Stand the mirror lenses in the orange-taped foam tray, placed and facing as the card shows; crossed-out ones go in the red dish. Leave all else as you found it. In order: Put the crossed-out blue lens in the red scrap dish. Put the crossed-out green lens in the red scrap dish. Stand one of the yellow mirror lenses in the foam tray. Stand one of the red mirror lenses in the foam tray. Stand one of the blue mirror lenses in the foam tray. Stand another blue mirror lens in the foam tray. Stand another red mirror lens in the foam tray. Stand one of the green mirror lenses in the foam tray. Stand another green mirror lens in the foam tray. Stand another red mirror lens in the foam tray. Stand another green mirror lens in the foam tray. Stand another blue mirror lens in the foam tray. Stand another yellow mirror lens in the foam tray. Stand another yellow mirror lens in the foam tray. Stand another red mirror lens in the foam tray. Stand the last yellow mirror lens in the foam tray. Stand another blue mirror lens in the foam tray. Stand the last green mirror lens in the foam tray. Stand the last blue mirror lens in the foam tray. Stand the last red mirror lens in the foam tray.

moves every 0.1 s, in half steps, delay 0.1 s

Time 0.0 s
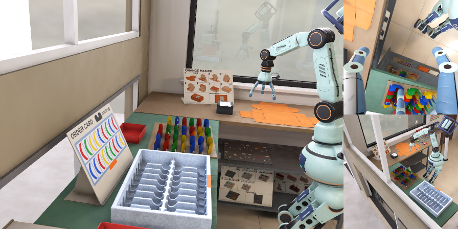C518 R648618736500600500473500404142t500418647i571541647m429541647e692524669

hold
R498492500
R498478500e500478500
R498466500e500458504
R496466502e500452506
R498484502e500470506
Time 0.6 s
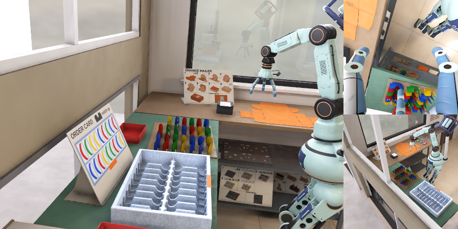C518 R647612736499600500473500404142t500418647i571541647m429541647e692517669

R504498498
hold
R504498498
hold
hold
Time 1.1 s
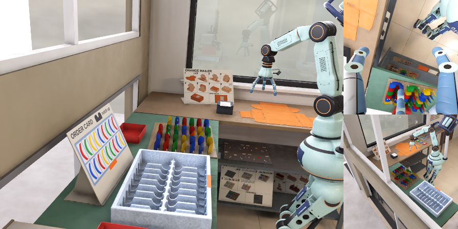C518 R648611736499600500473500404142t500418647i571541647m429541647e692515669

B502501500
B507505502
B514510505
B523517508
B531523510
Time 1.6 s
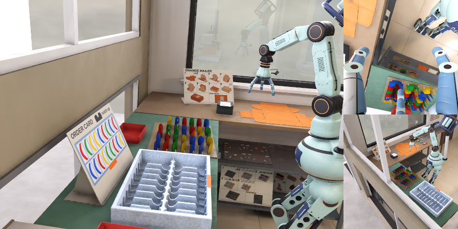C518 R641611733499600500474500403142t500418647i571541647m429541647e685515666

B538527512
B543531514
B546534516
B548535517
B549535516
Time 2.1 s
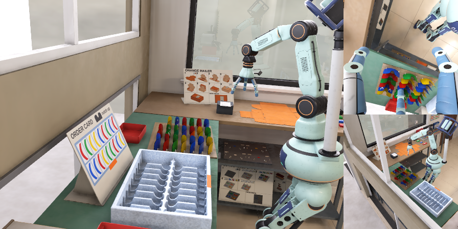C518 R608611718500600500479500402142t500418647i571541647m429541647e657515655

B548535516
B545533515
B541530514
B536526512
B528520510
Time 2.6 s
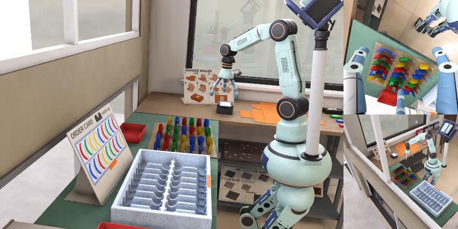C518 R577611702500600500485500401142t500418647i571541647m429541647e629515642

B521515507
B513509504
hold
hold
Rt500501500i499500500m501500500 B500500500
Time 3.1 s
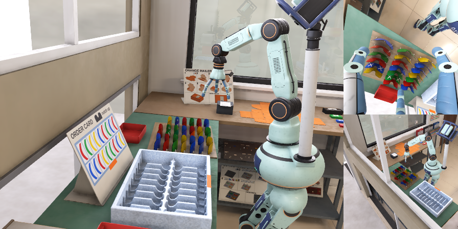C518 R569611698500600500486500401142t500418647i571541647m429541647e622515638

R496500502t500512500i490494500m510494500
R484502501500502500500
R480506505500508502500t500511499i491495499m509495499
R477506511502514504500t500507499i491495499m509495499
R473506512502520504500t500506500i490495500m510495500
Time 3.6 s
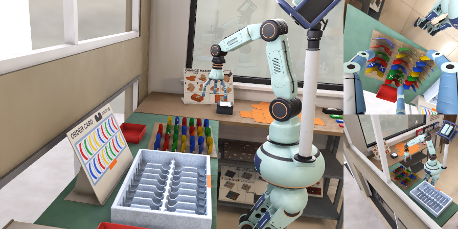C518 R566612699499600500482500402122t500431647i560534647m440534647e621516639

R469506510502526506500t500505500i490494500m510494500
R467506508501528508500t500505500i489494500m511494500
R467506510503530508500t500507500i490494500m510494500
R467506512504532506500t500508500i490494500m510494500
R467506510504532506500t500509500i490494500m510494500
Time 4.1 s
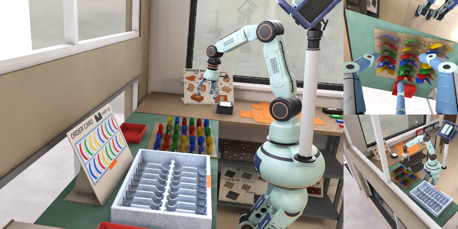C518 R556614702493600503454500411089t500442647i543525647m457525647e616518643

R467508510505530508500t500509500i490494500m510494500
R467506510505530508500t500509500i490494500m510494500
R467506510506532506500t500510500i490494500m510494500
R467510510506532506500t500512500i490494500m510494500
R467512510506530506500t500512500i489494500m511494500
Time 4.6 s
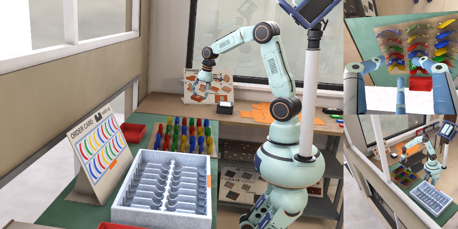C518 R547616705489599511430500428056t500457647i528516647m472516647e612520644

R467512510506530506500t500512500i489494500m511494500
R469514510506532504500t500512500i495497500m505497500
R469516508508532505500t500512500i495497500m505497500
R469518508508532505500t500509500i499499500m501499500
R469520508508530505500t500507497i487493495m513493495
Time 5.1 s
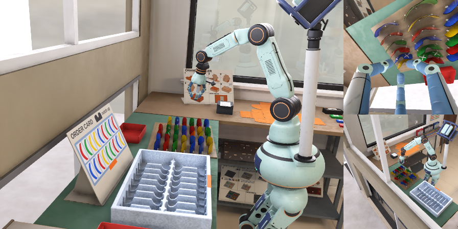C518 R539620707489598519414500450030t500474647i519511647m481511647e608522646

R471522508508530505500t500504500i499499500m501499500
R473522508508532505500t500509497i489494495m511494495
R473522508508532503500t500501502i505503502m495503502
R474526506508532503500t500499501
R474526506508532503500
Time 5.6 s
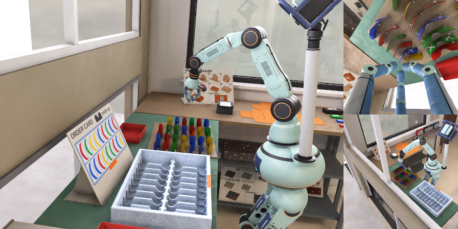C518 R531626710494595529402500481019t500481646i514508645m486508645e599527649

R476526506508530501500
R477526509508530501500
R478528507508532501500
R478528507508532501500
R478530507508532499500
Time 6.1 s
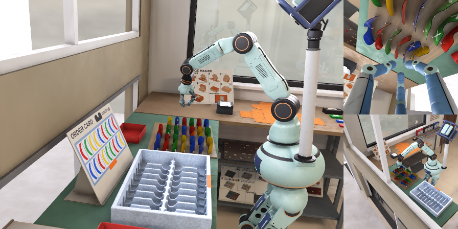C518 R525634712504593536401500511024t500480646i517510647m483510647e589535651

R478530507508530499500
R478530507508530499500
R480530505508530499500
R480530505508530499500
R482526505506528498500
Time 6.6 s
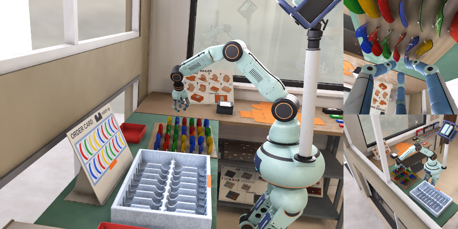C518 R519642714517590540408500539024t500480646i517510647m483510647e578546654

R484524505506522496500
R486524505504518496500
R488524503502514498500
R492520503502508500500
R494512504
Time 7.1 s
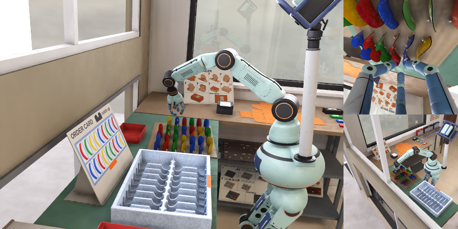C518 R516647715525589539415500553024t500480646i517510647m483510647e572555656

R496506502
hold
hold
hold
R498510496
R499522492500498500500
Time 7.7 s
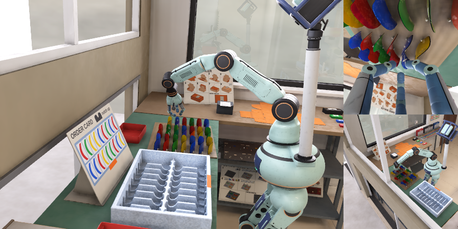C518 R515649715525588540416500553024t500480646i517510647m483510647e571557656

R498536494
R500542498t500505500i496497500m504497500
R500544500
R500540500t500505500i496497500m504497500
R500532500t500505500i495498500m505498500
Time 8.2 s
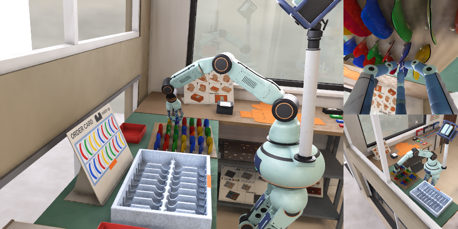C518 R515658714525588540415500553018t500483646i515509647m485509647e568561657

R500522500t500505500i495498500m505498500
R502512498t500505500i495498500m505498500
Rt500505500i495497500m505497500
Rt500501500i495497500m505497500
Rt500499499i495496499m505496499
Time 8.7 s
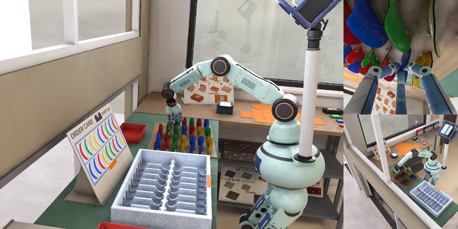C518 R515663714525588540415500553005t500490647i509506647m491506647e567564657

R502500500t500503499i497497498m503497498
R502500498t500508497i494496495m506496495
Rt500511496i490494493m510494493
Rt500511495i489493493m511493493
hold
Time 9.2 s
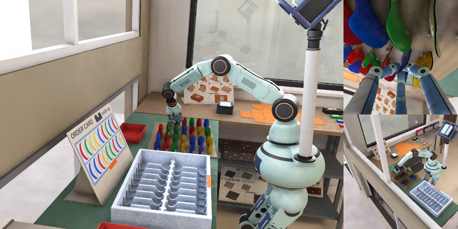C518 R516663714525588540415500553000t500491647i506505646m494505646e567563657

Rt500509495
R500492500
R500482500
R502464500
R502448500
R500430500
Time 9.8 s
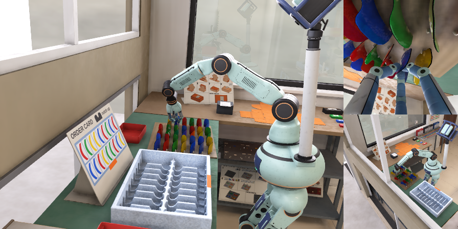C518 R516657714525588540415500553000t500491647i506505646m494505646e569559656

R500426500
R500438500
R500456502
R498476502
hold
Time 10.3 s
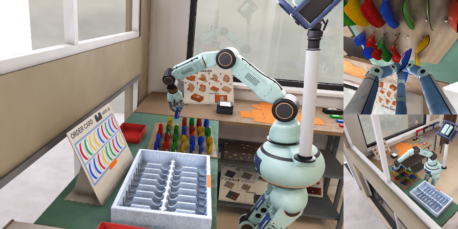C518 R516642714524588540415500553000t500491647i506505646m494505646e573553655

hold
hold
hold
R486500493500496500500
R469500484500488500500
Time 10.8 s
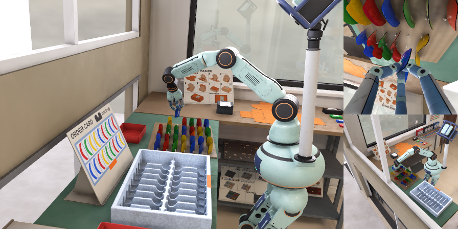C518 R515641714524588540415500552000t500491647i506505646m494505646e573553655

R448500475500472498500
R434500468500456498500
R424502463500448500500
R420502463500444500500
R418502461502442500500
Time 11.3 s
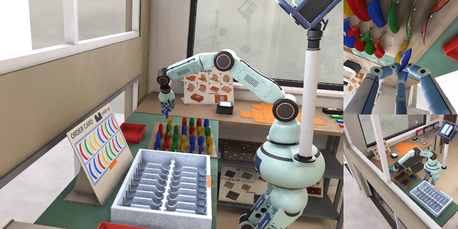C518 R498642706510588546402501520000t500491647i506505646m494505646e569556650

R416502461502442500500
R418502461500442500500
R418502463500442500500
R420500465502444500500
R424500467502448500500
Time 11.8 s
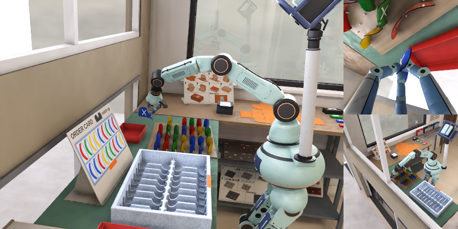C518 R475642695486588546406502466000t500491647i506505646m494505646e565560645

R436502472500458500500
R451502479500468502500
R467500486500480502500
R481500491500492502500
R488500495
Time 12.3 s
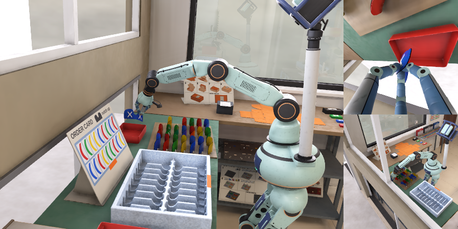C518 R461642688472587540421503439000t500491647i506505646m494505646e560568643

R492500497
hold
hold
hold
R500514498502498500500
R498534498502498502500
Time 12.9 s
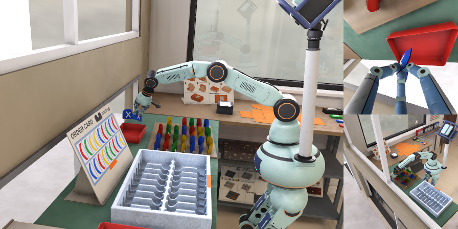C518 R460643688472587540421502439000t500491647i506505646m494505646e560569643

R498554498
R500564500
R500566500
R500562500
R500544498
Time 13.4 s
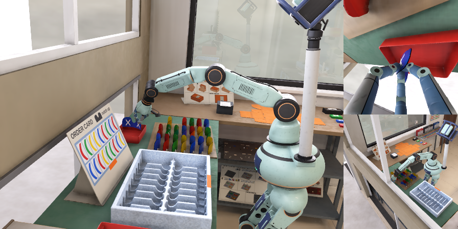C518 R459657687471587540421502438000t500491647i506505646m494505646e558574644

R500528498
R502514500
R502506500i491493494m510493494
R500502500t500505497i495496496m505496496
R498500500t500497499i503501499m497501499
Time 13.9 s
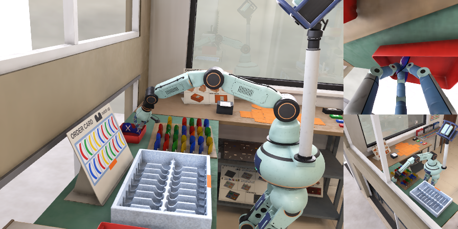C518 R460664687471587540421502438000t500491647i506505646m494505646e557578644

Rt500492500i509504500m491504500
Rt500492500i509504501
Rt500493500
Rt500497500
hold
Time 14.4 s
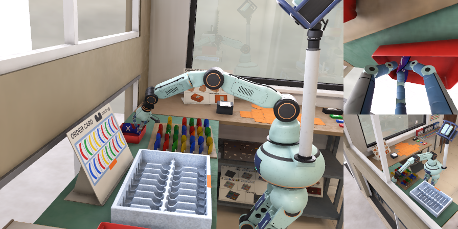C518 R459664687471587540421502438018t500482646i514508646m486508646e557578644

Rt500501500
R498500498
hold
hold
hold
R500482500
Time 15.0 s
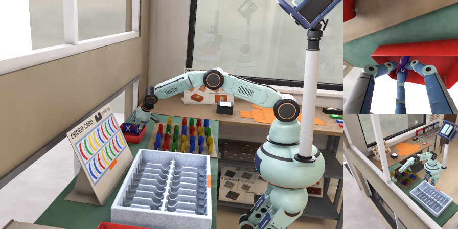C518 R459664687471587540421502438019t500482646i515509647m485509646e556578644

R500462500500502500500t500498500i502501500m498501500
R512442497500512500500
R527432492500526500500
R543442487498542500500
R555466484498554500500
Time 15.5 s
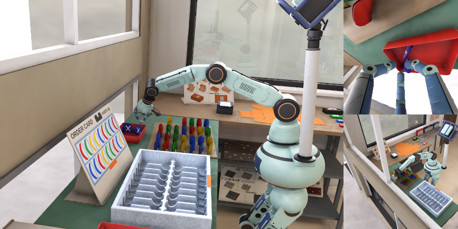C518 R465650685478587544411501454023t500480646i517510647m483510646e559569641

R563484482498558500500
R565496480498558500500
R567502480498560500500
R567504480498560500500
R567508482498560500500
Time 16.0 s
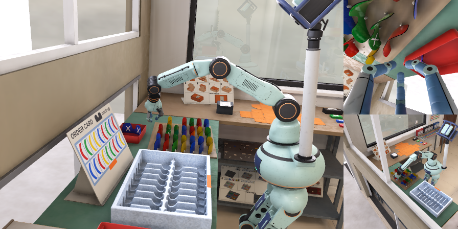C518 R482648681500588548400500501023t500480646i517510647m483510646e561563638

R565512482498558500500
R559514484498554500500
R551518485498548500500
R541518491498534498500
R531516492500520498500
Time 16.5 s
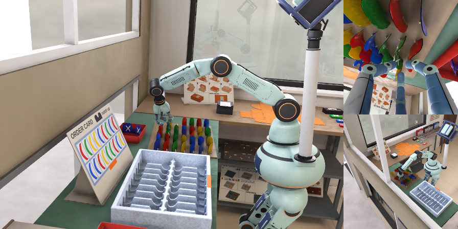C518 R499652677523588540413500550023t500480646i517510647m483510646e563561638

R518510495
hold
hold
hold
R504516500
R508530499t500504500i495497500m504498500
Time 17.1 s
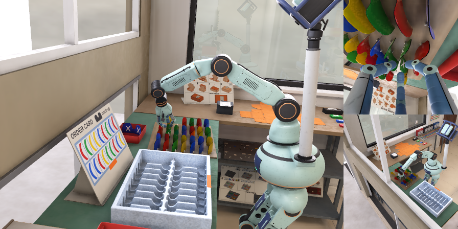C518 R502653676525588540415500553023t500480646i517510647m483510646e563561638

R506538498
R502536500t500504500m504498500
R500532500t500504500i495497500m504498500
R502522500t500504500i495497500m504498500
R502512498t500504500i495497500m504497500
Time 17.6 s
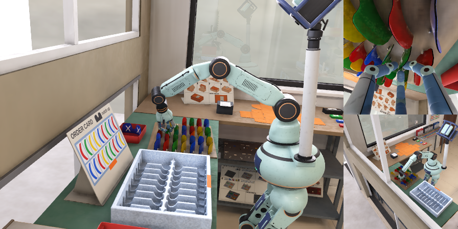C518 R503662676525588540415500553013t500485646i512507647m487507647e561564638

Rt500504500i495497499m504497500
Rt500504500i495497499m504497500
Rt500499500m505497500
R502500500m505497500
Rt500504498i496497497m505497497
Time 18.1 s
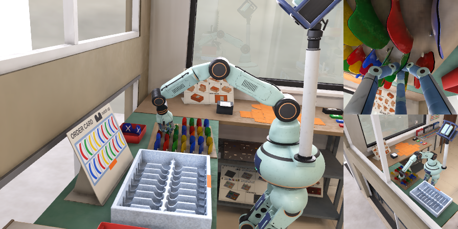C518 R503664676525588540415500553003t500488647i506504647m492504648e561564638

Rt500509497i492495495m508495494
R500500498t500511495i488494492m511494491
Rm510494493
R500498500t500510495i489493493m511494493
R500490500t500509496
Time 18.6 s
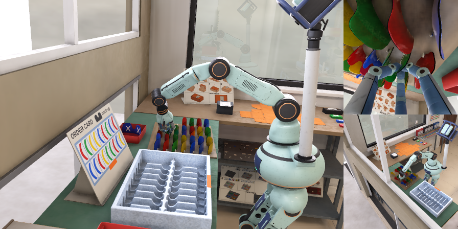C518 R503664675525588540415500553000t500490646i505504646m494504646e561564638

R500480500
R500464500
R500448500
R500430500
R500424500
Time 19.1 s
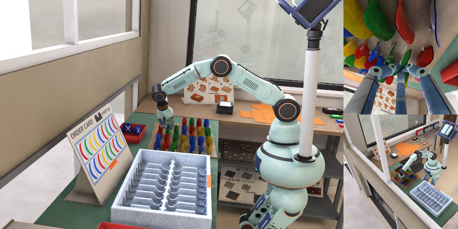C518 R503656675525588540415500553000t500490646i505504646m494504646e563560638

R500436500
R502456500
R500478500
hold
hold
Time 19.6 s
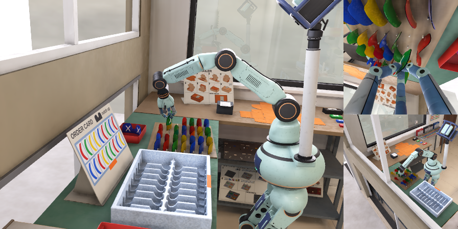C518 R503641675525588540415500553000t500490646i505504646m494504646e567554637

R486500501500494500500
R472500500500486500500
R458502497500472498500
R448502497500458498500
R440502498500450498500
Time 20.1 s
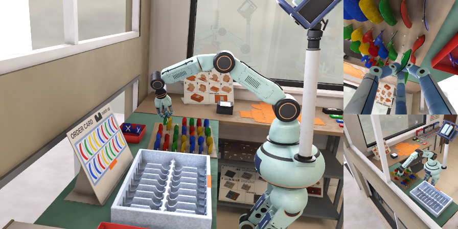C518 R498641675521588542410501543000t500490646i505504646m494504646e565557636

R436502498500444498500
R436502498500442498500
R436500498500444500500
R436502500502444500500
R436502500502444498500
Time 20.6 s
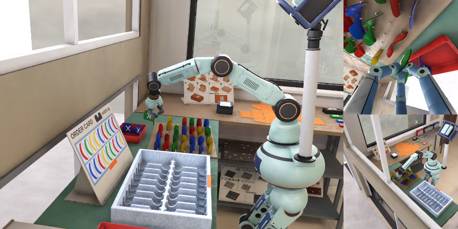C518 R480642675500588547400503493000t500490646i505504646m494504646e562561634

R436502500502444498500
R440500500502448500500
R452502501500458500500
R462500500500468500500
R474502500500480502500
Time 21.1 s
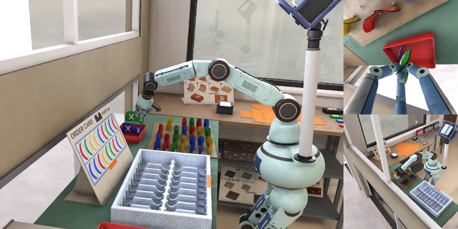C518 R463642674479588543415505448000t500490646i505504646m494504646e560566636

R480500499500490502500
R488500499
R494502500
hold
hold
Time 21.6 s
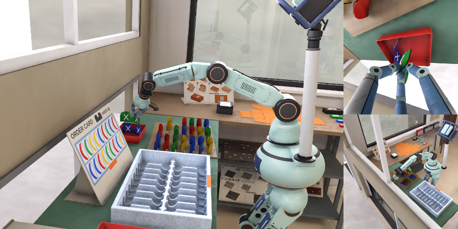C518 R458642674474587541420505440000t500490646i505504646m494504646e558570636

hold
R500514500502500502500
R502534502
R502552502500500502500
R500566500
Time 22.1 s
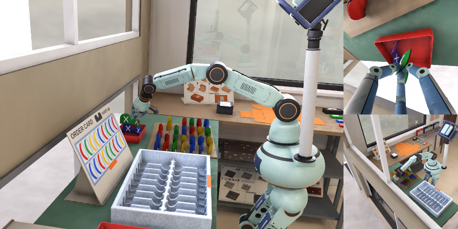C518 R458649674473587542420504440000t500490646i505504646m494504646e558571636

R500570500
R500564500
R502544500
R500528498
R500516498
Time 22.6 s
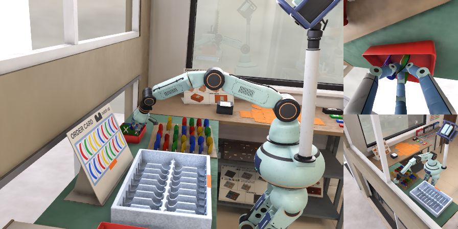C518 R458663674473587542420504440000t500490646i505504646m494504646e556577637

R500506500m510494493
R500500500t500505497i494496496m506496496
Rt500498499i503501499m497501499
Rt500493500i509505500m492504500
R498500500t500492500i510505500m491505500
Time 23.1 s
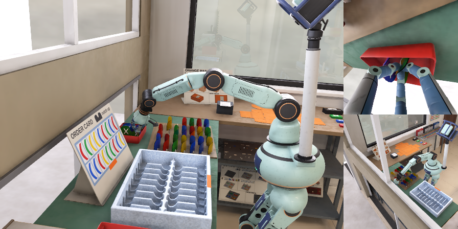C518 R458664674473587541420504440003t500488646i507504646m492505646e555578637

Rm493504501
Ri504502501
hold
Rt500501500
Rt500501500
R498500498
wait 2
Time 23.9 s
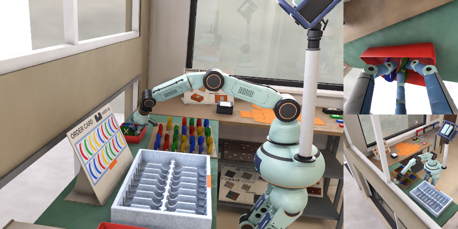C518 R458664674473587541420504440020t500482646i516509647m485509646e555579637

hold
R500484500
R502466502t500498500i502501500m498501500
R509440509498508498500
R521426519492520495500
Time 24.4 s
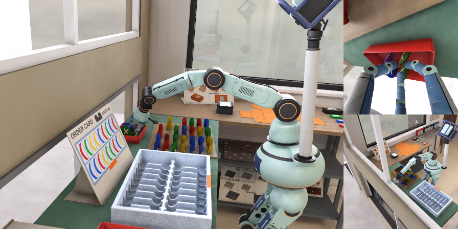C518 R459657675474587542419504442022t500481646i517510647m483510646e556575637

R538436537486534493500
R555464552483546491500
R562484558480550493500
R566494560478552495500
R568498561478552497500
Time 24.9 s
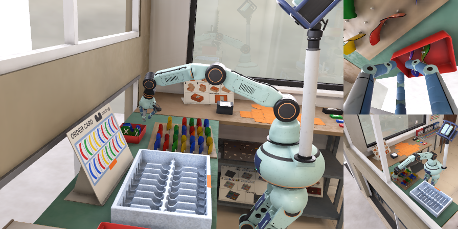C518 R471648686493594534404502473024t500480646i517510647m483510646e558572643

R568500561478550499500
R568502561478550501500
R568504561478552503500
R568506561480552505500
R566508558480550507500
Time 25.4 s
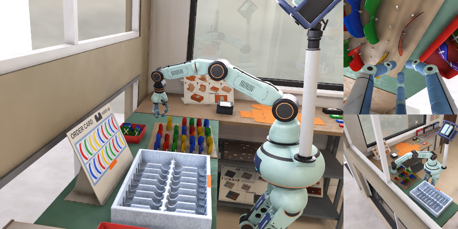C518 R490648702504599514402501521024t500480646i518510647m483510646e564569657

R561516552481544509500
R553518546486538507500
R540518535492524505500
R527516524496512504500
R513508511498506502500
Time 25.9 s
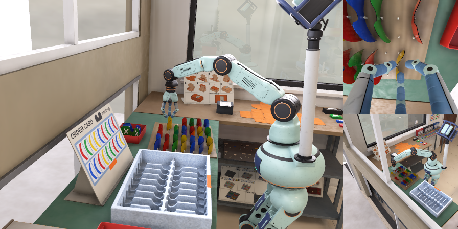C518 R504653715500600500415500553024t500480646i517510647m483510646e573564668

R506504504
hold
R500500500
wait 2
R496510502500498500500
R492522503t500504500i495497500m504498500
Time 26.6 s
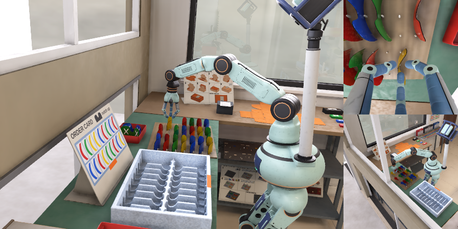C518 R505653715499600500416500554024t500480646i517510647m483510646e573564669

R494534502500498500500
R498538500t500504500i495497500m504498500
R500532500t500504500i495497499m504497500
R500522498t500504500i495497500m504497500
R502512498t500504500i495497500m504497500
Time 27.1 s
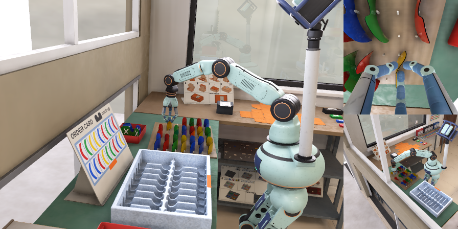C518 R504662715500600500415500553012t500486646i511507647m487507647e571569670

Rt500504500i496498500m505498500
Rt500504500i495497500m505498500
Rt500499500i495497500m505497500
R502500500t500501499i498498499
R502500498t500504498i495497496m505497497
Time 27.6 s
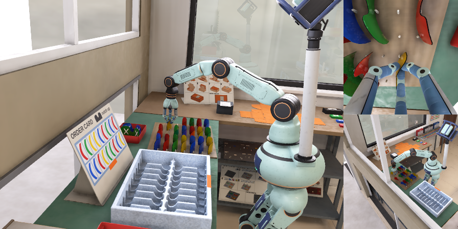C518 R504663715499600500415500553003t500489647i507504648m492505648e571569670

Rt500509496i491495493m509495493
Rt500510495i488493492m511494492
hold
R500498500t500509496
R500492500
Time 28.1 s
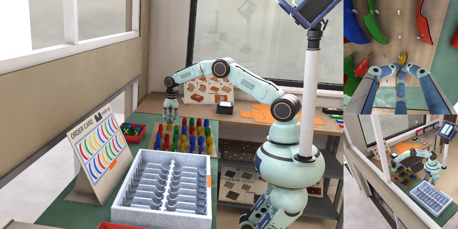C518 R504663715499600500415500553000t500490646i506504646m494504646e571568670

R500482500
R500466500
R500448500
R500432500
R500426500500500498500
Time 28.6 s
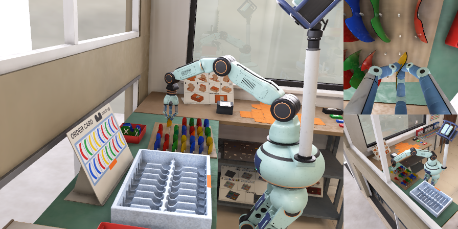C518 R504655715499600500415499553000t500490646i506504646m494504646e573565669

R500438502
R500458500
R500478500
hold
hold
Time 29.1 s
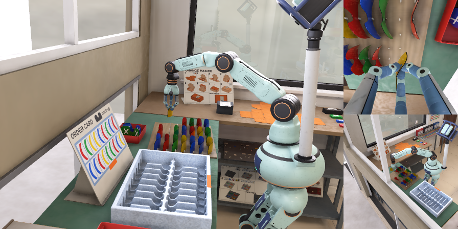C518 R504641715500600500415500552000t500490646i506504646m494504646e575560668

R503500484500502500500
R504500462500504500500
R507500428500516500500
R508500400500530500500
R510498382500540500500
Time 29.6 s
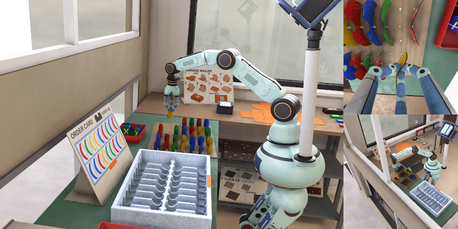C518 R505642707500600500418500557000t500490646i506504646m494504646e576554663

R512500377500544500500
R512500373498546500500
R512500371498548500500
R512500373498548500500
R510500372498548498500
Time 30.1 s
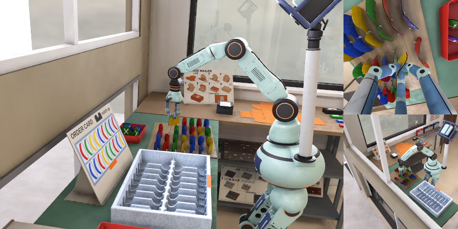C518 R509642673500600500449500586000t500490646i506504646m494504646e581539645

R510498374498548498500
R510500374498546500500
R512500373498546500500
R512500373498548500500
R512500373498548500500
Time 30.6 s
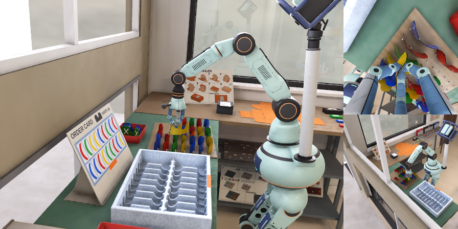C518 R513642637500600500491500600000t500490646i506504646m494504646e585533630

R510500372498548500500
R512500373498548500500
R512500373498548500500
R512500377498546500500
R509502384498544500500
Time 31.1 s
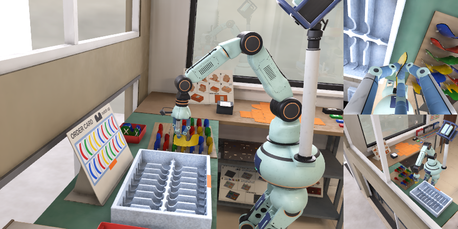C518 R517642599500600499540501592000t500490646i506504646m494504646e587531614

R508502408498532500500
R506500434498518500500
R503498460
R502500476500502500500
R501502488
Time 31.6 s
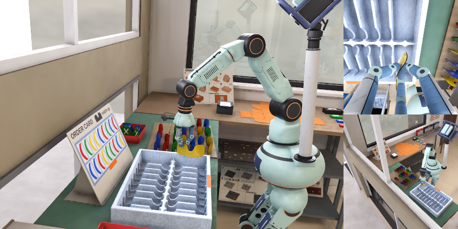C518 R519642580500600499557501582000t500490646i506504646m494504646e587533607

R500500494498500500500
R500500498
hold
hold
R500500500
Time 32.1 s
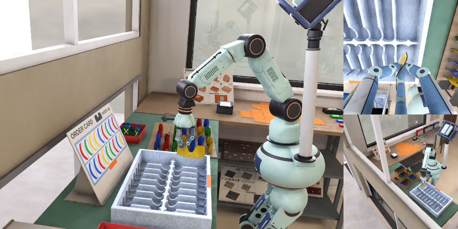C518 R519642578500600498558502582000t500490646i506504646m494504646e587533607

R500502500
R504516502502500498500
R506532504504498498500
R504550502
R502562500
R500564502
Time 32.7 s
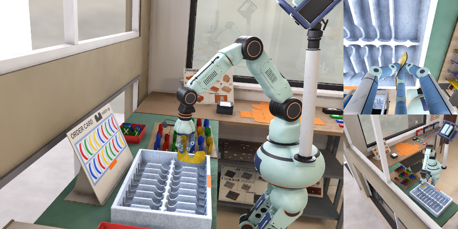C518 R520652579501600500557500582000t500490646i506504646m494504646e583537605

R500558502
R500542500
R500526500
R500514500
R502506500t500508496i490494493
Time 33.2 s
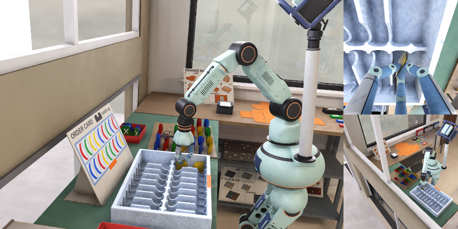C518 R520663579501600500557500582000t500490646i506504646m494504646e578542603

Rt500504497i494496495m505496495
Rt500497500i503501499m497501499
Rt500493500i509505500m491504500
R500500502t500492501i509505501m491504501
Ri508504501
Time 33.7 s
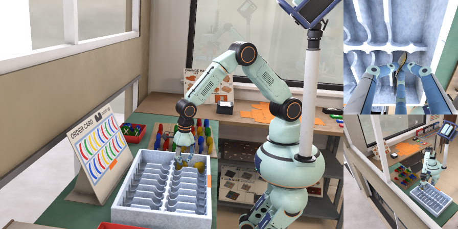C518 R520663579500600500557500582013t500484646i512507646m488507646e578541603

R500500500t500498500i504502501m497502501
hold
hold
R500500502
R502500502
R502500502
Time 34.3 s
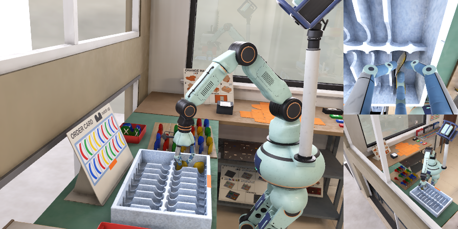C518 R520663579500600500557500582020t500482646i515509647m485509647e578541603

hold
hold
hold
R500484500
R500462504t500498500i502501500m498501500
R502438524500494500500
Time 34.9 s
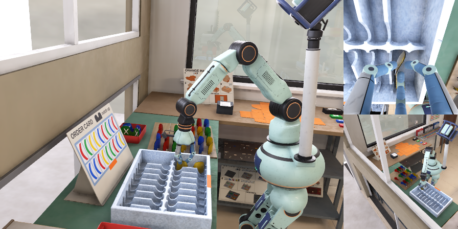C518 R520659580500600500557500582020t500482646i516509647m484509647e580539604

R503426550500484500500
R505446582500468498500
R507476605500452498500
R507494609500444500500
R507498609502442500500
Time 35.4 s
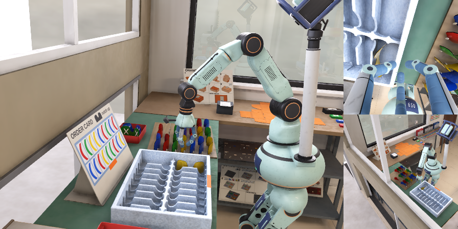C518 R521648602500600499526500597024t500480646i517510647m483510647e588531616

R507500611502442500500
R507500609500442500500
R507502611500442500500
R507502611502442500500
R507500609502442500500
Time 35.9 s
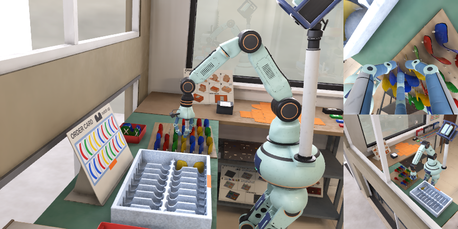C518 R523648633500600500471500596024t500480646i517510647m483510647e589529628

R507500609502442500500
R507500609502442498500
R507500611502440498500
R507500609502442500500
R507500611500442500500
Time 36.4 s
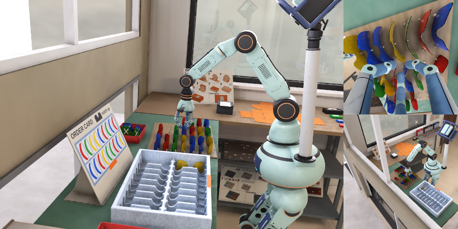C518 R524648663500600500425500567024t500480646i517510647m483510647e589532640

R507502609500442500500
R507502609502442500500
R507500609502442500500
R507500609502442500500
R507500611502442500500
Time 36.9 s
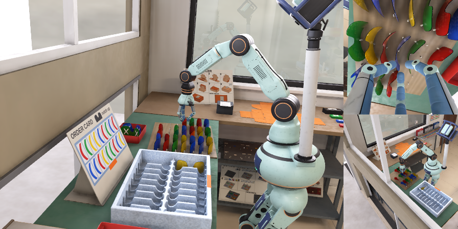C518 R526648693500600499402500517024t500480646i517510647m483510647e587538655

R507502609500442500500
R507504609500442500500
R507506607502444500500
R505512603502450500500
R506518593502460500500
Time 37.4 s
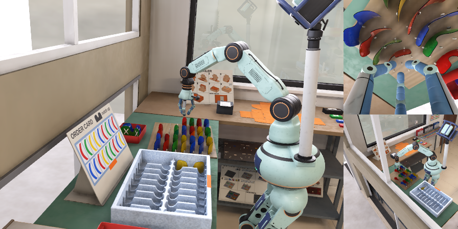C518 R527649723500600499406500466024t500480646i517510647m483510647e585550671

R504520568502476500500
R503518544502490500500
R503510520502496500500
R500504506
hold
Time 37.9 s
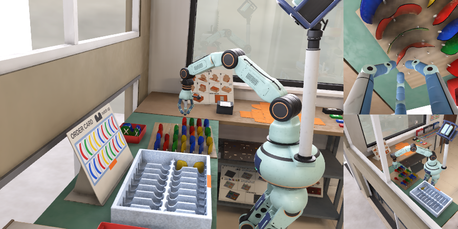C518 R528653734500600500411500454024t500480646i517510647m483510647e584557677

hold
hold
R500512500
R500526500t500504500i496497500m505497500
R500536500
R500538500t500504500i495497500
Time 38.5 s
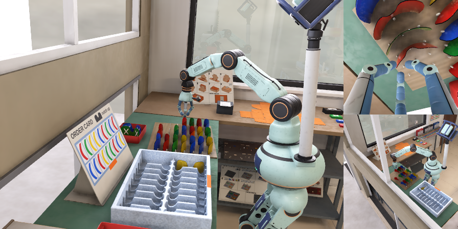C518 R528657734500600500411500454020t500482646i516509647m485509647e584558678

R500532498t500504500i495497500m505497500
R500522500t500504500i495498500m505497500
R502512500t500504500i495497500m505497500
Rt500504500i495497499m505497499
Rt500505500i495497499m505497499
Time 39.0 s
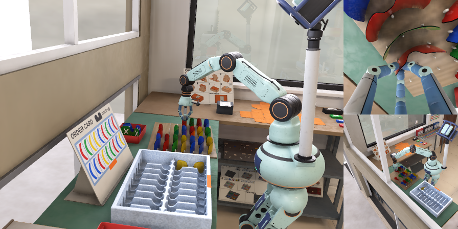C518 R528663734500600500411500454006t500488646i509505647m491505647e583562679

R502500502t500501500m503498500
Rt500503498i495497497m505497497
Rt500506496i491495494m508495494
Rt500509495i489493492m511493492
Ri490494493
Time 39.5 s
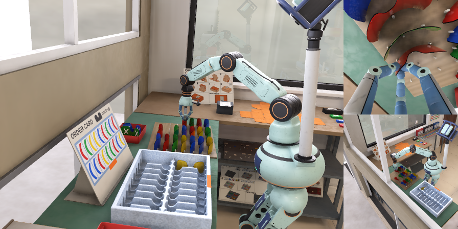C518 R528663734500600500411500454000t500489646i506504646m494503646e583561679

R502500500i490494494
R502498500
R500492500
R500482500
R500464500
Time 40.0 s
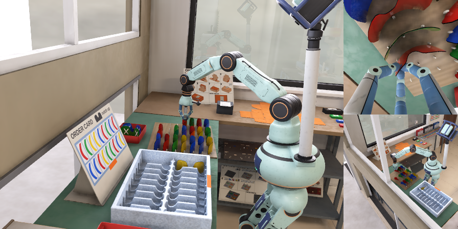C518 R529662734500600500411500454000t500490646i506504646m494503646e583561679

R500448500
R500434500
R500428500
R500438502
R500456502
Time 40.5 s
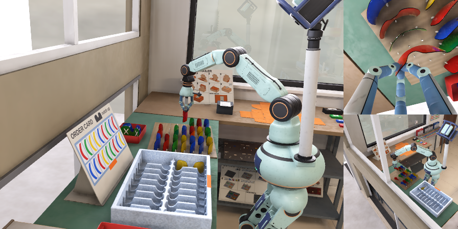C518 R529646734500600500411500454000t500490646i506504646m494503646e586555676

R500478500
hold
hold
hold
R495500484
R490500461500504500500
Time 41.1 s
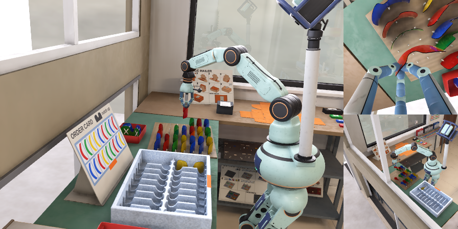C518 R529642734500600500411500454000t500490646i506504646m494503646e587553675

R485500429500516500500
R481500399500526500500
R476500380498534500500
R474500374498540500500
R474500372498542498500
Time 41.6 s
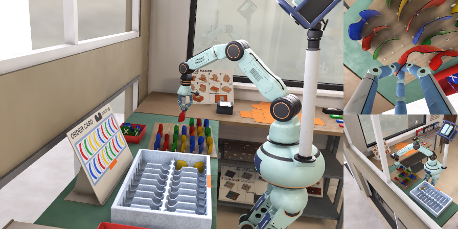C518 R524642709500600500403500475000t500490646i506504646m494503646e586541660

R474500372498542500500
R472500372498544500500
R474500372498544500500
R472502374498542500500
R472500372496542500500
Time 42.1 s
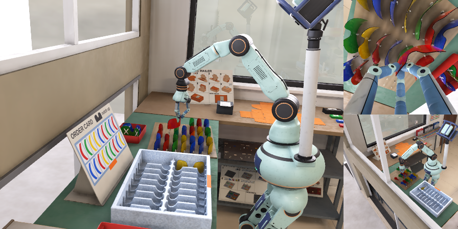C518 R517642674500600500401500516000t500490646i506504646m494503646e585535644

R474502372496542500500
R474502372498544500500
R472500374498544502500
R472500374498542502500
R474500372498542500500
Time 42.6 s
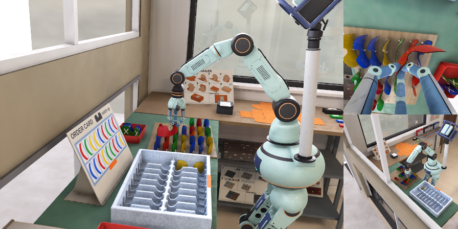C518 R510642638499600498416500554000t500490646i506504646m494503646e583534629

R474502370498544500500
R472502372498542502500
R472502374498542502500
R474500376498542502500
R476500380498540502500
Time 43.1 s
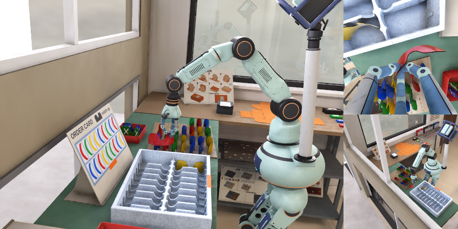C518 R504643606499600498440501580000t500490646i506504646m494503646e579538618

R480500403498528502500
R484502431498516502500
R491502457
R494500476
R497500488498500500500
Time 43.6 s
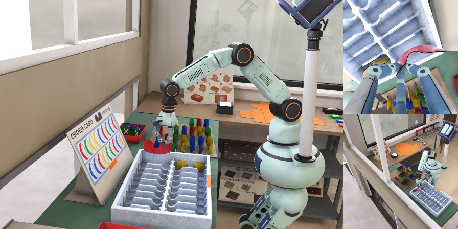C518 R499643582497600498460501592000t500490646i506504646m494503646e576543607

R498500494
hold
hold
hold
R500516498
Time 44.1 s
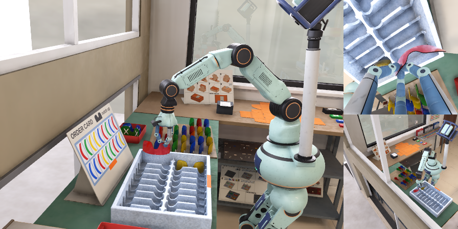C518 R499643581498600497460502592000t500490646i506504646m494503646e575544606

R500534496502500500500
R500550496
R500560498
R500562500
R500558502
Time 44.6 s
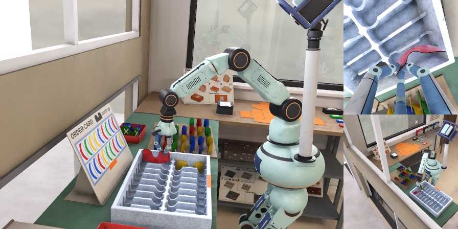C518 R499656580498600498460501592000t500490646i506504646m494503646e571549605

R500542502
R500526500
R500512500
R500506500
Rt500504497i495497496m506497496
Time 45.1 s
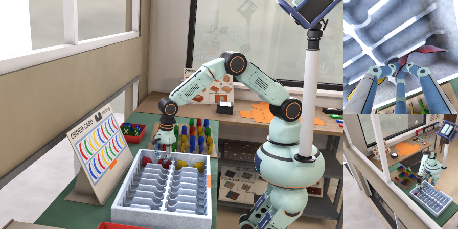C518 R499663580498600498460501592000t500490646i506504646m494503646e569553604

Rt500498499i503502499m497502499
R500502502t500493501i509505501m491505501
Rt500493501i509505501m491505501
Rt500494501m492504501
Rt500498500
Rm498501500
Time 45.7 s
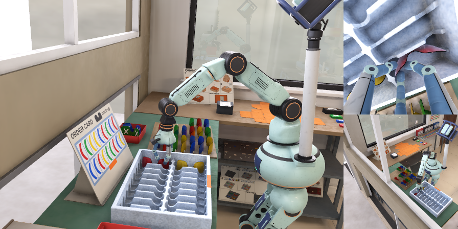C518 R499663581498600498460501592018t500482647i514509646m486508646e569553604

hold
hold
R500500502
hold
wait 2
R498482500
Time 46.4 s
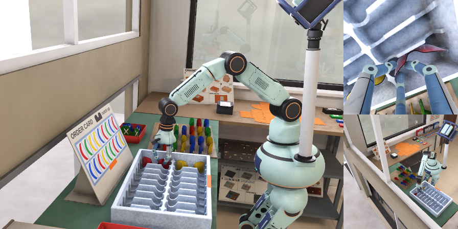C518 R499663581498600498460501592021t500482646i516509646m484509646e569553604

R500462504t500498500i502501500m499501500
R511438523500498500500
R521424545500492500500m499501500
R535442578500480500500
R545474605500468498500
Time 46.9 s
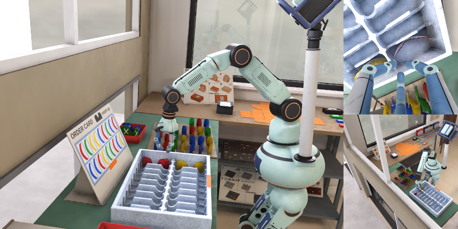C518 R502649588497600498455501589024t500480646i517510646m483510646e574544608

R551492616500464498500
R553498618502462498500
R554500620502460498500
R552500620502460498500
R552500620502460498500
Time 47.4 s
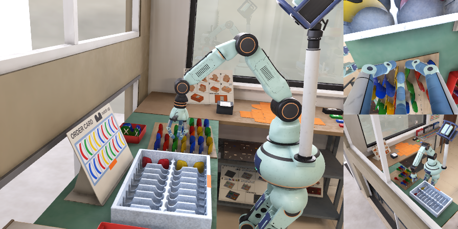C518 R516648620498600497427500568024t500480646i517510646m483510646e584533623

R553500618502460498500
R552500620502460498500
R552500620502460498500
R552500620502460498500
R552502620502462498500
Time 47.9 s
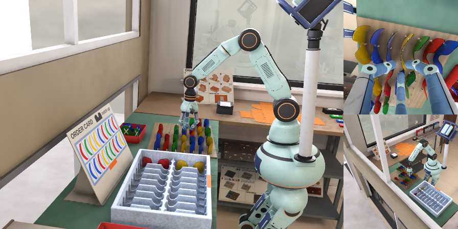C518 R531648657499600498405500533024t500480646i517510646m483510646e593528638

R550502619502462498500
R550500619502460500500
R552500620502460500500
R552502620504460498500
R552502622504460498500
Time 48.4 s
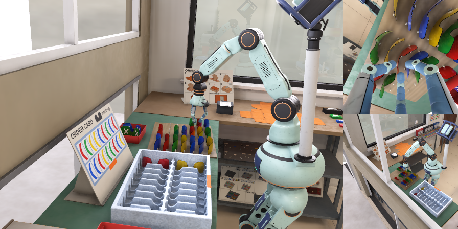C518 R545648690500600498400500496024t500480646i517510646m483510646e598529651

R552502620502460500500
R552504622502460500500
R550506619502462500500
R545514607502468498500
R540520593502476498500
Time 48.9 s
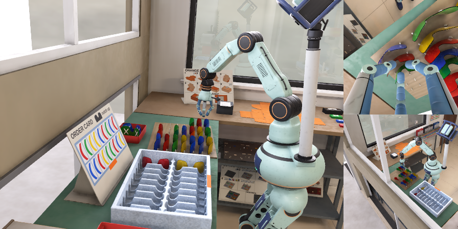C518 R558649719499600499407499464024t500480646i517510646m483510646e600533664

R528522568502484500500
R517518541
R509510519
R502504506
R500502502
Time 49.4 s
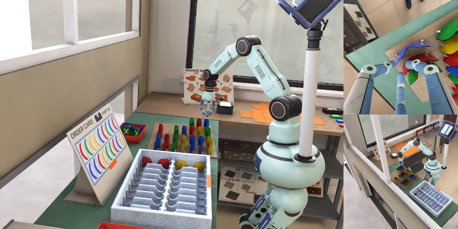C518 R563653732500600499411499455024t500480646i517510646m483510646e601539674

hold
R500500500
hold
R500502500
R500514502
R502526504t500505500i496497500m504498500
R502534502
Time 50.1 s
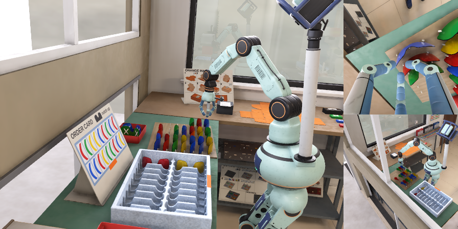C518 R563654732500600500411500455024t500480646i517510646m483510646e601540674

R502536500t500505500m504497500
R500532500t500505500i495498500m504497500
R500524500t500505500i496498500m504497500
Rt500505500i496498500m504498500
R502504500t500505500i495497500m504498500
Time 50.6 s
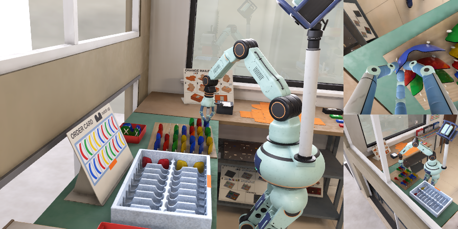C518 R563663733500600499411500455010t500488647i512507647m488507647e599544678

Rt500499500m505497500
R502500500t500499500i495497500
Ri495496499m505496499
R502500502t500506498i496497497m504497497
Rt500509496i492495494m507496494
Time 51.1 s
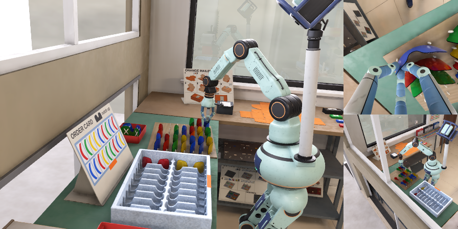C518 R564663733500600500411500455003t500488647i507504648m493504647e599544678

Rt500512495i489494492m511494492
Rm510494493
R500498500
R500492500
R500482500
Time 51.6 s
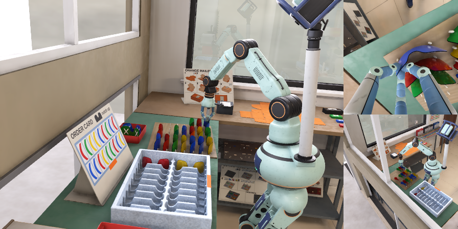C518 R564663733500600500411500455000t500491647i506505646m494505646e599543678

R500464500
R500448500
R500434500
R500424500
R500438500
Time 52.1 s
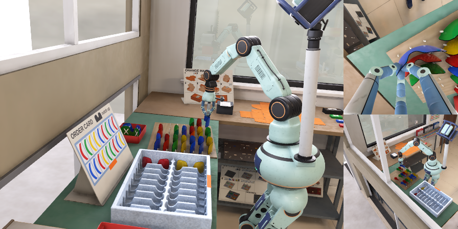C518 R564652733500600500411500455000t500491647i506505646m494505646e602539674

R500458500
R500478502
hold
hold
hold
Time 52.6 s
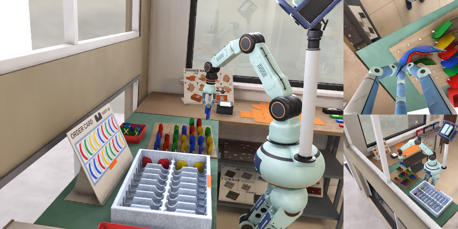C518 R564641733500600500411500455000t500491647i506505646m494505646e604535670

R497500482
R493500459500504500500
R487498427500514500500
R482500399500522498500
R480500380500530498500
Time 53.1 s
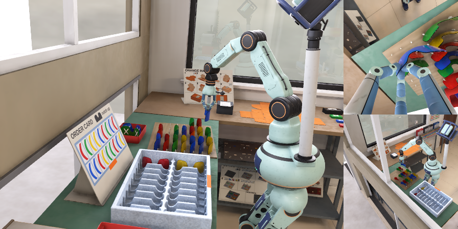C518 R562641721500600500408500461000t500491647i506505646m494505646e605531665

R480500374498536500500
R478500372498538500500
R478500370498540498500
R478500370496540498500
R478500370496538500500
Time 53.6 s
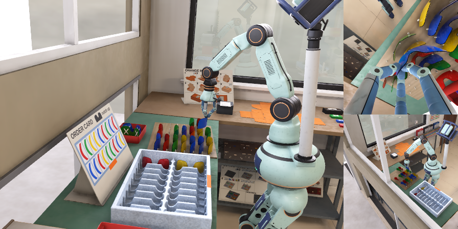C518 R556642683501600499400501499000t500491647i506505646m494505646e607522644

R478500370498538500500
R478500370498540500500
R478500370496540500500
R478500370496540500500
R476500370496540502500
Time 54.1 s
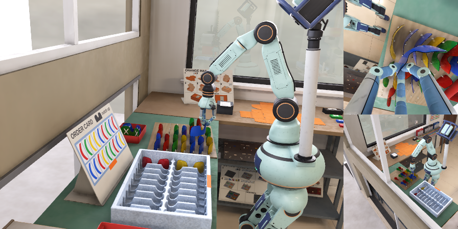C518 R552642650502600499405502532000t500491647i506505646m494505646e610519633

R476502370496538502500
R476502368496538500500
R476500368496540500500
R476500370496540502500
R478500370496538502500
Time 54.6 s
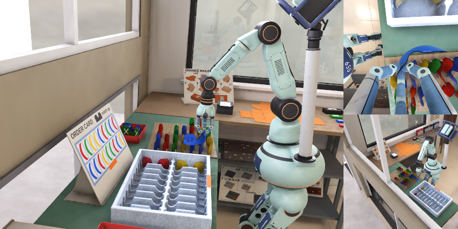C518 R546642615500600497423502564000t500491647i506505646m494505646e608519624

R476500370496538502500
R476502368496540500500
R476502370496538500500
R478502376496534502500
R482500399496526502500
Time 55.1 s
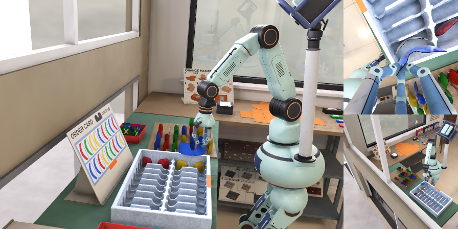C518 R541642576498600496454503589000t500491647i506505646m494505646e600524609

R487500427496514502500
R491502453498506502500
R494500474
R497500486
R498500494498500500500
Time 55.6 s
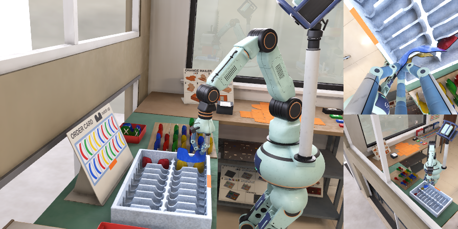C518 R539642564497600495460503592000t500491647i506505646m494505646e598526603

hold
hold
R500516500
R500532500500502498500
R500550500
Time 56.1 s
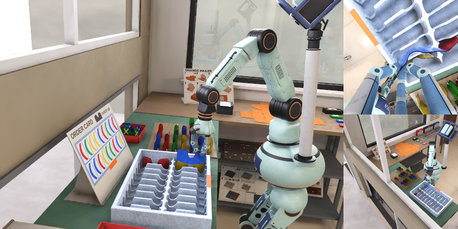C518 R539645564498600495460504592000t500491647i506505646m494505646e597527603

R500562502500500500500
R500564502
R500558500
R500544500
R500528500
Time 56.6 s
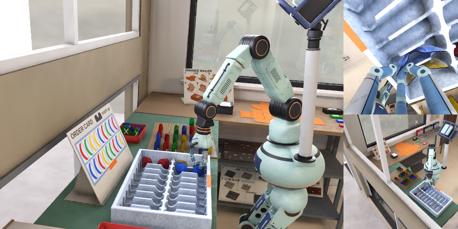C518 R539661564498600495461504592000t500491647i506505646m494505646e588534598

R500514500
Rt500509495i491493494
Rt500505497i495496496m505496496
R500500502t500497499i503501499m497501499
Rt500492500i509504500m491504501
R500500500t500492500i509504501m491504501
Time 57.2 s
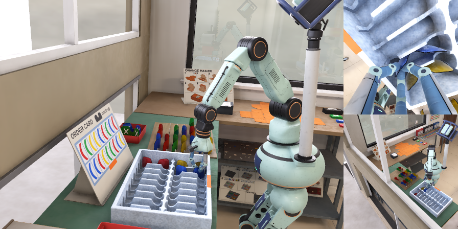C518 R538663564498600495461504592006t500487646i508506645m491506645e587535598

Rt500493500
Rt500497500
hold
Rt500501500
R500500502
hold
R500500502
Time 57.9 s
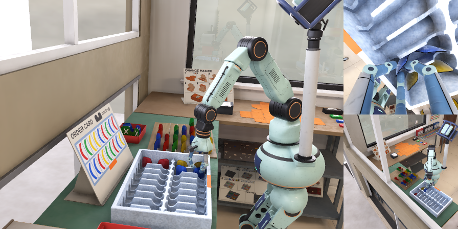C518 R538663564498600495461504592020t500482646i515509647m484509647e587535598

hold
hold
hold
R500484500
R498464504t500498500i502501500m498501500
R499442522500496500500
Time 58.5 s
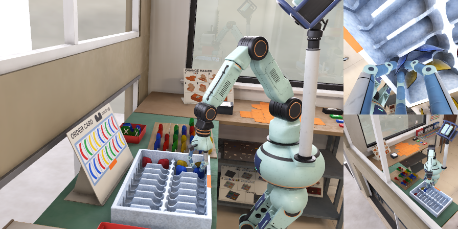C518 R538661564498600495460504592020t500482646i515509647m484509647e588534599

R497428548500488500500i502501500
R493446582502474498500
R489472612502460498500
R490492624502454498500
R490498628502452500500
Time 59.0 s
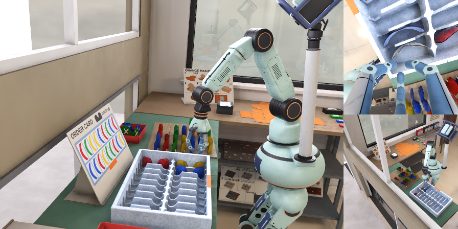C518 R536648588500600495437504577024t500480646i517510647m483510647e596526613

R490502628502452500500
R490500628504452500500
R490502628504452500500
R490502628504452500500
R490502628504452500500
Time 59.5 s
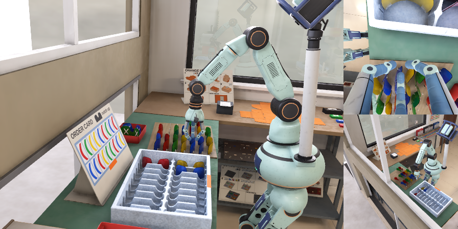C518 R533648623501600496409503541024t500480646i517510647m483510647e595526625

R490500626504452500500
R490502626504452500500
R490502628504452502500
R490502628504452502500
R490502630504450500500
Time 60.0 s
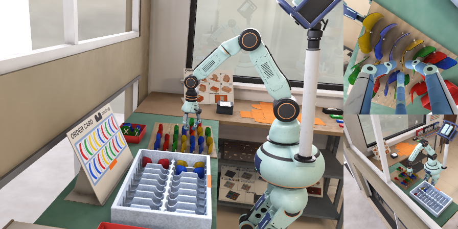C518 R530648658501600498400501497024t500480646i517510647m483510647e592529638

R490504630502450500500
R490508626502454502500
R491514614504460502500
R492520598504468500500
R494520568502480500500
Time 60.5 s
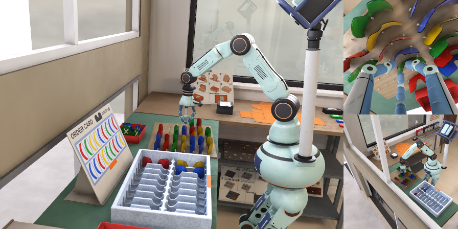C518 R527650687500600499408500460024t500480646i517510647m483510647e588535651

R495518542
R497510522502498502500
hold
R500500500
hold
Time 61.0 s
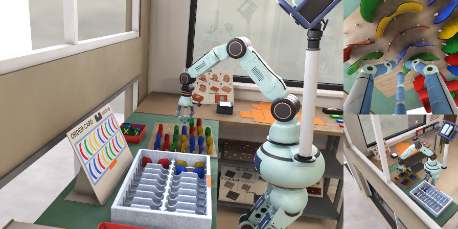C518 R526653696500600500411499455024t500480646i517510647m483510647e586540657

hold
R500512498
R502524496t500504500i495497500m504498500
R502534498
R500538500t500504500m504498500
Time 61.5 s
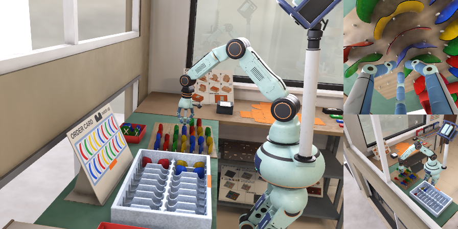C518 R527657695500600500411500455018t500483646i514508647m485509647e584542657

R500532500t500504500i495497500m505497500
R500522500t500504500i495497500
R502512500t500504500i495497500m505497500
Rt500504500i495497499m505497499
Rt500504500i495497499m505497499
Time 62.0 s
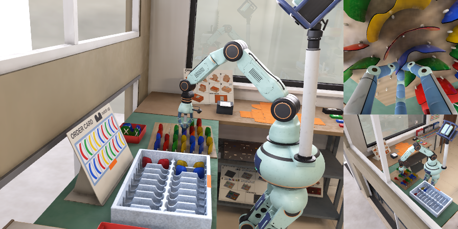C518 R527663695500600500411500455006t500488646i509505647m490506647e582544659

Rt500499500m505497500
R502500502t500499500i496497500
Rt500503498i497498498m502498498
Rt500508497i493496495m506496495
Rt500511495i489494492m510495492
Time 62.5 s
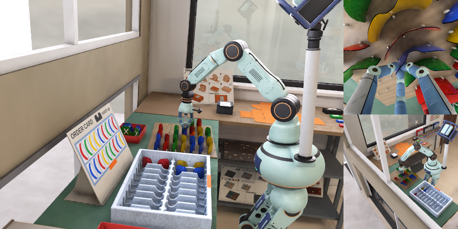C518 R527663695499600500411499455002t500489647i506504647m493504647e582544659

Rt500510495i489493492m511494493
Ri489493493
R500492500t500509496
R500482500
R500466500
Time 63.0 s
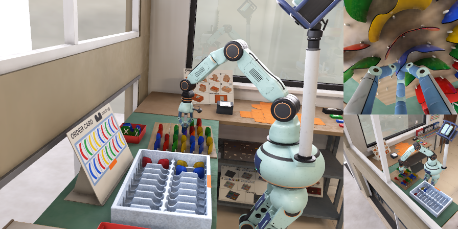C518 R527661695499600500411499455000t500490646i505504646m494504646e583543658

R502450500
R502434500
R500428500
R498440500
R500458500
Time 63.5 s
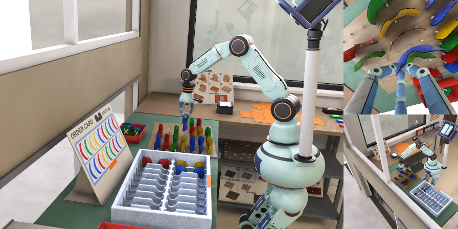C518 R527644695499600500411499455000t500490646i505504646m494504646e589536655

R500478502
hold
hold
hold
hold
R497500484500502498500
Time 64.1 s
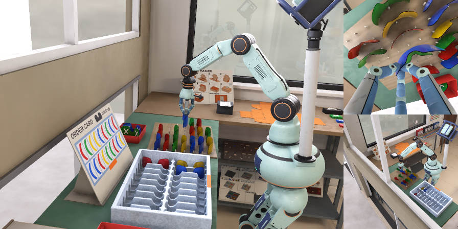C518 R527642696499600500411499455000t500490646i505504646m494504646e590535654

R492500465500506498500
R484500437500516500500
R478502410500528500500
R473500390498540500500
R472500382498546500500
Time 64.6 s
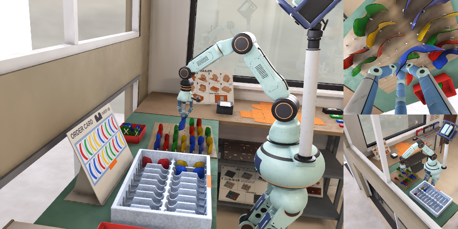C518 R524642679500600500405500470000t500490646i505504646m494504646e589534648

R470500382498548500500
R470500382498548500500
R472500382498548500500
R472502380498548502500
R470502380498548502500
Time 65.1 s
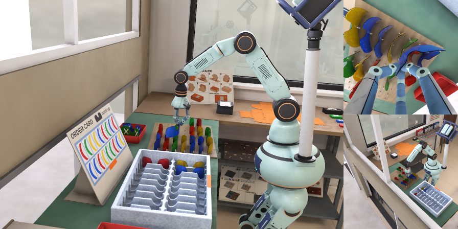C518 R516642646500600499401500515000t500490646i505504646m494504646e587532635

R470502380498550500500
R472500382498550500500
R470500380496550502500
R470500382496548502500
R472502382498548502500
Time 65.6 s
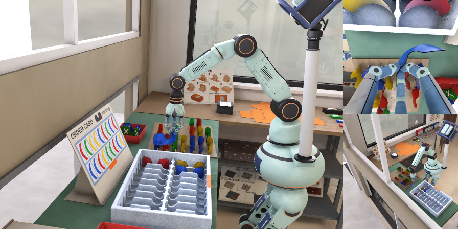C518 R507642610499600498421501562000t500490646i505504646m494504646e582535619

R472502382498548502500
R470500380498550502500
R471500386498546502500
R475502392498542502500
R479502416498530502500
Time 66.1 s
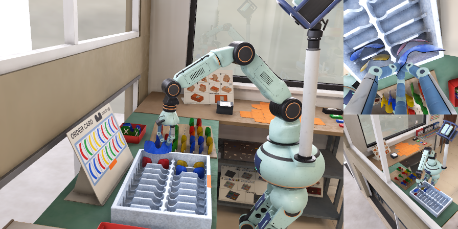C518 R501642581498600498452501588000t500490646i505504646m494504646e577542608

R486502443498516502500
R490500465
R495500480500502500500
R499500490
R498500496
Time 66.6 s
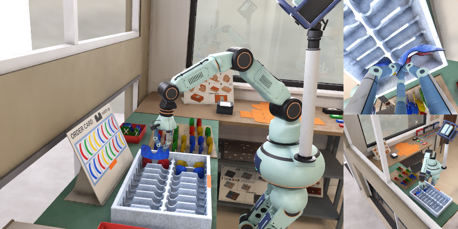C518 R498642568497600498462501593000t500490646i505504646m494504646e574547600

hold
R500500500
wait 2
R500516500
R500532502
R500550502
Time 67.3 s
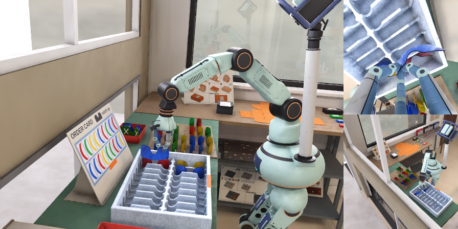C518 R498644568497600498462501593000t500490646i505504646m494504646e574548600

R498560500
R500562500
R500556500
R500540500
R500526500
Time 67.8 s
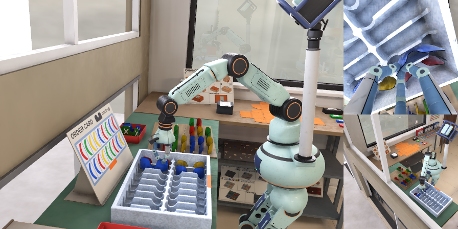C518 R498660568498600498462501593000t500490646i505504646m494504646e569555598

R502514500
Rm510494494
R500500500t500505497i494496495m505497496
Rt500497499i503501499m497501499
Rt500492500i509505500m492504500
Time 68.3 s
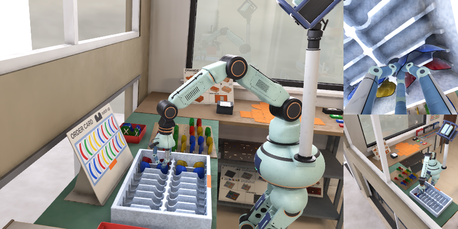C518 R498663568497600498462501593002t500489646i506504646m493505646e568556598

Rt500492501i510505501m491504501
Rt500494501
Rt500498500
hold
hold
R498500502
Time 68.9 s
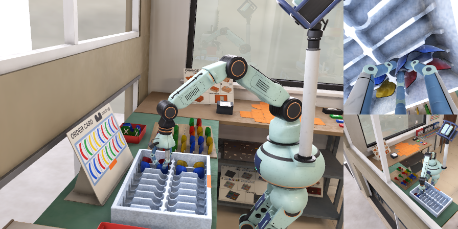C518 R498663568497600498462501593020t500482646i516509647m484509647e568556598

R498500504
hold
hold
hold
R500482500
R500462504t500498500i501501500m498501500
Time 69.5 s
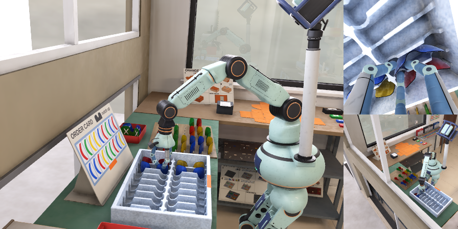C518 R498662569497600498462501593021t500482646i516509647m484509647e569555598

R498440526500498498500
R498430556500494498500
R496448590500486498500
R494476618502480498500
R492494630502478498500
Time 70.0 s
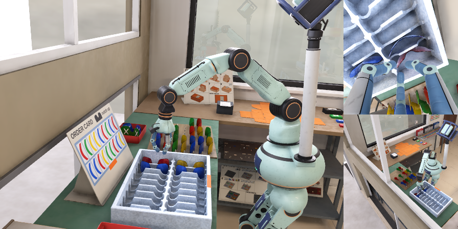C518 R497648584498600498455501589024t500480646i517510647m482510647e572547609

R493498632500478498500
R493500632502478500500
R494502630502478500500
R494502628502478498500
R494500630502476498500
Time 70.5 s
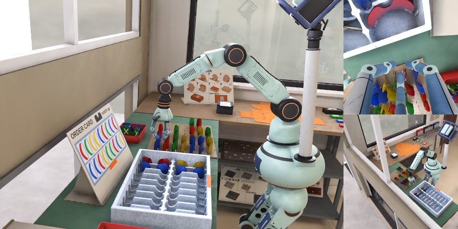C518 R494648616499600498439501579024t500480646i517510647m482510647e572545622

R493500632502476500500
R494500630502478500500
R493502632502478500500
R494506628502478500500
R494512618502480498500
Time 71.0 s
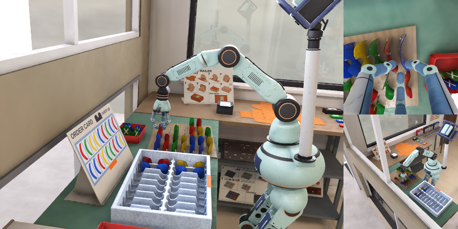C518 R492648656499600499422500562024t500480646i517510647m482510647e569551641

R495518602502484500500
R495520572502490500500
R497518544
R499510522
R500504506
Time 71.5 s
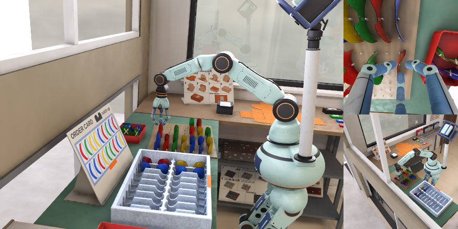C518 R491652677500600499416501554024t500480646i517510647m482510647e567559650

hold
R500500500
hold
hold
R500512500500498500500
R500526500t500504500i495497500m505498500
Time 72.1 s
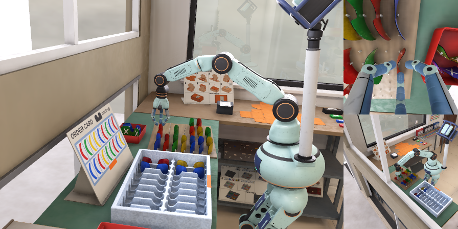C518 R491653677500600500416500554024t500480646i517510647m482510647e567560650

R500536500
R500540498t500504500i495497499
R500534498t500504500i495496499m505497500
R500522500t500504500i495497500m504497500
R502512500t500504500m505497500
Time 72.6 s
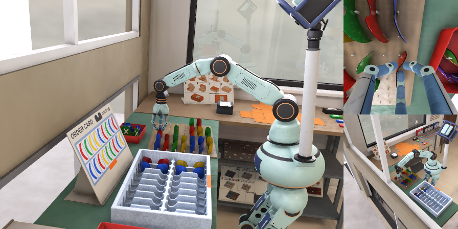C518 R490662677500600500415500553011t500485646i511506646m488507647e565564651

Rt500504500i496497500m505497500
Rt500504501i495497500m505497500
R500498498t500499500m505497499
R502500498t500503498i496497497m504497497
Rt500506496i492495494m508495494
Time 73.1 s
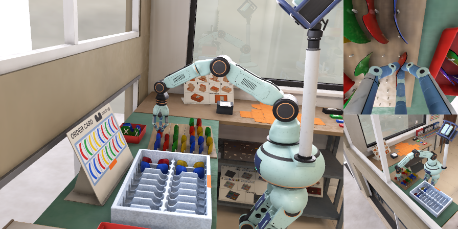C518 R491663677500600500415500553003t500488647i507504648m493504648e565563651

Rt500510495i489494492m511494492
hold
hold
R500498500
R500492500
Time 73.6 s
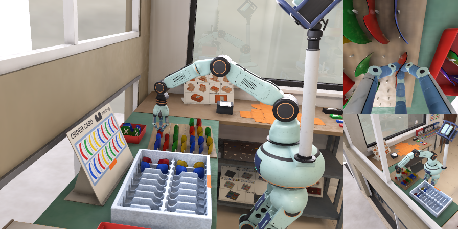C518 R491663677500600500415500553000t500489646i505503646m494503646e565563651

R500482500
R500464500
R500448500
R500432500
R500428500
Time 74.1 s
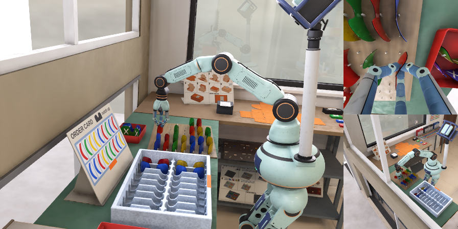C518 R491651677500600500415500553000t500489646i505503646m494503646e568558650

R500440500
R500458500
R500478500
hold
R500500500
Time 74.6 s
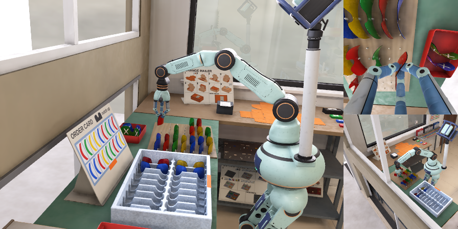C518 R491641677500600500415500553000t500489646i505503646m494503646e570555649

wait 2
R503500484
R508500462500504500500
R515498429500520500500
R521500399500534500500
R524500383500544500500
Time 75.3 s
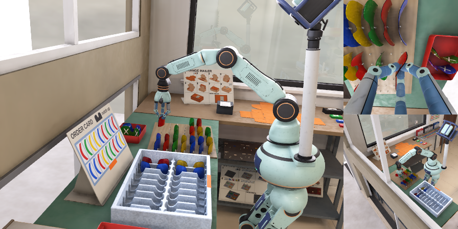C518 R493641668500600500419500559000t500489646i505503646m494503646e571550645

R524500375500550500500
R526500373500552500500
R526500373498552498500
R526500373498550498500
R524500373498552500500
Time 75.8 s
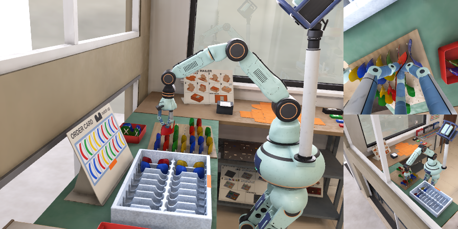C518 R500642635500600500453500589000t500489646i505503646m494503646e577540629

R526500373498552500500
R526500373498552500500
R526500373498552500500
R524500371498552500500
R524502373498552500500
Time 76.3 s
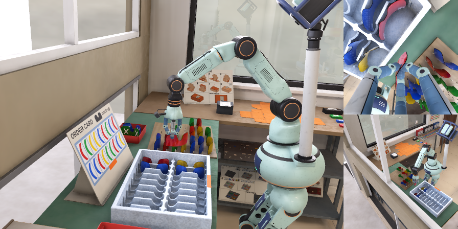C518 R509642596500600499506501600000t500489646i505503646m494503646e582536612

R526502375498552500500
R526500377498552500500
R524500383498548500500
R518500405498536500500
R514500433498520500500
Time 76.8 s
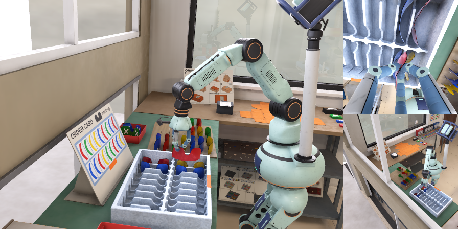C518 R516642563500600499550501587000t500489646i505503646m494503646e584538598

R509500456498510500500
R506502476
R503500488
hold
R500500498
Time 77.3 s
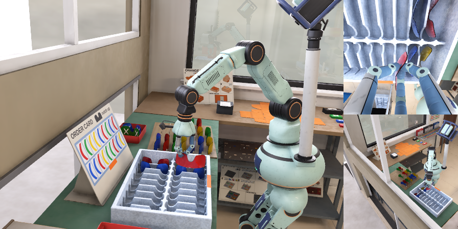C518 R518642555500600499556501583000t500489646i505503646m494503646e584539595

hold
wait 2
R500514502502500500500
R500532502504500498500
R500552500
R500564500
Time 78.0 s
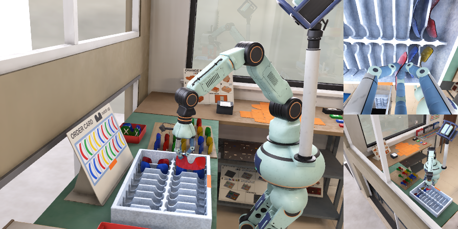C518 R518645555500600500556500583000t500489646i505503646m494503646e582541594

R500564500
R500556500
R500542500
R500528500
R500514500
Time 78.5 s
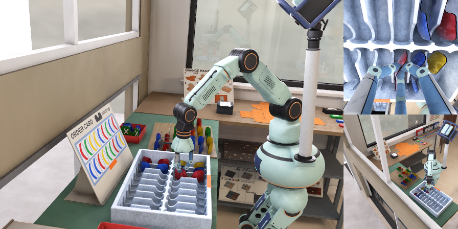C518 R518661554501600500556499583000t500489646i505503646m494503646e577548591

R500506500
Rt500504498i495497496m506497496
R502500502t500498499i503502499m497502499
Rt500493500i509505500m491505500
Rt500493501i509505501m491505501
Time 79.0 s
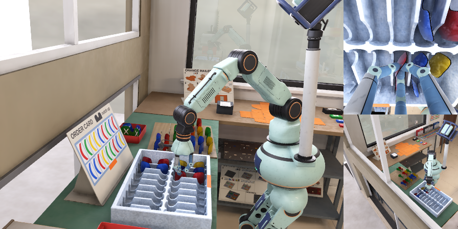C518 R518663555500600500556500583002t500489646i506504646m493504646e577548591

Rt500494501i508504501
Rt500498501i504502501
hold
hold
R500500502
R502500502
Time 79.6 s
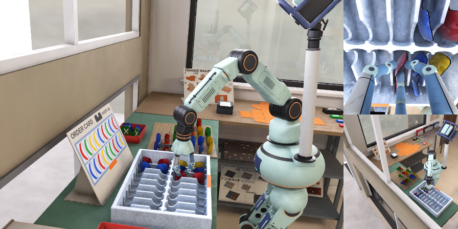C518 R518663555500600500556500583020t500482647i515509647m485509647e577548591

hold
hold
hold
R500484500
R500466504t500498500i502501500m498501500
R503442520500496500500
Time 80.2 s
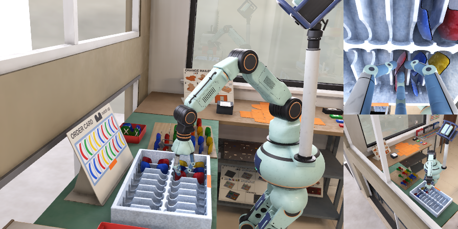C518 R518662555500600500556500583020t500482647i515509647m485509647e577547591

R505430544500490500500
R511444579500476500500
R515472607500460500500
R516490619500450500500
R516498619502448498500
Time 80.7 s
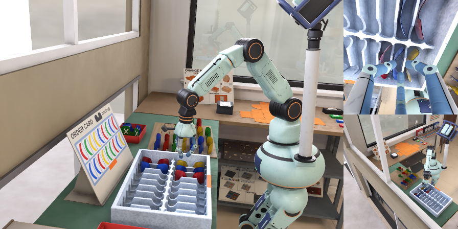C518 R521648575499600499535501594024t500480647i517510647m483510647e586534606

R516500619502446498500
R516500619502446500500
R516500619502446500500
R516500619502444498500
R516500619500444498500
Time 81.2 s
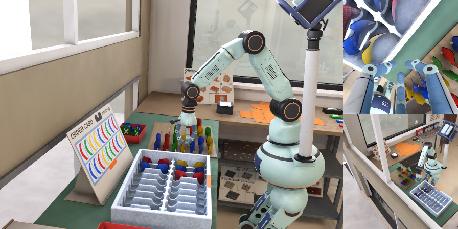C518 R524648604499600500490500599024t500480647i517510647m483510647e590529617

R516500621500444500500
R516502621502444500500
R516500621502444500500
R516500619502446500500
R516500619502446498500
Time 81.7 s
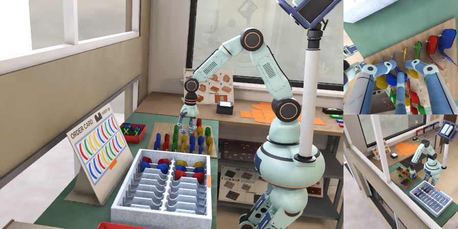C518 R528648638499600499441500581024t500480647i517510647m483510647e593527630

R516500619502444498500
R516500619502444500500
R516502621502444500500
R516502621502444500500
R514500619502446500500
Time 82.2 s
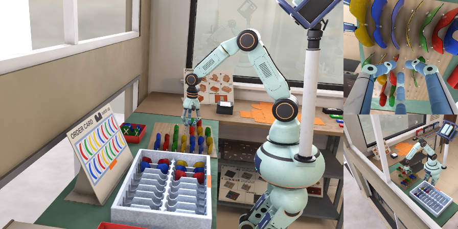C518 R533648671499600499408500540024t500480647i517510647m483510647e593529644

R514500619502446498500
R516502619502444498500
R516502619502444500500
R516504619502446500500
R514506619502448500500
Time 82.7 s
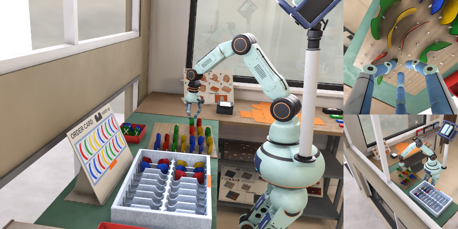C518 R537648708500600499401500484024t500480647i517510647m483510647e592539663

R513512607502456500500
R512518591502468500500
R508520563502482500500
R506516538
R503510518502498500500
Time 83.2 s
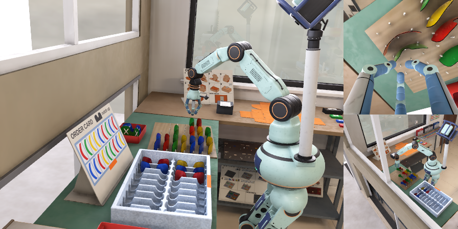C518 R540652732500600499411500455024t500480647i517510647m483510647e590549675

hold
hold
hold
R500514504
R500530506t500506500i495497500m504498500
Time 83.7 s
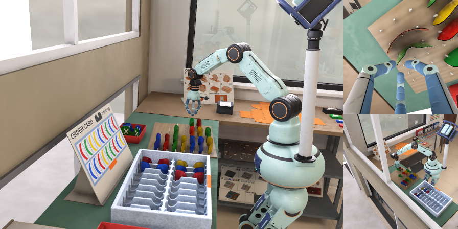C518 R540653733500600500411500455024t500480647i517510647m483510647e590550676

R500538504
R500538502t500506500m504498500
R500532500t500506500i495497500m505497500
R500522500t500506500i495497500
R502512500t500506500i495497500m505497500
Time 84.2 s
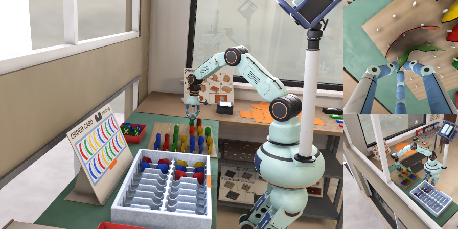C518 R540662734500600500411500455012t500487647i512507647m487508647e588554678

Rt500502500i495497500m505497500
Rt500501499i494496499m505497500
Rm505496499
R502500500t500505498i496497498m503497498
Rt500509496i493495495m507495495
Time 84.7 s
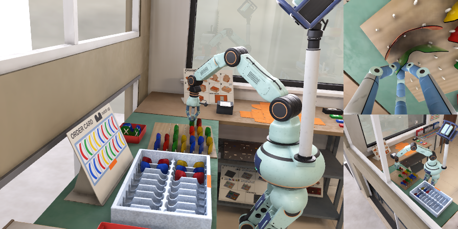C518 R540663734500600500411500455003t500489648i506504648m493505648e588554679

Rt500512494i489493492m511494492
Rt500512494i489492492m511493492
R500500502
hold
R502492500
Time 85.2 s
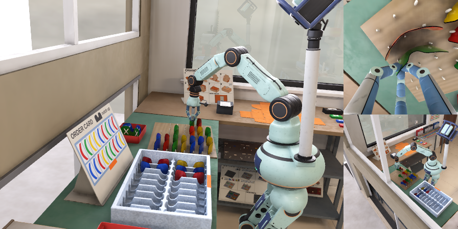C518 R540663734500600500411500455000t500491647i505505647m494505646e588554679

R500482500
R500464500
R500448500
R500432500
R500426500
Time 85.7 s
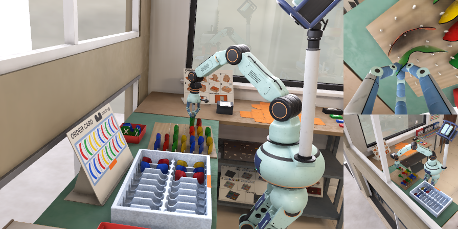C518 R541654734500600500411500455000t500491647i505505647m494505646e591549676

R500436500
R500456500
R500480500
hold
hold
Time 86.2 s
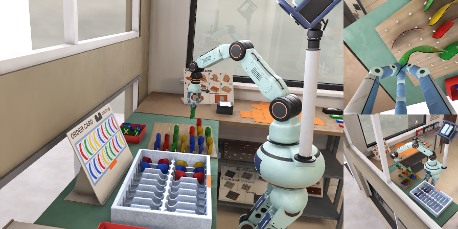C518 R541642734500600500411500455000t500491647i505505647m494505646e593545674

R495500484
R490500463500502500500
R480500431500510500500
R474500402498520498500
R469500384498528498500
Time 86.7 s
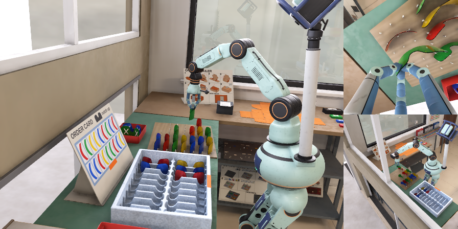C518 R538642723500600500409500460000t500491647i505505647m494505646e592540666

R468500378498532500500
R468500376498534500500
R468500374498536498500
R468500374498536498500
R468500374498536500500
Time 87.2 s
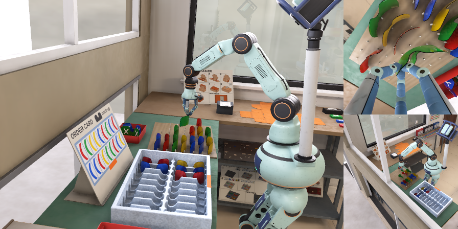C518 R530642689501600500401501490000t500491647i505505647m494505646e591533650

R466500374498536500500
R466500376498536500500
R468502376496536500500
R468502374496536500500
R466500376496534500500
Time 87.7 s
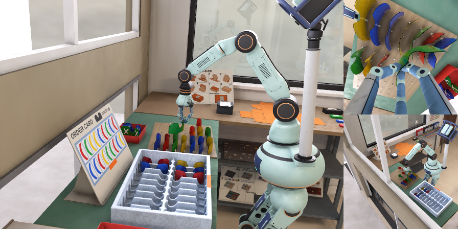C518 R522642658501600499402502521000t500491647i505505647m494505646e590531638

R466500374498534502500
R468500376498536502500
R468500374496536500500
R466502376496536500500
R466502376498536500500
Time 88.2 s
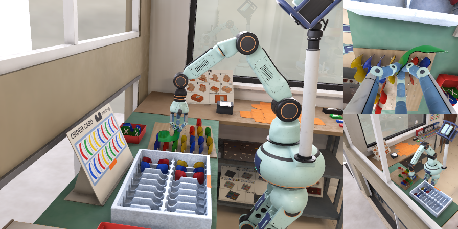C518 R514642623501600497414502552000t500491647i505505647m494505646e586532625

R466502376498536502500
R466502374496536502500
R468502374496536502500
R468500378498534502500
R468500380498534502500
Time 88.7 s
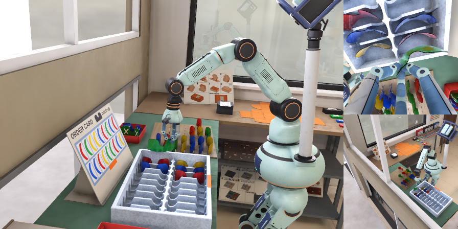C518 R504643585499600495439503580000t500491647i505505647m494505646e578541607

R469502384498530502500
R474502404498522502500
R480502433498512500500
R489500459
R494500476498502502500
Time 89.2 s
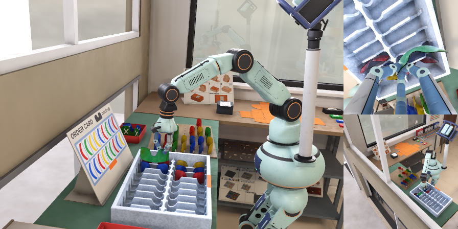C518 R498643559498600495457504590000t500491647i505505647m494505646e573551596

R497500488
hold
hold
R500500500
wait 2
R500514500
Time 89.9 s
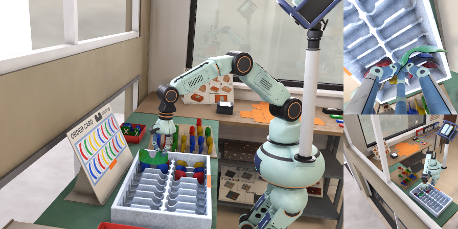C518 R498643557498600494457504590000t500491647i505505647m494505646e573551595

R500532502502500500500
R500550502
R500562500
R500562500
R500558500
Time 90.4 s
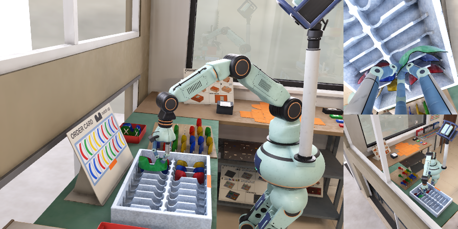C518 R498655557498600495457503590000t500491647i505505647m494505646e569557594

R500542500
R500526500
R500512500
R500506500m510493494
R500502500t500506497i494495495m505496496
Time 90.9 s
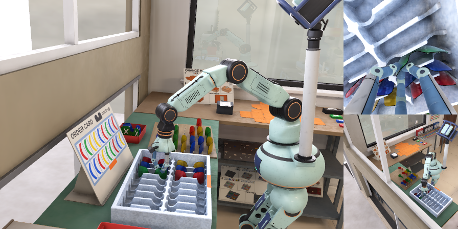C518 R497663557498600495457503590000t500491647i505505647m494505646e568560593

Rt500497499i503500498m497501499
Rt500492500i509504500m492504501
Rt500491500i510504501m491504501
Rt500493500i509504501
Rt500497500i504502500
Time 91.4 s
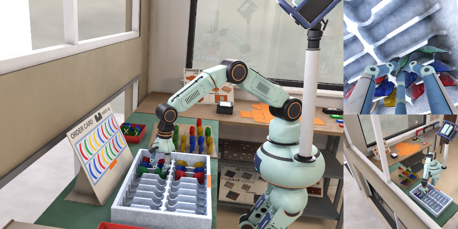C518 R497663557497600495457503590018t500482647i515508647m486508647e568560593

hold
R500500502t500501500
hold
R498500502
R498500502
hold
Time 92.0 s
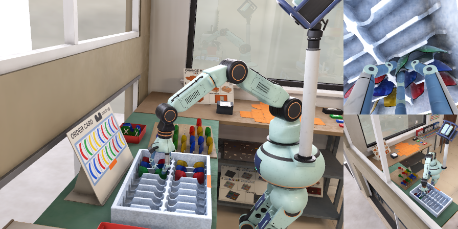C518 R497663557497600495457503590020t500482647i516509646m484509647e568560593

hold
R500484500
R502466504500498500500t500498500i502501501m498501500
R503442518500496500500
R505426540500492500500i501501500m499501500
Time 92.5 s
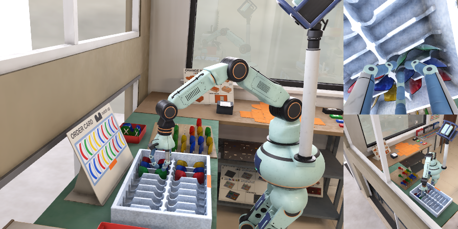C518 R497656559497600495456503590023t500481647i517510647m483510647e570555595

R509440575500480498500
R515468605502466498500
R516490619502460498500
R516498621502458498500
R516500621502456498500
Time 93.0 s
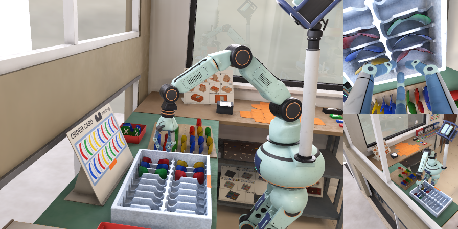C518 R501648586499600495431503573024t500480647i517510646m483510647e575544609

R518498623502456500500
R516500621502458500500
R516500621504458498500
R516500621504456498500
R518500621502456500500
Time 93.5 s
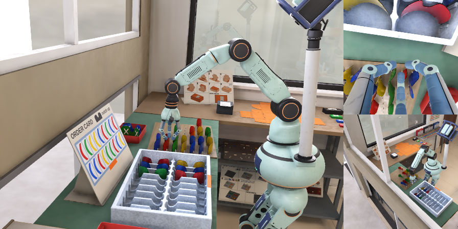C518 R505648617500600497410502543024t500480647i517510646m483510647e577539621

R518500621502458500500
R516500619502458500500
R516500619502456500500
R516500621504456500500
R516500623504458500500
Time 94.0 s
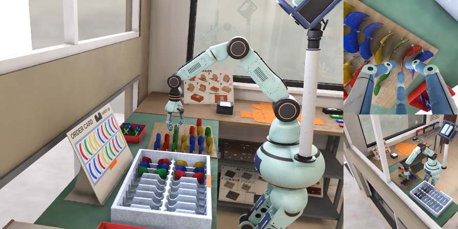C518 R509648651501600498400501503024t500480647i517510646m483510647e580538635

R518502621502458500500
R518504619502458500500
R516508619502458502500
R513514607502464502500
R514522589502472500500
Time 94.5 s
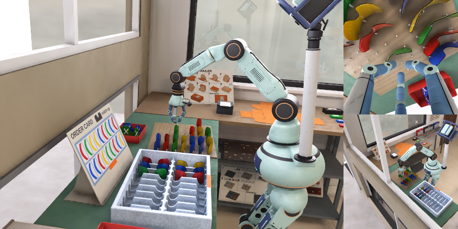C518 R513649684500600499407499464024t500480647i517510646m483510647e580542650

R510520563502484500500
R506516538502494500500
R503510518
hold
hold
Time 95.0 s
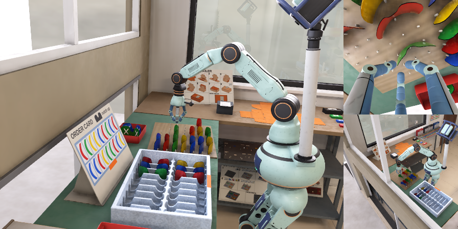C518 R515653696500600499411500455024t500480647i517510646m483510647e579547658

hold
R500512498
R500526498t500505500i496498500m505497500
R500536498
R500538500t500505500i496498500m505497500
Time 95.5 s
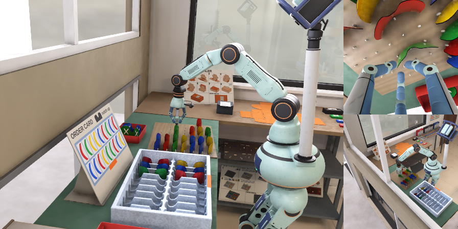C518 R515657696500600500411500455020t500483647i516509646m485509647e578548658

R500530500t500505500i496497500m505497500
R502522500t500505500i496497500m505497500
R502512500t500505500i496497500m505497500
Rt500505500i496497500m505497499
R502500502t500500499i496497500m505496499
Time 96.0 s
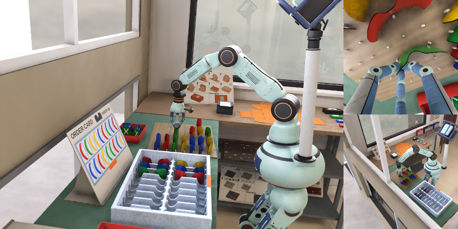C518 R515663696500600500411500455006t500489647i510506647m491506647e576551660

Rt500500499i495497499
Ri494496499
R500500500t500505498i496498497m504497497
Rt500509497i493496495m508495495
Rt500512495i489494492m512493492
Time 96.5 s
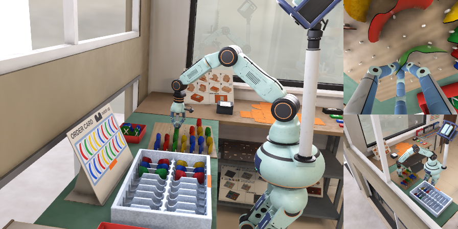C518 R515663696500600500411500455002t500489647i507504647m494504647e577551660

hold
R502498500
R502492500
R500482500
R500464500
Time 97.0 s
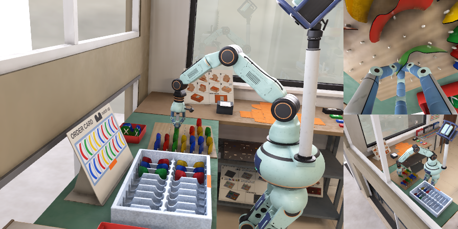C518 R516662696500600500411500455000t500491647i506505646m495504647e577551660

R500448500
R500432500
R500426500
R500438502
R500458502
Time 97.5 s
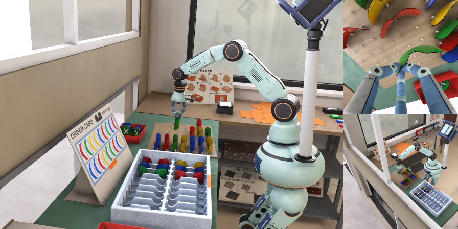C518 R516645696500600500411500455000t500491647i506505646m495504647e581544657

R500478500
hold
R500500500
hold
hold
R501500482500502500500
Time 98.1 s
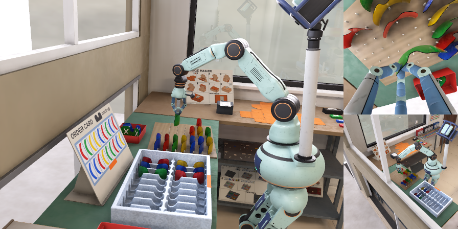C518 R516641696500600500411500455000t500491647i506505646m495504647e583542656

R505500460500504500500
R509500426500514500500
R513500397500526500500
R514500379500534500500
R514500371498540498500
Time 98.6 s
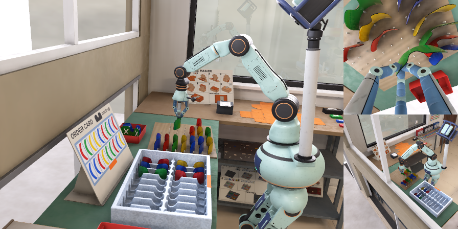C518 R518641678500600500405500468000t500491647i506505646m495504647e586536648

R514500369498542498500
R516500369498542500500
R516500369498542500500
R514500369498542498500
R514502371498542498500
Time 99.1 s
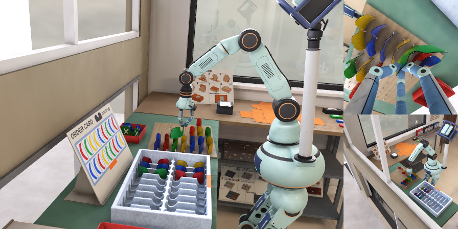C518 R523642642500600500400500507000t500491647i506505646m495504647e591528633

R514502371498542500500
R514500369496542500500
R516500369496542500500
R514500369498542500500
R514502369498542500500
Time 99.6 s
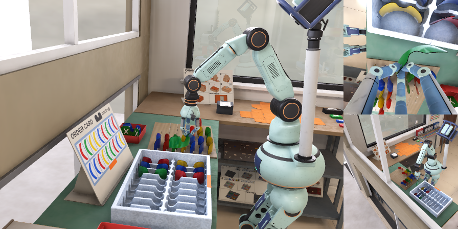C518 R528642603501600499413501549000t500491647i506505646m495504647e595526617

R514502371496542500500
R514502369496542500500
R515500367496542500500
R515500367498542500500
R514502371498542500500
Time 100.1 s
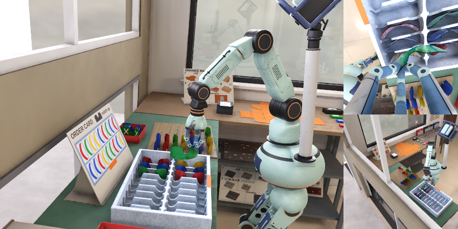C518 R533642571500600498436502577000t500491647i506505646m495504647e594528606

R514502377496540500500
R510502400496528500500
R509500426498516500500
R505500454
R502500474
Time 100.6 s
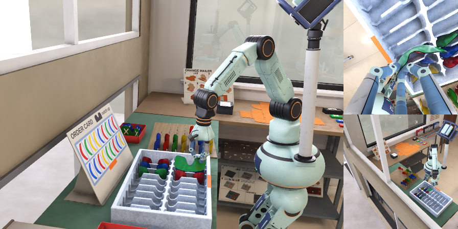C518 R536642543500600497458503591000t500491647i506505646m495504647e593533592

R501500488
R500500494
hold
hold
hold
R498516500
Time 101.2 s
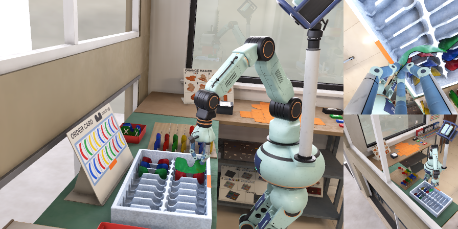C518 R537642541500600497458503591000t500491647i506505646m495504647e593534591

R498534498502502500500
R498550498
R500560500
R500562502
R500558500
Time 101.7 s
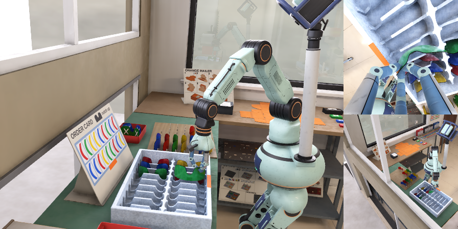C518 R536652541500600498459502591000t500491647i506505646m495504647e589538588

R500542500
R500526500
R502512500
R502504500t500509495i490493494
Rt500505497i495496496m506496495
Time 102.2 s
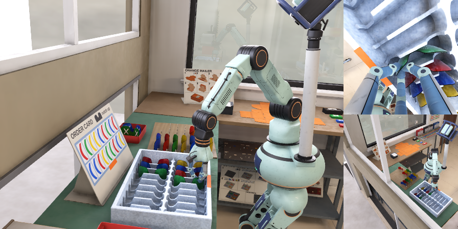C518 R536663541500600498459502591000t500491647i506505646m495504647e585543585

R498500502t500497499i503501499m497501498
Rt500492500i508504500m491504500
R500500500t500492500i509504501m490504501
Rt500494500m492504501
Rt500498500
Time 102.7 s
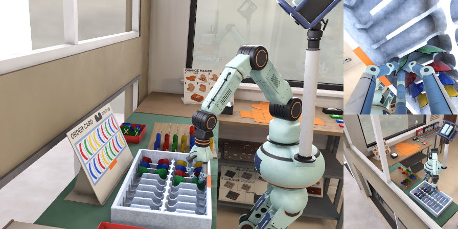C518 R536663541500600497459502591016t500483646i514508646m487507646e585543585

hold
hold
R500500502
hold
R498500502
hold
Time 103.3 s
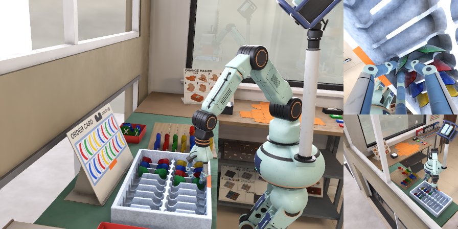C518 R536663541500600497459502591021t500482646i516509647m484509646e585543585

hold
hold
R500484500
R502464504t500498500i502501500m498501500
R502438524500498500500
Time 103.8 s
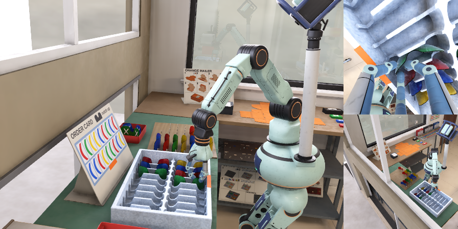C518 R536660541500600497459502591021t500482646i516509647m484509646e586542586

R505428550500494500500i501501500m499501500
R508446587500484500500
R510476617502474498500
R512492627502470498500
R512498627502468500500
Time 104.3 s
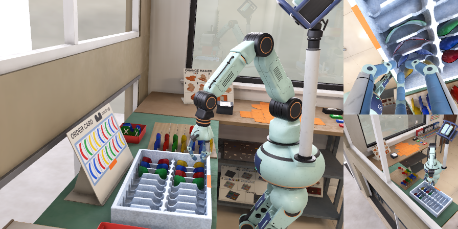C518 R538648566500600497443502582024t500480646i517510647m483510646e594529602

R512500631502466500500
R512500629502466498500
R512500627502466500500
R514502629502466500500
R514502631502466500500
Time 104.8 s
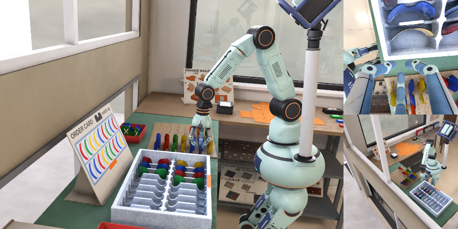C518 R541648602500600497420502560024t500480646i517510647m483510646e600523618

R512502631504466498500
R512500629504468500500
R512500629502468500500
R512500631502466500500
R512502631504466500500
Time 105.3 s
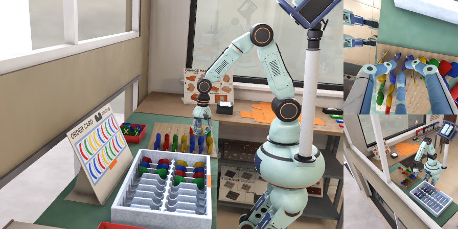C518 R544648638500600498405501532024t500480646i517510647m483510646e602522630

R512502629504466500500
R512502629502466498500
R512502631502466498500
R510502631504468500500
R512502631504468500500
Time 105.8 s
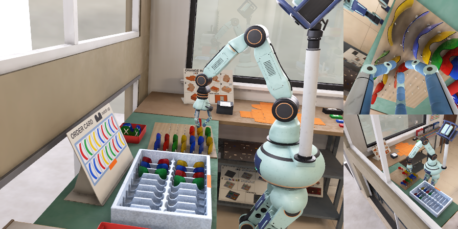C518 R547648669501600498400501504024t500480646i517510647m483510646e601524640

R512502631502466500500
R512502631502466500500
R511502633502466500500
R512504631502466500500
R512508629502468500500
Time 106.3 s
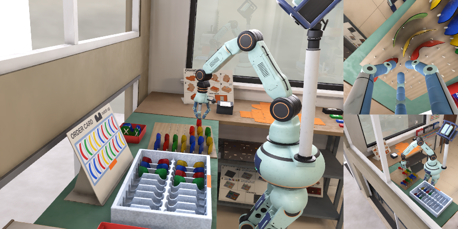C518 R550648708500600499405500469024t500480646i517510647m483510646e598533660

R510514619502474500500
R509520603502480500500
R505522572
R503518546502496500500
R501510522
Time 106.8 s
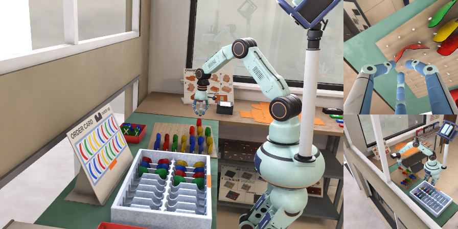C518 R552652732500600499411500455024t500480646i517510647m483510646e596543675

hold
R500502502
R500502500
hold
hold
R498512500
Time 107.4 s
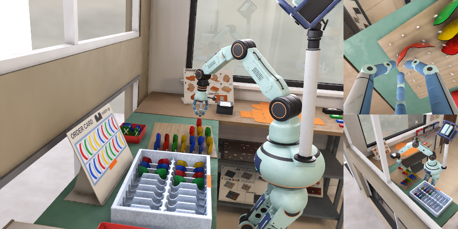C518 R552653733500600499411500455024t500480646i517510647m483510646e596544675

R498526500t500505500i495497500m504498500
R498536500
R500538500t500505500i495497500m504497500
R500532500t500505500i495497499m504497500
R502522500t500505500i495497500m504497500
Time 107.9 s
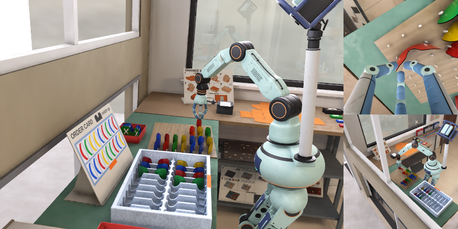C518 R552660733500600499411500455015t500485646i513508647m486508646e594547677

R502510500t500505500i495497500m504498500
R502504500t500505500i496497500m504498500
Rt500499500i495497500m504497500
Rt500499500m504497500
R502500502i496497499m505497499
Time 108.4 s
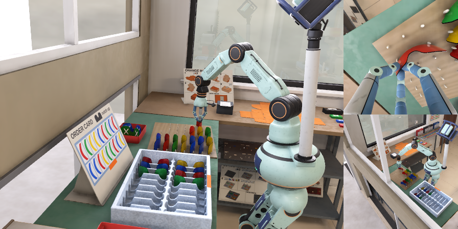C518 R552663733500600500411500455004t500488647i507505648m492505647e593548678

Rt500504498i496497497m503498498
Rt500508497i492495495m507496496
Rt500511495i488493492m510494493
Ri488493492m511494493
Rt500510495
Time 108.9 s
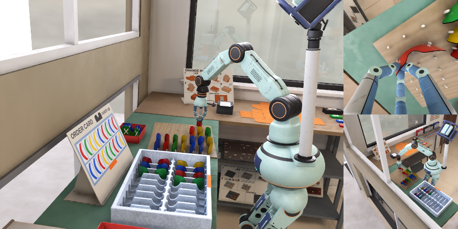C518 R552663733500600500411500455001t500490647i505504647m493504647e594548678

R502492500
R502482500
R500464500
R498448500
R500432500
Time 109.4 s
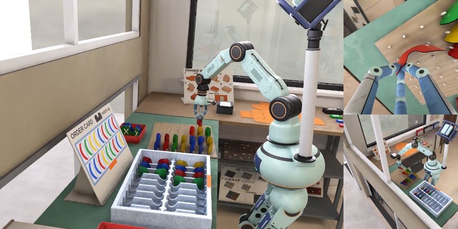C518 R552657733500600500411500455000t500490647i505504647m494504646e595545676

R500426500
R500438500
R500458500
R500480502
R500494500
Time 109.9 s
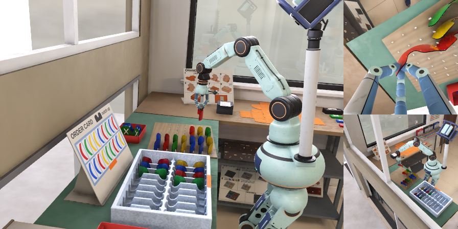C518 R552642733500600500411500455000t500490647i505504647m494504646e599539672

hold
hold
hold
R495500486
R488500463500502500500
R476500430500510500500
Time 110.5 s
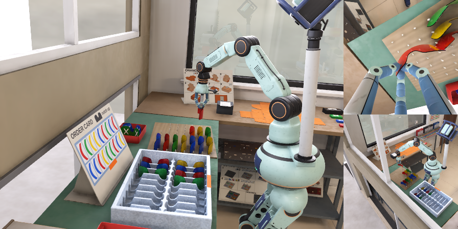C518 R552642731500600499411500455000t500490647i505504647m494504646e598538670

R468500404500518500500
R465500388500526500500
R464500379500532500500
R462500377498534500500
R460500377498534500500
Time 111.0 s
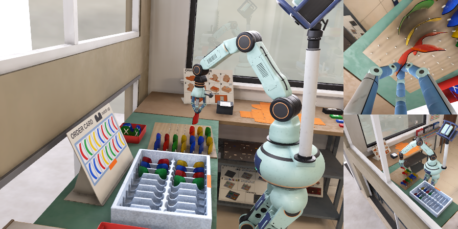C518 R544642706500600500404500473000t500490647i505504647m494504646e597531657

R460500377498534500500
R460500377496534500500
R460500375498534500500
R462500377498534500500
R460500377498534502500
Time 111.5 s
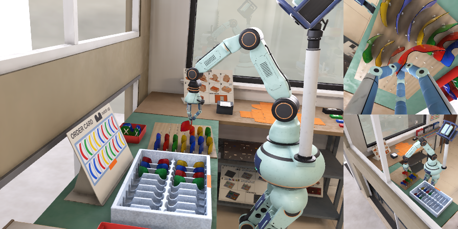C518 R533642668501600500400501508000t500490647i505504647m494504646e595527640

R460500377496534502500
R460500375496534500500
R460502377498534500500
R460502375498534502500
R460500377498532502500
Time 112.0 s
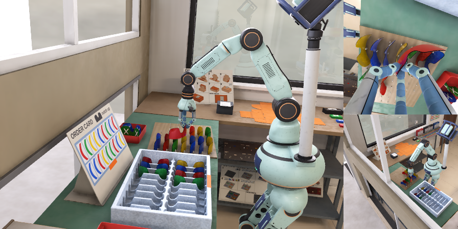C518 R524642637500600499407501537000t500490647i505504647m494504646e592528630

R460500377498534502500
R460502377496534502500
R460502377496534502500
R460502379498534502500
R460502377498534500500
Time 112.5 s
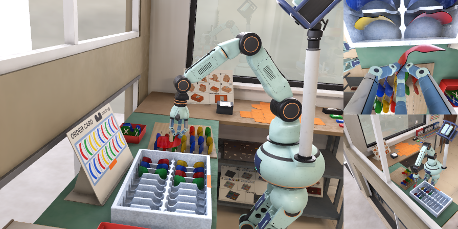C518 R513642603499600498423501564000t500490647i505504647m494504646e585532617

R458500377498534500500
R460500377498532502500
R462502377498532502500
R462502379498532502500
R463502387498530502500
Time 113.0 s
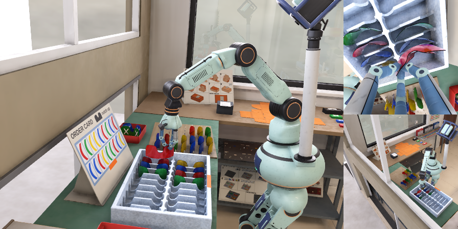C518 R502642566499600498450501586000t500490647i505504647m494504646e575547597

R470502408498520502500
R478502432498510502500
R487500459
R491500477
R495500488
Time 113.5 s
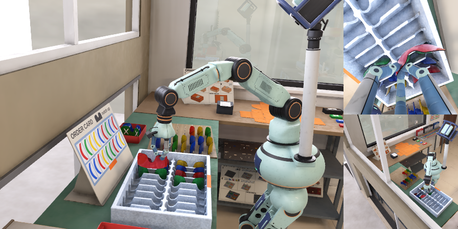C518 R496642546498600498462501592000t500490647i505504647m494504646e571558588

R498500494
hold
R500500500
hold
hold
R500516500502502500500
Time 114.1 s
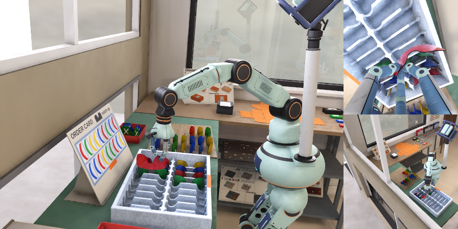C518 R496643545497600497461502592000t500490647i505504647m494504646e571559588

R500534500504502500500
R500550498
R500560500
R500562500
R500556500
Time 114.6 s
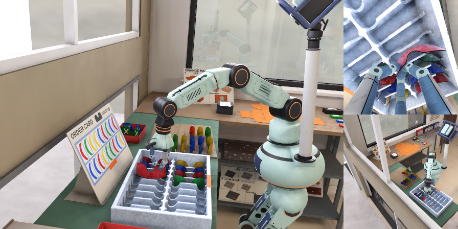C518 R496656545497600499462500593000t500490647i505504647m494504646e568564586

R500542500
R500526500
R500512500
R500506500
R500502502t500505497i494496495m506496496
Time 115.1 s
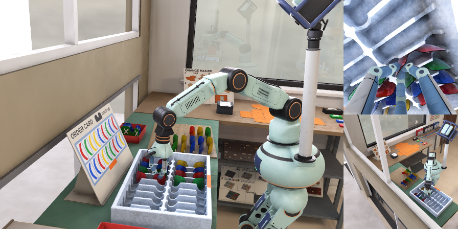C518 R496663545497600499462500593000t500490647i505504647m494504646e567567585

Rt500498499i503501498m497501499
Rt500493500i509505500m492504500
Rt500492500i510505500m491505500
Rt500493500m493504501
Rt500497501
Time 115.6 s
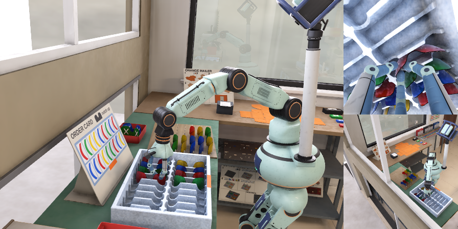C518 R496663545497600499462500593016t500483646i513508646m487508646e567567585

hold
Rt500501500
R500500502
hold
R500500502
hold
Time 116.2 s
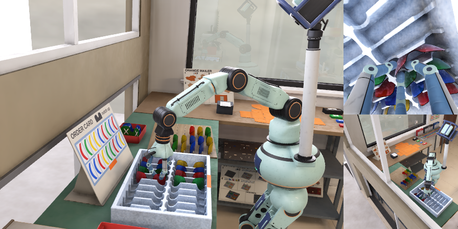C518 R496663545497600499462500593020t500482646i516509646m485509646e567567586

hold
R500482500
R502462504t500498500i501501500m498501500
R509440521500496500500
R519426545500492500500
R535444578500480500500i501500500
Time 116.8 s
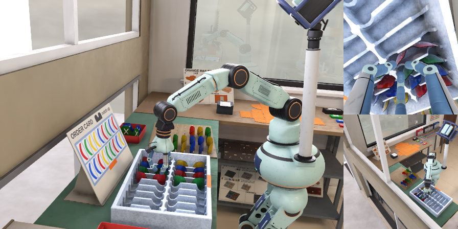C518 R496655547497600499461500592022t500481646i516510646m484510646e569562587

R547474603500468498500
R553492616502462498500
R555498618502460498500
R555500616502460498500
R555498618500460498500
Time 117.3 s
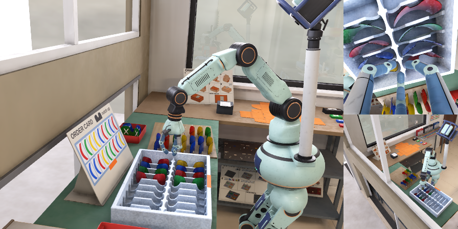C518 R510648578497600498434499575024t500480646i517510646m483510646e581538607

R555498618502460498500
R553500616502460498500
R553500616502460498500
R553500616502460498500
R553500618502460498500
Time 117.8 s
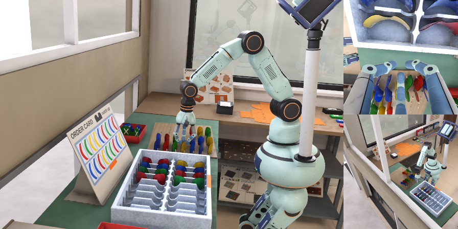C518 R523648607498600498412499548024t500480646i517510646m483510646e590529619

R553500618502462498500
R553500618502460498500
R553500616502460498500
R555502618504460498500
R555500618504460498500
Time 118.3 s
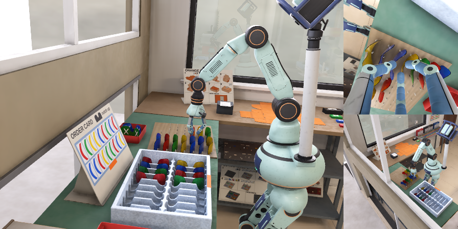C518 R537648639499600497401499512024t500480646i517510646m483510646e598524631

R553500618502460498500
R552500620502460498500
R553504618502460498500
R551508616504462498500
R547514605504468500500
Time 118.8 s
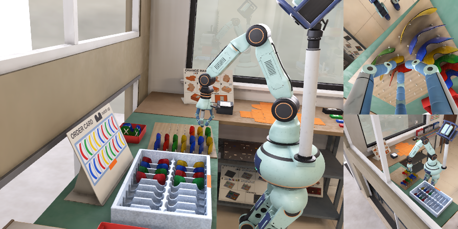C518 R553648674500600498405499470024t500480646i517510646m483510646e604523644

R540520591502474500500
R528520566502484498500
R517518543
R507510520
R502504506
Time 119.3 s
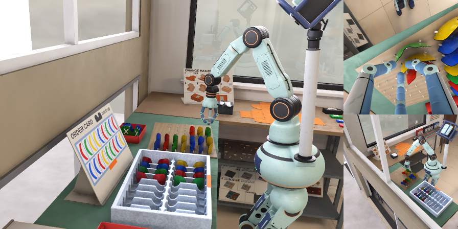C518 R562653693500600499411500455024t500480646i517510646m483510646e603526653

R500500502
hold
hold
hold
R500512500
R502524500t500505500i496498500m504498500
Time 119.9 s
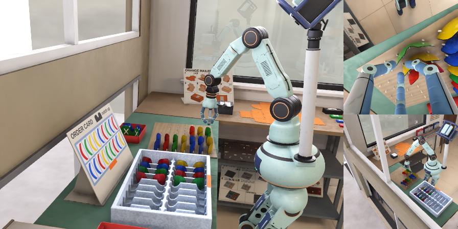C518 R562653694500600500411500455024t500480646i517510646m483510646e603526653

R500534500
R500538500t500505500i496498500m504498500
R500532500t500505500i496498500m504497500
R502522500t500505500i496498500m504497500
R502510500t500505500i496498500m504497500
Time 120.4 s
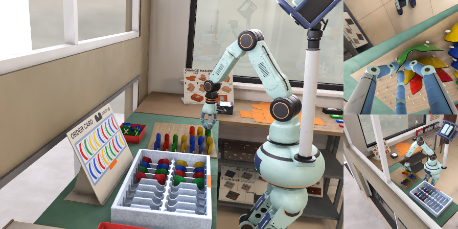C518 R562662694500600500411500455010t500488647i512507647m488507647e599531657

Rt500505500i496497500m505498500
Rt500499500i496497500m505497500
R502502500t500499500i495497500m505497500
R502502502i495496499m505496499
Rt500503499i498498498m503498498
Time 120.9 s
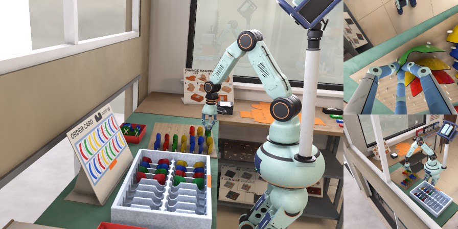C518 R562663694500600500411500455004t500488647i508505647m493505648e599531657

Rt500507497i494496495m506496495
Rt500510495i490495493m510494493
R502500500t500510495i489494493m511493493
R502498500
R500492500
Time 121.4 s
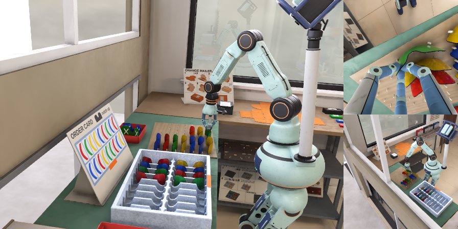C518 R562663694500600500411500455000t500490646i506504646m495504646e599531657

R500482500
R500464500
R500448500
R500434500
R500426500
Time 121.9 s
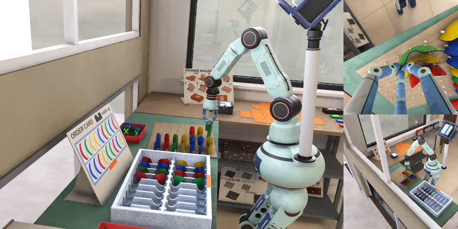C518 R562654694500600500411500455000t500490646i507504646m495504646e602527654

R500438500
R500458500
R498478502
hold
hold
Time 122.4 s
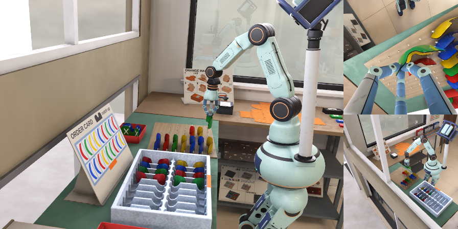C518 R562641694500600500411500455000t500490646i507504646m495504646e609522648

hold
R497500484500502500500
R494500462500504500500
R489500429500512500500
R482500401500522500500
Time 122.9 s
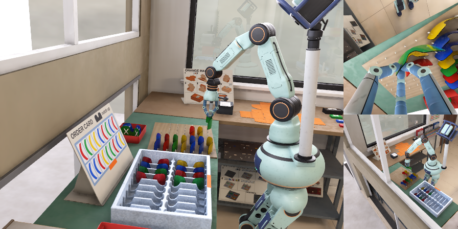C518 R561641686500600500409500459000t500490646i507504646m495504646e610521644

R478500382500532500500
R478500374498538500500
R478500374496538500500
R476500372496538500500
R476502372498540500500
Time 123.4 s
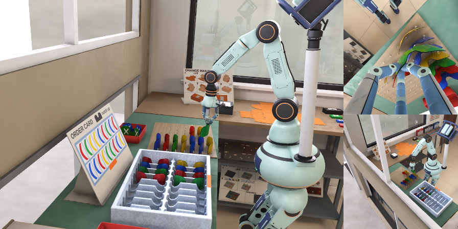C518 R555641652501600500400501492000t500490646i507504646m495504646e613517632

R476502372498540500500
R476500370496540500500
R476500370496540500500
R476502372496540500500
R476502372496540500500
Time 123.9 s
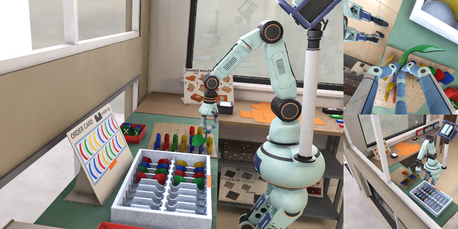C518 R550642617501600499404501529000t500490646i507504646m495504646e610518623

R476500372496540502500
R476500370496540502500
R476502372496540500500
R476502372496540500500
R476502370496540502500
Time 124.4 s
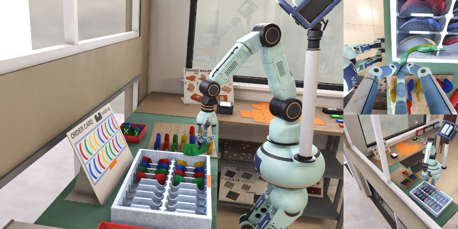C518 R544642582501600498422502562000t500490646i507504646m495504646e602522611

R476502372496540502500
R476502370496540500500
R476502370496540500500
R476502374496538502500
R478502380498536502500
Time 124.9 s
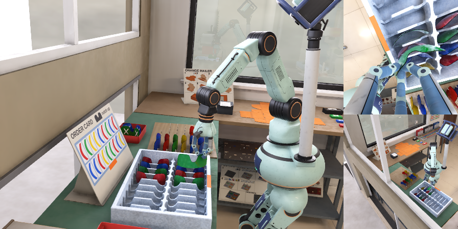C518 R539642550500600497447503585000t500490646i507504646m495504646e596529598

R482500405498524502500
R486500431498514502500
R491500459
R496502476498502500500
R497502488
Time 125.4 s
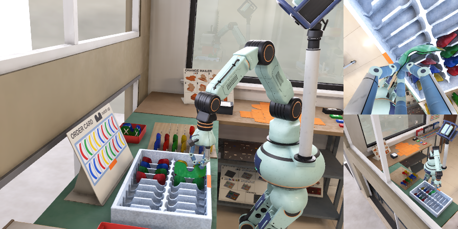C518 R535642530498600496461503592000t500490646i507504646m495504646e591537585

R498500494
hold
hold
hold
R498514500
R498532502502500500500
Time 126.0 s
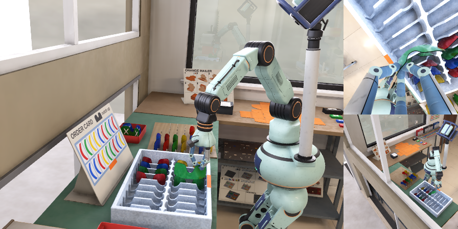C518 R535642529498600496461503592000t500490646i507504646m495504646e591539584

R498552502
R500562500
R500562500
R500558500
R500544500
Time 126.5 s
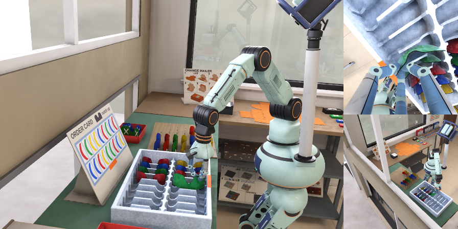C518 R535657529498600497461502592000t500490646i507504646m495504646e586545580

R500526500
R502512500
R502504500i490494494m510494494
R500502500t500505497i495497496m505496496
Rt500498499i503501499m496501499
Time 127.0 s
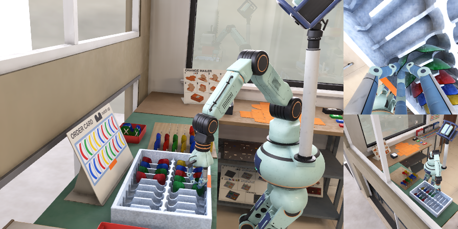C518 R535663529498600497461502592000t500490646i507504646m495504646e585547579

Rt500493500i508504500m491505500
Rt500492500i508505501m490505501
Ri507504502
hold
hold
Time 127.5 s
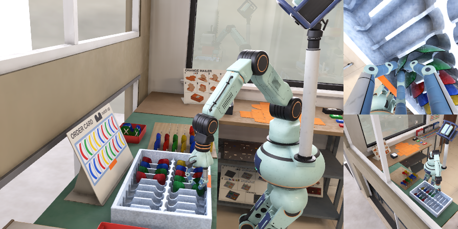C518 R535663529498600497461502592018t500482646i514508646m486508646e585547579

R500500502
Rt500501501
R498500504
hold
hold
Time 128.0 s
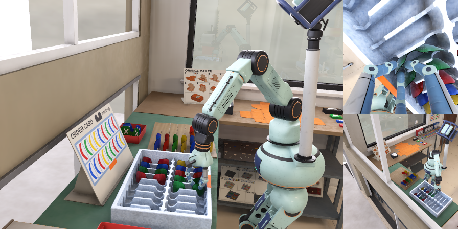C518 R535663530498600497461502592020t500482647i515509647m484509647e585547580

hold
R500482500
R500462504t500498500i502501500m498501500
R492440524500494500500
R483428549500488500500
R471448584500474500500
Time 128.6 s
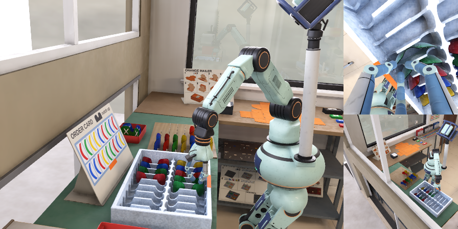C518 R533653533498600496458502591023t500481647i517510647m483510647e588540586

R463476610502460498500
R458492622502454498500
R458500624502452500500
R458500626502452500500
R458500624504452500500
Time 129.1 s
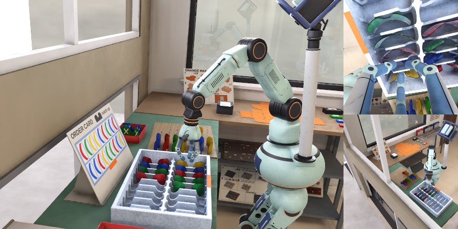C518 R524648561499600496430502572024t500480647i517510647m482510647e586536599

R460500622504452500500
R460500622502452500500
R458500622502452500500
R458502626502450500500
R458502626504450500500
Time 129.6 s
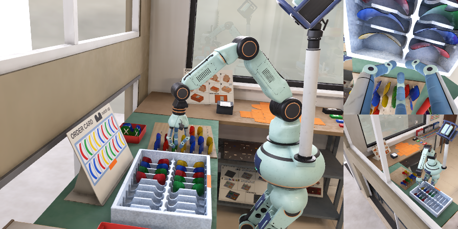C518 R511648598500600497404501529024t500480647i517510647m482510647e580537616

R458500622504452500500
R458500622502452502500
R458502622502452502500
R458504624502452500500
R460506622502454500500
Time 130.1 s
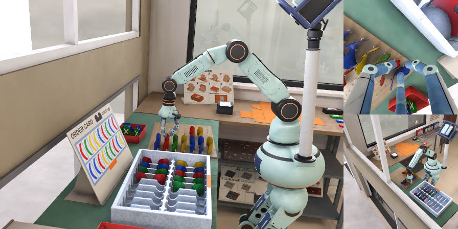C518 R499648632501600499401500483024t500480647i517510647m482510647e573544630

R463512610502458502500
R468518596502466502500
R478520569502480502500
R487518541502492500500
R493510520
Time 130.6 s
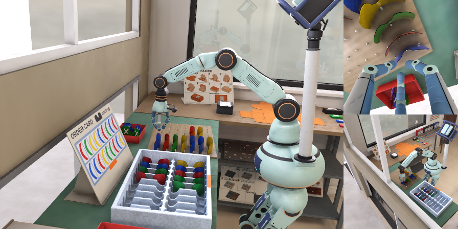C518 R490651656500600499410500456024t500480647i517510647m482510647e568553640

hold
R500502500
hold
hold
hold
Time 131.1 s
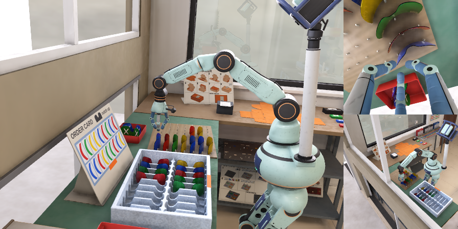C518 R489653658500600500411500455024t500480647i517510647m482510647e567555641

R502512498
R504526496t500506500i495497500m505497500
R502536496
R500538498t500506500i495497500m505497500
R500530500t500506499i495497499m505497499
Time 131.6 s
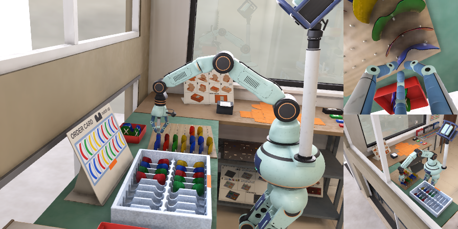C518 R490659658500600500411500455015t500485647i514508647m486508647e566557641

R502524502t500506500i495497500m505497500
Rt500506500i495497500m505497500
R502504500t500500499i495497500m504497500
Rt500499499i494496499m505496499
Rt500503499i498498499m502498499
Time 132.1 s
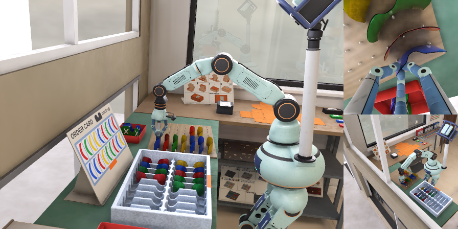C518 R490663658500600500411500455004t500489647i507505648m492505647e564559641

R502500502t500508497i495496496m505497496
Rt500512496i491494494m509495494
Rt500512494i489492492m511493492
Rm510493494
hold
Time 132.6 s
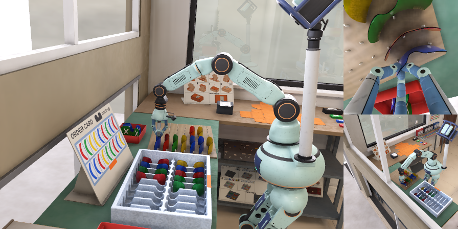C518 R490663658500600500411500455000t500492647i506505647m494505646e564559641

R500498500
R500492500
R500482500
R500464500
R500448500
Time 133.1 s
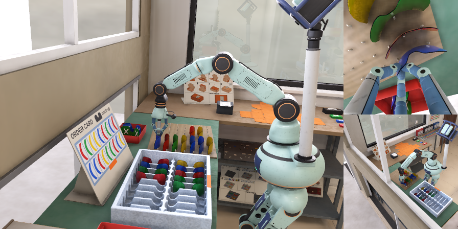C518 R490658658500600500411500455000t500492647i506505647m494505646e566557641

R500432500
R500426500
R500438500
R500458500
R500480500
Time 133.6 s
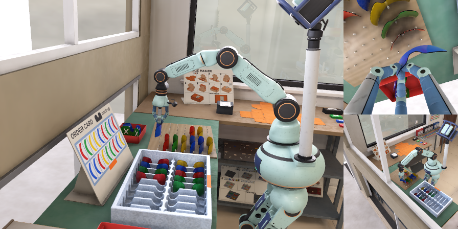C518 R491643658500600500411500455000t500492647i506505647m494505646e570551640

hold
hold
R500500500
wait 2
B500501500
B500505500
B500510500
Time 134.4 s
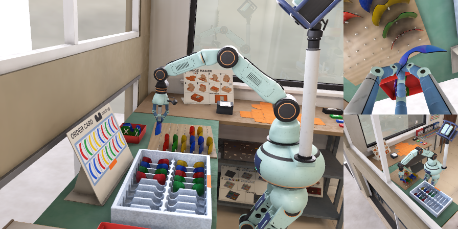C518 R490641658500600500411500455000t500492647i506505647m494505646e570550640

B500515500
B499520500
B499524499
B499528499
B499531500
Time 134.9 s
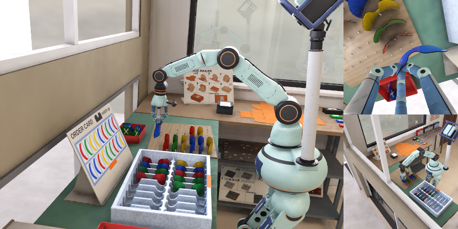C518 R489641648500600500411500455000t500492647i506505647m494505646e569550631

B499534500
B500535499
B500536499
B499536500
B499536500
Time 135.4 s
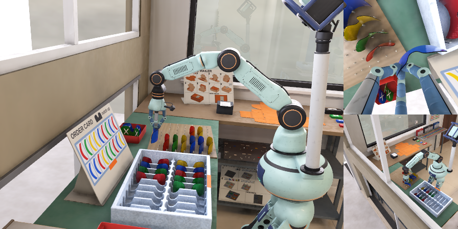C518 R487641629500600500411500455000t500492647i506505647m494505646e567550613

B499535499
B499532499
B499529500
B499526500
B500522500
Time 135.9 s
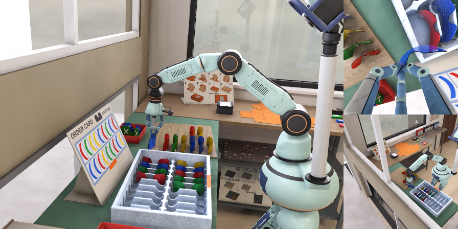C518 R485641610500600500411500455000t500492647i506505647m494505646e564550592

B500517500
B500513500
B500508499
hold
hold
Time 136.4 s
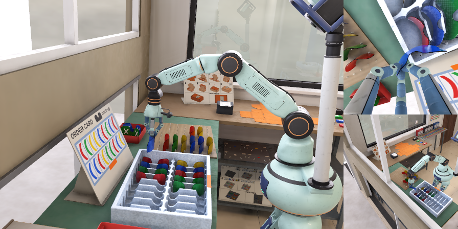C518 R484641604500600500410500455000t500492647i506505647m494505646e563550586

R500500500
R503500484500504500500
R504500464500512500500
R505500448500526500500
R508500434500542500500
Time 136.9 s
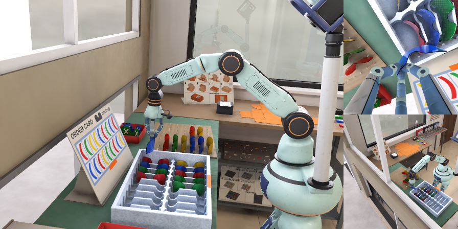C518 R485641598500600500406500465000t500492647i506505647m494505646e564548583

R511502425500552498500
R509502420498556498500
R509502420498556498500
R509500420498556500500
R511500421498558500500
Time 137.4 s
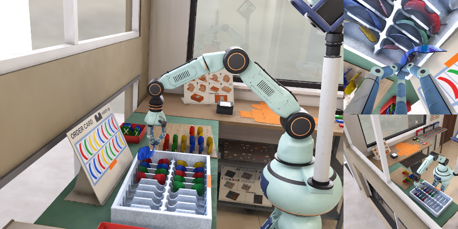C518 R488642577501600499401501516000t500492647i506505647m494505646e566544574

R511500421498558500500
R509502420498556498500
R509502420498556498500
R511502421498558500500
R511500421498558500500
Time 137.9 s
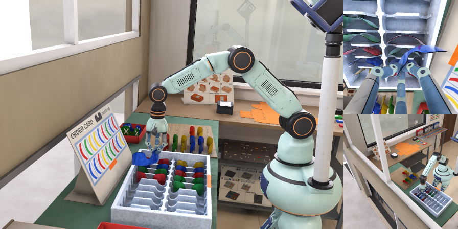C518 R491642557501600497421503561000t500492647i506505647m494505646e568543566

R509500424498556500500
R509502426498552500500
R508502438498542500500
R507500452498530500500
R504500466498518502500
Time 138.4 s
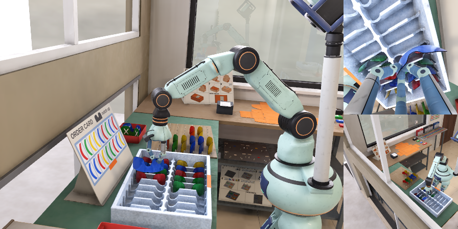C518 R494642536500600496458504591000t500492647i506505647m494505646e569542557

R503500478
R501500488500502500500
R500500494
hold
R500500498
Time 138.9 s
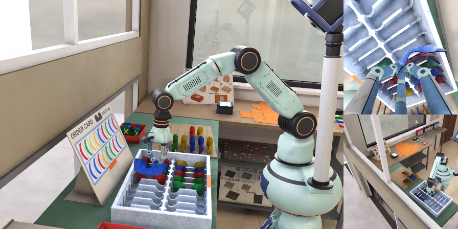C518 R494643533499600496462504592000t500492647i506505647m494505646e570542556

hold
R500500500
R500502502
R498516500
R498532498502502498500
R498548498
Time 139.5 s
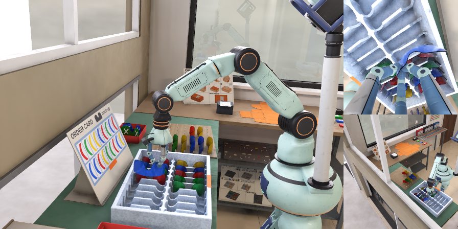C518 R494646533500600496462503593000t500492647i506505647m494505646e568544555

R500562498
R500564500
R500556500
R500542500
R500526500
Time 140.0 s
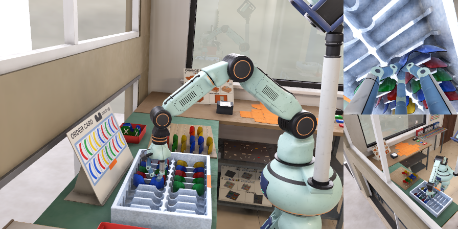C518 R494660532500600497463503593000t500492647i506505647m494505646e563549554

R500514500
Rt500510495i490493493
R500502502t500505497i495495496m505495496
Rt500497499i503500499m497500499
Rt500491499i509503500m491503500
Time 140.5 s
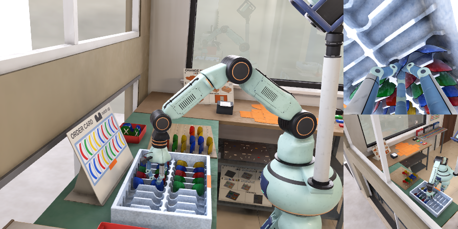C518 R494663533500600497463503593002t500490647i507505646m493505646e562551554

Rt500491500i510504501m490504501
Rt500492500i509504501m491504501
Rt500497501i504502501m496502501
hold
Rt500501500i499500500m501500500
R500500502
hold
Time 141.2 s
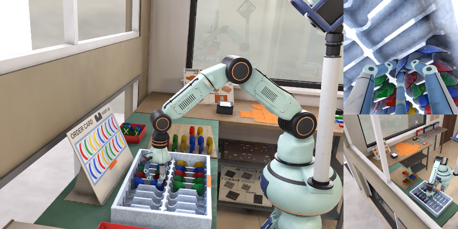C518 R494663533500600497463503593022t500481647i516509647m484509647e562551554

R500498502
hold
hold
hold
R500486500
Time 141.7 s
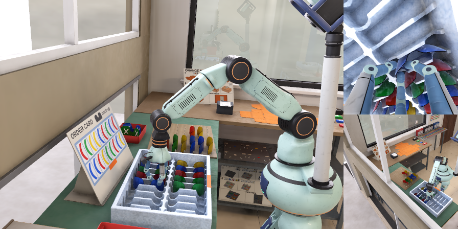C518 R494663533500600497463503593020t500482647i515509647m484509646e562551554

R500466504t500498500i502501500m498501500
R507442518500498500500
R515428541500494500500
R527446576500482500500
R537472605500472500500
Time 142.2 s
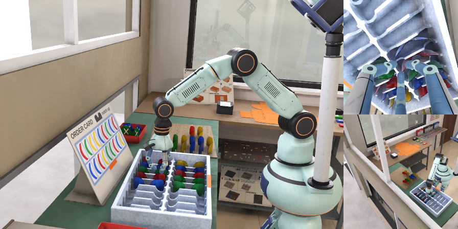C518 R497649543500600497456503590024t500480647i517510647m483510646e569541559

R541492615502466498500
R543498617502464498500
R543500615502464498500
R543500617502462500500
R543500617502462500500
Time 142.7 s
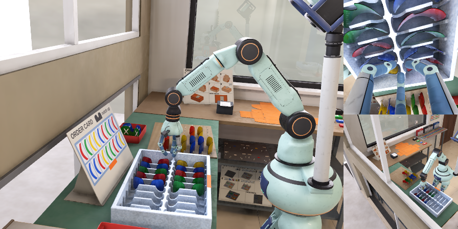C518 R507648571501600497431502573024t500480647i517510647m483510647e576535571

R543500617502464500500
R543500617502462498500
R543500615502462498500
R543502615502464500500
R543500617502464500500
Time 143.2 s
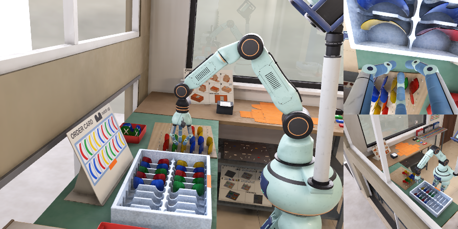C518 R518648604501600498410502544024t500480647i517510647m483510647e582531583

R543500617502462500500
R541500617502462500500
R541502615502464498500
R543502615502464498500
R543500617502462500500
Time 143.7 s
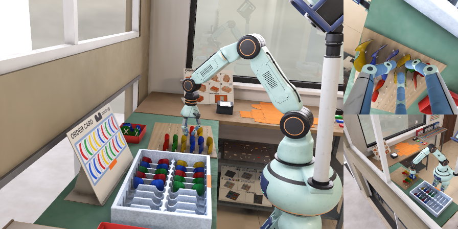C518 R530648636501600499401501510024t500480647i517510647m483510647e585532597

R543500617502462500500
R543500617502462500500
R543502617502464500500
R543504617502464500500
R541508613502464500500
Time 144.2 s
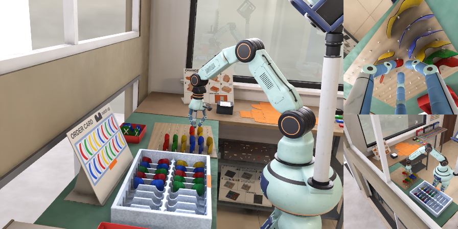C518 R542648672500600499404500472024t500480647i517510647m483510647e589540616

R537514603502470500500
R531518586502478500500
R522520562502488500500
R514518539502494500500
R507510518
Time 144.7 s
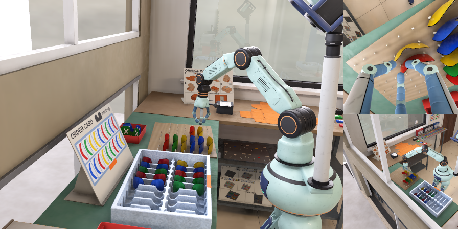C518 R549652692500600499411500455024t500480647i517510647m483510647e591549627

hold
hold
hold
hold
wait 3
R498512504
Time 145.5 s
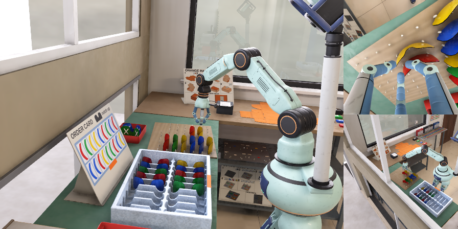C518 R550653693500600500411500455024t500480647i517510647m483510647e591550629

R496524506t500505500i495497500m504497500
R496534504
R498536502t500505500i495497500m504497500
R500532500t500505500i495497500m505498500
R502524500t500505500i495497500m504498500
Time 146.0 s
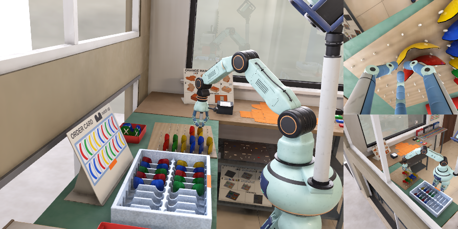C518 R549661694500600500411500455014t500485647i513508647m486508647e589555631

R502512500t500505500i495497500m505498500
Rt500505500i494497499m505497500
Rt500500499i494496499m505497500
R502500500t500499499m505496499
Rt500503499i498497498m502498498
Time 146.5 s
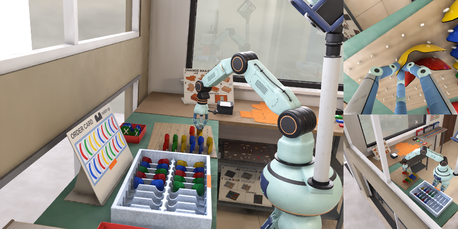C518 R549663694500600500411500455004t500490647i507505648m492506647e589555632

R502500502t500508498i494496496m506496496
Rt500511496i490494493m510494493
Rt500511495i489493493m511493493
hold
Ri489493493
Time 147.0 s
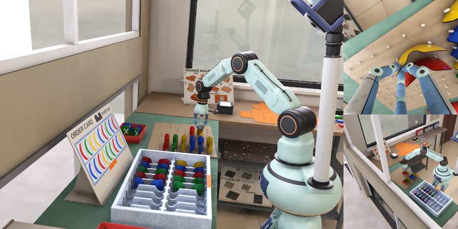C518 R550663695500600500411500455000t500491647i505504647m493505646e589555632

R500492500
R500482500
R500464500
R500448500
R500434500
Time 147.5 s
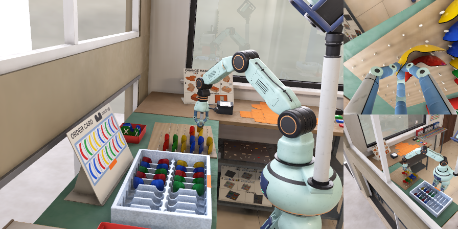C518 R550657695500600500411500455000t500491647i505504647m493505646e590553631

R500428500498500500500
R500438500
R500458502
R500478502
hold
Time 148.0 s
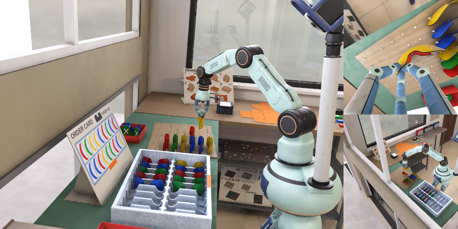C518 R550642694500600500411500455000t500491647i505504647m493505646e593547627

hold
hold
R499500484
R496500462500504500500
R493500429500512500500
R488500401500520500500
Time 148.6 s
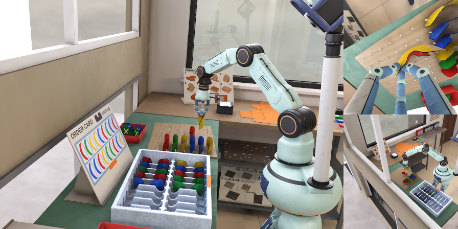C518 R549642689500600500410500457000t500491647i505504647m493505646e593542622

R487498385500528500500
R486500377500534500500
R486500373498536498500
R486500373498536498500
R486500375498536500500
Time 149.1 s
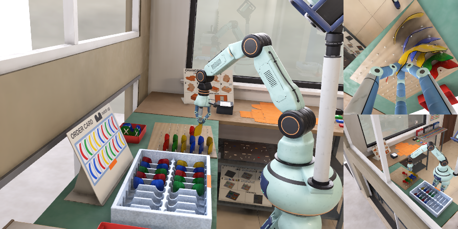C518 R546642656501600500401501485000t500491647i505504647m493505646e595529602

R486500375496536500500
R486500375496536500500
R486500373498536500500
R486500373498536500500
R486500373498538500500
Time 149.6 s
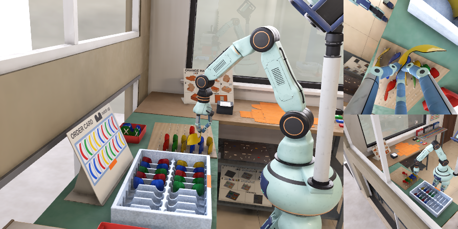C518 R543642625501600500401501516000t500491647i505504647m493505646e598523589

R484500375496538500500
R484500375496536500500
R486500375498536500500
R484500371498536502500
R484500371496536502500
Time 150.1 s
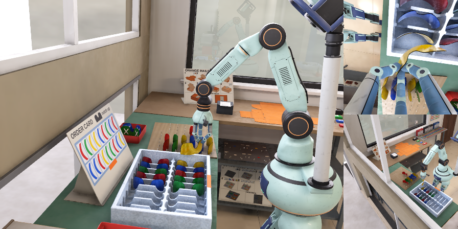C518 R540642590501600499413501549000t500491647i505504647m493505646e601519576

R484500375496536500500
R484500375496538500500
R484500371496538500500
R484502371498536502500
R484502373498536502500
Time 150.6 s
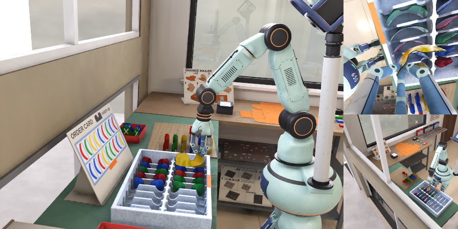C518 R537642552500600498438501578000t500491647i505504647m493505646e598520564

R484500375496534500500
R484500381496532500500
R488502407498522502500
R492500433498510502500
R493500457498504500500
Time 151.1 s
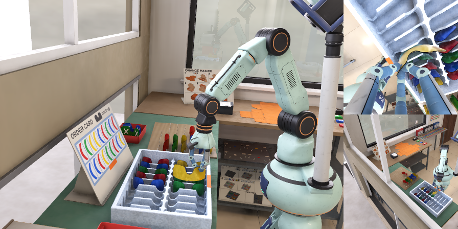C518 R534643524499600498460501592000t500491647i505504647m493505646e594524555

R496500476498502500500
R497500488
R498500494
hold
hold
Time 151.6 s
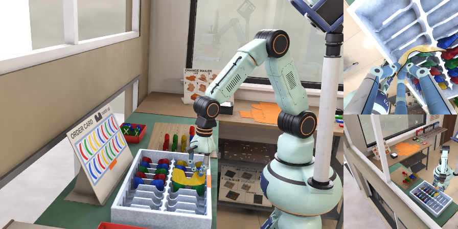C518 R533643517498600497462502592000t500491647i505504647m493505646e592525552

hold
R500514502
R498532504502500500500
R498552502
R500562500
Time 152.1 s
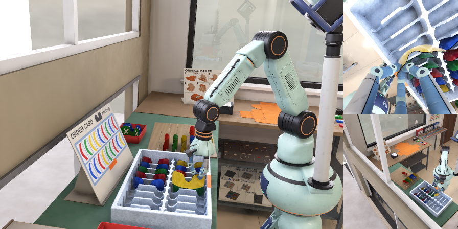C518 R533649517498600498462501592000t500491647i505504647m493505646e589527550

R502564500
R502558500
R500542500
R500526500
R500514500
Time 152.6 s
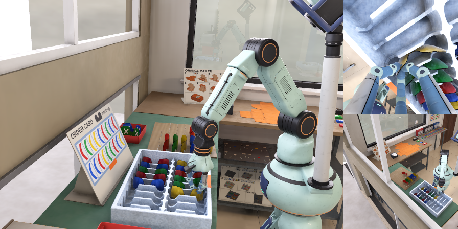C518 R533663517499600498462501592000t500491647i505504647m493505646e581533547

R500506500
Rt500505496i494495495m506496495
R500502502t500497499i503500499m497501499
Rt500492500i509504500m492504500
Rt500492500i510504500m491504501
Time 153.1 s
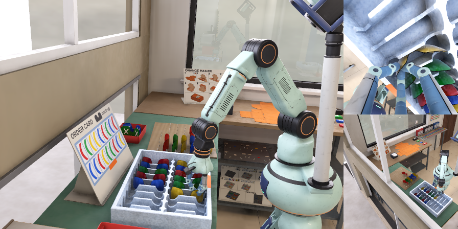C518 R533663517498600498462501592006t500487646i508505646m491506645e581534547

Rt500493500i509504501
Rt500497500i504502501
hold
Rt500501500
R500500502
hold
R498500502
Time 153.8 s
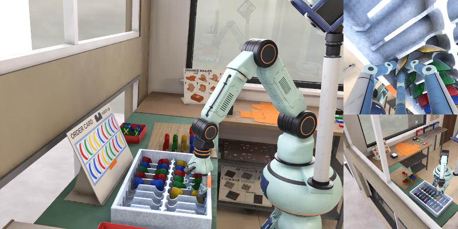C518 R533663518498600498462501592020t500482646i516509647m484509647e581534547

hold
hold
hold
R500486500
R500466502502498500500t500498500i502501499m498501500
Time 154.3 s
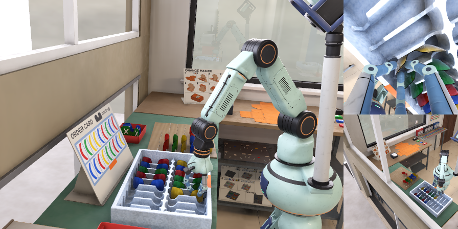C518 R533663518498600498462501592020t500482646i516509647m484509647e581534547

R501442518502496500500
R499430542500492500500i502501500m499501500
R495446578500480500500
R493472608500466498500
R492490620500458498500
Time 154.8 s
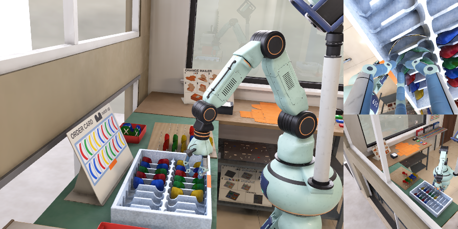C518 R532649534498600498448501585024t500480646i518510647m483510647e590525557

R494498622502456498500
R494500622502456500500
R494500622502456500500
R494500622504456500500
R492502624504456500500
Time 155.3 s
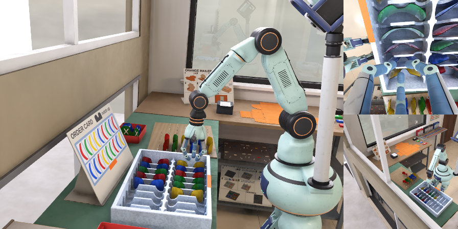C518 R530648567499600498417501556024t500480646i518510647m483510647e591524570

R492502624502454498500
R494502622502456498500
R494502624502456500500
R494502624502456500500
R492500624504456500500
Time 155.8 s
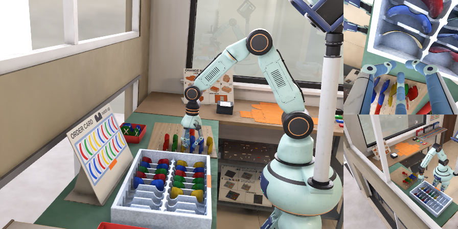C518 R528648597500600498402501522024t500480646i518510647m483510647e589526580

R492502624504456500500
R492502624502456500500
R492502622502456500500
R492504622502456500500
R494508620502456500500
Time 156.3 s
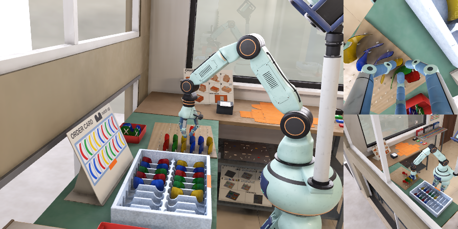C518 R525648631500600498402500480024t500480646i518510647m483510647e585532595

R495514608504464500500
R494518592504472500500
R496518566502484500500
R497516540502494502500
R499508518502498502500
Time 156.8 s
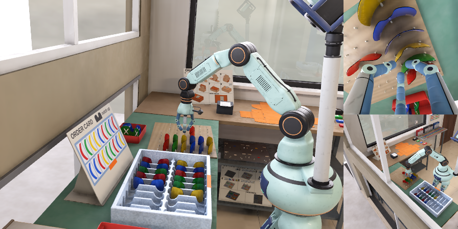C518 R524652656500600499411500455024t500480646i518510647m483510647e580543610

R500504506
hold
hold
hold
R500512500
R502526500t500504500i495498500m504497500
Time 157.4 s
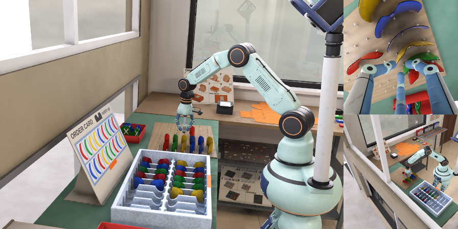C518 R524653657500600500411500455024t500480646i518510647m483510647e580544610

R502536498
R500540498t500504500i495497500m504497500
R500532500t500504500i495497500m505498500
R500522500t500504500i495497500m505498500
R502512500t500504501i495497500m505498500
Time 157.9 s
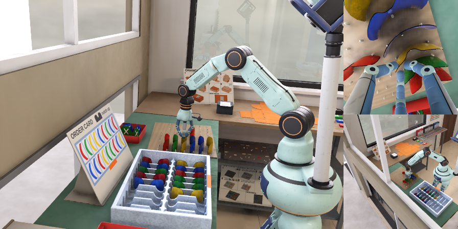C518 R524662657500600500411500455012t500486646i512507647m488507647e577548612

Rt500504501i495497500m505497500
R502500502t500505500i495497500m505497500
Rt500501499i495497499m505497499
Rt500504498i496497497m504497497
R502500500t500507496i492495494m507495494
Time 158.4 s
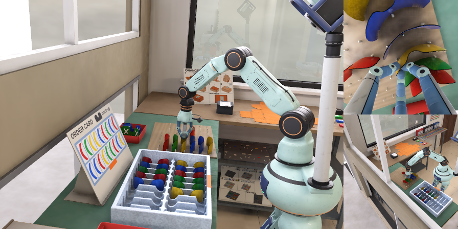C518 R524663657500600500411500455003t500489647i507504648m493505648e577548612

Rt500511495i489493492m511493492
hold
hold
hold
R500492500
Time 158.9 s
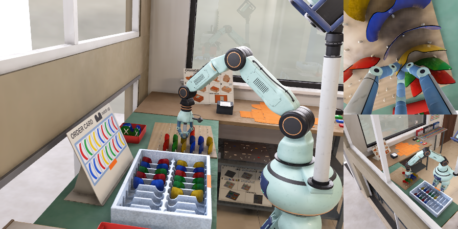C518 R524663657500600500411500455000t500490647i506504646m494504646e577548612

R500482500
R500466500
R500450502
R500432502
R500426500
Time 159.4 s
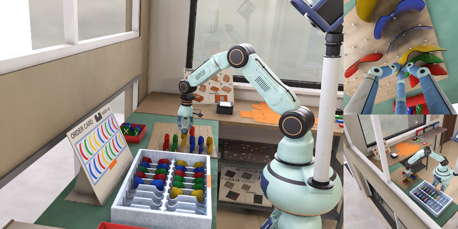C518 R524654657500600500411500455000t500490647i506504646m494504646e579545611

R500438500
R500460500
R500480500
hold
hold
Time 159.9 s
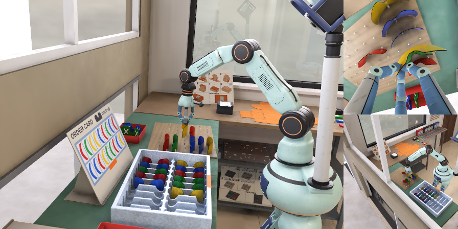C518 R525642657500600500411500455000t500490647i506504646m494504646e583539608

hold
R495500484
R490500461500504500500
R482500431500518498500
R474500402498530498500
R469500386498540500500
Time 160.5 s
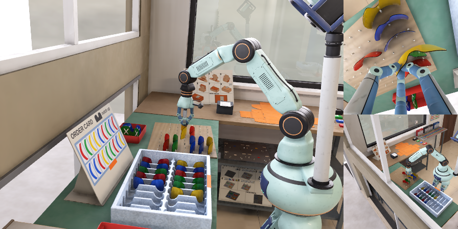C518 R523642648500600500408500460000t500490647i506504646m494504646e583537603

R470500378500546500500
R470500376500546500500
R468500374498548500500
R468502376496548500500
R468502376498548500500
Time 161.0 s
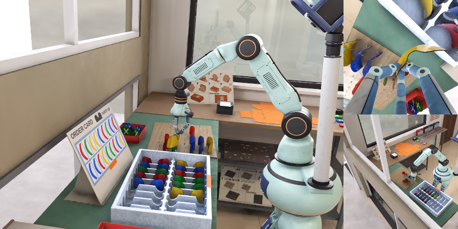C518 R515642615501600500400501501000t500490647i506504646m494504646e582532588

R468502376498548500500
R468502376498548502500
R468500376498548502500
R468500374496548500500
R468502374496548500500
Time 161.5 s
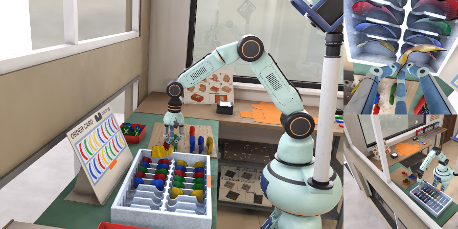C518 R507643581500600499411501545000t500490647i506504646m494504646e579533575

R468502376498548502500
R468502376498550502500
R470502376498548502500
R470502378498546502500
R471502386498544502500
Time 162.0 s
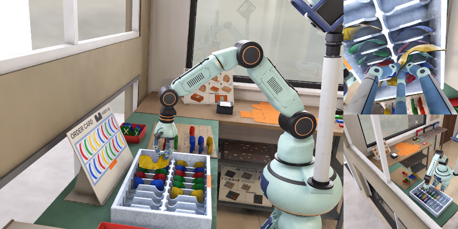C518 R498643542499600498443501582000t500490647i506504646m494504646e572539558

R476500406498532502500
R482500433498518502500
R489500459
R493502478498502500500
R497500490498502500500
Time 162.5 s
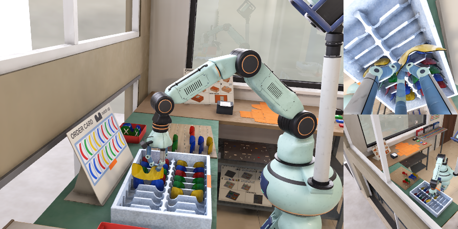C518 R493643523498600497462502592000t500490647i506504646m494504646e568545550

R498500496
R500500498
hold
hold
hold
R500514500502500500500
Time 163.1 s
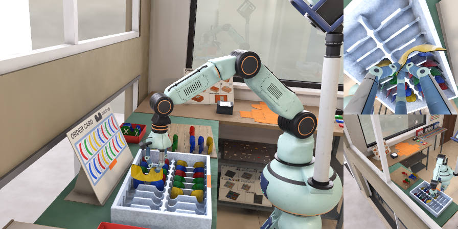C518 R493643521498600497462502593000t500490647i506504646m494504646e568545550

R500532500
R500550498502500500500
R500560500
R502562500
R500556500
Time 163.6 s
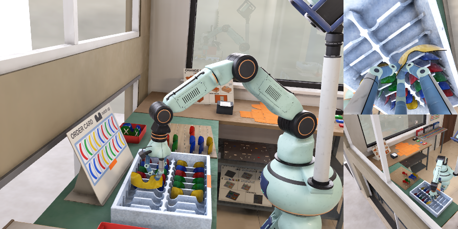C518 R493653521498600498463501593000t500490647i506504646m494504646e565549548

R500544500
R500526500
R502514500
Rm510494494
R500502500t500505497i494496496m505496496
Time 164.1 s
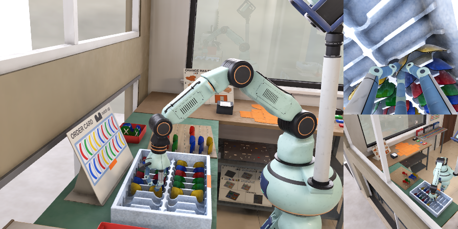C518 R493663521498600498463501593000t500490647i506504646m494504646e562553547

Rt500497499i503501499m497501499
R500502502t500492500i509505500m491504500
Rt500492500m491504501
Ri507504501
hold
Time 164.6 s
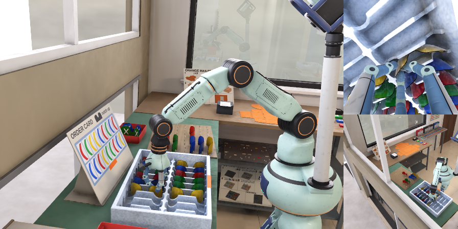C518 R493663522498600498463501593018t500482646i514508646m486508646e562553547

hold
Ri501500500
R498500502t500501500
hold
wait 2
R500482500
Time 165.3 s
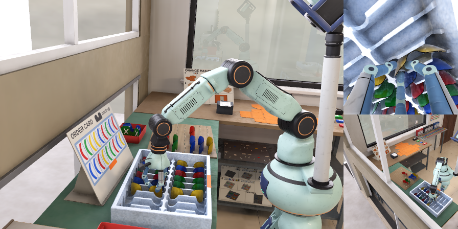C518 R492663522498600498463501593019t500482646i515509646m485509646e562554548

R502462504t500498500i502501500m498501500
R506440524500498500500
R513426551500494498500t500498500m498501500
R523444584500482498500
R531474612500470498500
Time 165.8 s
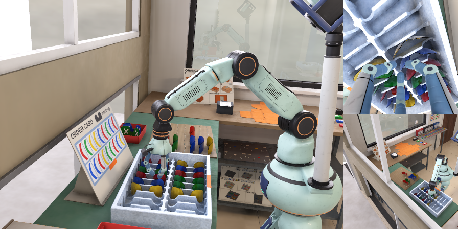C518 R494650530498600498459501591023t500480646i517510646m483510646e567546552

R534492622500466500500
R534498624502464500500
R534500624502464498500
R534500624502462498500
R534500624502462498500
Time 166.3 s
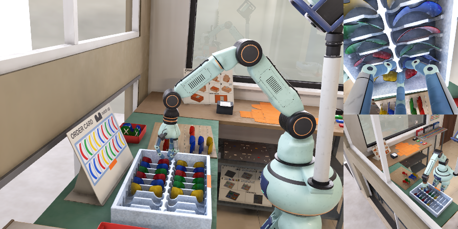C518 R504648567499600498429501570024t500480646i517510647m483510647e575535570

R534500624502464498500
R534500624502464498500
R534500624502462498500
R534502626502462500500
R534500626502464500500
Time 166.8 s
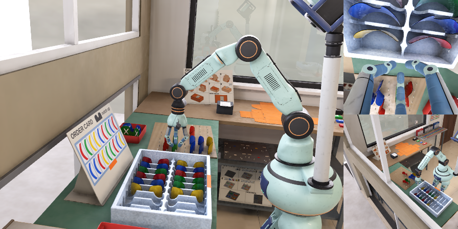C518 R512648598500600498410501544024t500480646i517510647m483510647e579533581

R534500624502464498500
R534500622502462498500
R534502622502462500500
R534500624502464500500
R536500627502464500500
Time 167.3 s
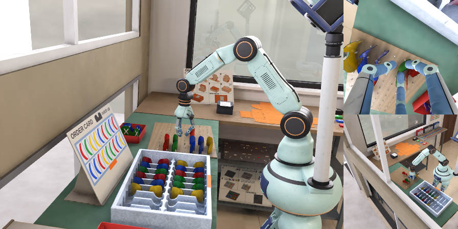C518 R521648633500600498401500510024t500480646i517510647m483510647e582535596

R534500624502462500500
R534502626502462500500
R532502624502464500500
R534504624502464500500
R534506620502464500500
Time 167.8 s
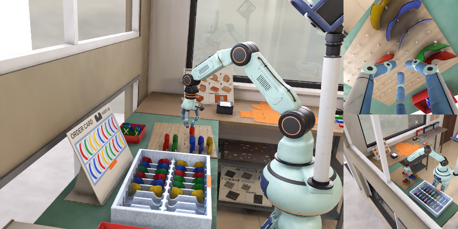C518 R530648668500600498403500475024t500480646i517510647m483510647e584543613

R531512612502470500500
R526518596502478500500
R520520569502486500500
R511518543
R505510520
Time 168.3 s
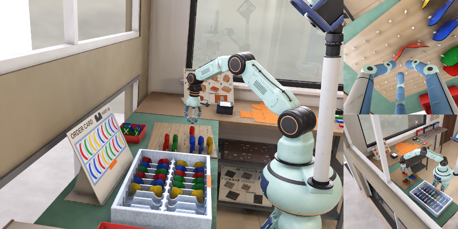C518 R537652693500600499411499455024t500480646i517510647m483510647e585556629

hold
R500500500502500500500
hold
hold
R498512500
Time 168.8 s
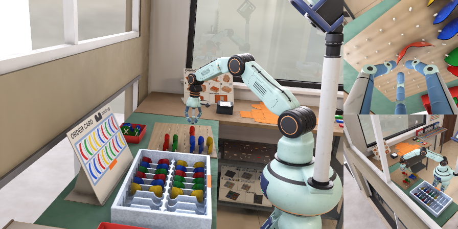C518 R538653695500600500411500455024t500480646i517510647m483510647e585558630

R498526500t500505500i496498500m504498500
R498536500
R498538500i496498500m504498500
R500530500t500505500i496497500m505498500
R502522498i496497500m504498500
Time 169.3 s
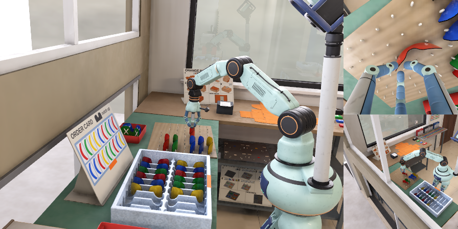C518 R537661695500600500411500455015t500485646i514508647m486508647e584561632

R502512500t500505500i496497500m505497500
Rt500505500i495498500m505497500
Rt500501500i495498500m505497500
R502500500t500499500i495497500m505497500
Rt500501499m503497499
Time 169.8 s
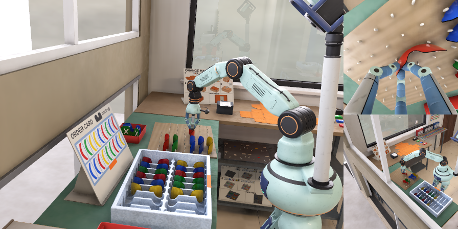C518 R537663695500600500411500455004t500489647i508505647m492505648e584562632

Rt500506498i495497497m505496497
Rt500510496i492495494m509494494
Rt500511495i489493492m511493492
hold
R502498500
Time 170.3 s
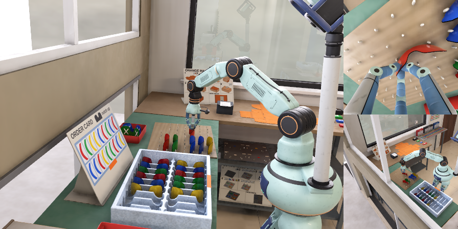C518 R538663695500600500411500455000t500490647i506504647m494504647e584562632

R502492502
R500482502
R500466500
R500450500
R500434500
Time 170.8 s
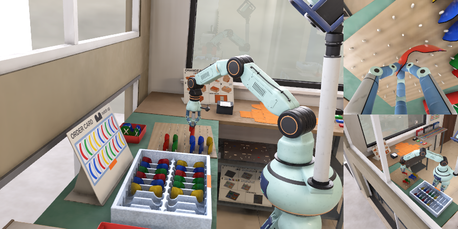C518 R538656695500600500411500455000t500490647i506504647m494504646e585559631

R500426500
R500436500
R500458500
R500478502
hold
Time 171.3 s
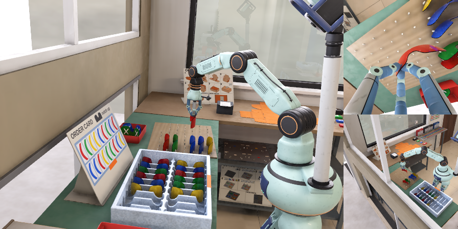C518 R538642695500600500411500455000t500490647i506504647m494504646e587553629

hold
hold
hold
R499500484
R498500462500502500500
R496500432500508500500
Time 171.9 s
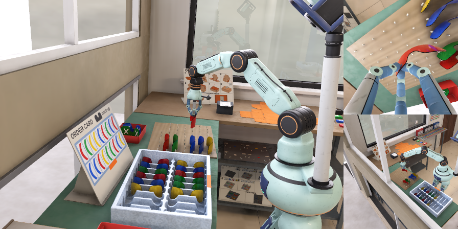C518 R538642693500600500411500455000t500490647i506504647m494504646e587552628

R494500403500516500500
R493498385500526498500
R494498375498532498500
R494500373498534500500
R494500375498534500500
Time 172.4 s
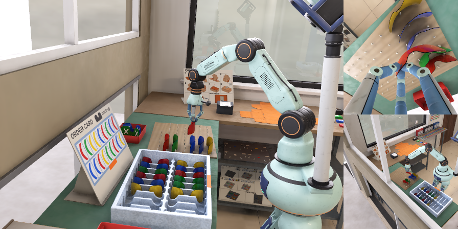C518 R537642664500600500403500475000t500491647i506504647m494504646e589538612

R494500375498534500500
R494500373498534500500
R494500373498534500500
R494500375498534500500
R494500373496534500500
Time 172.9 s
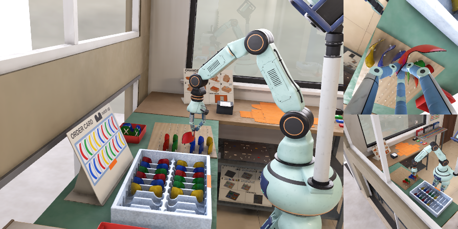C518 R536642626500600500401500511000t500491647i506504647m494504646e593525591

R494500375496534500500
R494500377498534500500
R492500373498534500500
R492500373496534500500
R492500375496534500500
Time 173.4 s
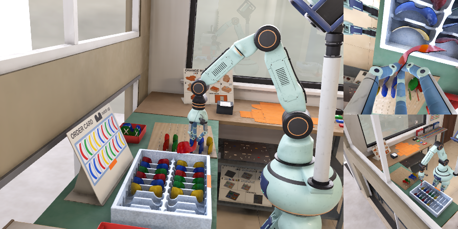C518 R535642595500600499408500539000t500491647i506504647m494504646e596522580

R492500375498534500500
R494500373498534500500
R492500373496534500500
R492500375496532500500
R492502373498534500500
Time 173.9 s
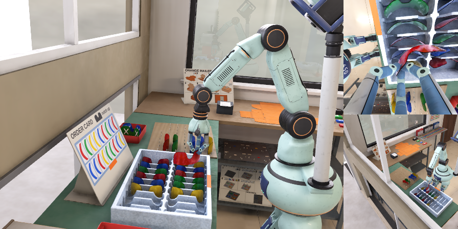C518 R534642560500600498425501567000t500491647i506504647m494504646e597521569

R492502373498534502500
R492500371496534502500
R492500373496534500500
R492500377498532500500
R491502385498528502500
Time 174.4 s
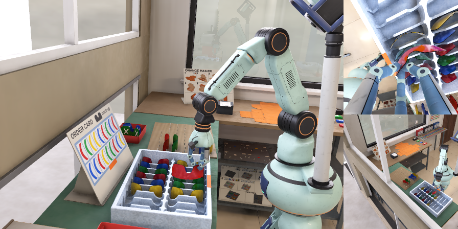C518 R533643523499600498453501588000t500491647i506504647m494504646e593524554

R492502405496518502500
R494500433498508500500
R496500462498504500500
R497500478
R499500488
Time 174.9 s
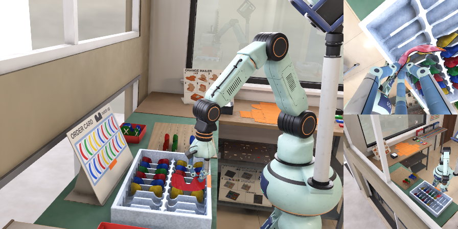C518 R532643506499600497462502592000t500491647i506504647m494504646e590527547

R499500492
hold
R500500500
hold
hold
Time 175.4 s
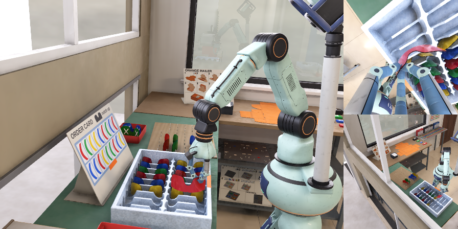C518 R532643505499600497461502592000t500491647i506504647m494504646e590528546

R498514502
R498532504
R498550504
R500562502
R502564500
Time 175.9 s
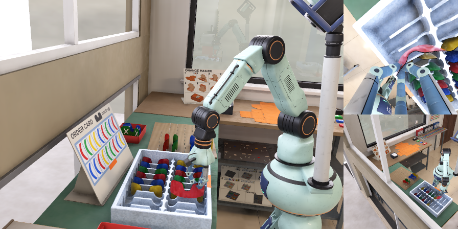C518 R532651506499600497461502592000t500491647i506504647m494504646e587530545

R502558500500502500500
R500542500
R500526500500500500500
R500514500
Ri490494493
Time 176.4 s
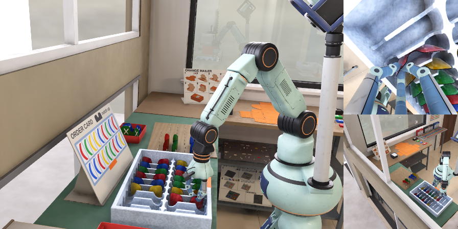C518 R532663506499600497462502592000t500491647i506504646m494504646e580536541

R500502500t500505497i495496496m505496496
Rt500497499i503501499m497501499
Rt500492500i509504500m491504500
Rt500492501i509504501m491504501
R500500502t500493500m492504501
Rt500498500
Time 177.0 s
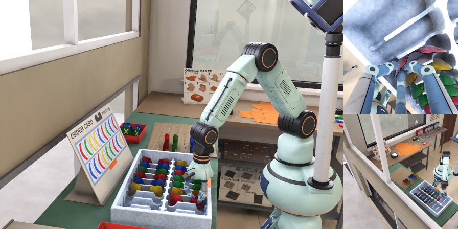C518 R532663506499600497462502592016t500483647i513508646m487508646e580536541

hold
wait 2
R498500502
hold
R500500502
hold
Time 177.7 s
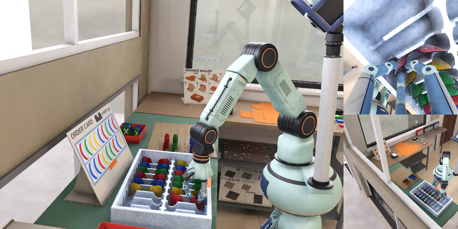C518 R532663507499600497462502592020t500482646i515509647m484509647e580536541

hold
R500482500
R500462504t500498500i502501500m499501500
R504440524500496500500
R511428551500490500500
R517446585502476500500i501501500
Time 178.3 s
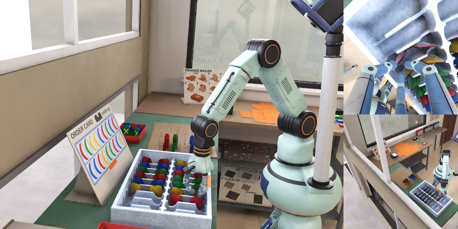C518 R532656509499600497461502592022t500481646i516509647m483510647e584532545

R523474614502464498500
R524492626502460498500
R524500628502458500500
R526502628502456498500
R526500630502454498500
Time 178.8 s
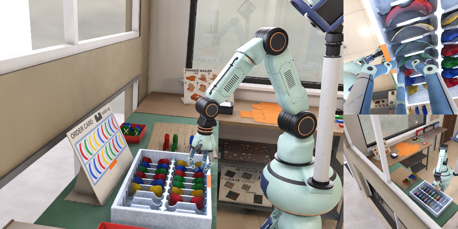C518 R537648538499600497434502575024t500480646i517510647m483510647e594523560

R526500630502456500500
R526500630502456500500
R526502630504456500500
R526502630504456500500
R526502628504456498500
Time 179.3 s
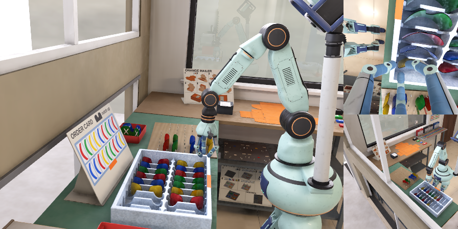C518 R544648574500600497409501542024t500480646i517510647m483510647e600519572

R526500630504456498500
R524500628502456500500
R526502630502456500500
R526502630504456500500
R526502630504456500500
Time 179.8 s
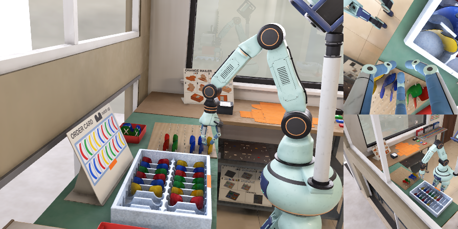C518 R551648609500600498400500501024t500480646i517510647m483510647e601520584

R524504628504456500500
R524506628504456500500
R522512620502462498500
R519518603502470498500
R515522575502482500500
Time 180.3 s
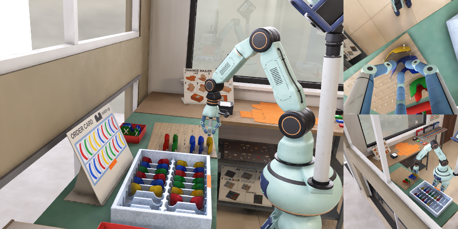C518 R557650646500600499408500460024t500480646i517510647m483510647e598527602

R509518547
R503510522504498500500
R499506508
R500502502
hold
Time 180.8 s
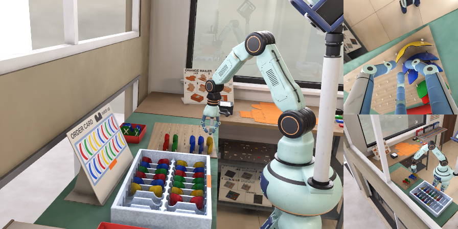C518 R559653655500600500411500455024t500480646i517510647m483510647e597530606

hold
R500514500
R500528500t500505500i495497500m504497500
R500536500
R500538498t500505500i495497500m504497500
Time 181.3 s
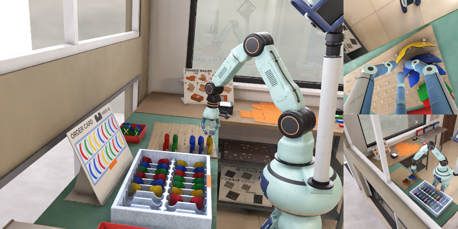C518 R559657655500600500411500455020t500482647i516509647m484509647e596531608

R500532500t500505500i495497500m505497500
R500522500t500505500i495497500m505497500
R502510500t500505500i495497500m505497500
R502504500t500505500i495497500m505497500
Rt500499500i494497500m505497500
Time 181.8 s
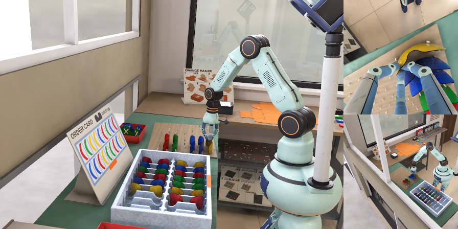C518 R559663655500600500411500455005t500489647i508505648m491506647e593534611

R502502500t500501499i497498499m504497499
Rt500505497i495496496m505496496
Rt500509496i491494493m509495493
Rt500511495i489493492m511493492
hold
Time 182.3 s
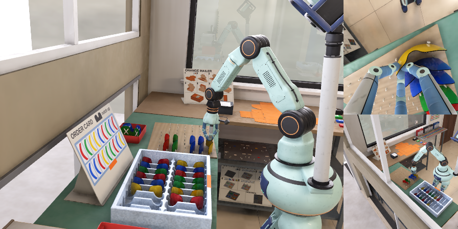C518 R559663655500600500411500455001t500490647i506504647m494504646e593534611

hold
R502498502
R502490502
R500482500
R500466500
R500448500
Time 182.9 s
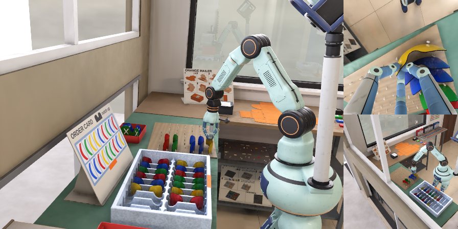C518 R560660655500600500411500455000t500490646i506504646m494504646e595532609

R500432500
R500426500
R500438500
R500458502
R500480502
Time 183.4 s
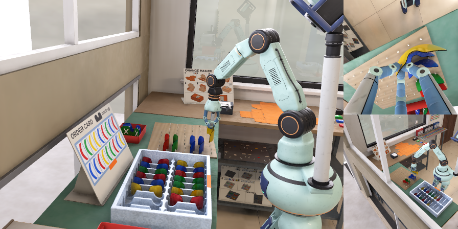C518 R560643655500600500411500455000t500490646i506504646m494504646e601525602

R500494500
hold
hold
R493500486
R484500469498502500500
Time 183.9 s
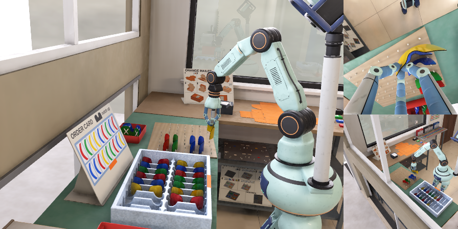C518 R559642654500600500411500455000t500490646i506504646m494504646e601525601

R470500440498512500500
R457500415500522500500
R449500396500532500500
R447500390500538500500
R445500388498540500500
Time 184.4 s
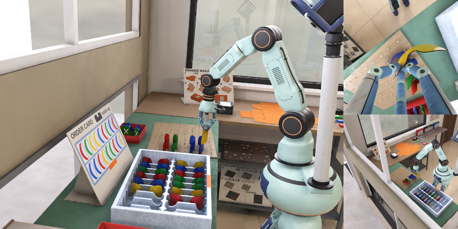C518 R548642631500600500403500476000t500490646i506504646m494504646e600522591

R445502388498540500500
R445502388498540500500
R445500386498542502500
R443500386498542502500
R443502388498540502500
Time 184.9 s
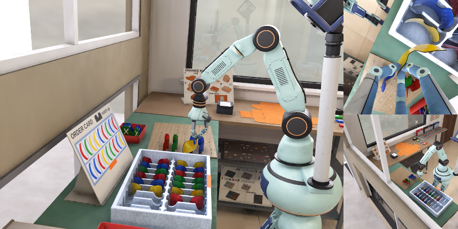C518 R533642599501600500401501515000t500490646i506504646m494504646e595522580

R445502388498540500500
R445500388498540500500
R443502388496540502500
R443502386496542502500
R445502386498542502500
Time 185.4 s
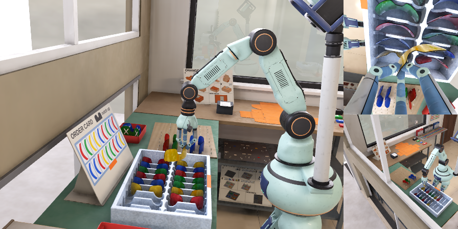C518 R520642572501600499412501547000t500490646i506504646m494504646e589525572

R443502386498540502500
R443502388498540502500
R443502388498542502500
R443500386498540502500
R445500388498540502500
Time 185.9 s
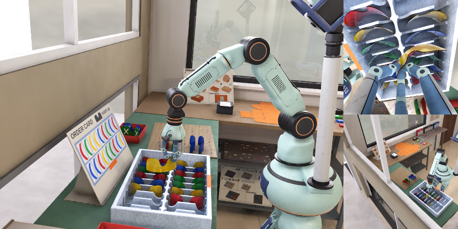C518 R504642537500600499440501580000t500490646i506504646m494504646e576535557

R447502392498538502500
R450504399498534502500
R461502419498524502500
R471500446500512502500
R482500467
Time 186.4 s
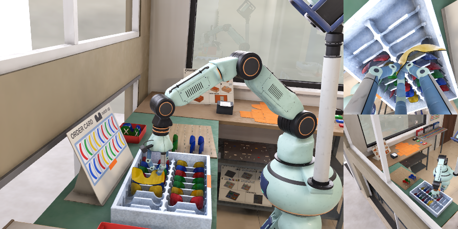C518 R494643514499600498462501592000t500490646i506504646m494504646e569545547

R489502481
R495500490498500500500
hold
R500500498
hold
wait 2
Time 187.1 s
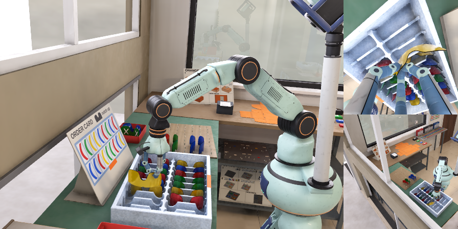C518 R492643510499600498463501593000t500490646i506504646m494504646e566549544

R500516500502500500500
R500534498
R500550498502500500500
R500560498
R500562500
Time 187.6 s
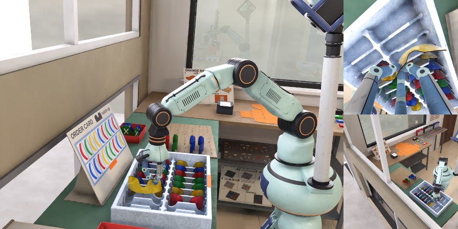C518 R492653510499600499463500593000t500490646i506504646m494504646e564553542

R500558500
R500542500
R500526500
R502514500
R500506500m510494494
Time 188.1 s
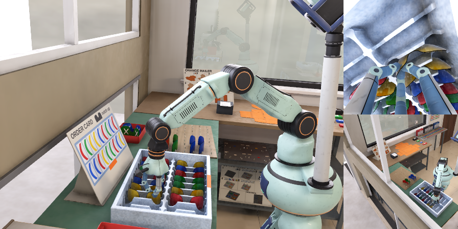C518 R492663510499600499463500593000t500490646i506504646m494504646e561558541

Rt500505497i494496495m505496496
R500502502t500497499i503501499m497501499
Rt500492500i509504500m491504500
Rt500492501i509505501m491504501
Rt500494501i508504501
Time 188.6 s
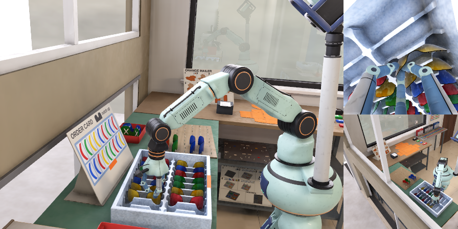C518 R492663510499600499463500593013t500484646i512507646m488507646e561558541

hold
hold
Rt500501500
R500500502t500501500
R498500502
R498500502
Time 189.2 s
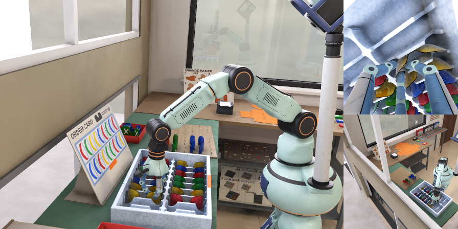C518 R491663510498600499463500593020t500482647i516509647m485509647e561558541

hold
hold
hold
R500482500
R502462504t500498500i501501500m498501500
R508438525500496500500
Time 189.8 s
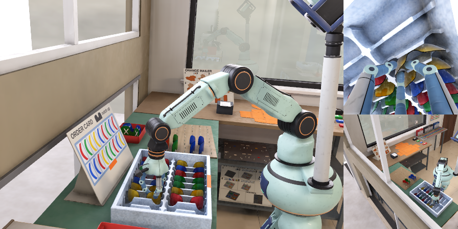C518 R491661510498600499463500593020t500482647i516509647m485509647e562556542

R517426551500490500500
R527444586500478498500
R535476612500464498500
R538494623500458498500
R540498625502456498500
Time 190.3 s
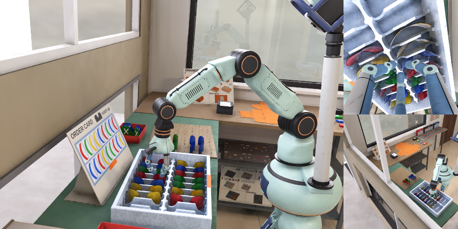C518 R498648531498600499444500583023t500480647i517510647m483510647e571540556

R540500625502456498500
R540500625502456498500
R540500625502456498500
R540500625502456498500
R538500625500456498500
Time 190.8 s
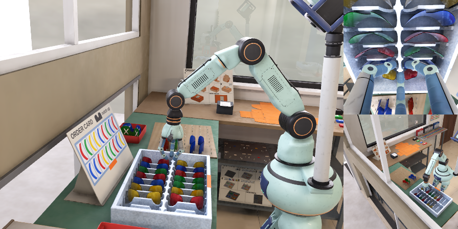C518 R508648566499600499415500553023t500480647i517510647m483510647e578532571

R538500625500456500500
R540500627502456500500
R540500625502456498500
R538500625502456498500
R538502625502456500500
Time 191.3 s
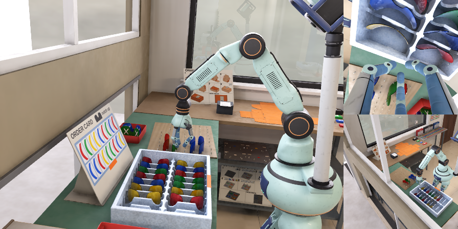C518 R518648597500600498402500518024t500480647i517510647m483510647e583530582

R540500627502456500500
R540500625502456498500
R540504625502456498500
R538508623502458500500
R533512612502464500500
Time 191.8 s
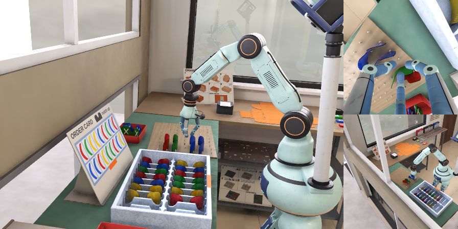C518 R528648632500600498403500476024t500480647i517510647m483510647e586532596

R530518598502470500500
R522520570502482500500
R513518543504492500500
R505512520
R502504506
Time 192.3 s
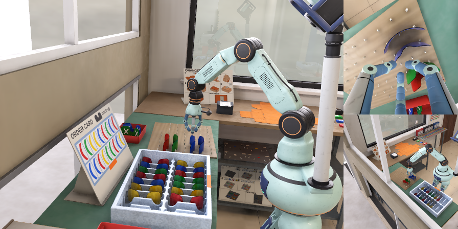C518 R535653656500600500411499454024t500480647i517510647m483510647e586538609

hold
R500500500
hold
hold
R502512500
R504524500t500505500i496497500m504498500
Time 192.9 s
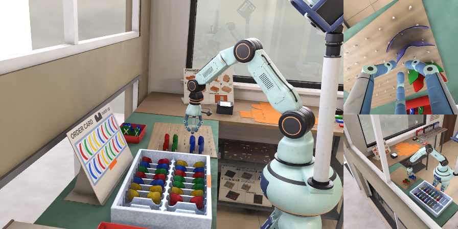C518 R536654656500600500411500454024t500480647i517510647m483510647e585538609

R502534502
R500536500t500506500i496497500m504498500
R500532500t500506500i495497500m505497500
R500524500t500505500i495498500
Rt500506500i495498500m505497500
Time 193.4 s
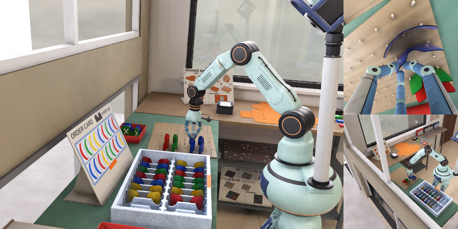C518 R536662656500600500411500455010t500488647i512507647m488507647e583542611

R502502500t500502500i495497500m505497500
Rt500500499i495497500m505497500
Ri495496499m506496499
R502500502t500505498i497497497m504497497
Rt500509497i493495495m507496495
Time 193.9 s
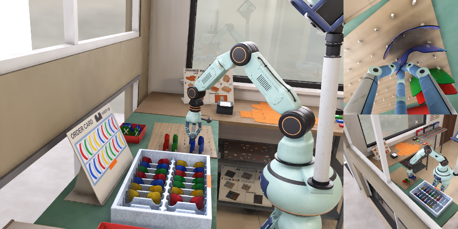C518 R536663656500600500411500454002t500488647i507504647m493504648e583542612

Rt500512495i489494492m510494492
Rt500511495i489493493m510493493
hold
hold
R500492500
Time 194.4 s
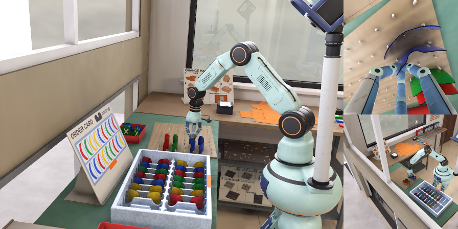C518 R536663656500600500411500455000t500491647i506505646m494505646e583542612

R500482500
R500466500
R500448500
R502434500
R500426502
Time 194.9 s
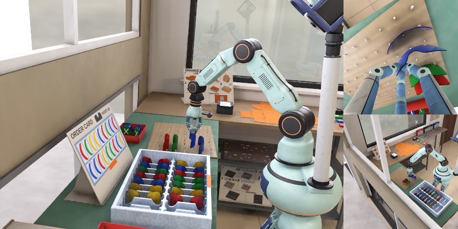C518 R536652656499600500411500455000t500491647i506505646m494505646e587537608

R500438502
R500458500498502498500
R500480500
hold
R500498500
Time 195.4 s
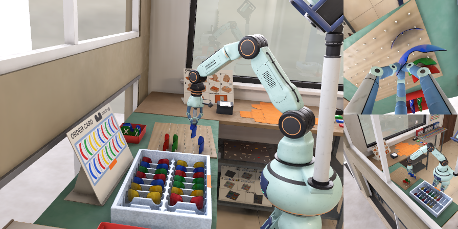C518 R536642656500600500411500455000t500491647i506505646m494505646e590534606

hold
R500500500
hold
R500500498
R499500484
R498500464500502500500
R496500432500512500500
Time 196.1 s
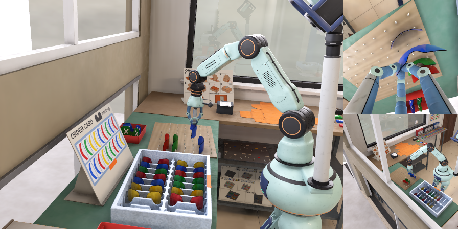C518 R536642655500600500411500455000t500491647i506505646m494505646e590533605

R494500401500522500500
R494500383500532500500
R494500377498538500500
R494500375498540500500
R494500375498538498500
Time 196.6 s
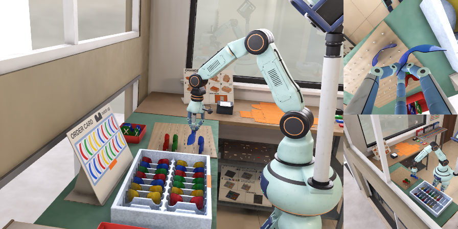C518 R535642629500600500403500477000t500491647i506505646m494505646e593526592

R494500375498538498500
R492500373498540500500
R494500373496540500500
R494500375496540500500
R494502375498540500500
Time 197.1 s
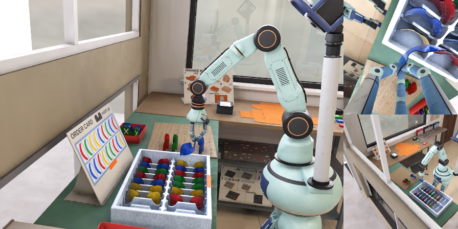C518 R534642591501600499402501518000t500491647i506505646m494505646e597521576

R492500373498540500500
R492500371496540500500
R492502373496540500500
R494502375496540500500
R492500373496540502500
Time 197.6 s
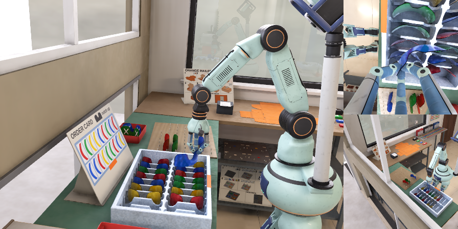C518 R533642556501600498416502554000t500491647i506505646m494505646e596521565

R492500371496540502500
R492502371496540500500
R492502371498540500500
R492502371498540502500
R492500375496538502500
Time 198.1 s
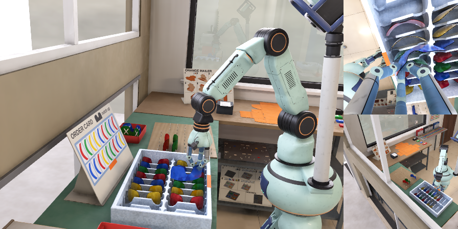C518 R532642525500600497439502579000t500491647i506505646m494505646e592524555

R494500383496534500500
R494502407498524500500
R496502434498514502500
R496500462
R497498478
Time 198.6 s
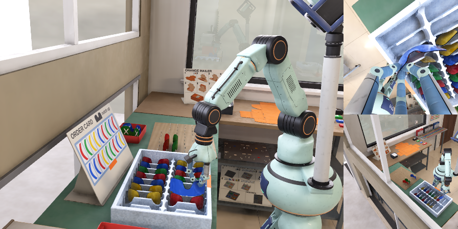C518 R531643497498600497461502592000t500491647i506505646m494505646e588530542

R499500488
hold
R500500498
hold
hold
hold
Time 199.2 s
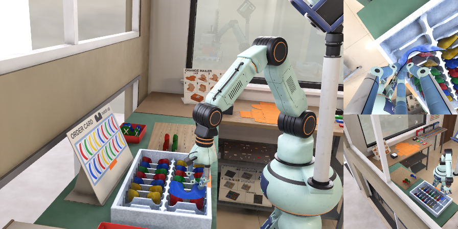C518 R531642494498600496462503592000t500491647i506505646m494505646e588531541

R498516502500502498500
R498534502
R498550502
R500562500
R500562500
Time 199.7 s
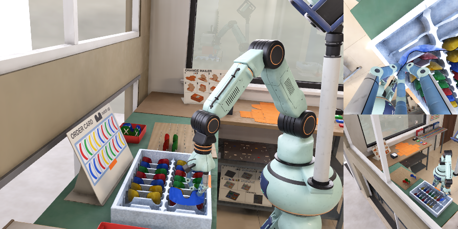C518 R531651494499600496463503593000t500491647i506505646m494505646e585533539

R502556500
R502542500
R500526500
R500514500
R500506500
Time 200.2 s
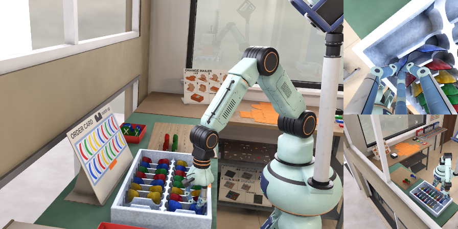C518 R531663494499600496463503593000t500491647i506505646m494505646e579539535

Rt500505497i495496496m505496496
Rt500497499i503501499m497501499
Rt500492499i509504500m491504500
R500500502t500491500m491504501
Ri507503501
R500500500t500497501
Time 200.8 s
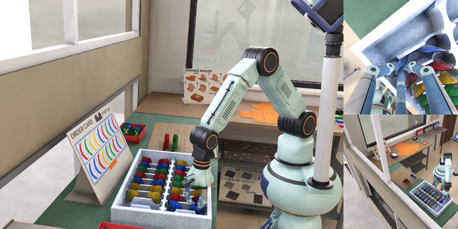C518 R531663494499600496463503593014t500484646i512507646m488508646e579539535

hold
Rt500501500
R500500502
hold
R498500502
hold
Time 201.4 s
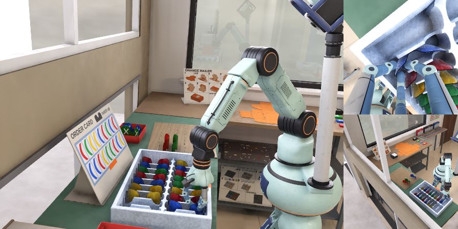C518 R531663494499600496463503593020t500482647i515509647m485509647e579539535

hold
hold
R500482500
R500462504t500498500i502501500m498501500
R498440524500498500500
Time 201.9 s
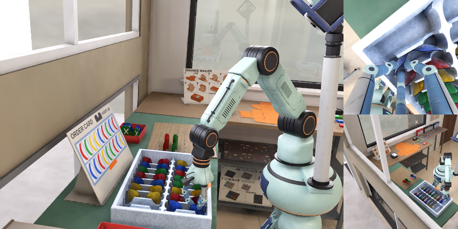C518 R530659495499600496463503593020t500482647i516509647m485509647e581537537

R495428552500492498500
R492446588500480498500
R489476616502468498500
R486494627502462500500
R486498629502460500500
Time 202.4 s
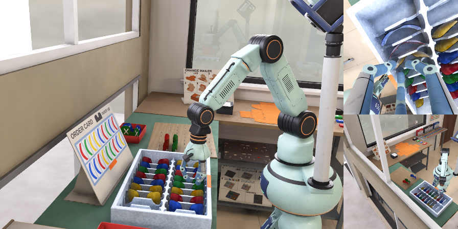C518 R528648519500600496443503582024t500480647i517510647m483510647e586529552

R488500629502460500500
R488500629502460500500
R488502629504460500500
R488502629504458500500
R488502627502458500500
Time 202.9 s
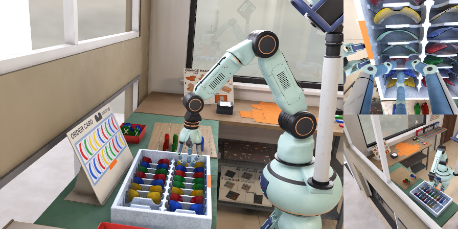C518 R524648555500600497416502555024t500480647i517510647m483510647e587527566

R488500629502460500500
R487500631504460500500
R486502629504460500500
R486502629504460500500
R486502631502460500500
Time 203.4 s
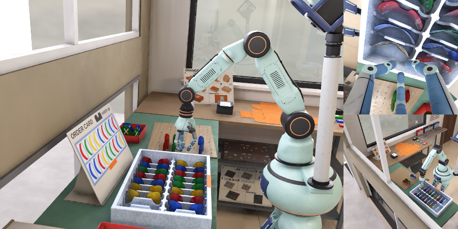C518 R520648590501600498402501520024t500480647i517510647m483510647e584529579

R486502631502460500500
R488502629502460500500
R486500627504460502500
R486502629504458502500
R488504629502460500500
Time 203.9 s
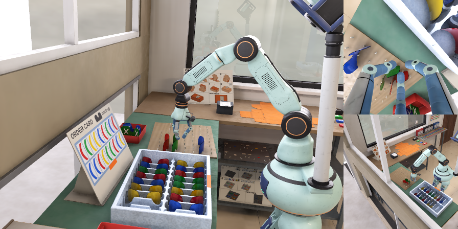C518 R516648626500600499402500481024t500480647i517510647m483510647e579536594

R488508625502462500500
R489514616502466502500
R490518600502474502500
R491520572502486500500
R493518544502494500500
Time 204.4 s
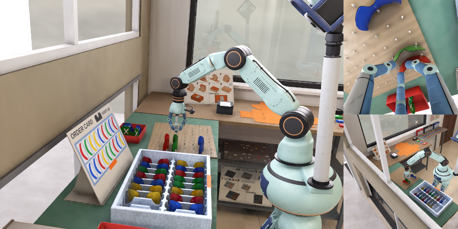C518 R513651653500600499410500456024t500480647i517510647m483510647e575547608

R497512520
hold
R500500500
hold
hold
R498512500
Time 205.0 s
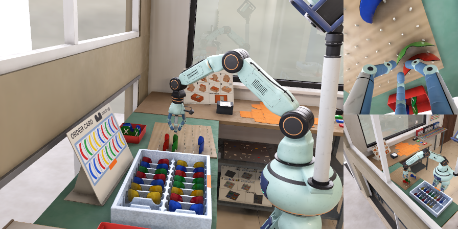C518 R512653657500600500411500455024t500480647i517510647m483510647e574551611

R498526498t500505500i496498500m504497500
R500536498
R500538498t500505500i496497500m504497500
R500532500t500505500i495497500m505497500
R500522500t500505500i495497500m505498500
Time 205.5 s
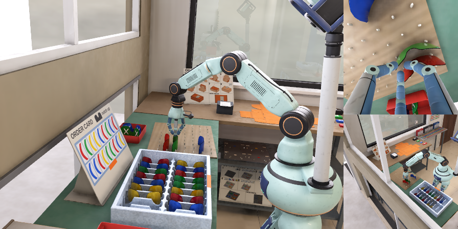C518 R512661657500600500411500455014t500485647i513508647m487507647e572555613

R502512500t500505500i495497500m505497500
Rt500506500i495497500m505497500
R502500500t500500499i495497500m505497500
R502500502i494497499m505496499
Rt500505497i495497496m505496496
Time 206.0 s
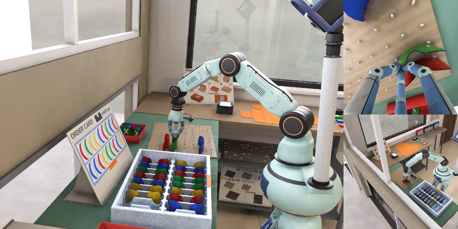C518 R513663657500600500411500455003t500489647i508505648m493505648e572555613

Rt500510496i492495494m508495494
R502500500t500513495i490494492m511494492
Rt500511495
hold
hold
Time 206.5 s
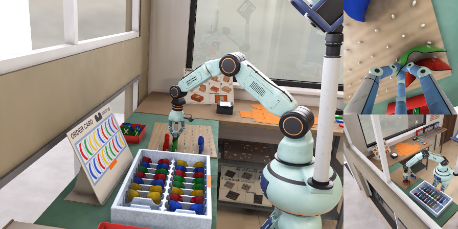C518 R513663657500600500411500455000t500491647i506505646m494505646e572555613

R500492500
R500482500
R500464500
R500448500
R500432500
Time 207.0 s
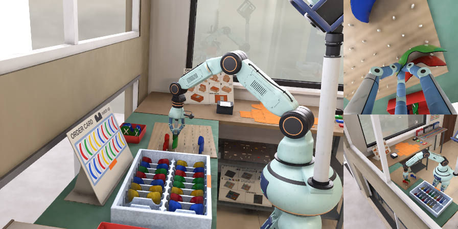C518 R513656657500600500411500455000t500491647i506505646m494505646e574551612

R500426502
R500438502
R500458500
R498478500
hold
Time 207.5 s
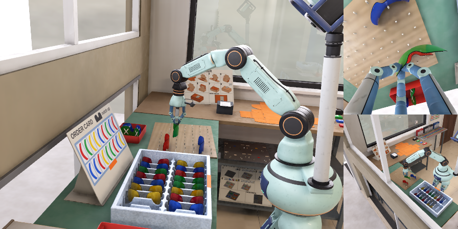C518 R513641657500600500411500455000t500491647i506505646m494505646e577546609

R500500500
hold
hold
R499500484
R494500464500504500500
R488500433500512500500
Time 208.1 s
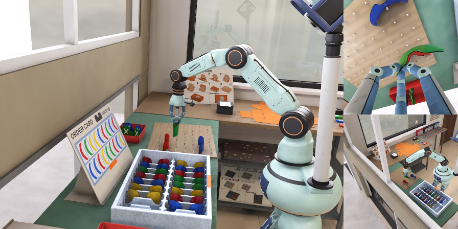C518 R513641655500600500411500455000t500491647i506505646m494505646e577546609

R484500405500522500500
R483500387500532500500
R482500381500538500500
R480500378498540498500
R480500376498540498500
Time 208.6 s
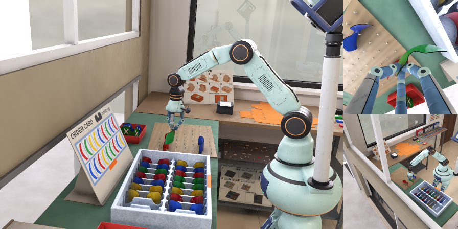C518 R508642624501600500401501484000t500491647i506505646m494505646e577538593

R480502374498540500500
R482502377498540500500
R482500377498540500500
R480500376498540500500
R480500378498540500500
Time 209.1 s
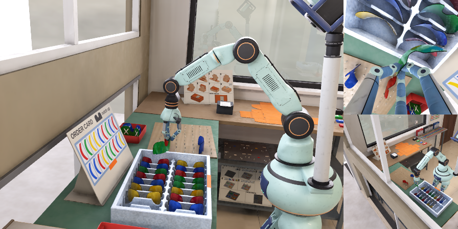C518 R504642592501600500402501519000t500491647i506505646m494505646e577535581

R480502378498540500500
R480502376498540500500
R480502376498540502500
R482500377498540502500
R482500377498540500500
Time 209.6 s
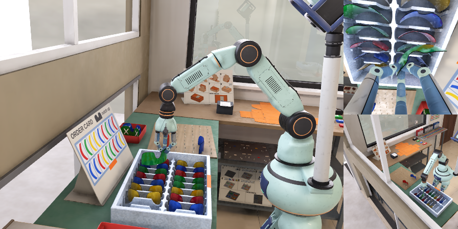C518 R499642558500600499416501554000t500491647i506505646m494505646e574536567

R480502378498540500500
R480502378498540502500
R480502376498540502500
R482500377498540502500
R482500381498538500500
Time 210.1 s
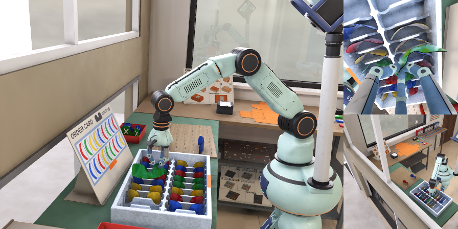C518 R494642524500600498442501581000t500491647i506505646m494505646e569543552

R483502391498534500500
R486502413498524502500
R490500439498512502500
R494500464
R497502480
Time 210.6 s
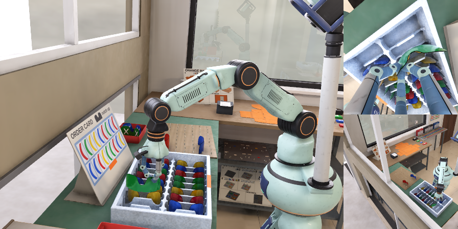C518 R491643500499600498462502592000t500491647i506505646m494505646e565553539

R499500488
R498500494
hold
hold
R500516498500502500500
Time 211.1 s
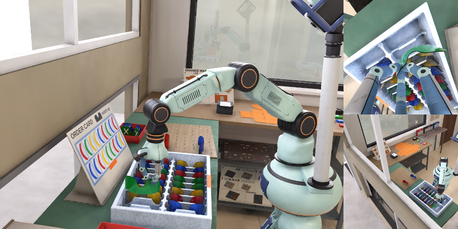C518 R490643498499600497461502592000t500491647i506505646m494505646e565555538

R498532496
R498548496
R500560500
R502564502
R500556500500500500500
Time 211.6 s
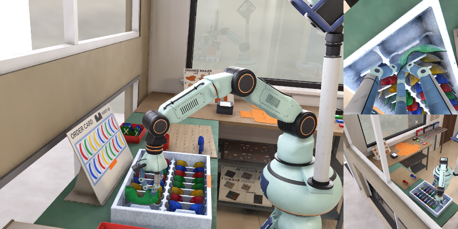C518 R490656498500600497462502593000t500491647i506505646m494505646e562560536

R500540500
R500526500
R500512500
R500504500
R500502500t500505497i495496496m505496496
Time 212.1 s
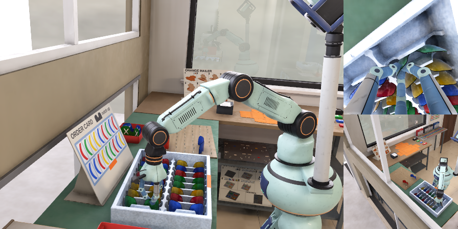C518 R490663497500600497462502593000t500491647i506505646m494505646e560564535

Rt500497499i503500499m497500499
Rt500492500i509504500m491504500
Rt500491500i509504501m491504501
Rm492504501
Rt500497500m496502501
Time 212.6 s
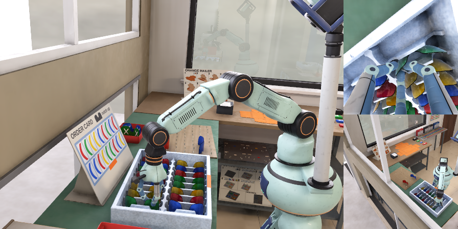C518 R490663497500600497462502593016t500483646i514508646m487508646e560564535

hold
hold
R500500502t500501500
R498500504
hold
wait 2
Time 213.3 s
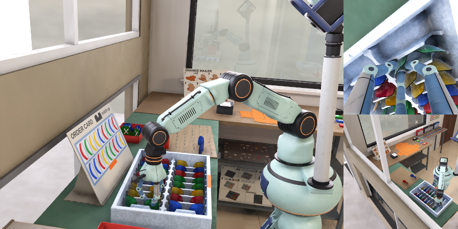C518 R490663498500600497462502593020t500482646i515509647m484509647e560564535

R500484500
R502466504t500498500i502501500m498501500
R507440518500498500500
R515428541500492500500
R527444574502482498500
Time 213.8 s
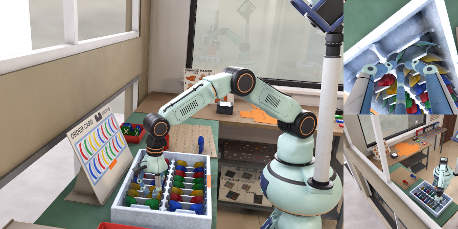C518 R491653501499600497461502592023t500481646i517510647m483510647e562559537

R538472601502470498500
R543490615500464498500
R545498617500462498500
R543500615502462500500
R543500615502462500500
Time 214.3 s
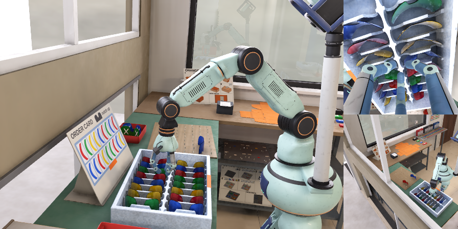C518 R502648533500600498433502574024t500480646i517510647m483510647e573539555

R545500615502462498500
R543500615502462498500
R543500615502460498500
R543500615502460498500
R543500615502462500500
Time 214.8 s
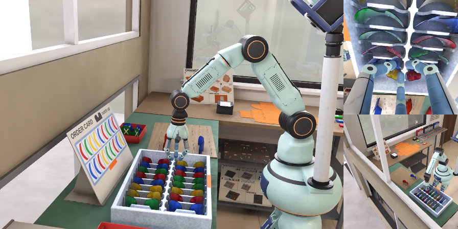C518 R513648561500600498412501547024t500480646i517510647m483510647e579532566

R543500617502462500500
R543500615502462500500
R543500615502460498500
R543500615502460498500
R543500617502462500500
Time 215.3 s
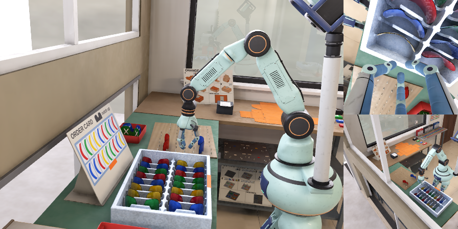C518 R524648593500600499401501512024t500480646i517510647m483510647e586527579

R541500615502462500500
R543500615502462498500
R543500617502462498500
R543500617502460500500
R543504617502460500500
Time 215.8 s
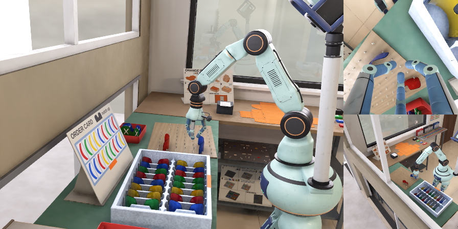C518 R536648626500600499403500476024t500480646i517510647m483510647e590527591

R541508613502462500500
R535514602502470500500
R530520588502478500500
R522520562502488500500
R514516537502494498500
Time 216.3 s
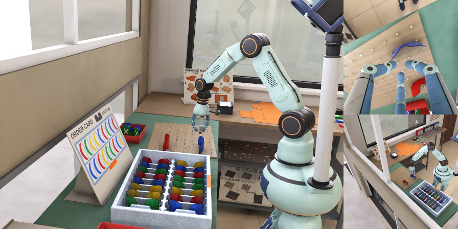C518 R546651653499600499414499450024t500480646i517510647m483510647e592532605

R505510518
hold
hold
R500500500
hold
hold
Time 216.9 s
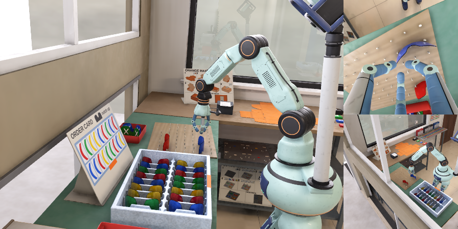C518 R547653657500600500414500448024t500480646i517510647m483510647e591534608

R500512500
R502524502500502500500t500504500i496497500m505497500
R502534502
R500538502t500504500i495497500m505497500
R500532500t500504501i495497500m505497500
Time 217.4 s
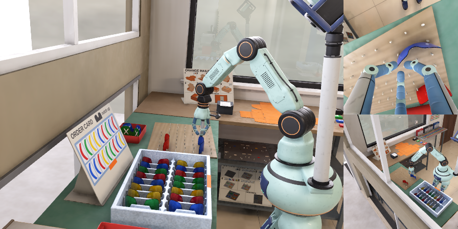C518 R547659657500600500414500449017t500484646i514508647m486508647e589536610

R500522500t500504501i495498500m505497500
R502512500t500505500i495497500m505497500
Rt500506499i495497499m505497499
Rt500506499i495497499m505497499
Rt500502499i498499499m502499499
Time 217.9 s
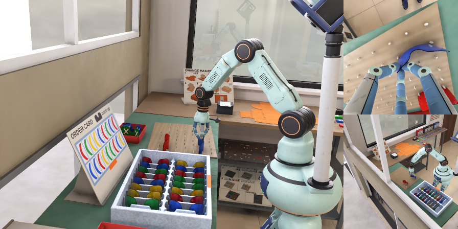C518 R547663657500600500414500449003t500490647i508505647m493505647e588539612

R502500500t500504498i495497497m505496497
Rt500507496i491494494m509494494
Rt500509495i489493493m511493493
Rm511493493
R500500502t500509495
R500498502
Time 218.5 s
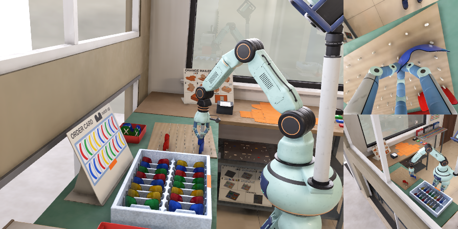C518 R547663657500600500414500449000t500491646i506504646m494504646e588538612

R502492500
R500482500
R500464500
R500448500
R500434500
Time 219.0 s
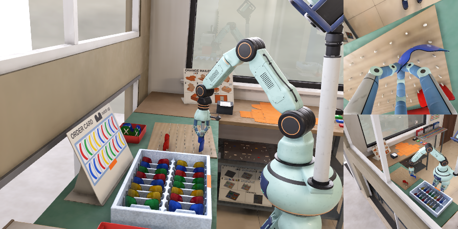C518 R547657657500600500414500449000t500491646i506504646m494504646e591535609

R500426500
R500438500
R500458502
R500478502
hold
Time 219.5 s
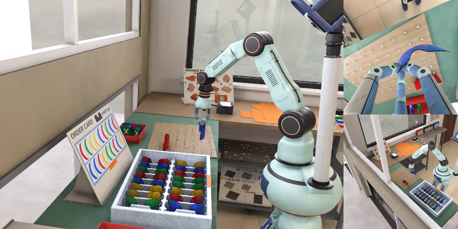C518 R547642657500600500414500449000t500491646i506504646m494504646e595530605

hold
hold
R499500484
R496500464500502500500
R492500433500510500500
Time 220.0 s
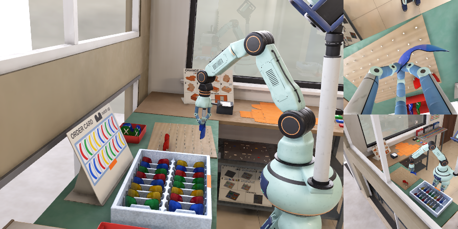C518 R547641655500600500414500449000t500491646i506504646m494504646e595529604

R490500403498520500500
R487500387498528500500
R486500379498534500500
R486500375498536500500
R486500373498536500500
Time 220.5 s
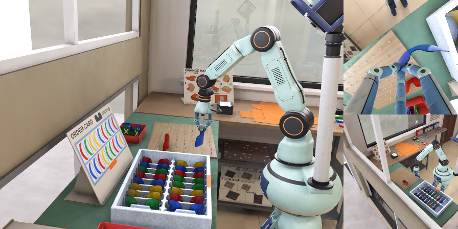C518 R544642623500600500403500474000t500491646i506504646m494504646e599522588

R486500375498536500500
R486500375498536500500
R486500375498538500500
R486500375496536502500
R486502373496536502500
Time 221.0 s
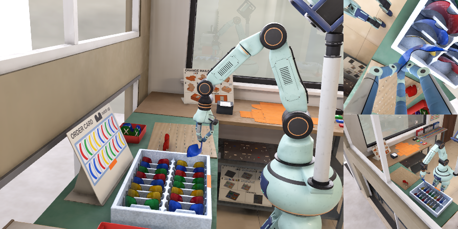C518 R541642589500600500400500508000t500491646i506504646m494504646e602519576

R486500377498536500500
R486500375498538500500
R484502373496538500500
R484502375496536502500
R486500375496536502500
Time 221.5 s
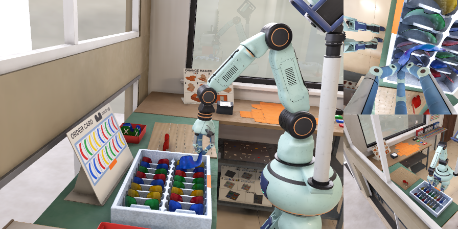C518 R538642558500600499408500539000t500491646i506504646m494504646e600519568

R486500375496536500500
R484502375496536500500
R484502373498536502500
R486500373498536502500
R486500373496536502500
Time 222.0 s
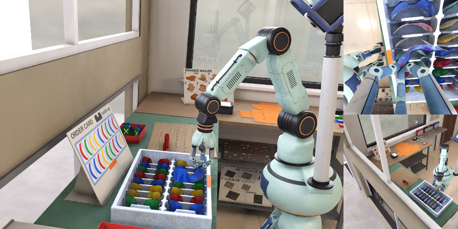C518 R535642520499600499429500570000t500491646i506504646m494504646e594524553

R486502373496536500500
R486502379498534500500
R487502385498532502500
R490502409498522502500
R492502437498510502500
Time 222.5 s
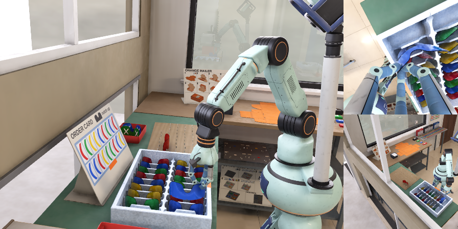C518 R532642491498600499451500587000t500491646i506504646m494504646e589530540

R494500462
R497498478
R499500490
R498500494
hold
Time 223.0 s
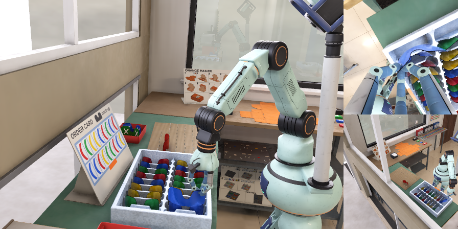C518 R531642483497600498453501588000t500491646i506504646m494504646e587534535

hold
hold
R498516502500502498500
R498534502502502498500
R498550500
R500560500
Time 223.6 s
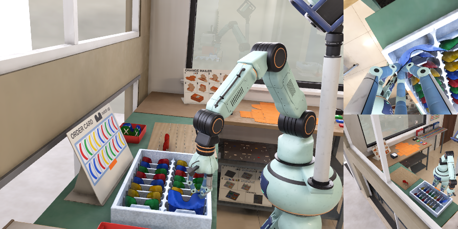C518 R531646483498600498454501589000t500491646i506504646m494504646e585536533

R500562500
R500556500
R500542500
R500526500
R500512502
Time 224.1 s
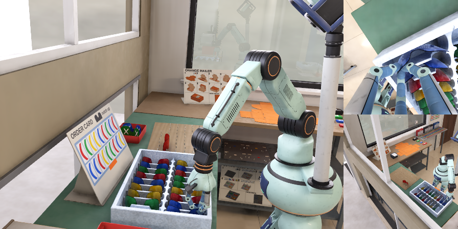C518 R531661483498600499454500589000t500491646i506504646m494504646e580542529

R500504502
Rt500505497i494496496m506496495
Rt500499499i502500499m499500499
Rt500495500i507503500m493503500
Rt500494500i507503501m493503501
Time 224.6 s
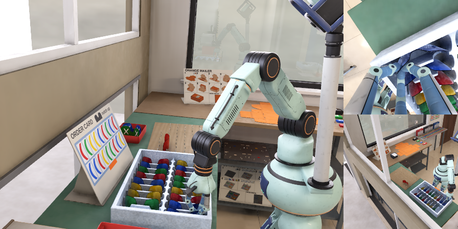C518 R531663483498600499454500589003t500489646i507505645m493505646e580543529

Ri506503501m494503501
hold
R500502500
hold
R500500502t500501500
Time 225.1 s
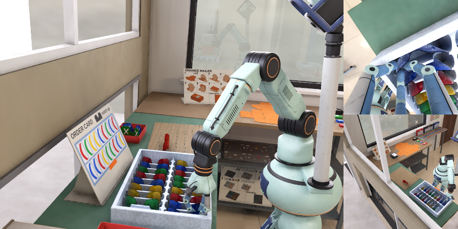C518 R531663483498600499454500589016t500484646i513508646m487508647e580543529

hold
hold
hold
R498484500
R498462504t500495500i504502500m496502500
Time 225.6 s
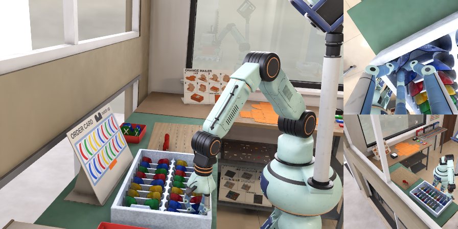C518 R531661483498600499454500589015t500485646i514508646m486508647e580542529

R496438526500498500500
R493428554502494498500
R486448585500482498500
R481478613500472500500
R478494625502468500500
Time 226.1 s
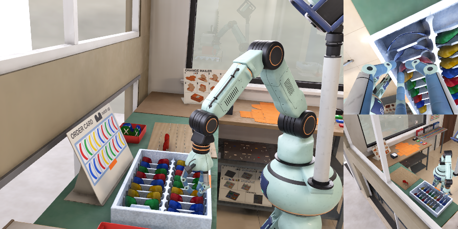C518 R528648502498600498443500582024t500480646i517510646m483510647e585532542

R480498627502464498500
R480500627502464498500
R480500629502464500500
R480500629502462500500
R478500627502462500500
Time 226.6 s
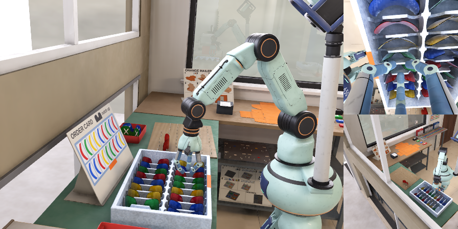C518 R522648537499600498418500558024t500480646i518510646m483510647e584529558

R478500627502464500500
R480500627502464500500
R480500627502464500500
R478502629502464500500
R478502629502464500500
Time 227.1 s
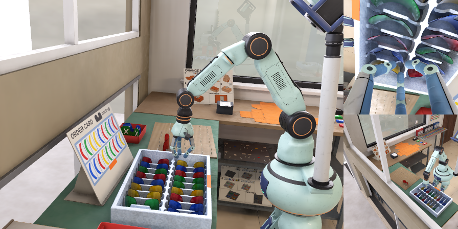C518 R515648572499600498404500527024t500480646i518510646m483510647e582530572

R480502627504462498500
R478500629504462500500
R478500629502464500500
R480502627502464500500
R478502627502464500500
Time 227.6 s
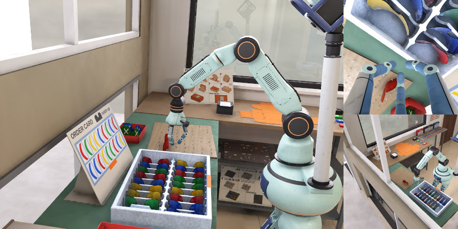C518 R510648603500600498400500496024t500480646i518510646m483510647e578534583

R478502629502464500500
R480502627502464500500
R480504627502462500500
R480506627502464500500
R481512613502472502500
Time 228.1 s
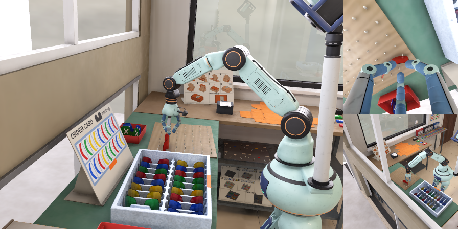C518 R503648642501600499409500458024t500480646i518510646m483510647e571549604

R484518597502478502500
R488520569502486500500
R491518544
R495512520
R500504506
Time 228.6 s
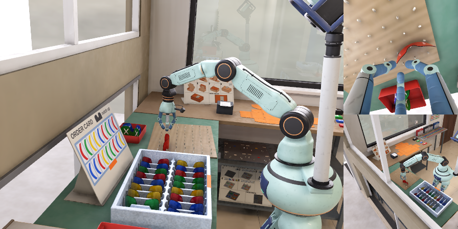C518 R500653659501600499414500449024t500480646i518510646m483510647e567562613

R500500500
hold
hold
hold
R500512498
R500524496t500504500i496498500m505497500
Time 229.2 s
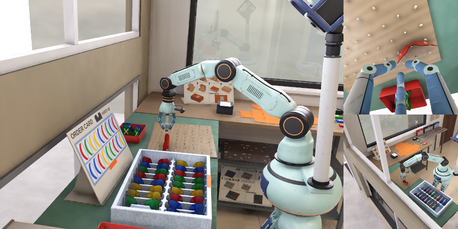C518 R500654659500600500414500449024t500480646i518510646m483510647e567562613

R500534498
R500536500t500504500i496498500
R500532500t500504500i496498500m505497499
R500522500t500504500i496498500m505497500
R502512500t500504500i496498500
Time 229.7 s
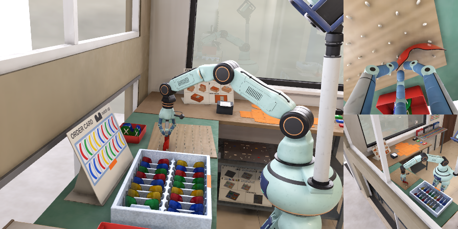C518 R500662659500600500414500449013t500485646i513507647m488506647e566565614

Rt500504500i496497500m504498500
Rt500504500i496497500m505497500
R502500502t500501500i496497500m505497500
Rt500499500i495497500
Rt500502499i498499498m503498498
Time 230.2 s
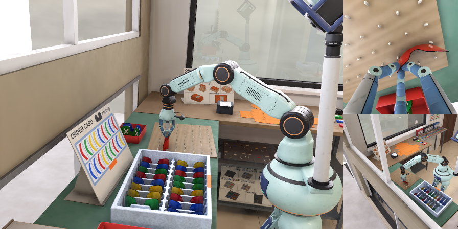C518 R500662659500600500414500449003t500488647i508504648m494504648e566565614

Rt500506497i494497496m507496495
R502500500t500510496i490495493m511494493
Rt500510495i489494493m512493492
hold
R500492500
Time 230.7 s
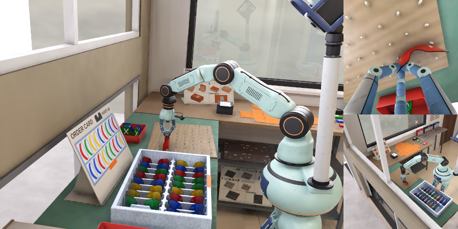C518 R501662659500600500414500449000t500490646i507504646m495504647e566565614

R500482500
R500466500
R500448500
R500432500
R500428500
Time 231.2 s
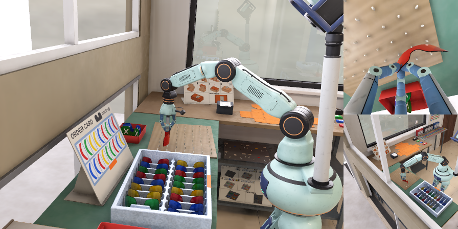C518 R501651659500600500414500449000t500490646i507504646m495504647e568560613

R498440502
R500458502
R500478500
hold
hold
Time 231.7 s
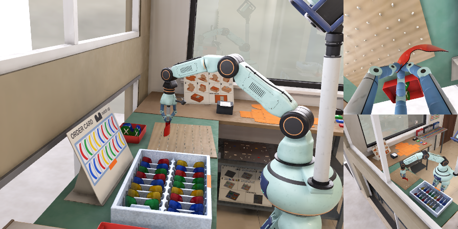C518 R501641659500600500414500449000t500490646i507504646m495504647e570557612

hold
R499500486
R498500464500504500500
R494500433500512500500
R492500407500518500500
R491500389500526500500
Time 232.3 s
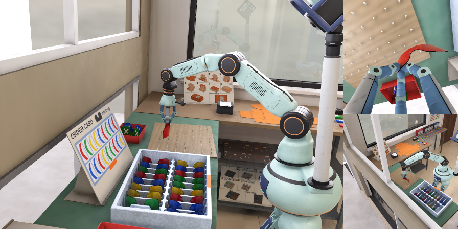C518 R500642649500600500411500454000t500490646i507504646m495504647e570550605

R492500377500534500500
R492498375498536500500
R492498377498536500500
R492500379498536500500
R490500379498536500500
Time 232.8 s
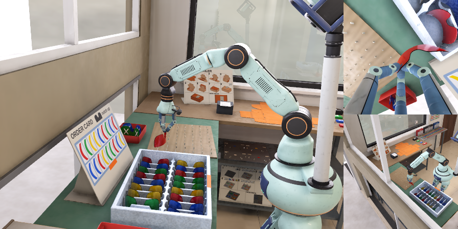C518 R498641618500600500402500481000t500490646i507504646m495504647e572542591

R490500377498536500500
R492500377498536500500
R492500377498536500500
R492500379498536502500
R490500379498536502500
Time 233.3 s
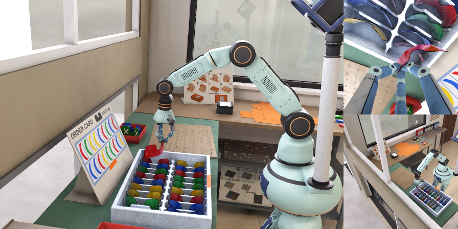C518 R496642585500600499401500515000t500490646i507504646m495504647e572538577

R490502377498536500500
R492502377498536500500
R492500377498536502500
R490500377498536502500
R490502377498536500500
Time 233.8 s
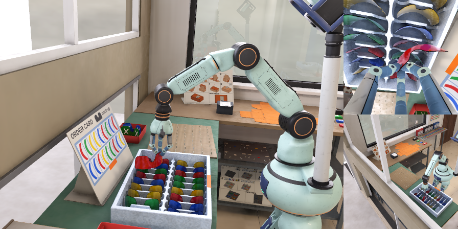C518 R494642551499600499412499548000t500490646i507504646m495504647e571539562

R490500377500536500500
R492500379500536502500
R492500375498536502500
R492502377498536502500
R492502381498534502500
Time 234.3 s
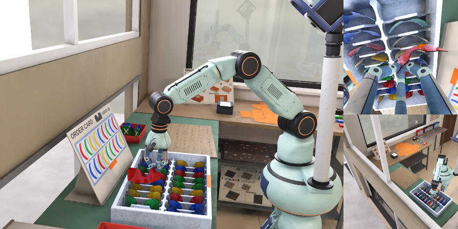C518 R492642513498600500436499577000t500490646i507504646m495504647e567549543

R491502389498530500500
R493502415498520500500
R496500442500510502500
R498498464
R499500480
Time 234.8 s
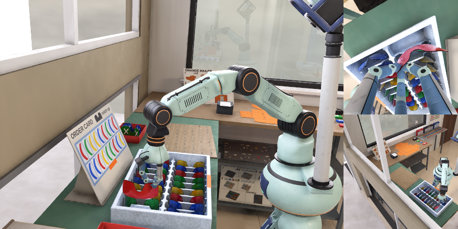C518 R491642491498600500452499588000t500490646i507504646m495504647e565558533

R499502490498500500500
R498502496
R498500498
hold
hold
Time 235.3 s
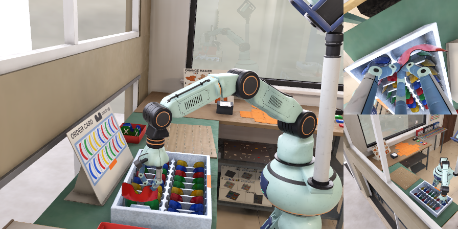C518 R491642487498600499453500588000t500490646i507504646m495504647e564560531

hold
R500514500502500500500
R502532498504502500500
R502550498
R500562500
R500562500500500502500
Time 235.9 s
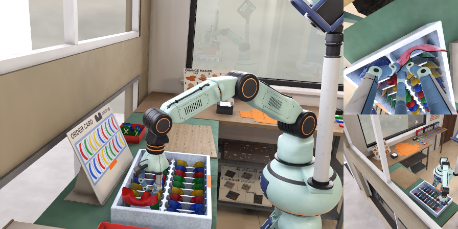C518 R491650487498600501453498588000t500490646i507504646m495504647e563564530

R500558500
R500542500
R500526502
R500514500
Rt500508496m511493493
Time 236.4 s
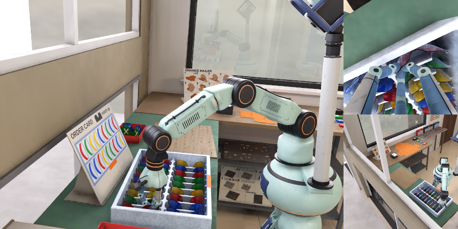C518 R491662487497600501453498588000t500490646i507504646m495504647e561568529

R500500500t500505497i494496496m506496495
Rt500499499i501500499m498500498
Rt500495501i506503501m492504500
Rt500495501i506503501
Rt500495501i506503501m493503501
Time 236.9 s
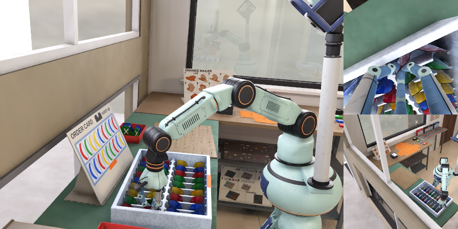C518 R491662487497600501453498588004t500488646i508505646m493505646e561568529

Rt500498500m497501500
Ri501501500
hold
R500500502
hold
R500500502
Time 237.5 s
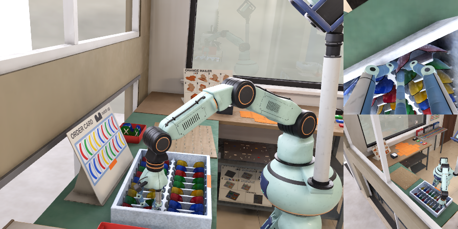C518 R491662487497600501453498588015t500484647i513508647m487507646e561568529

hold
hold
hold
R500486500
R500466500t500494500i506503500m494503501
R500438500t500488500i511506500m489507501
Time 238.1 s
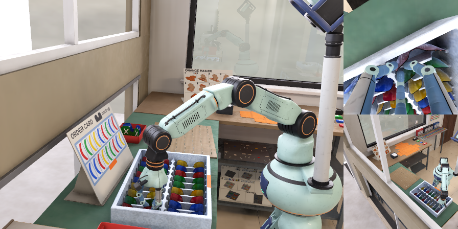C518 R491660488497600501453498588015t500484647i513508647m487507646e561567529

R500412500
R510394499
R522390495
R547398491
R573414489
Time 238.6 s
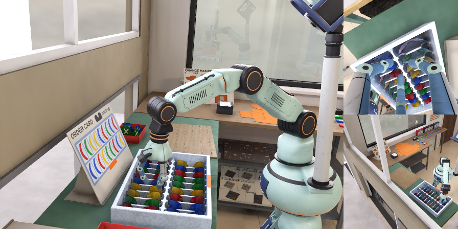C518 R494635487497600501453498588040t500472647i524514647m476514647e567556531

R595436484
R605458483
R599474484
R587484486
R563492490
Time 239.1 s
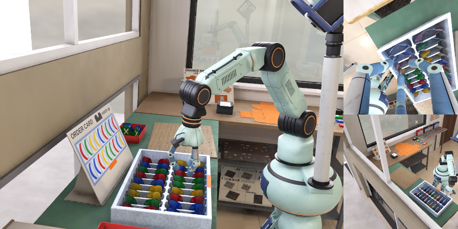C518 R522621483496600501453497588040t500472647i524514647m476514647e587533536

R539496492
R520498495
hold
hold
hold
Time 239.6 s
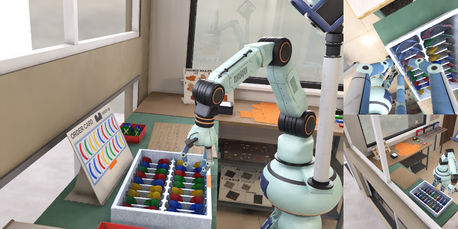C518 R528620482497600501453498588040t500472647i524514647m476514647e590531537

hold
hold
hold
hold
hold
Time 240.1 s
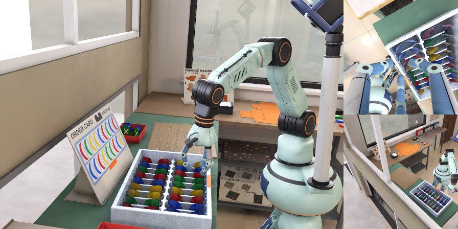C518 R528620482497600501453498588040t500472647i524514647m476514647e590531537

hold
hold
hold
hold
hold
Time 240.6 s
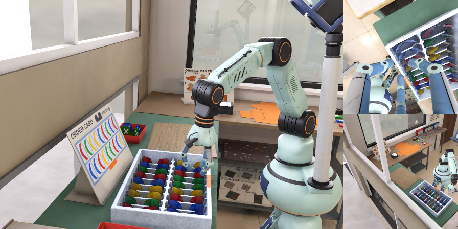C518 R528620482497600501453498588040t500472647i524514647m476514647e590531537

done
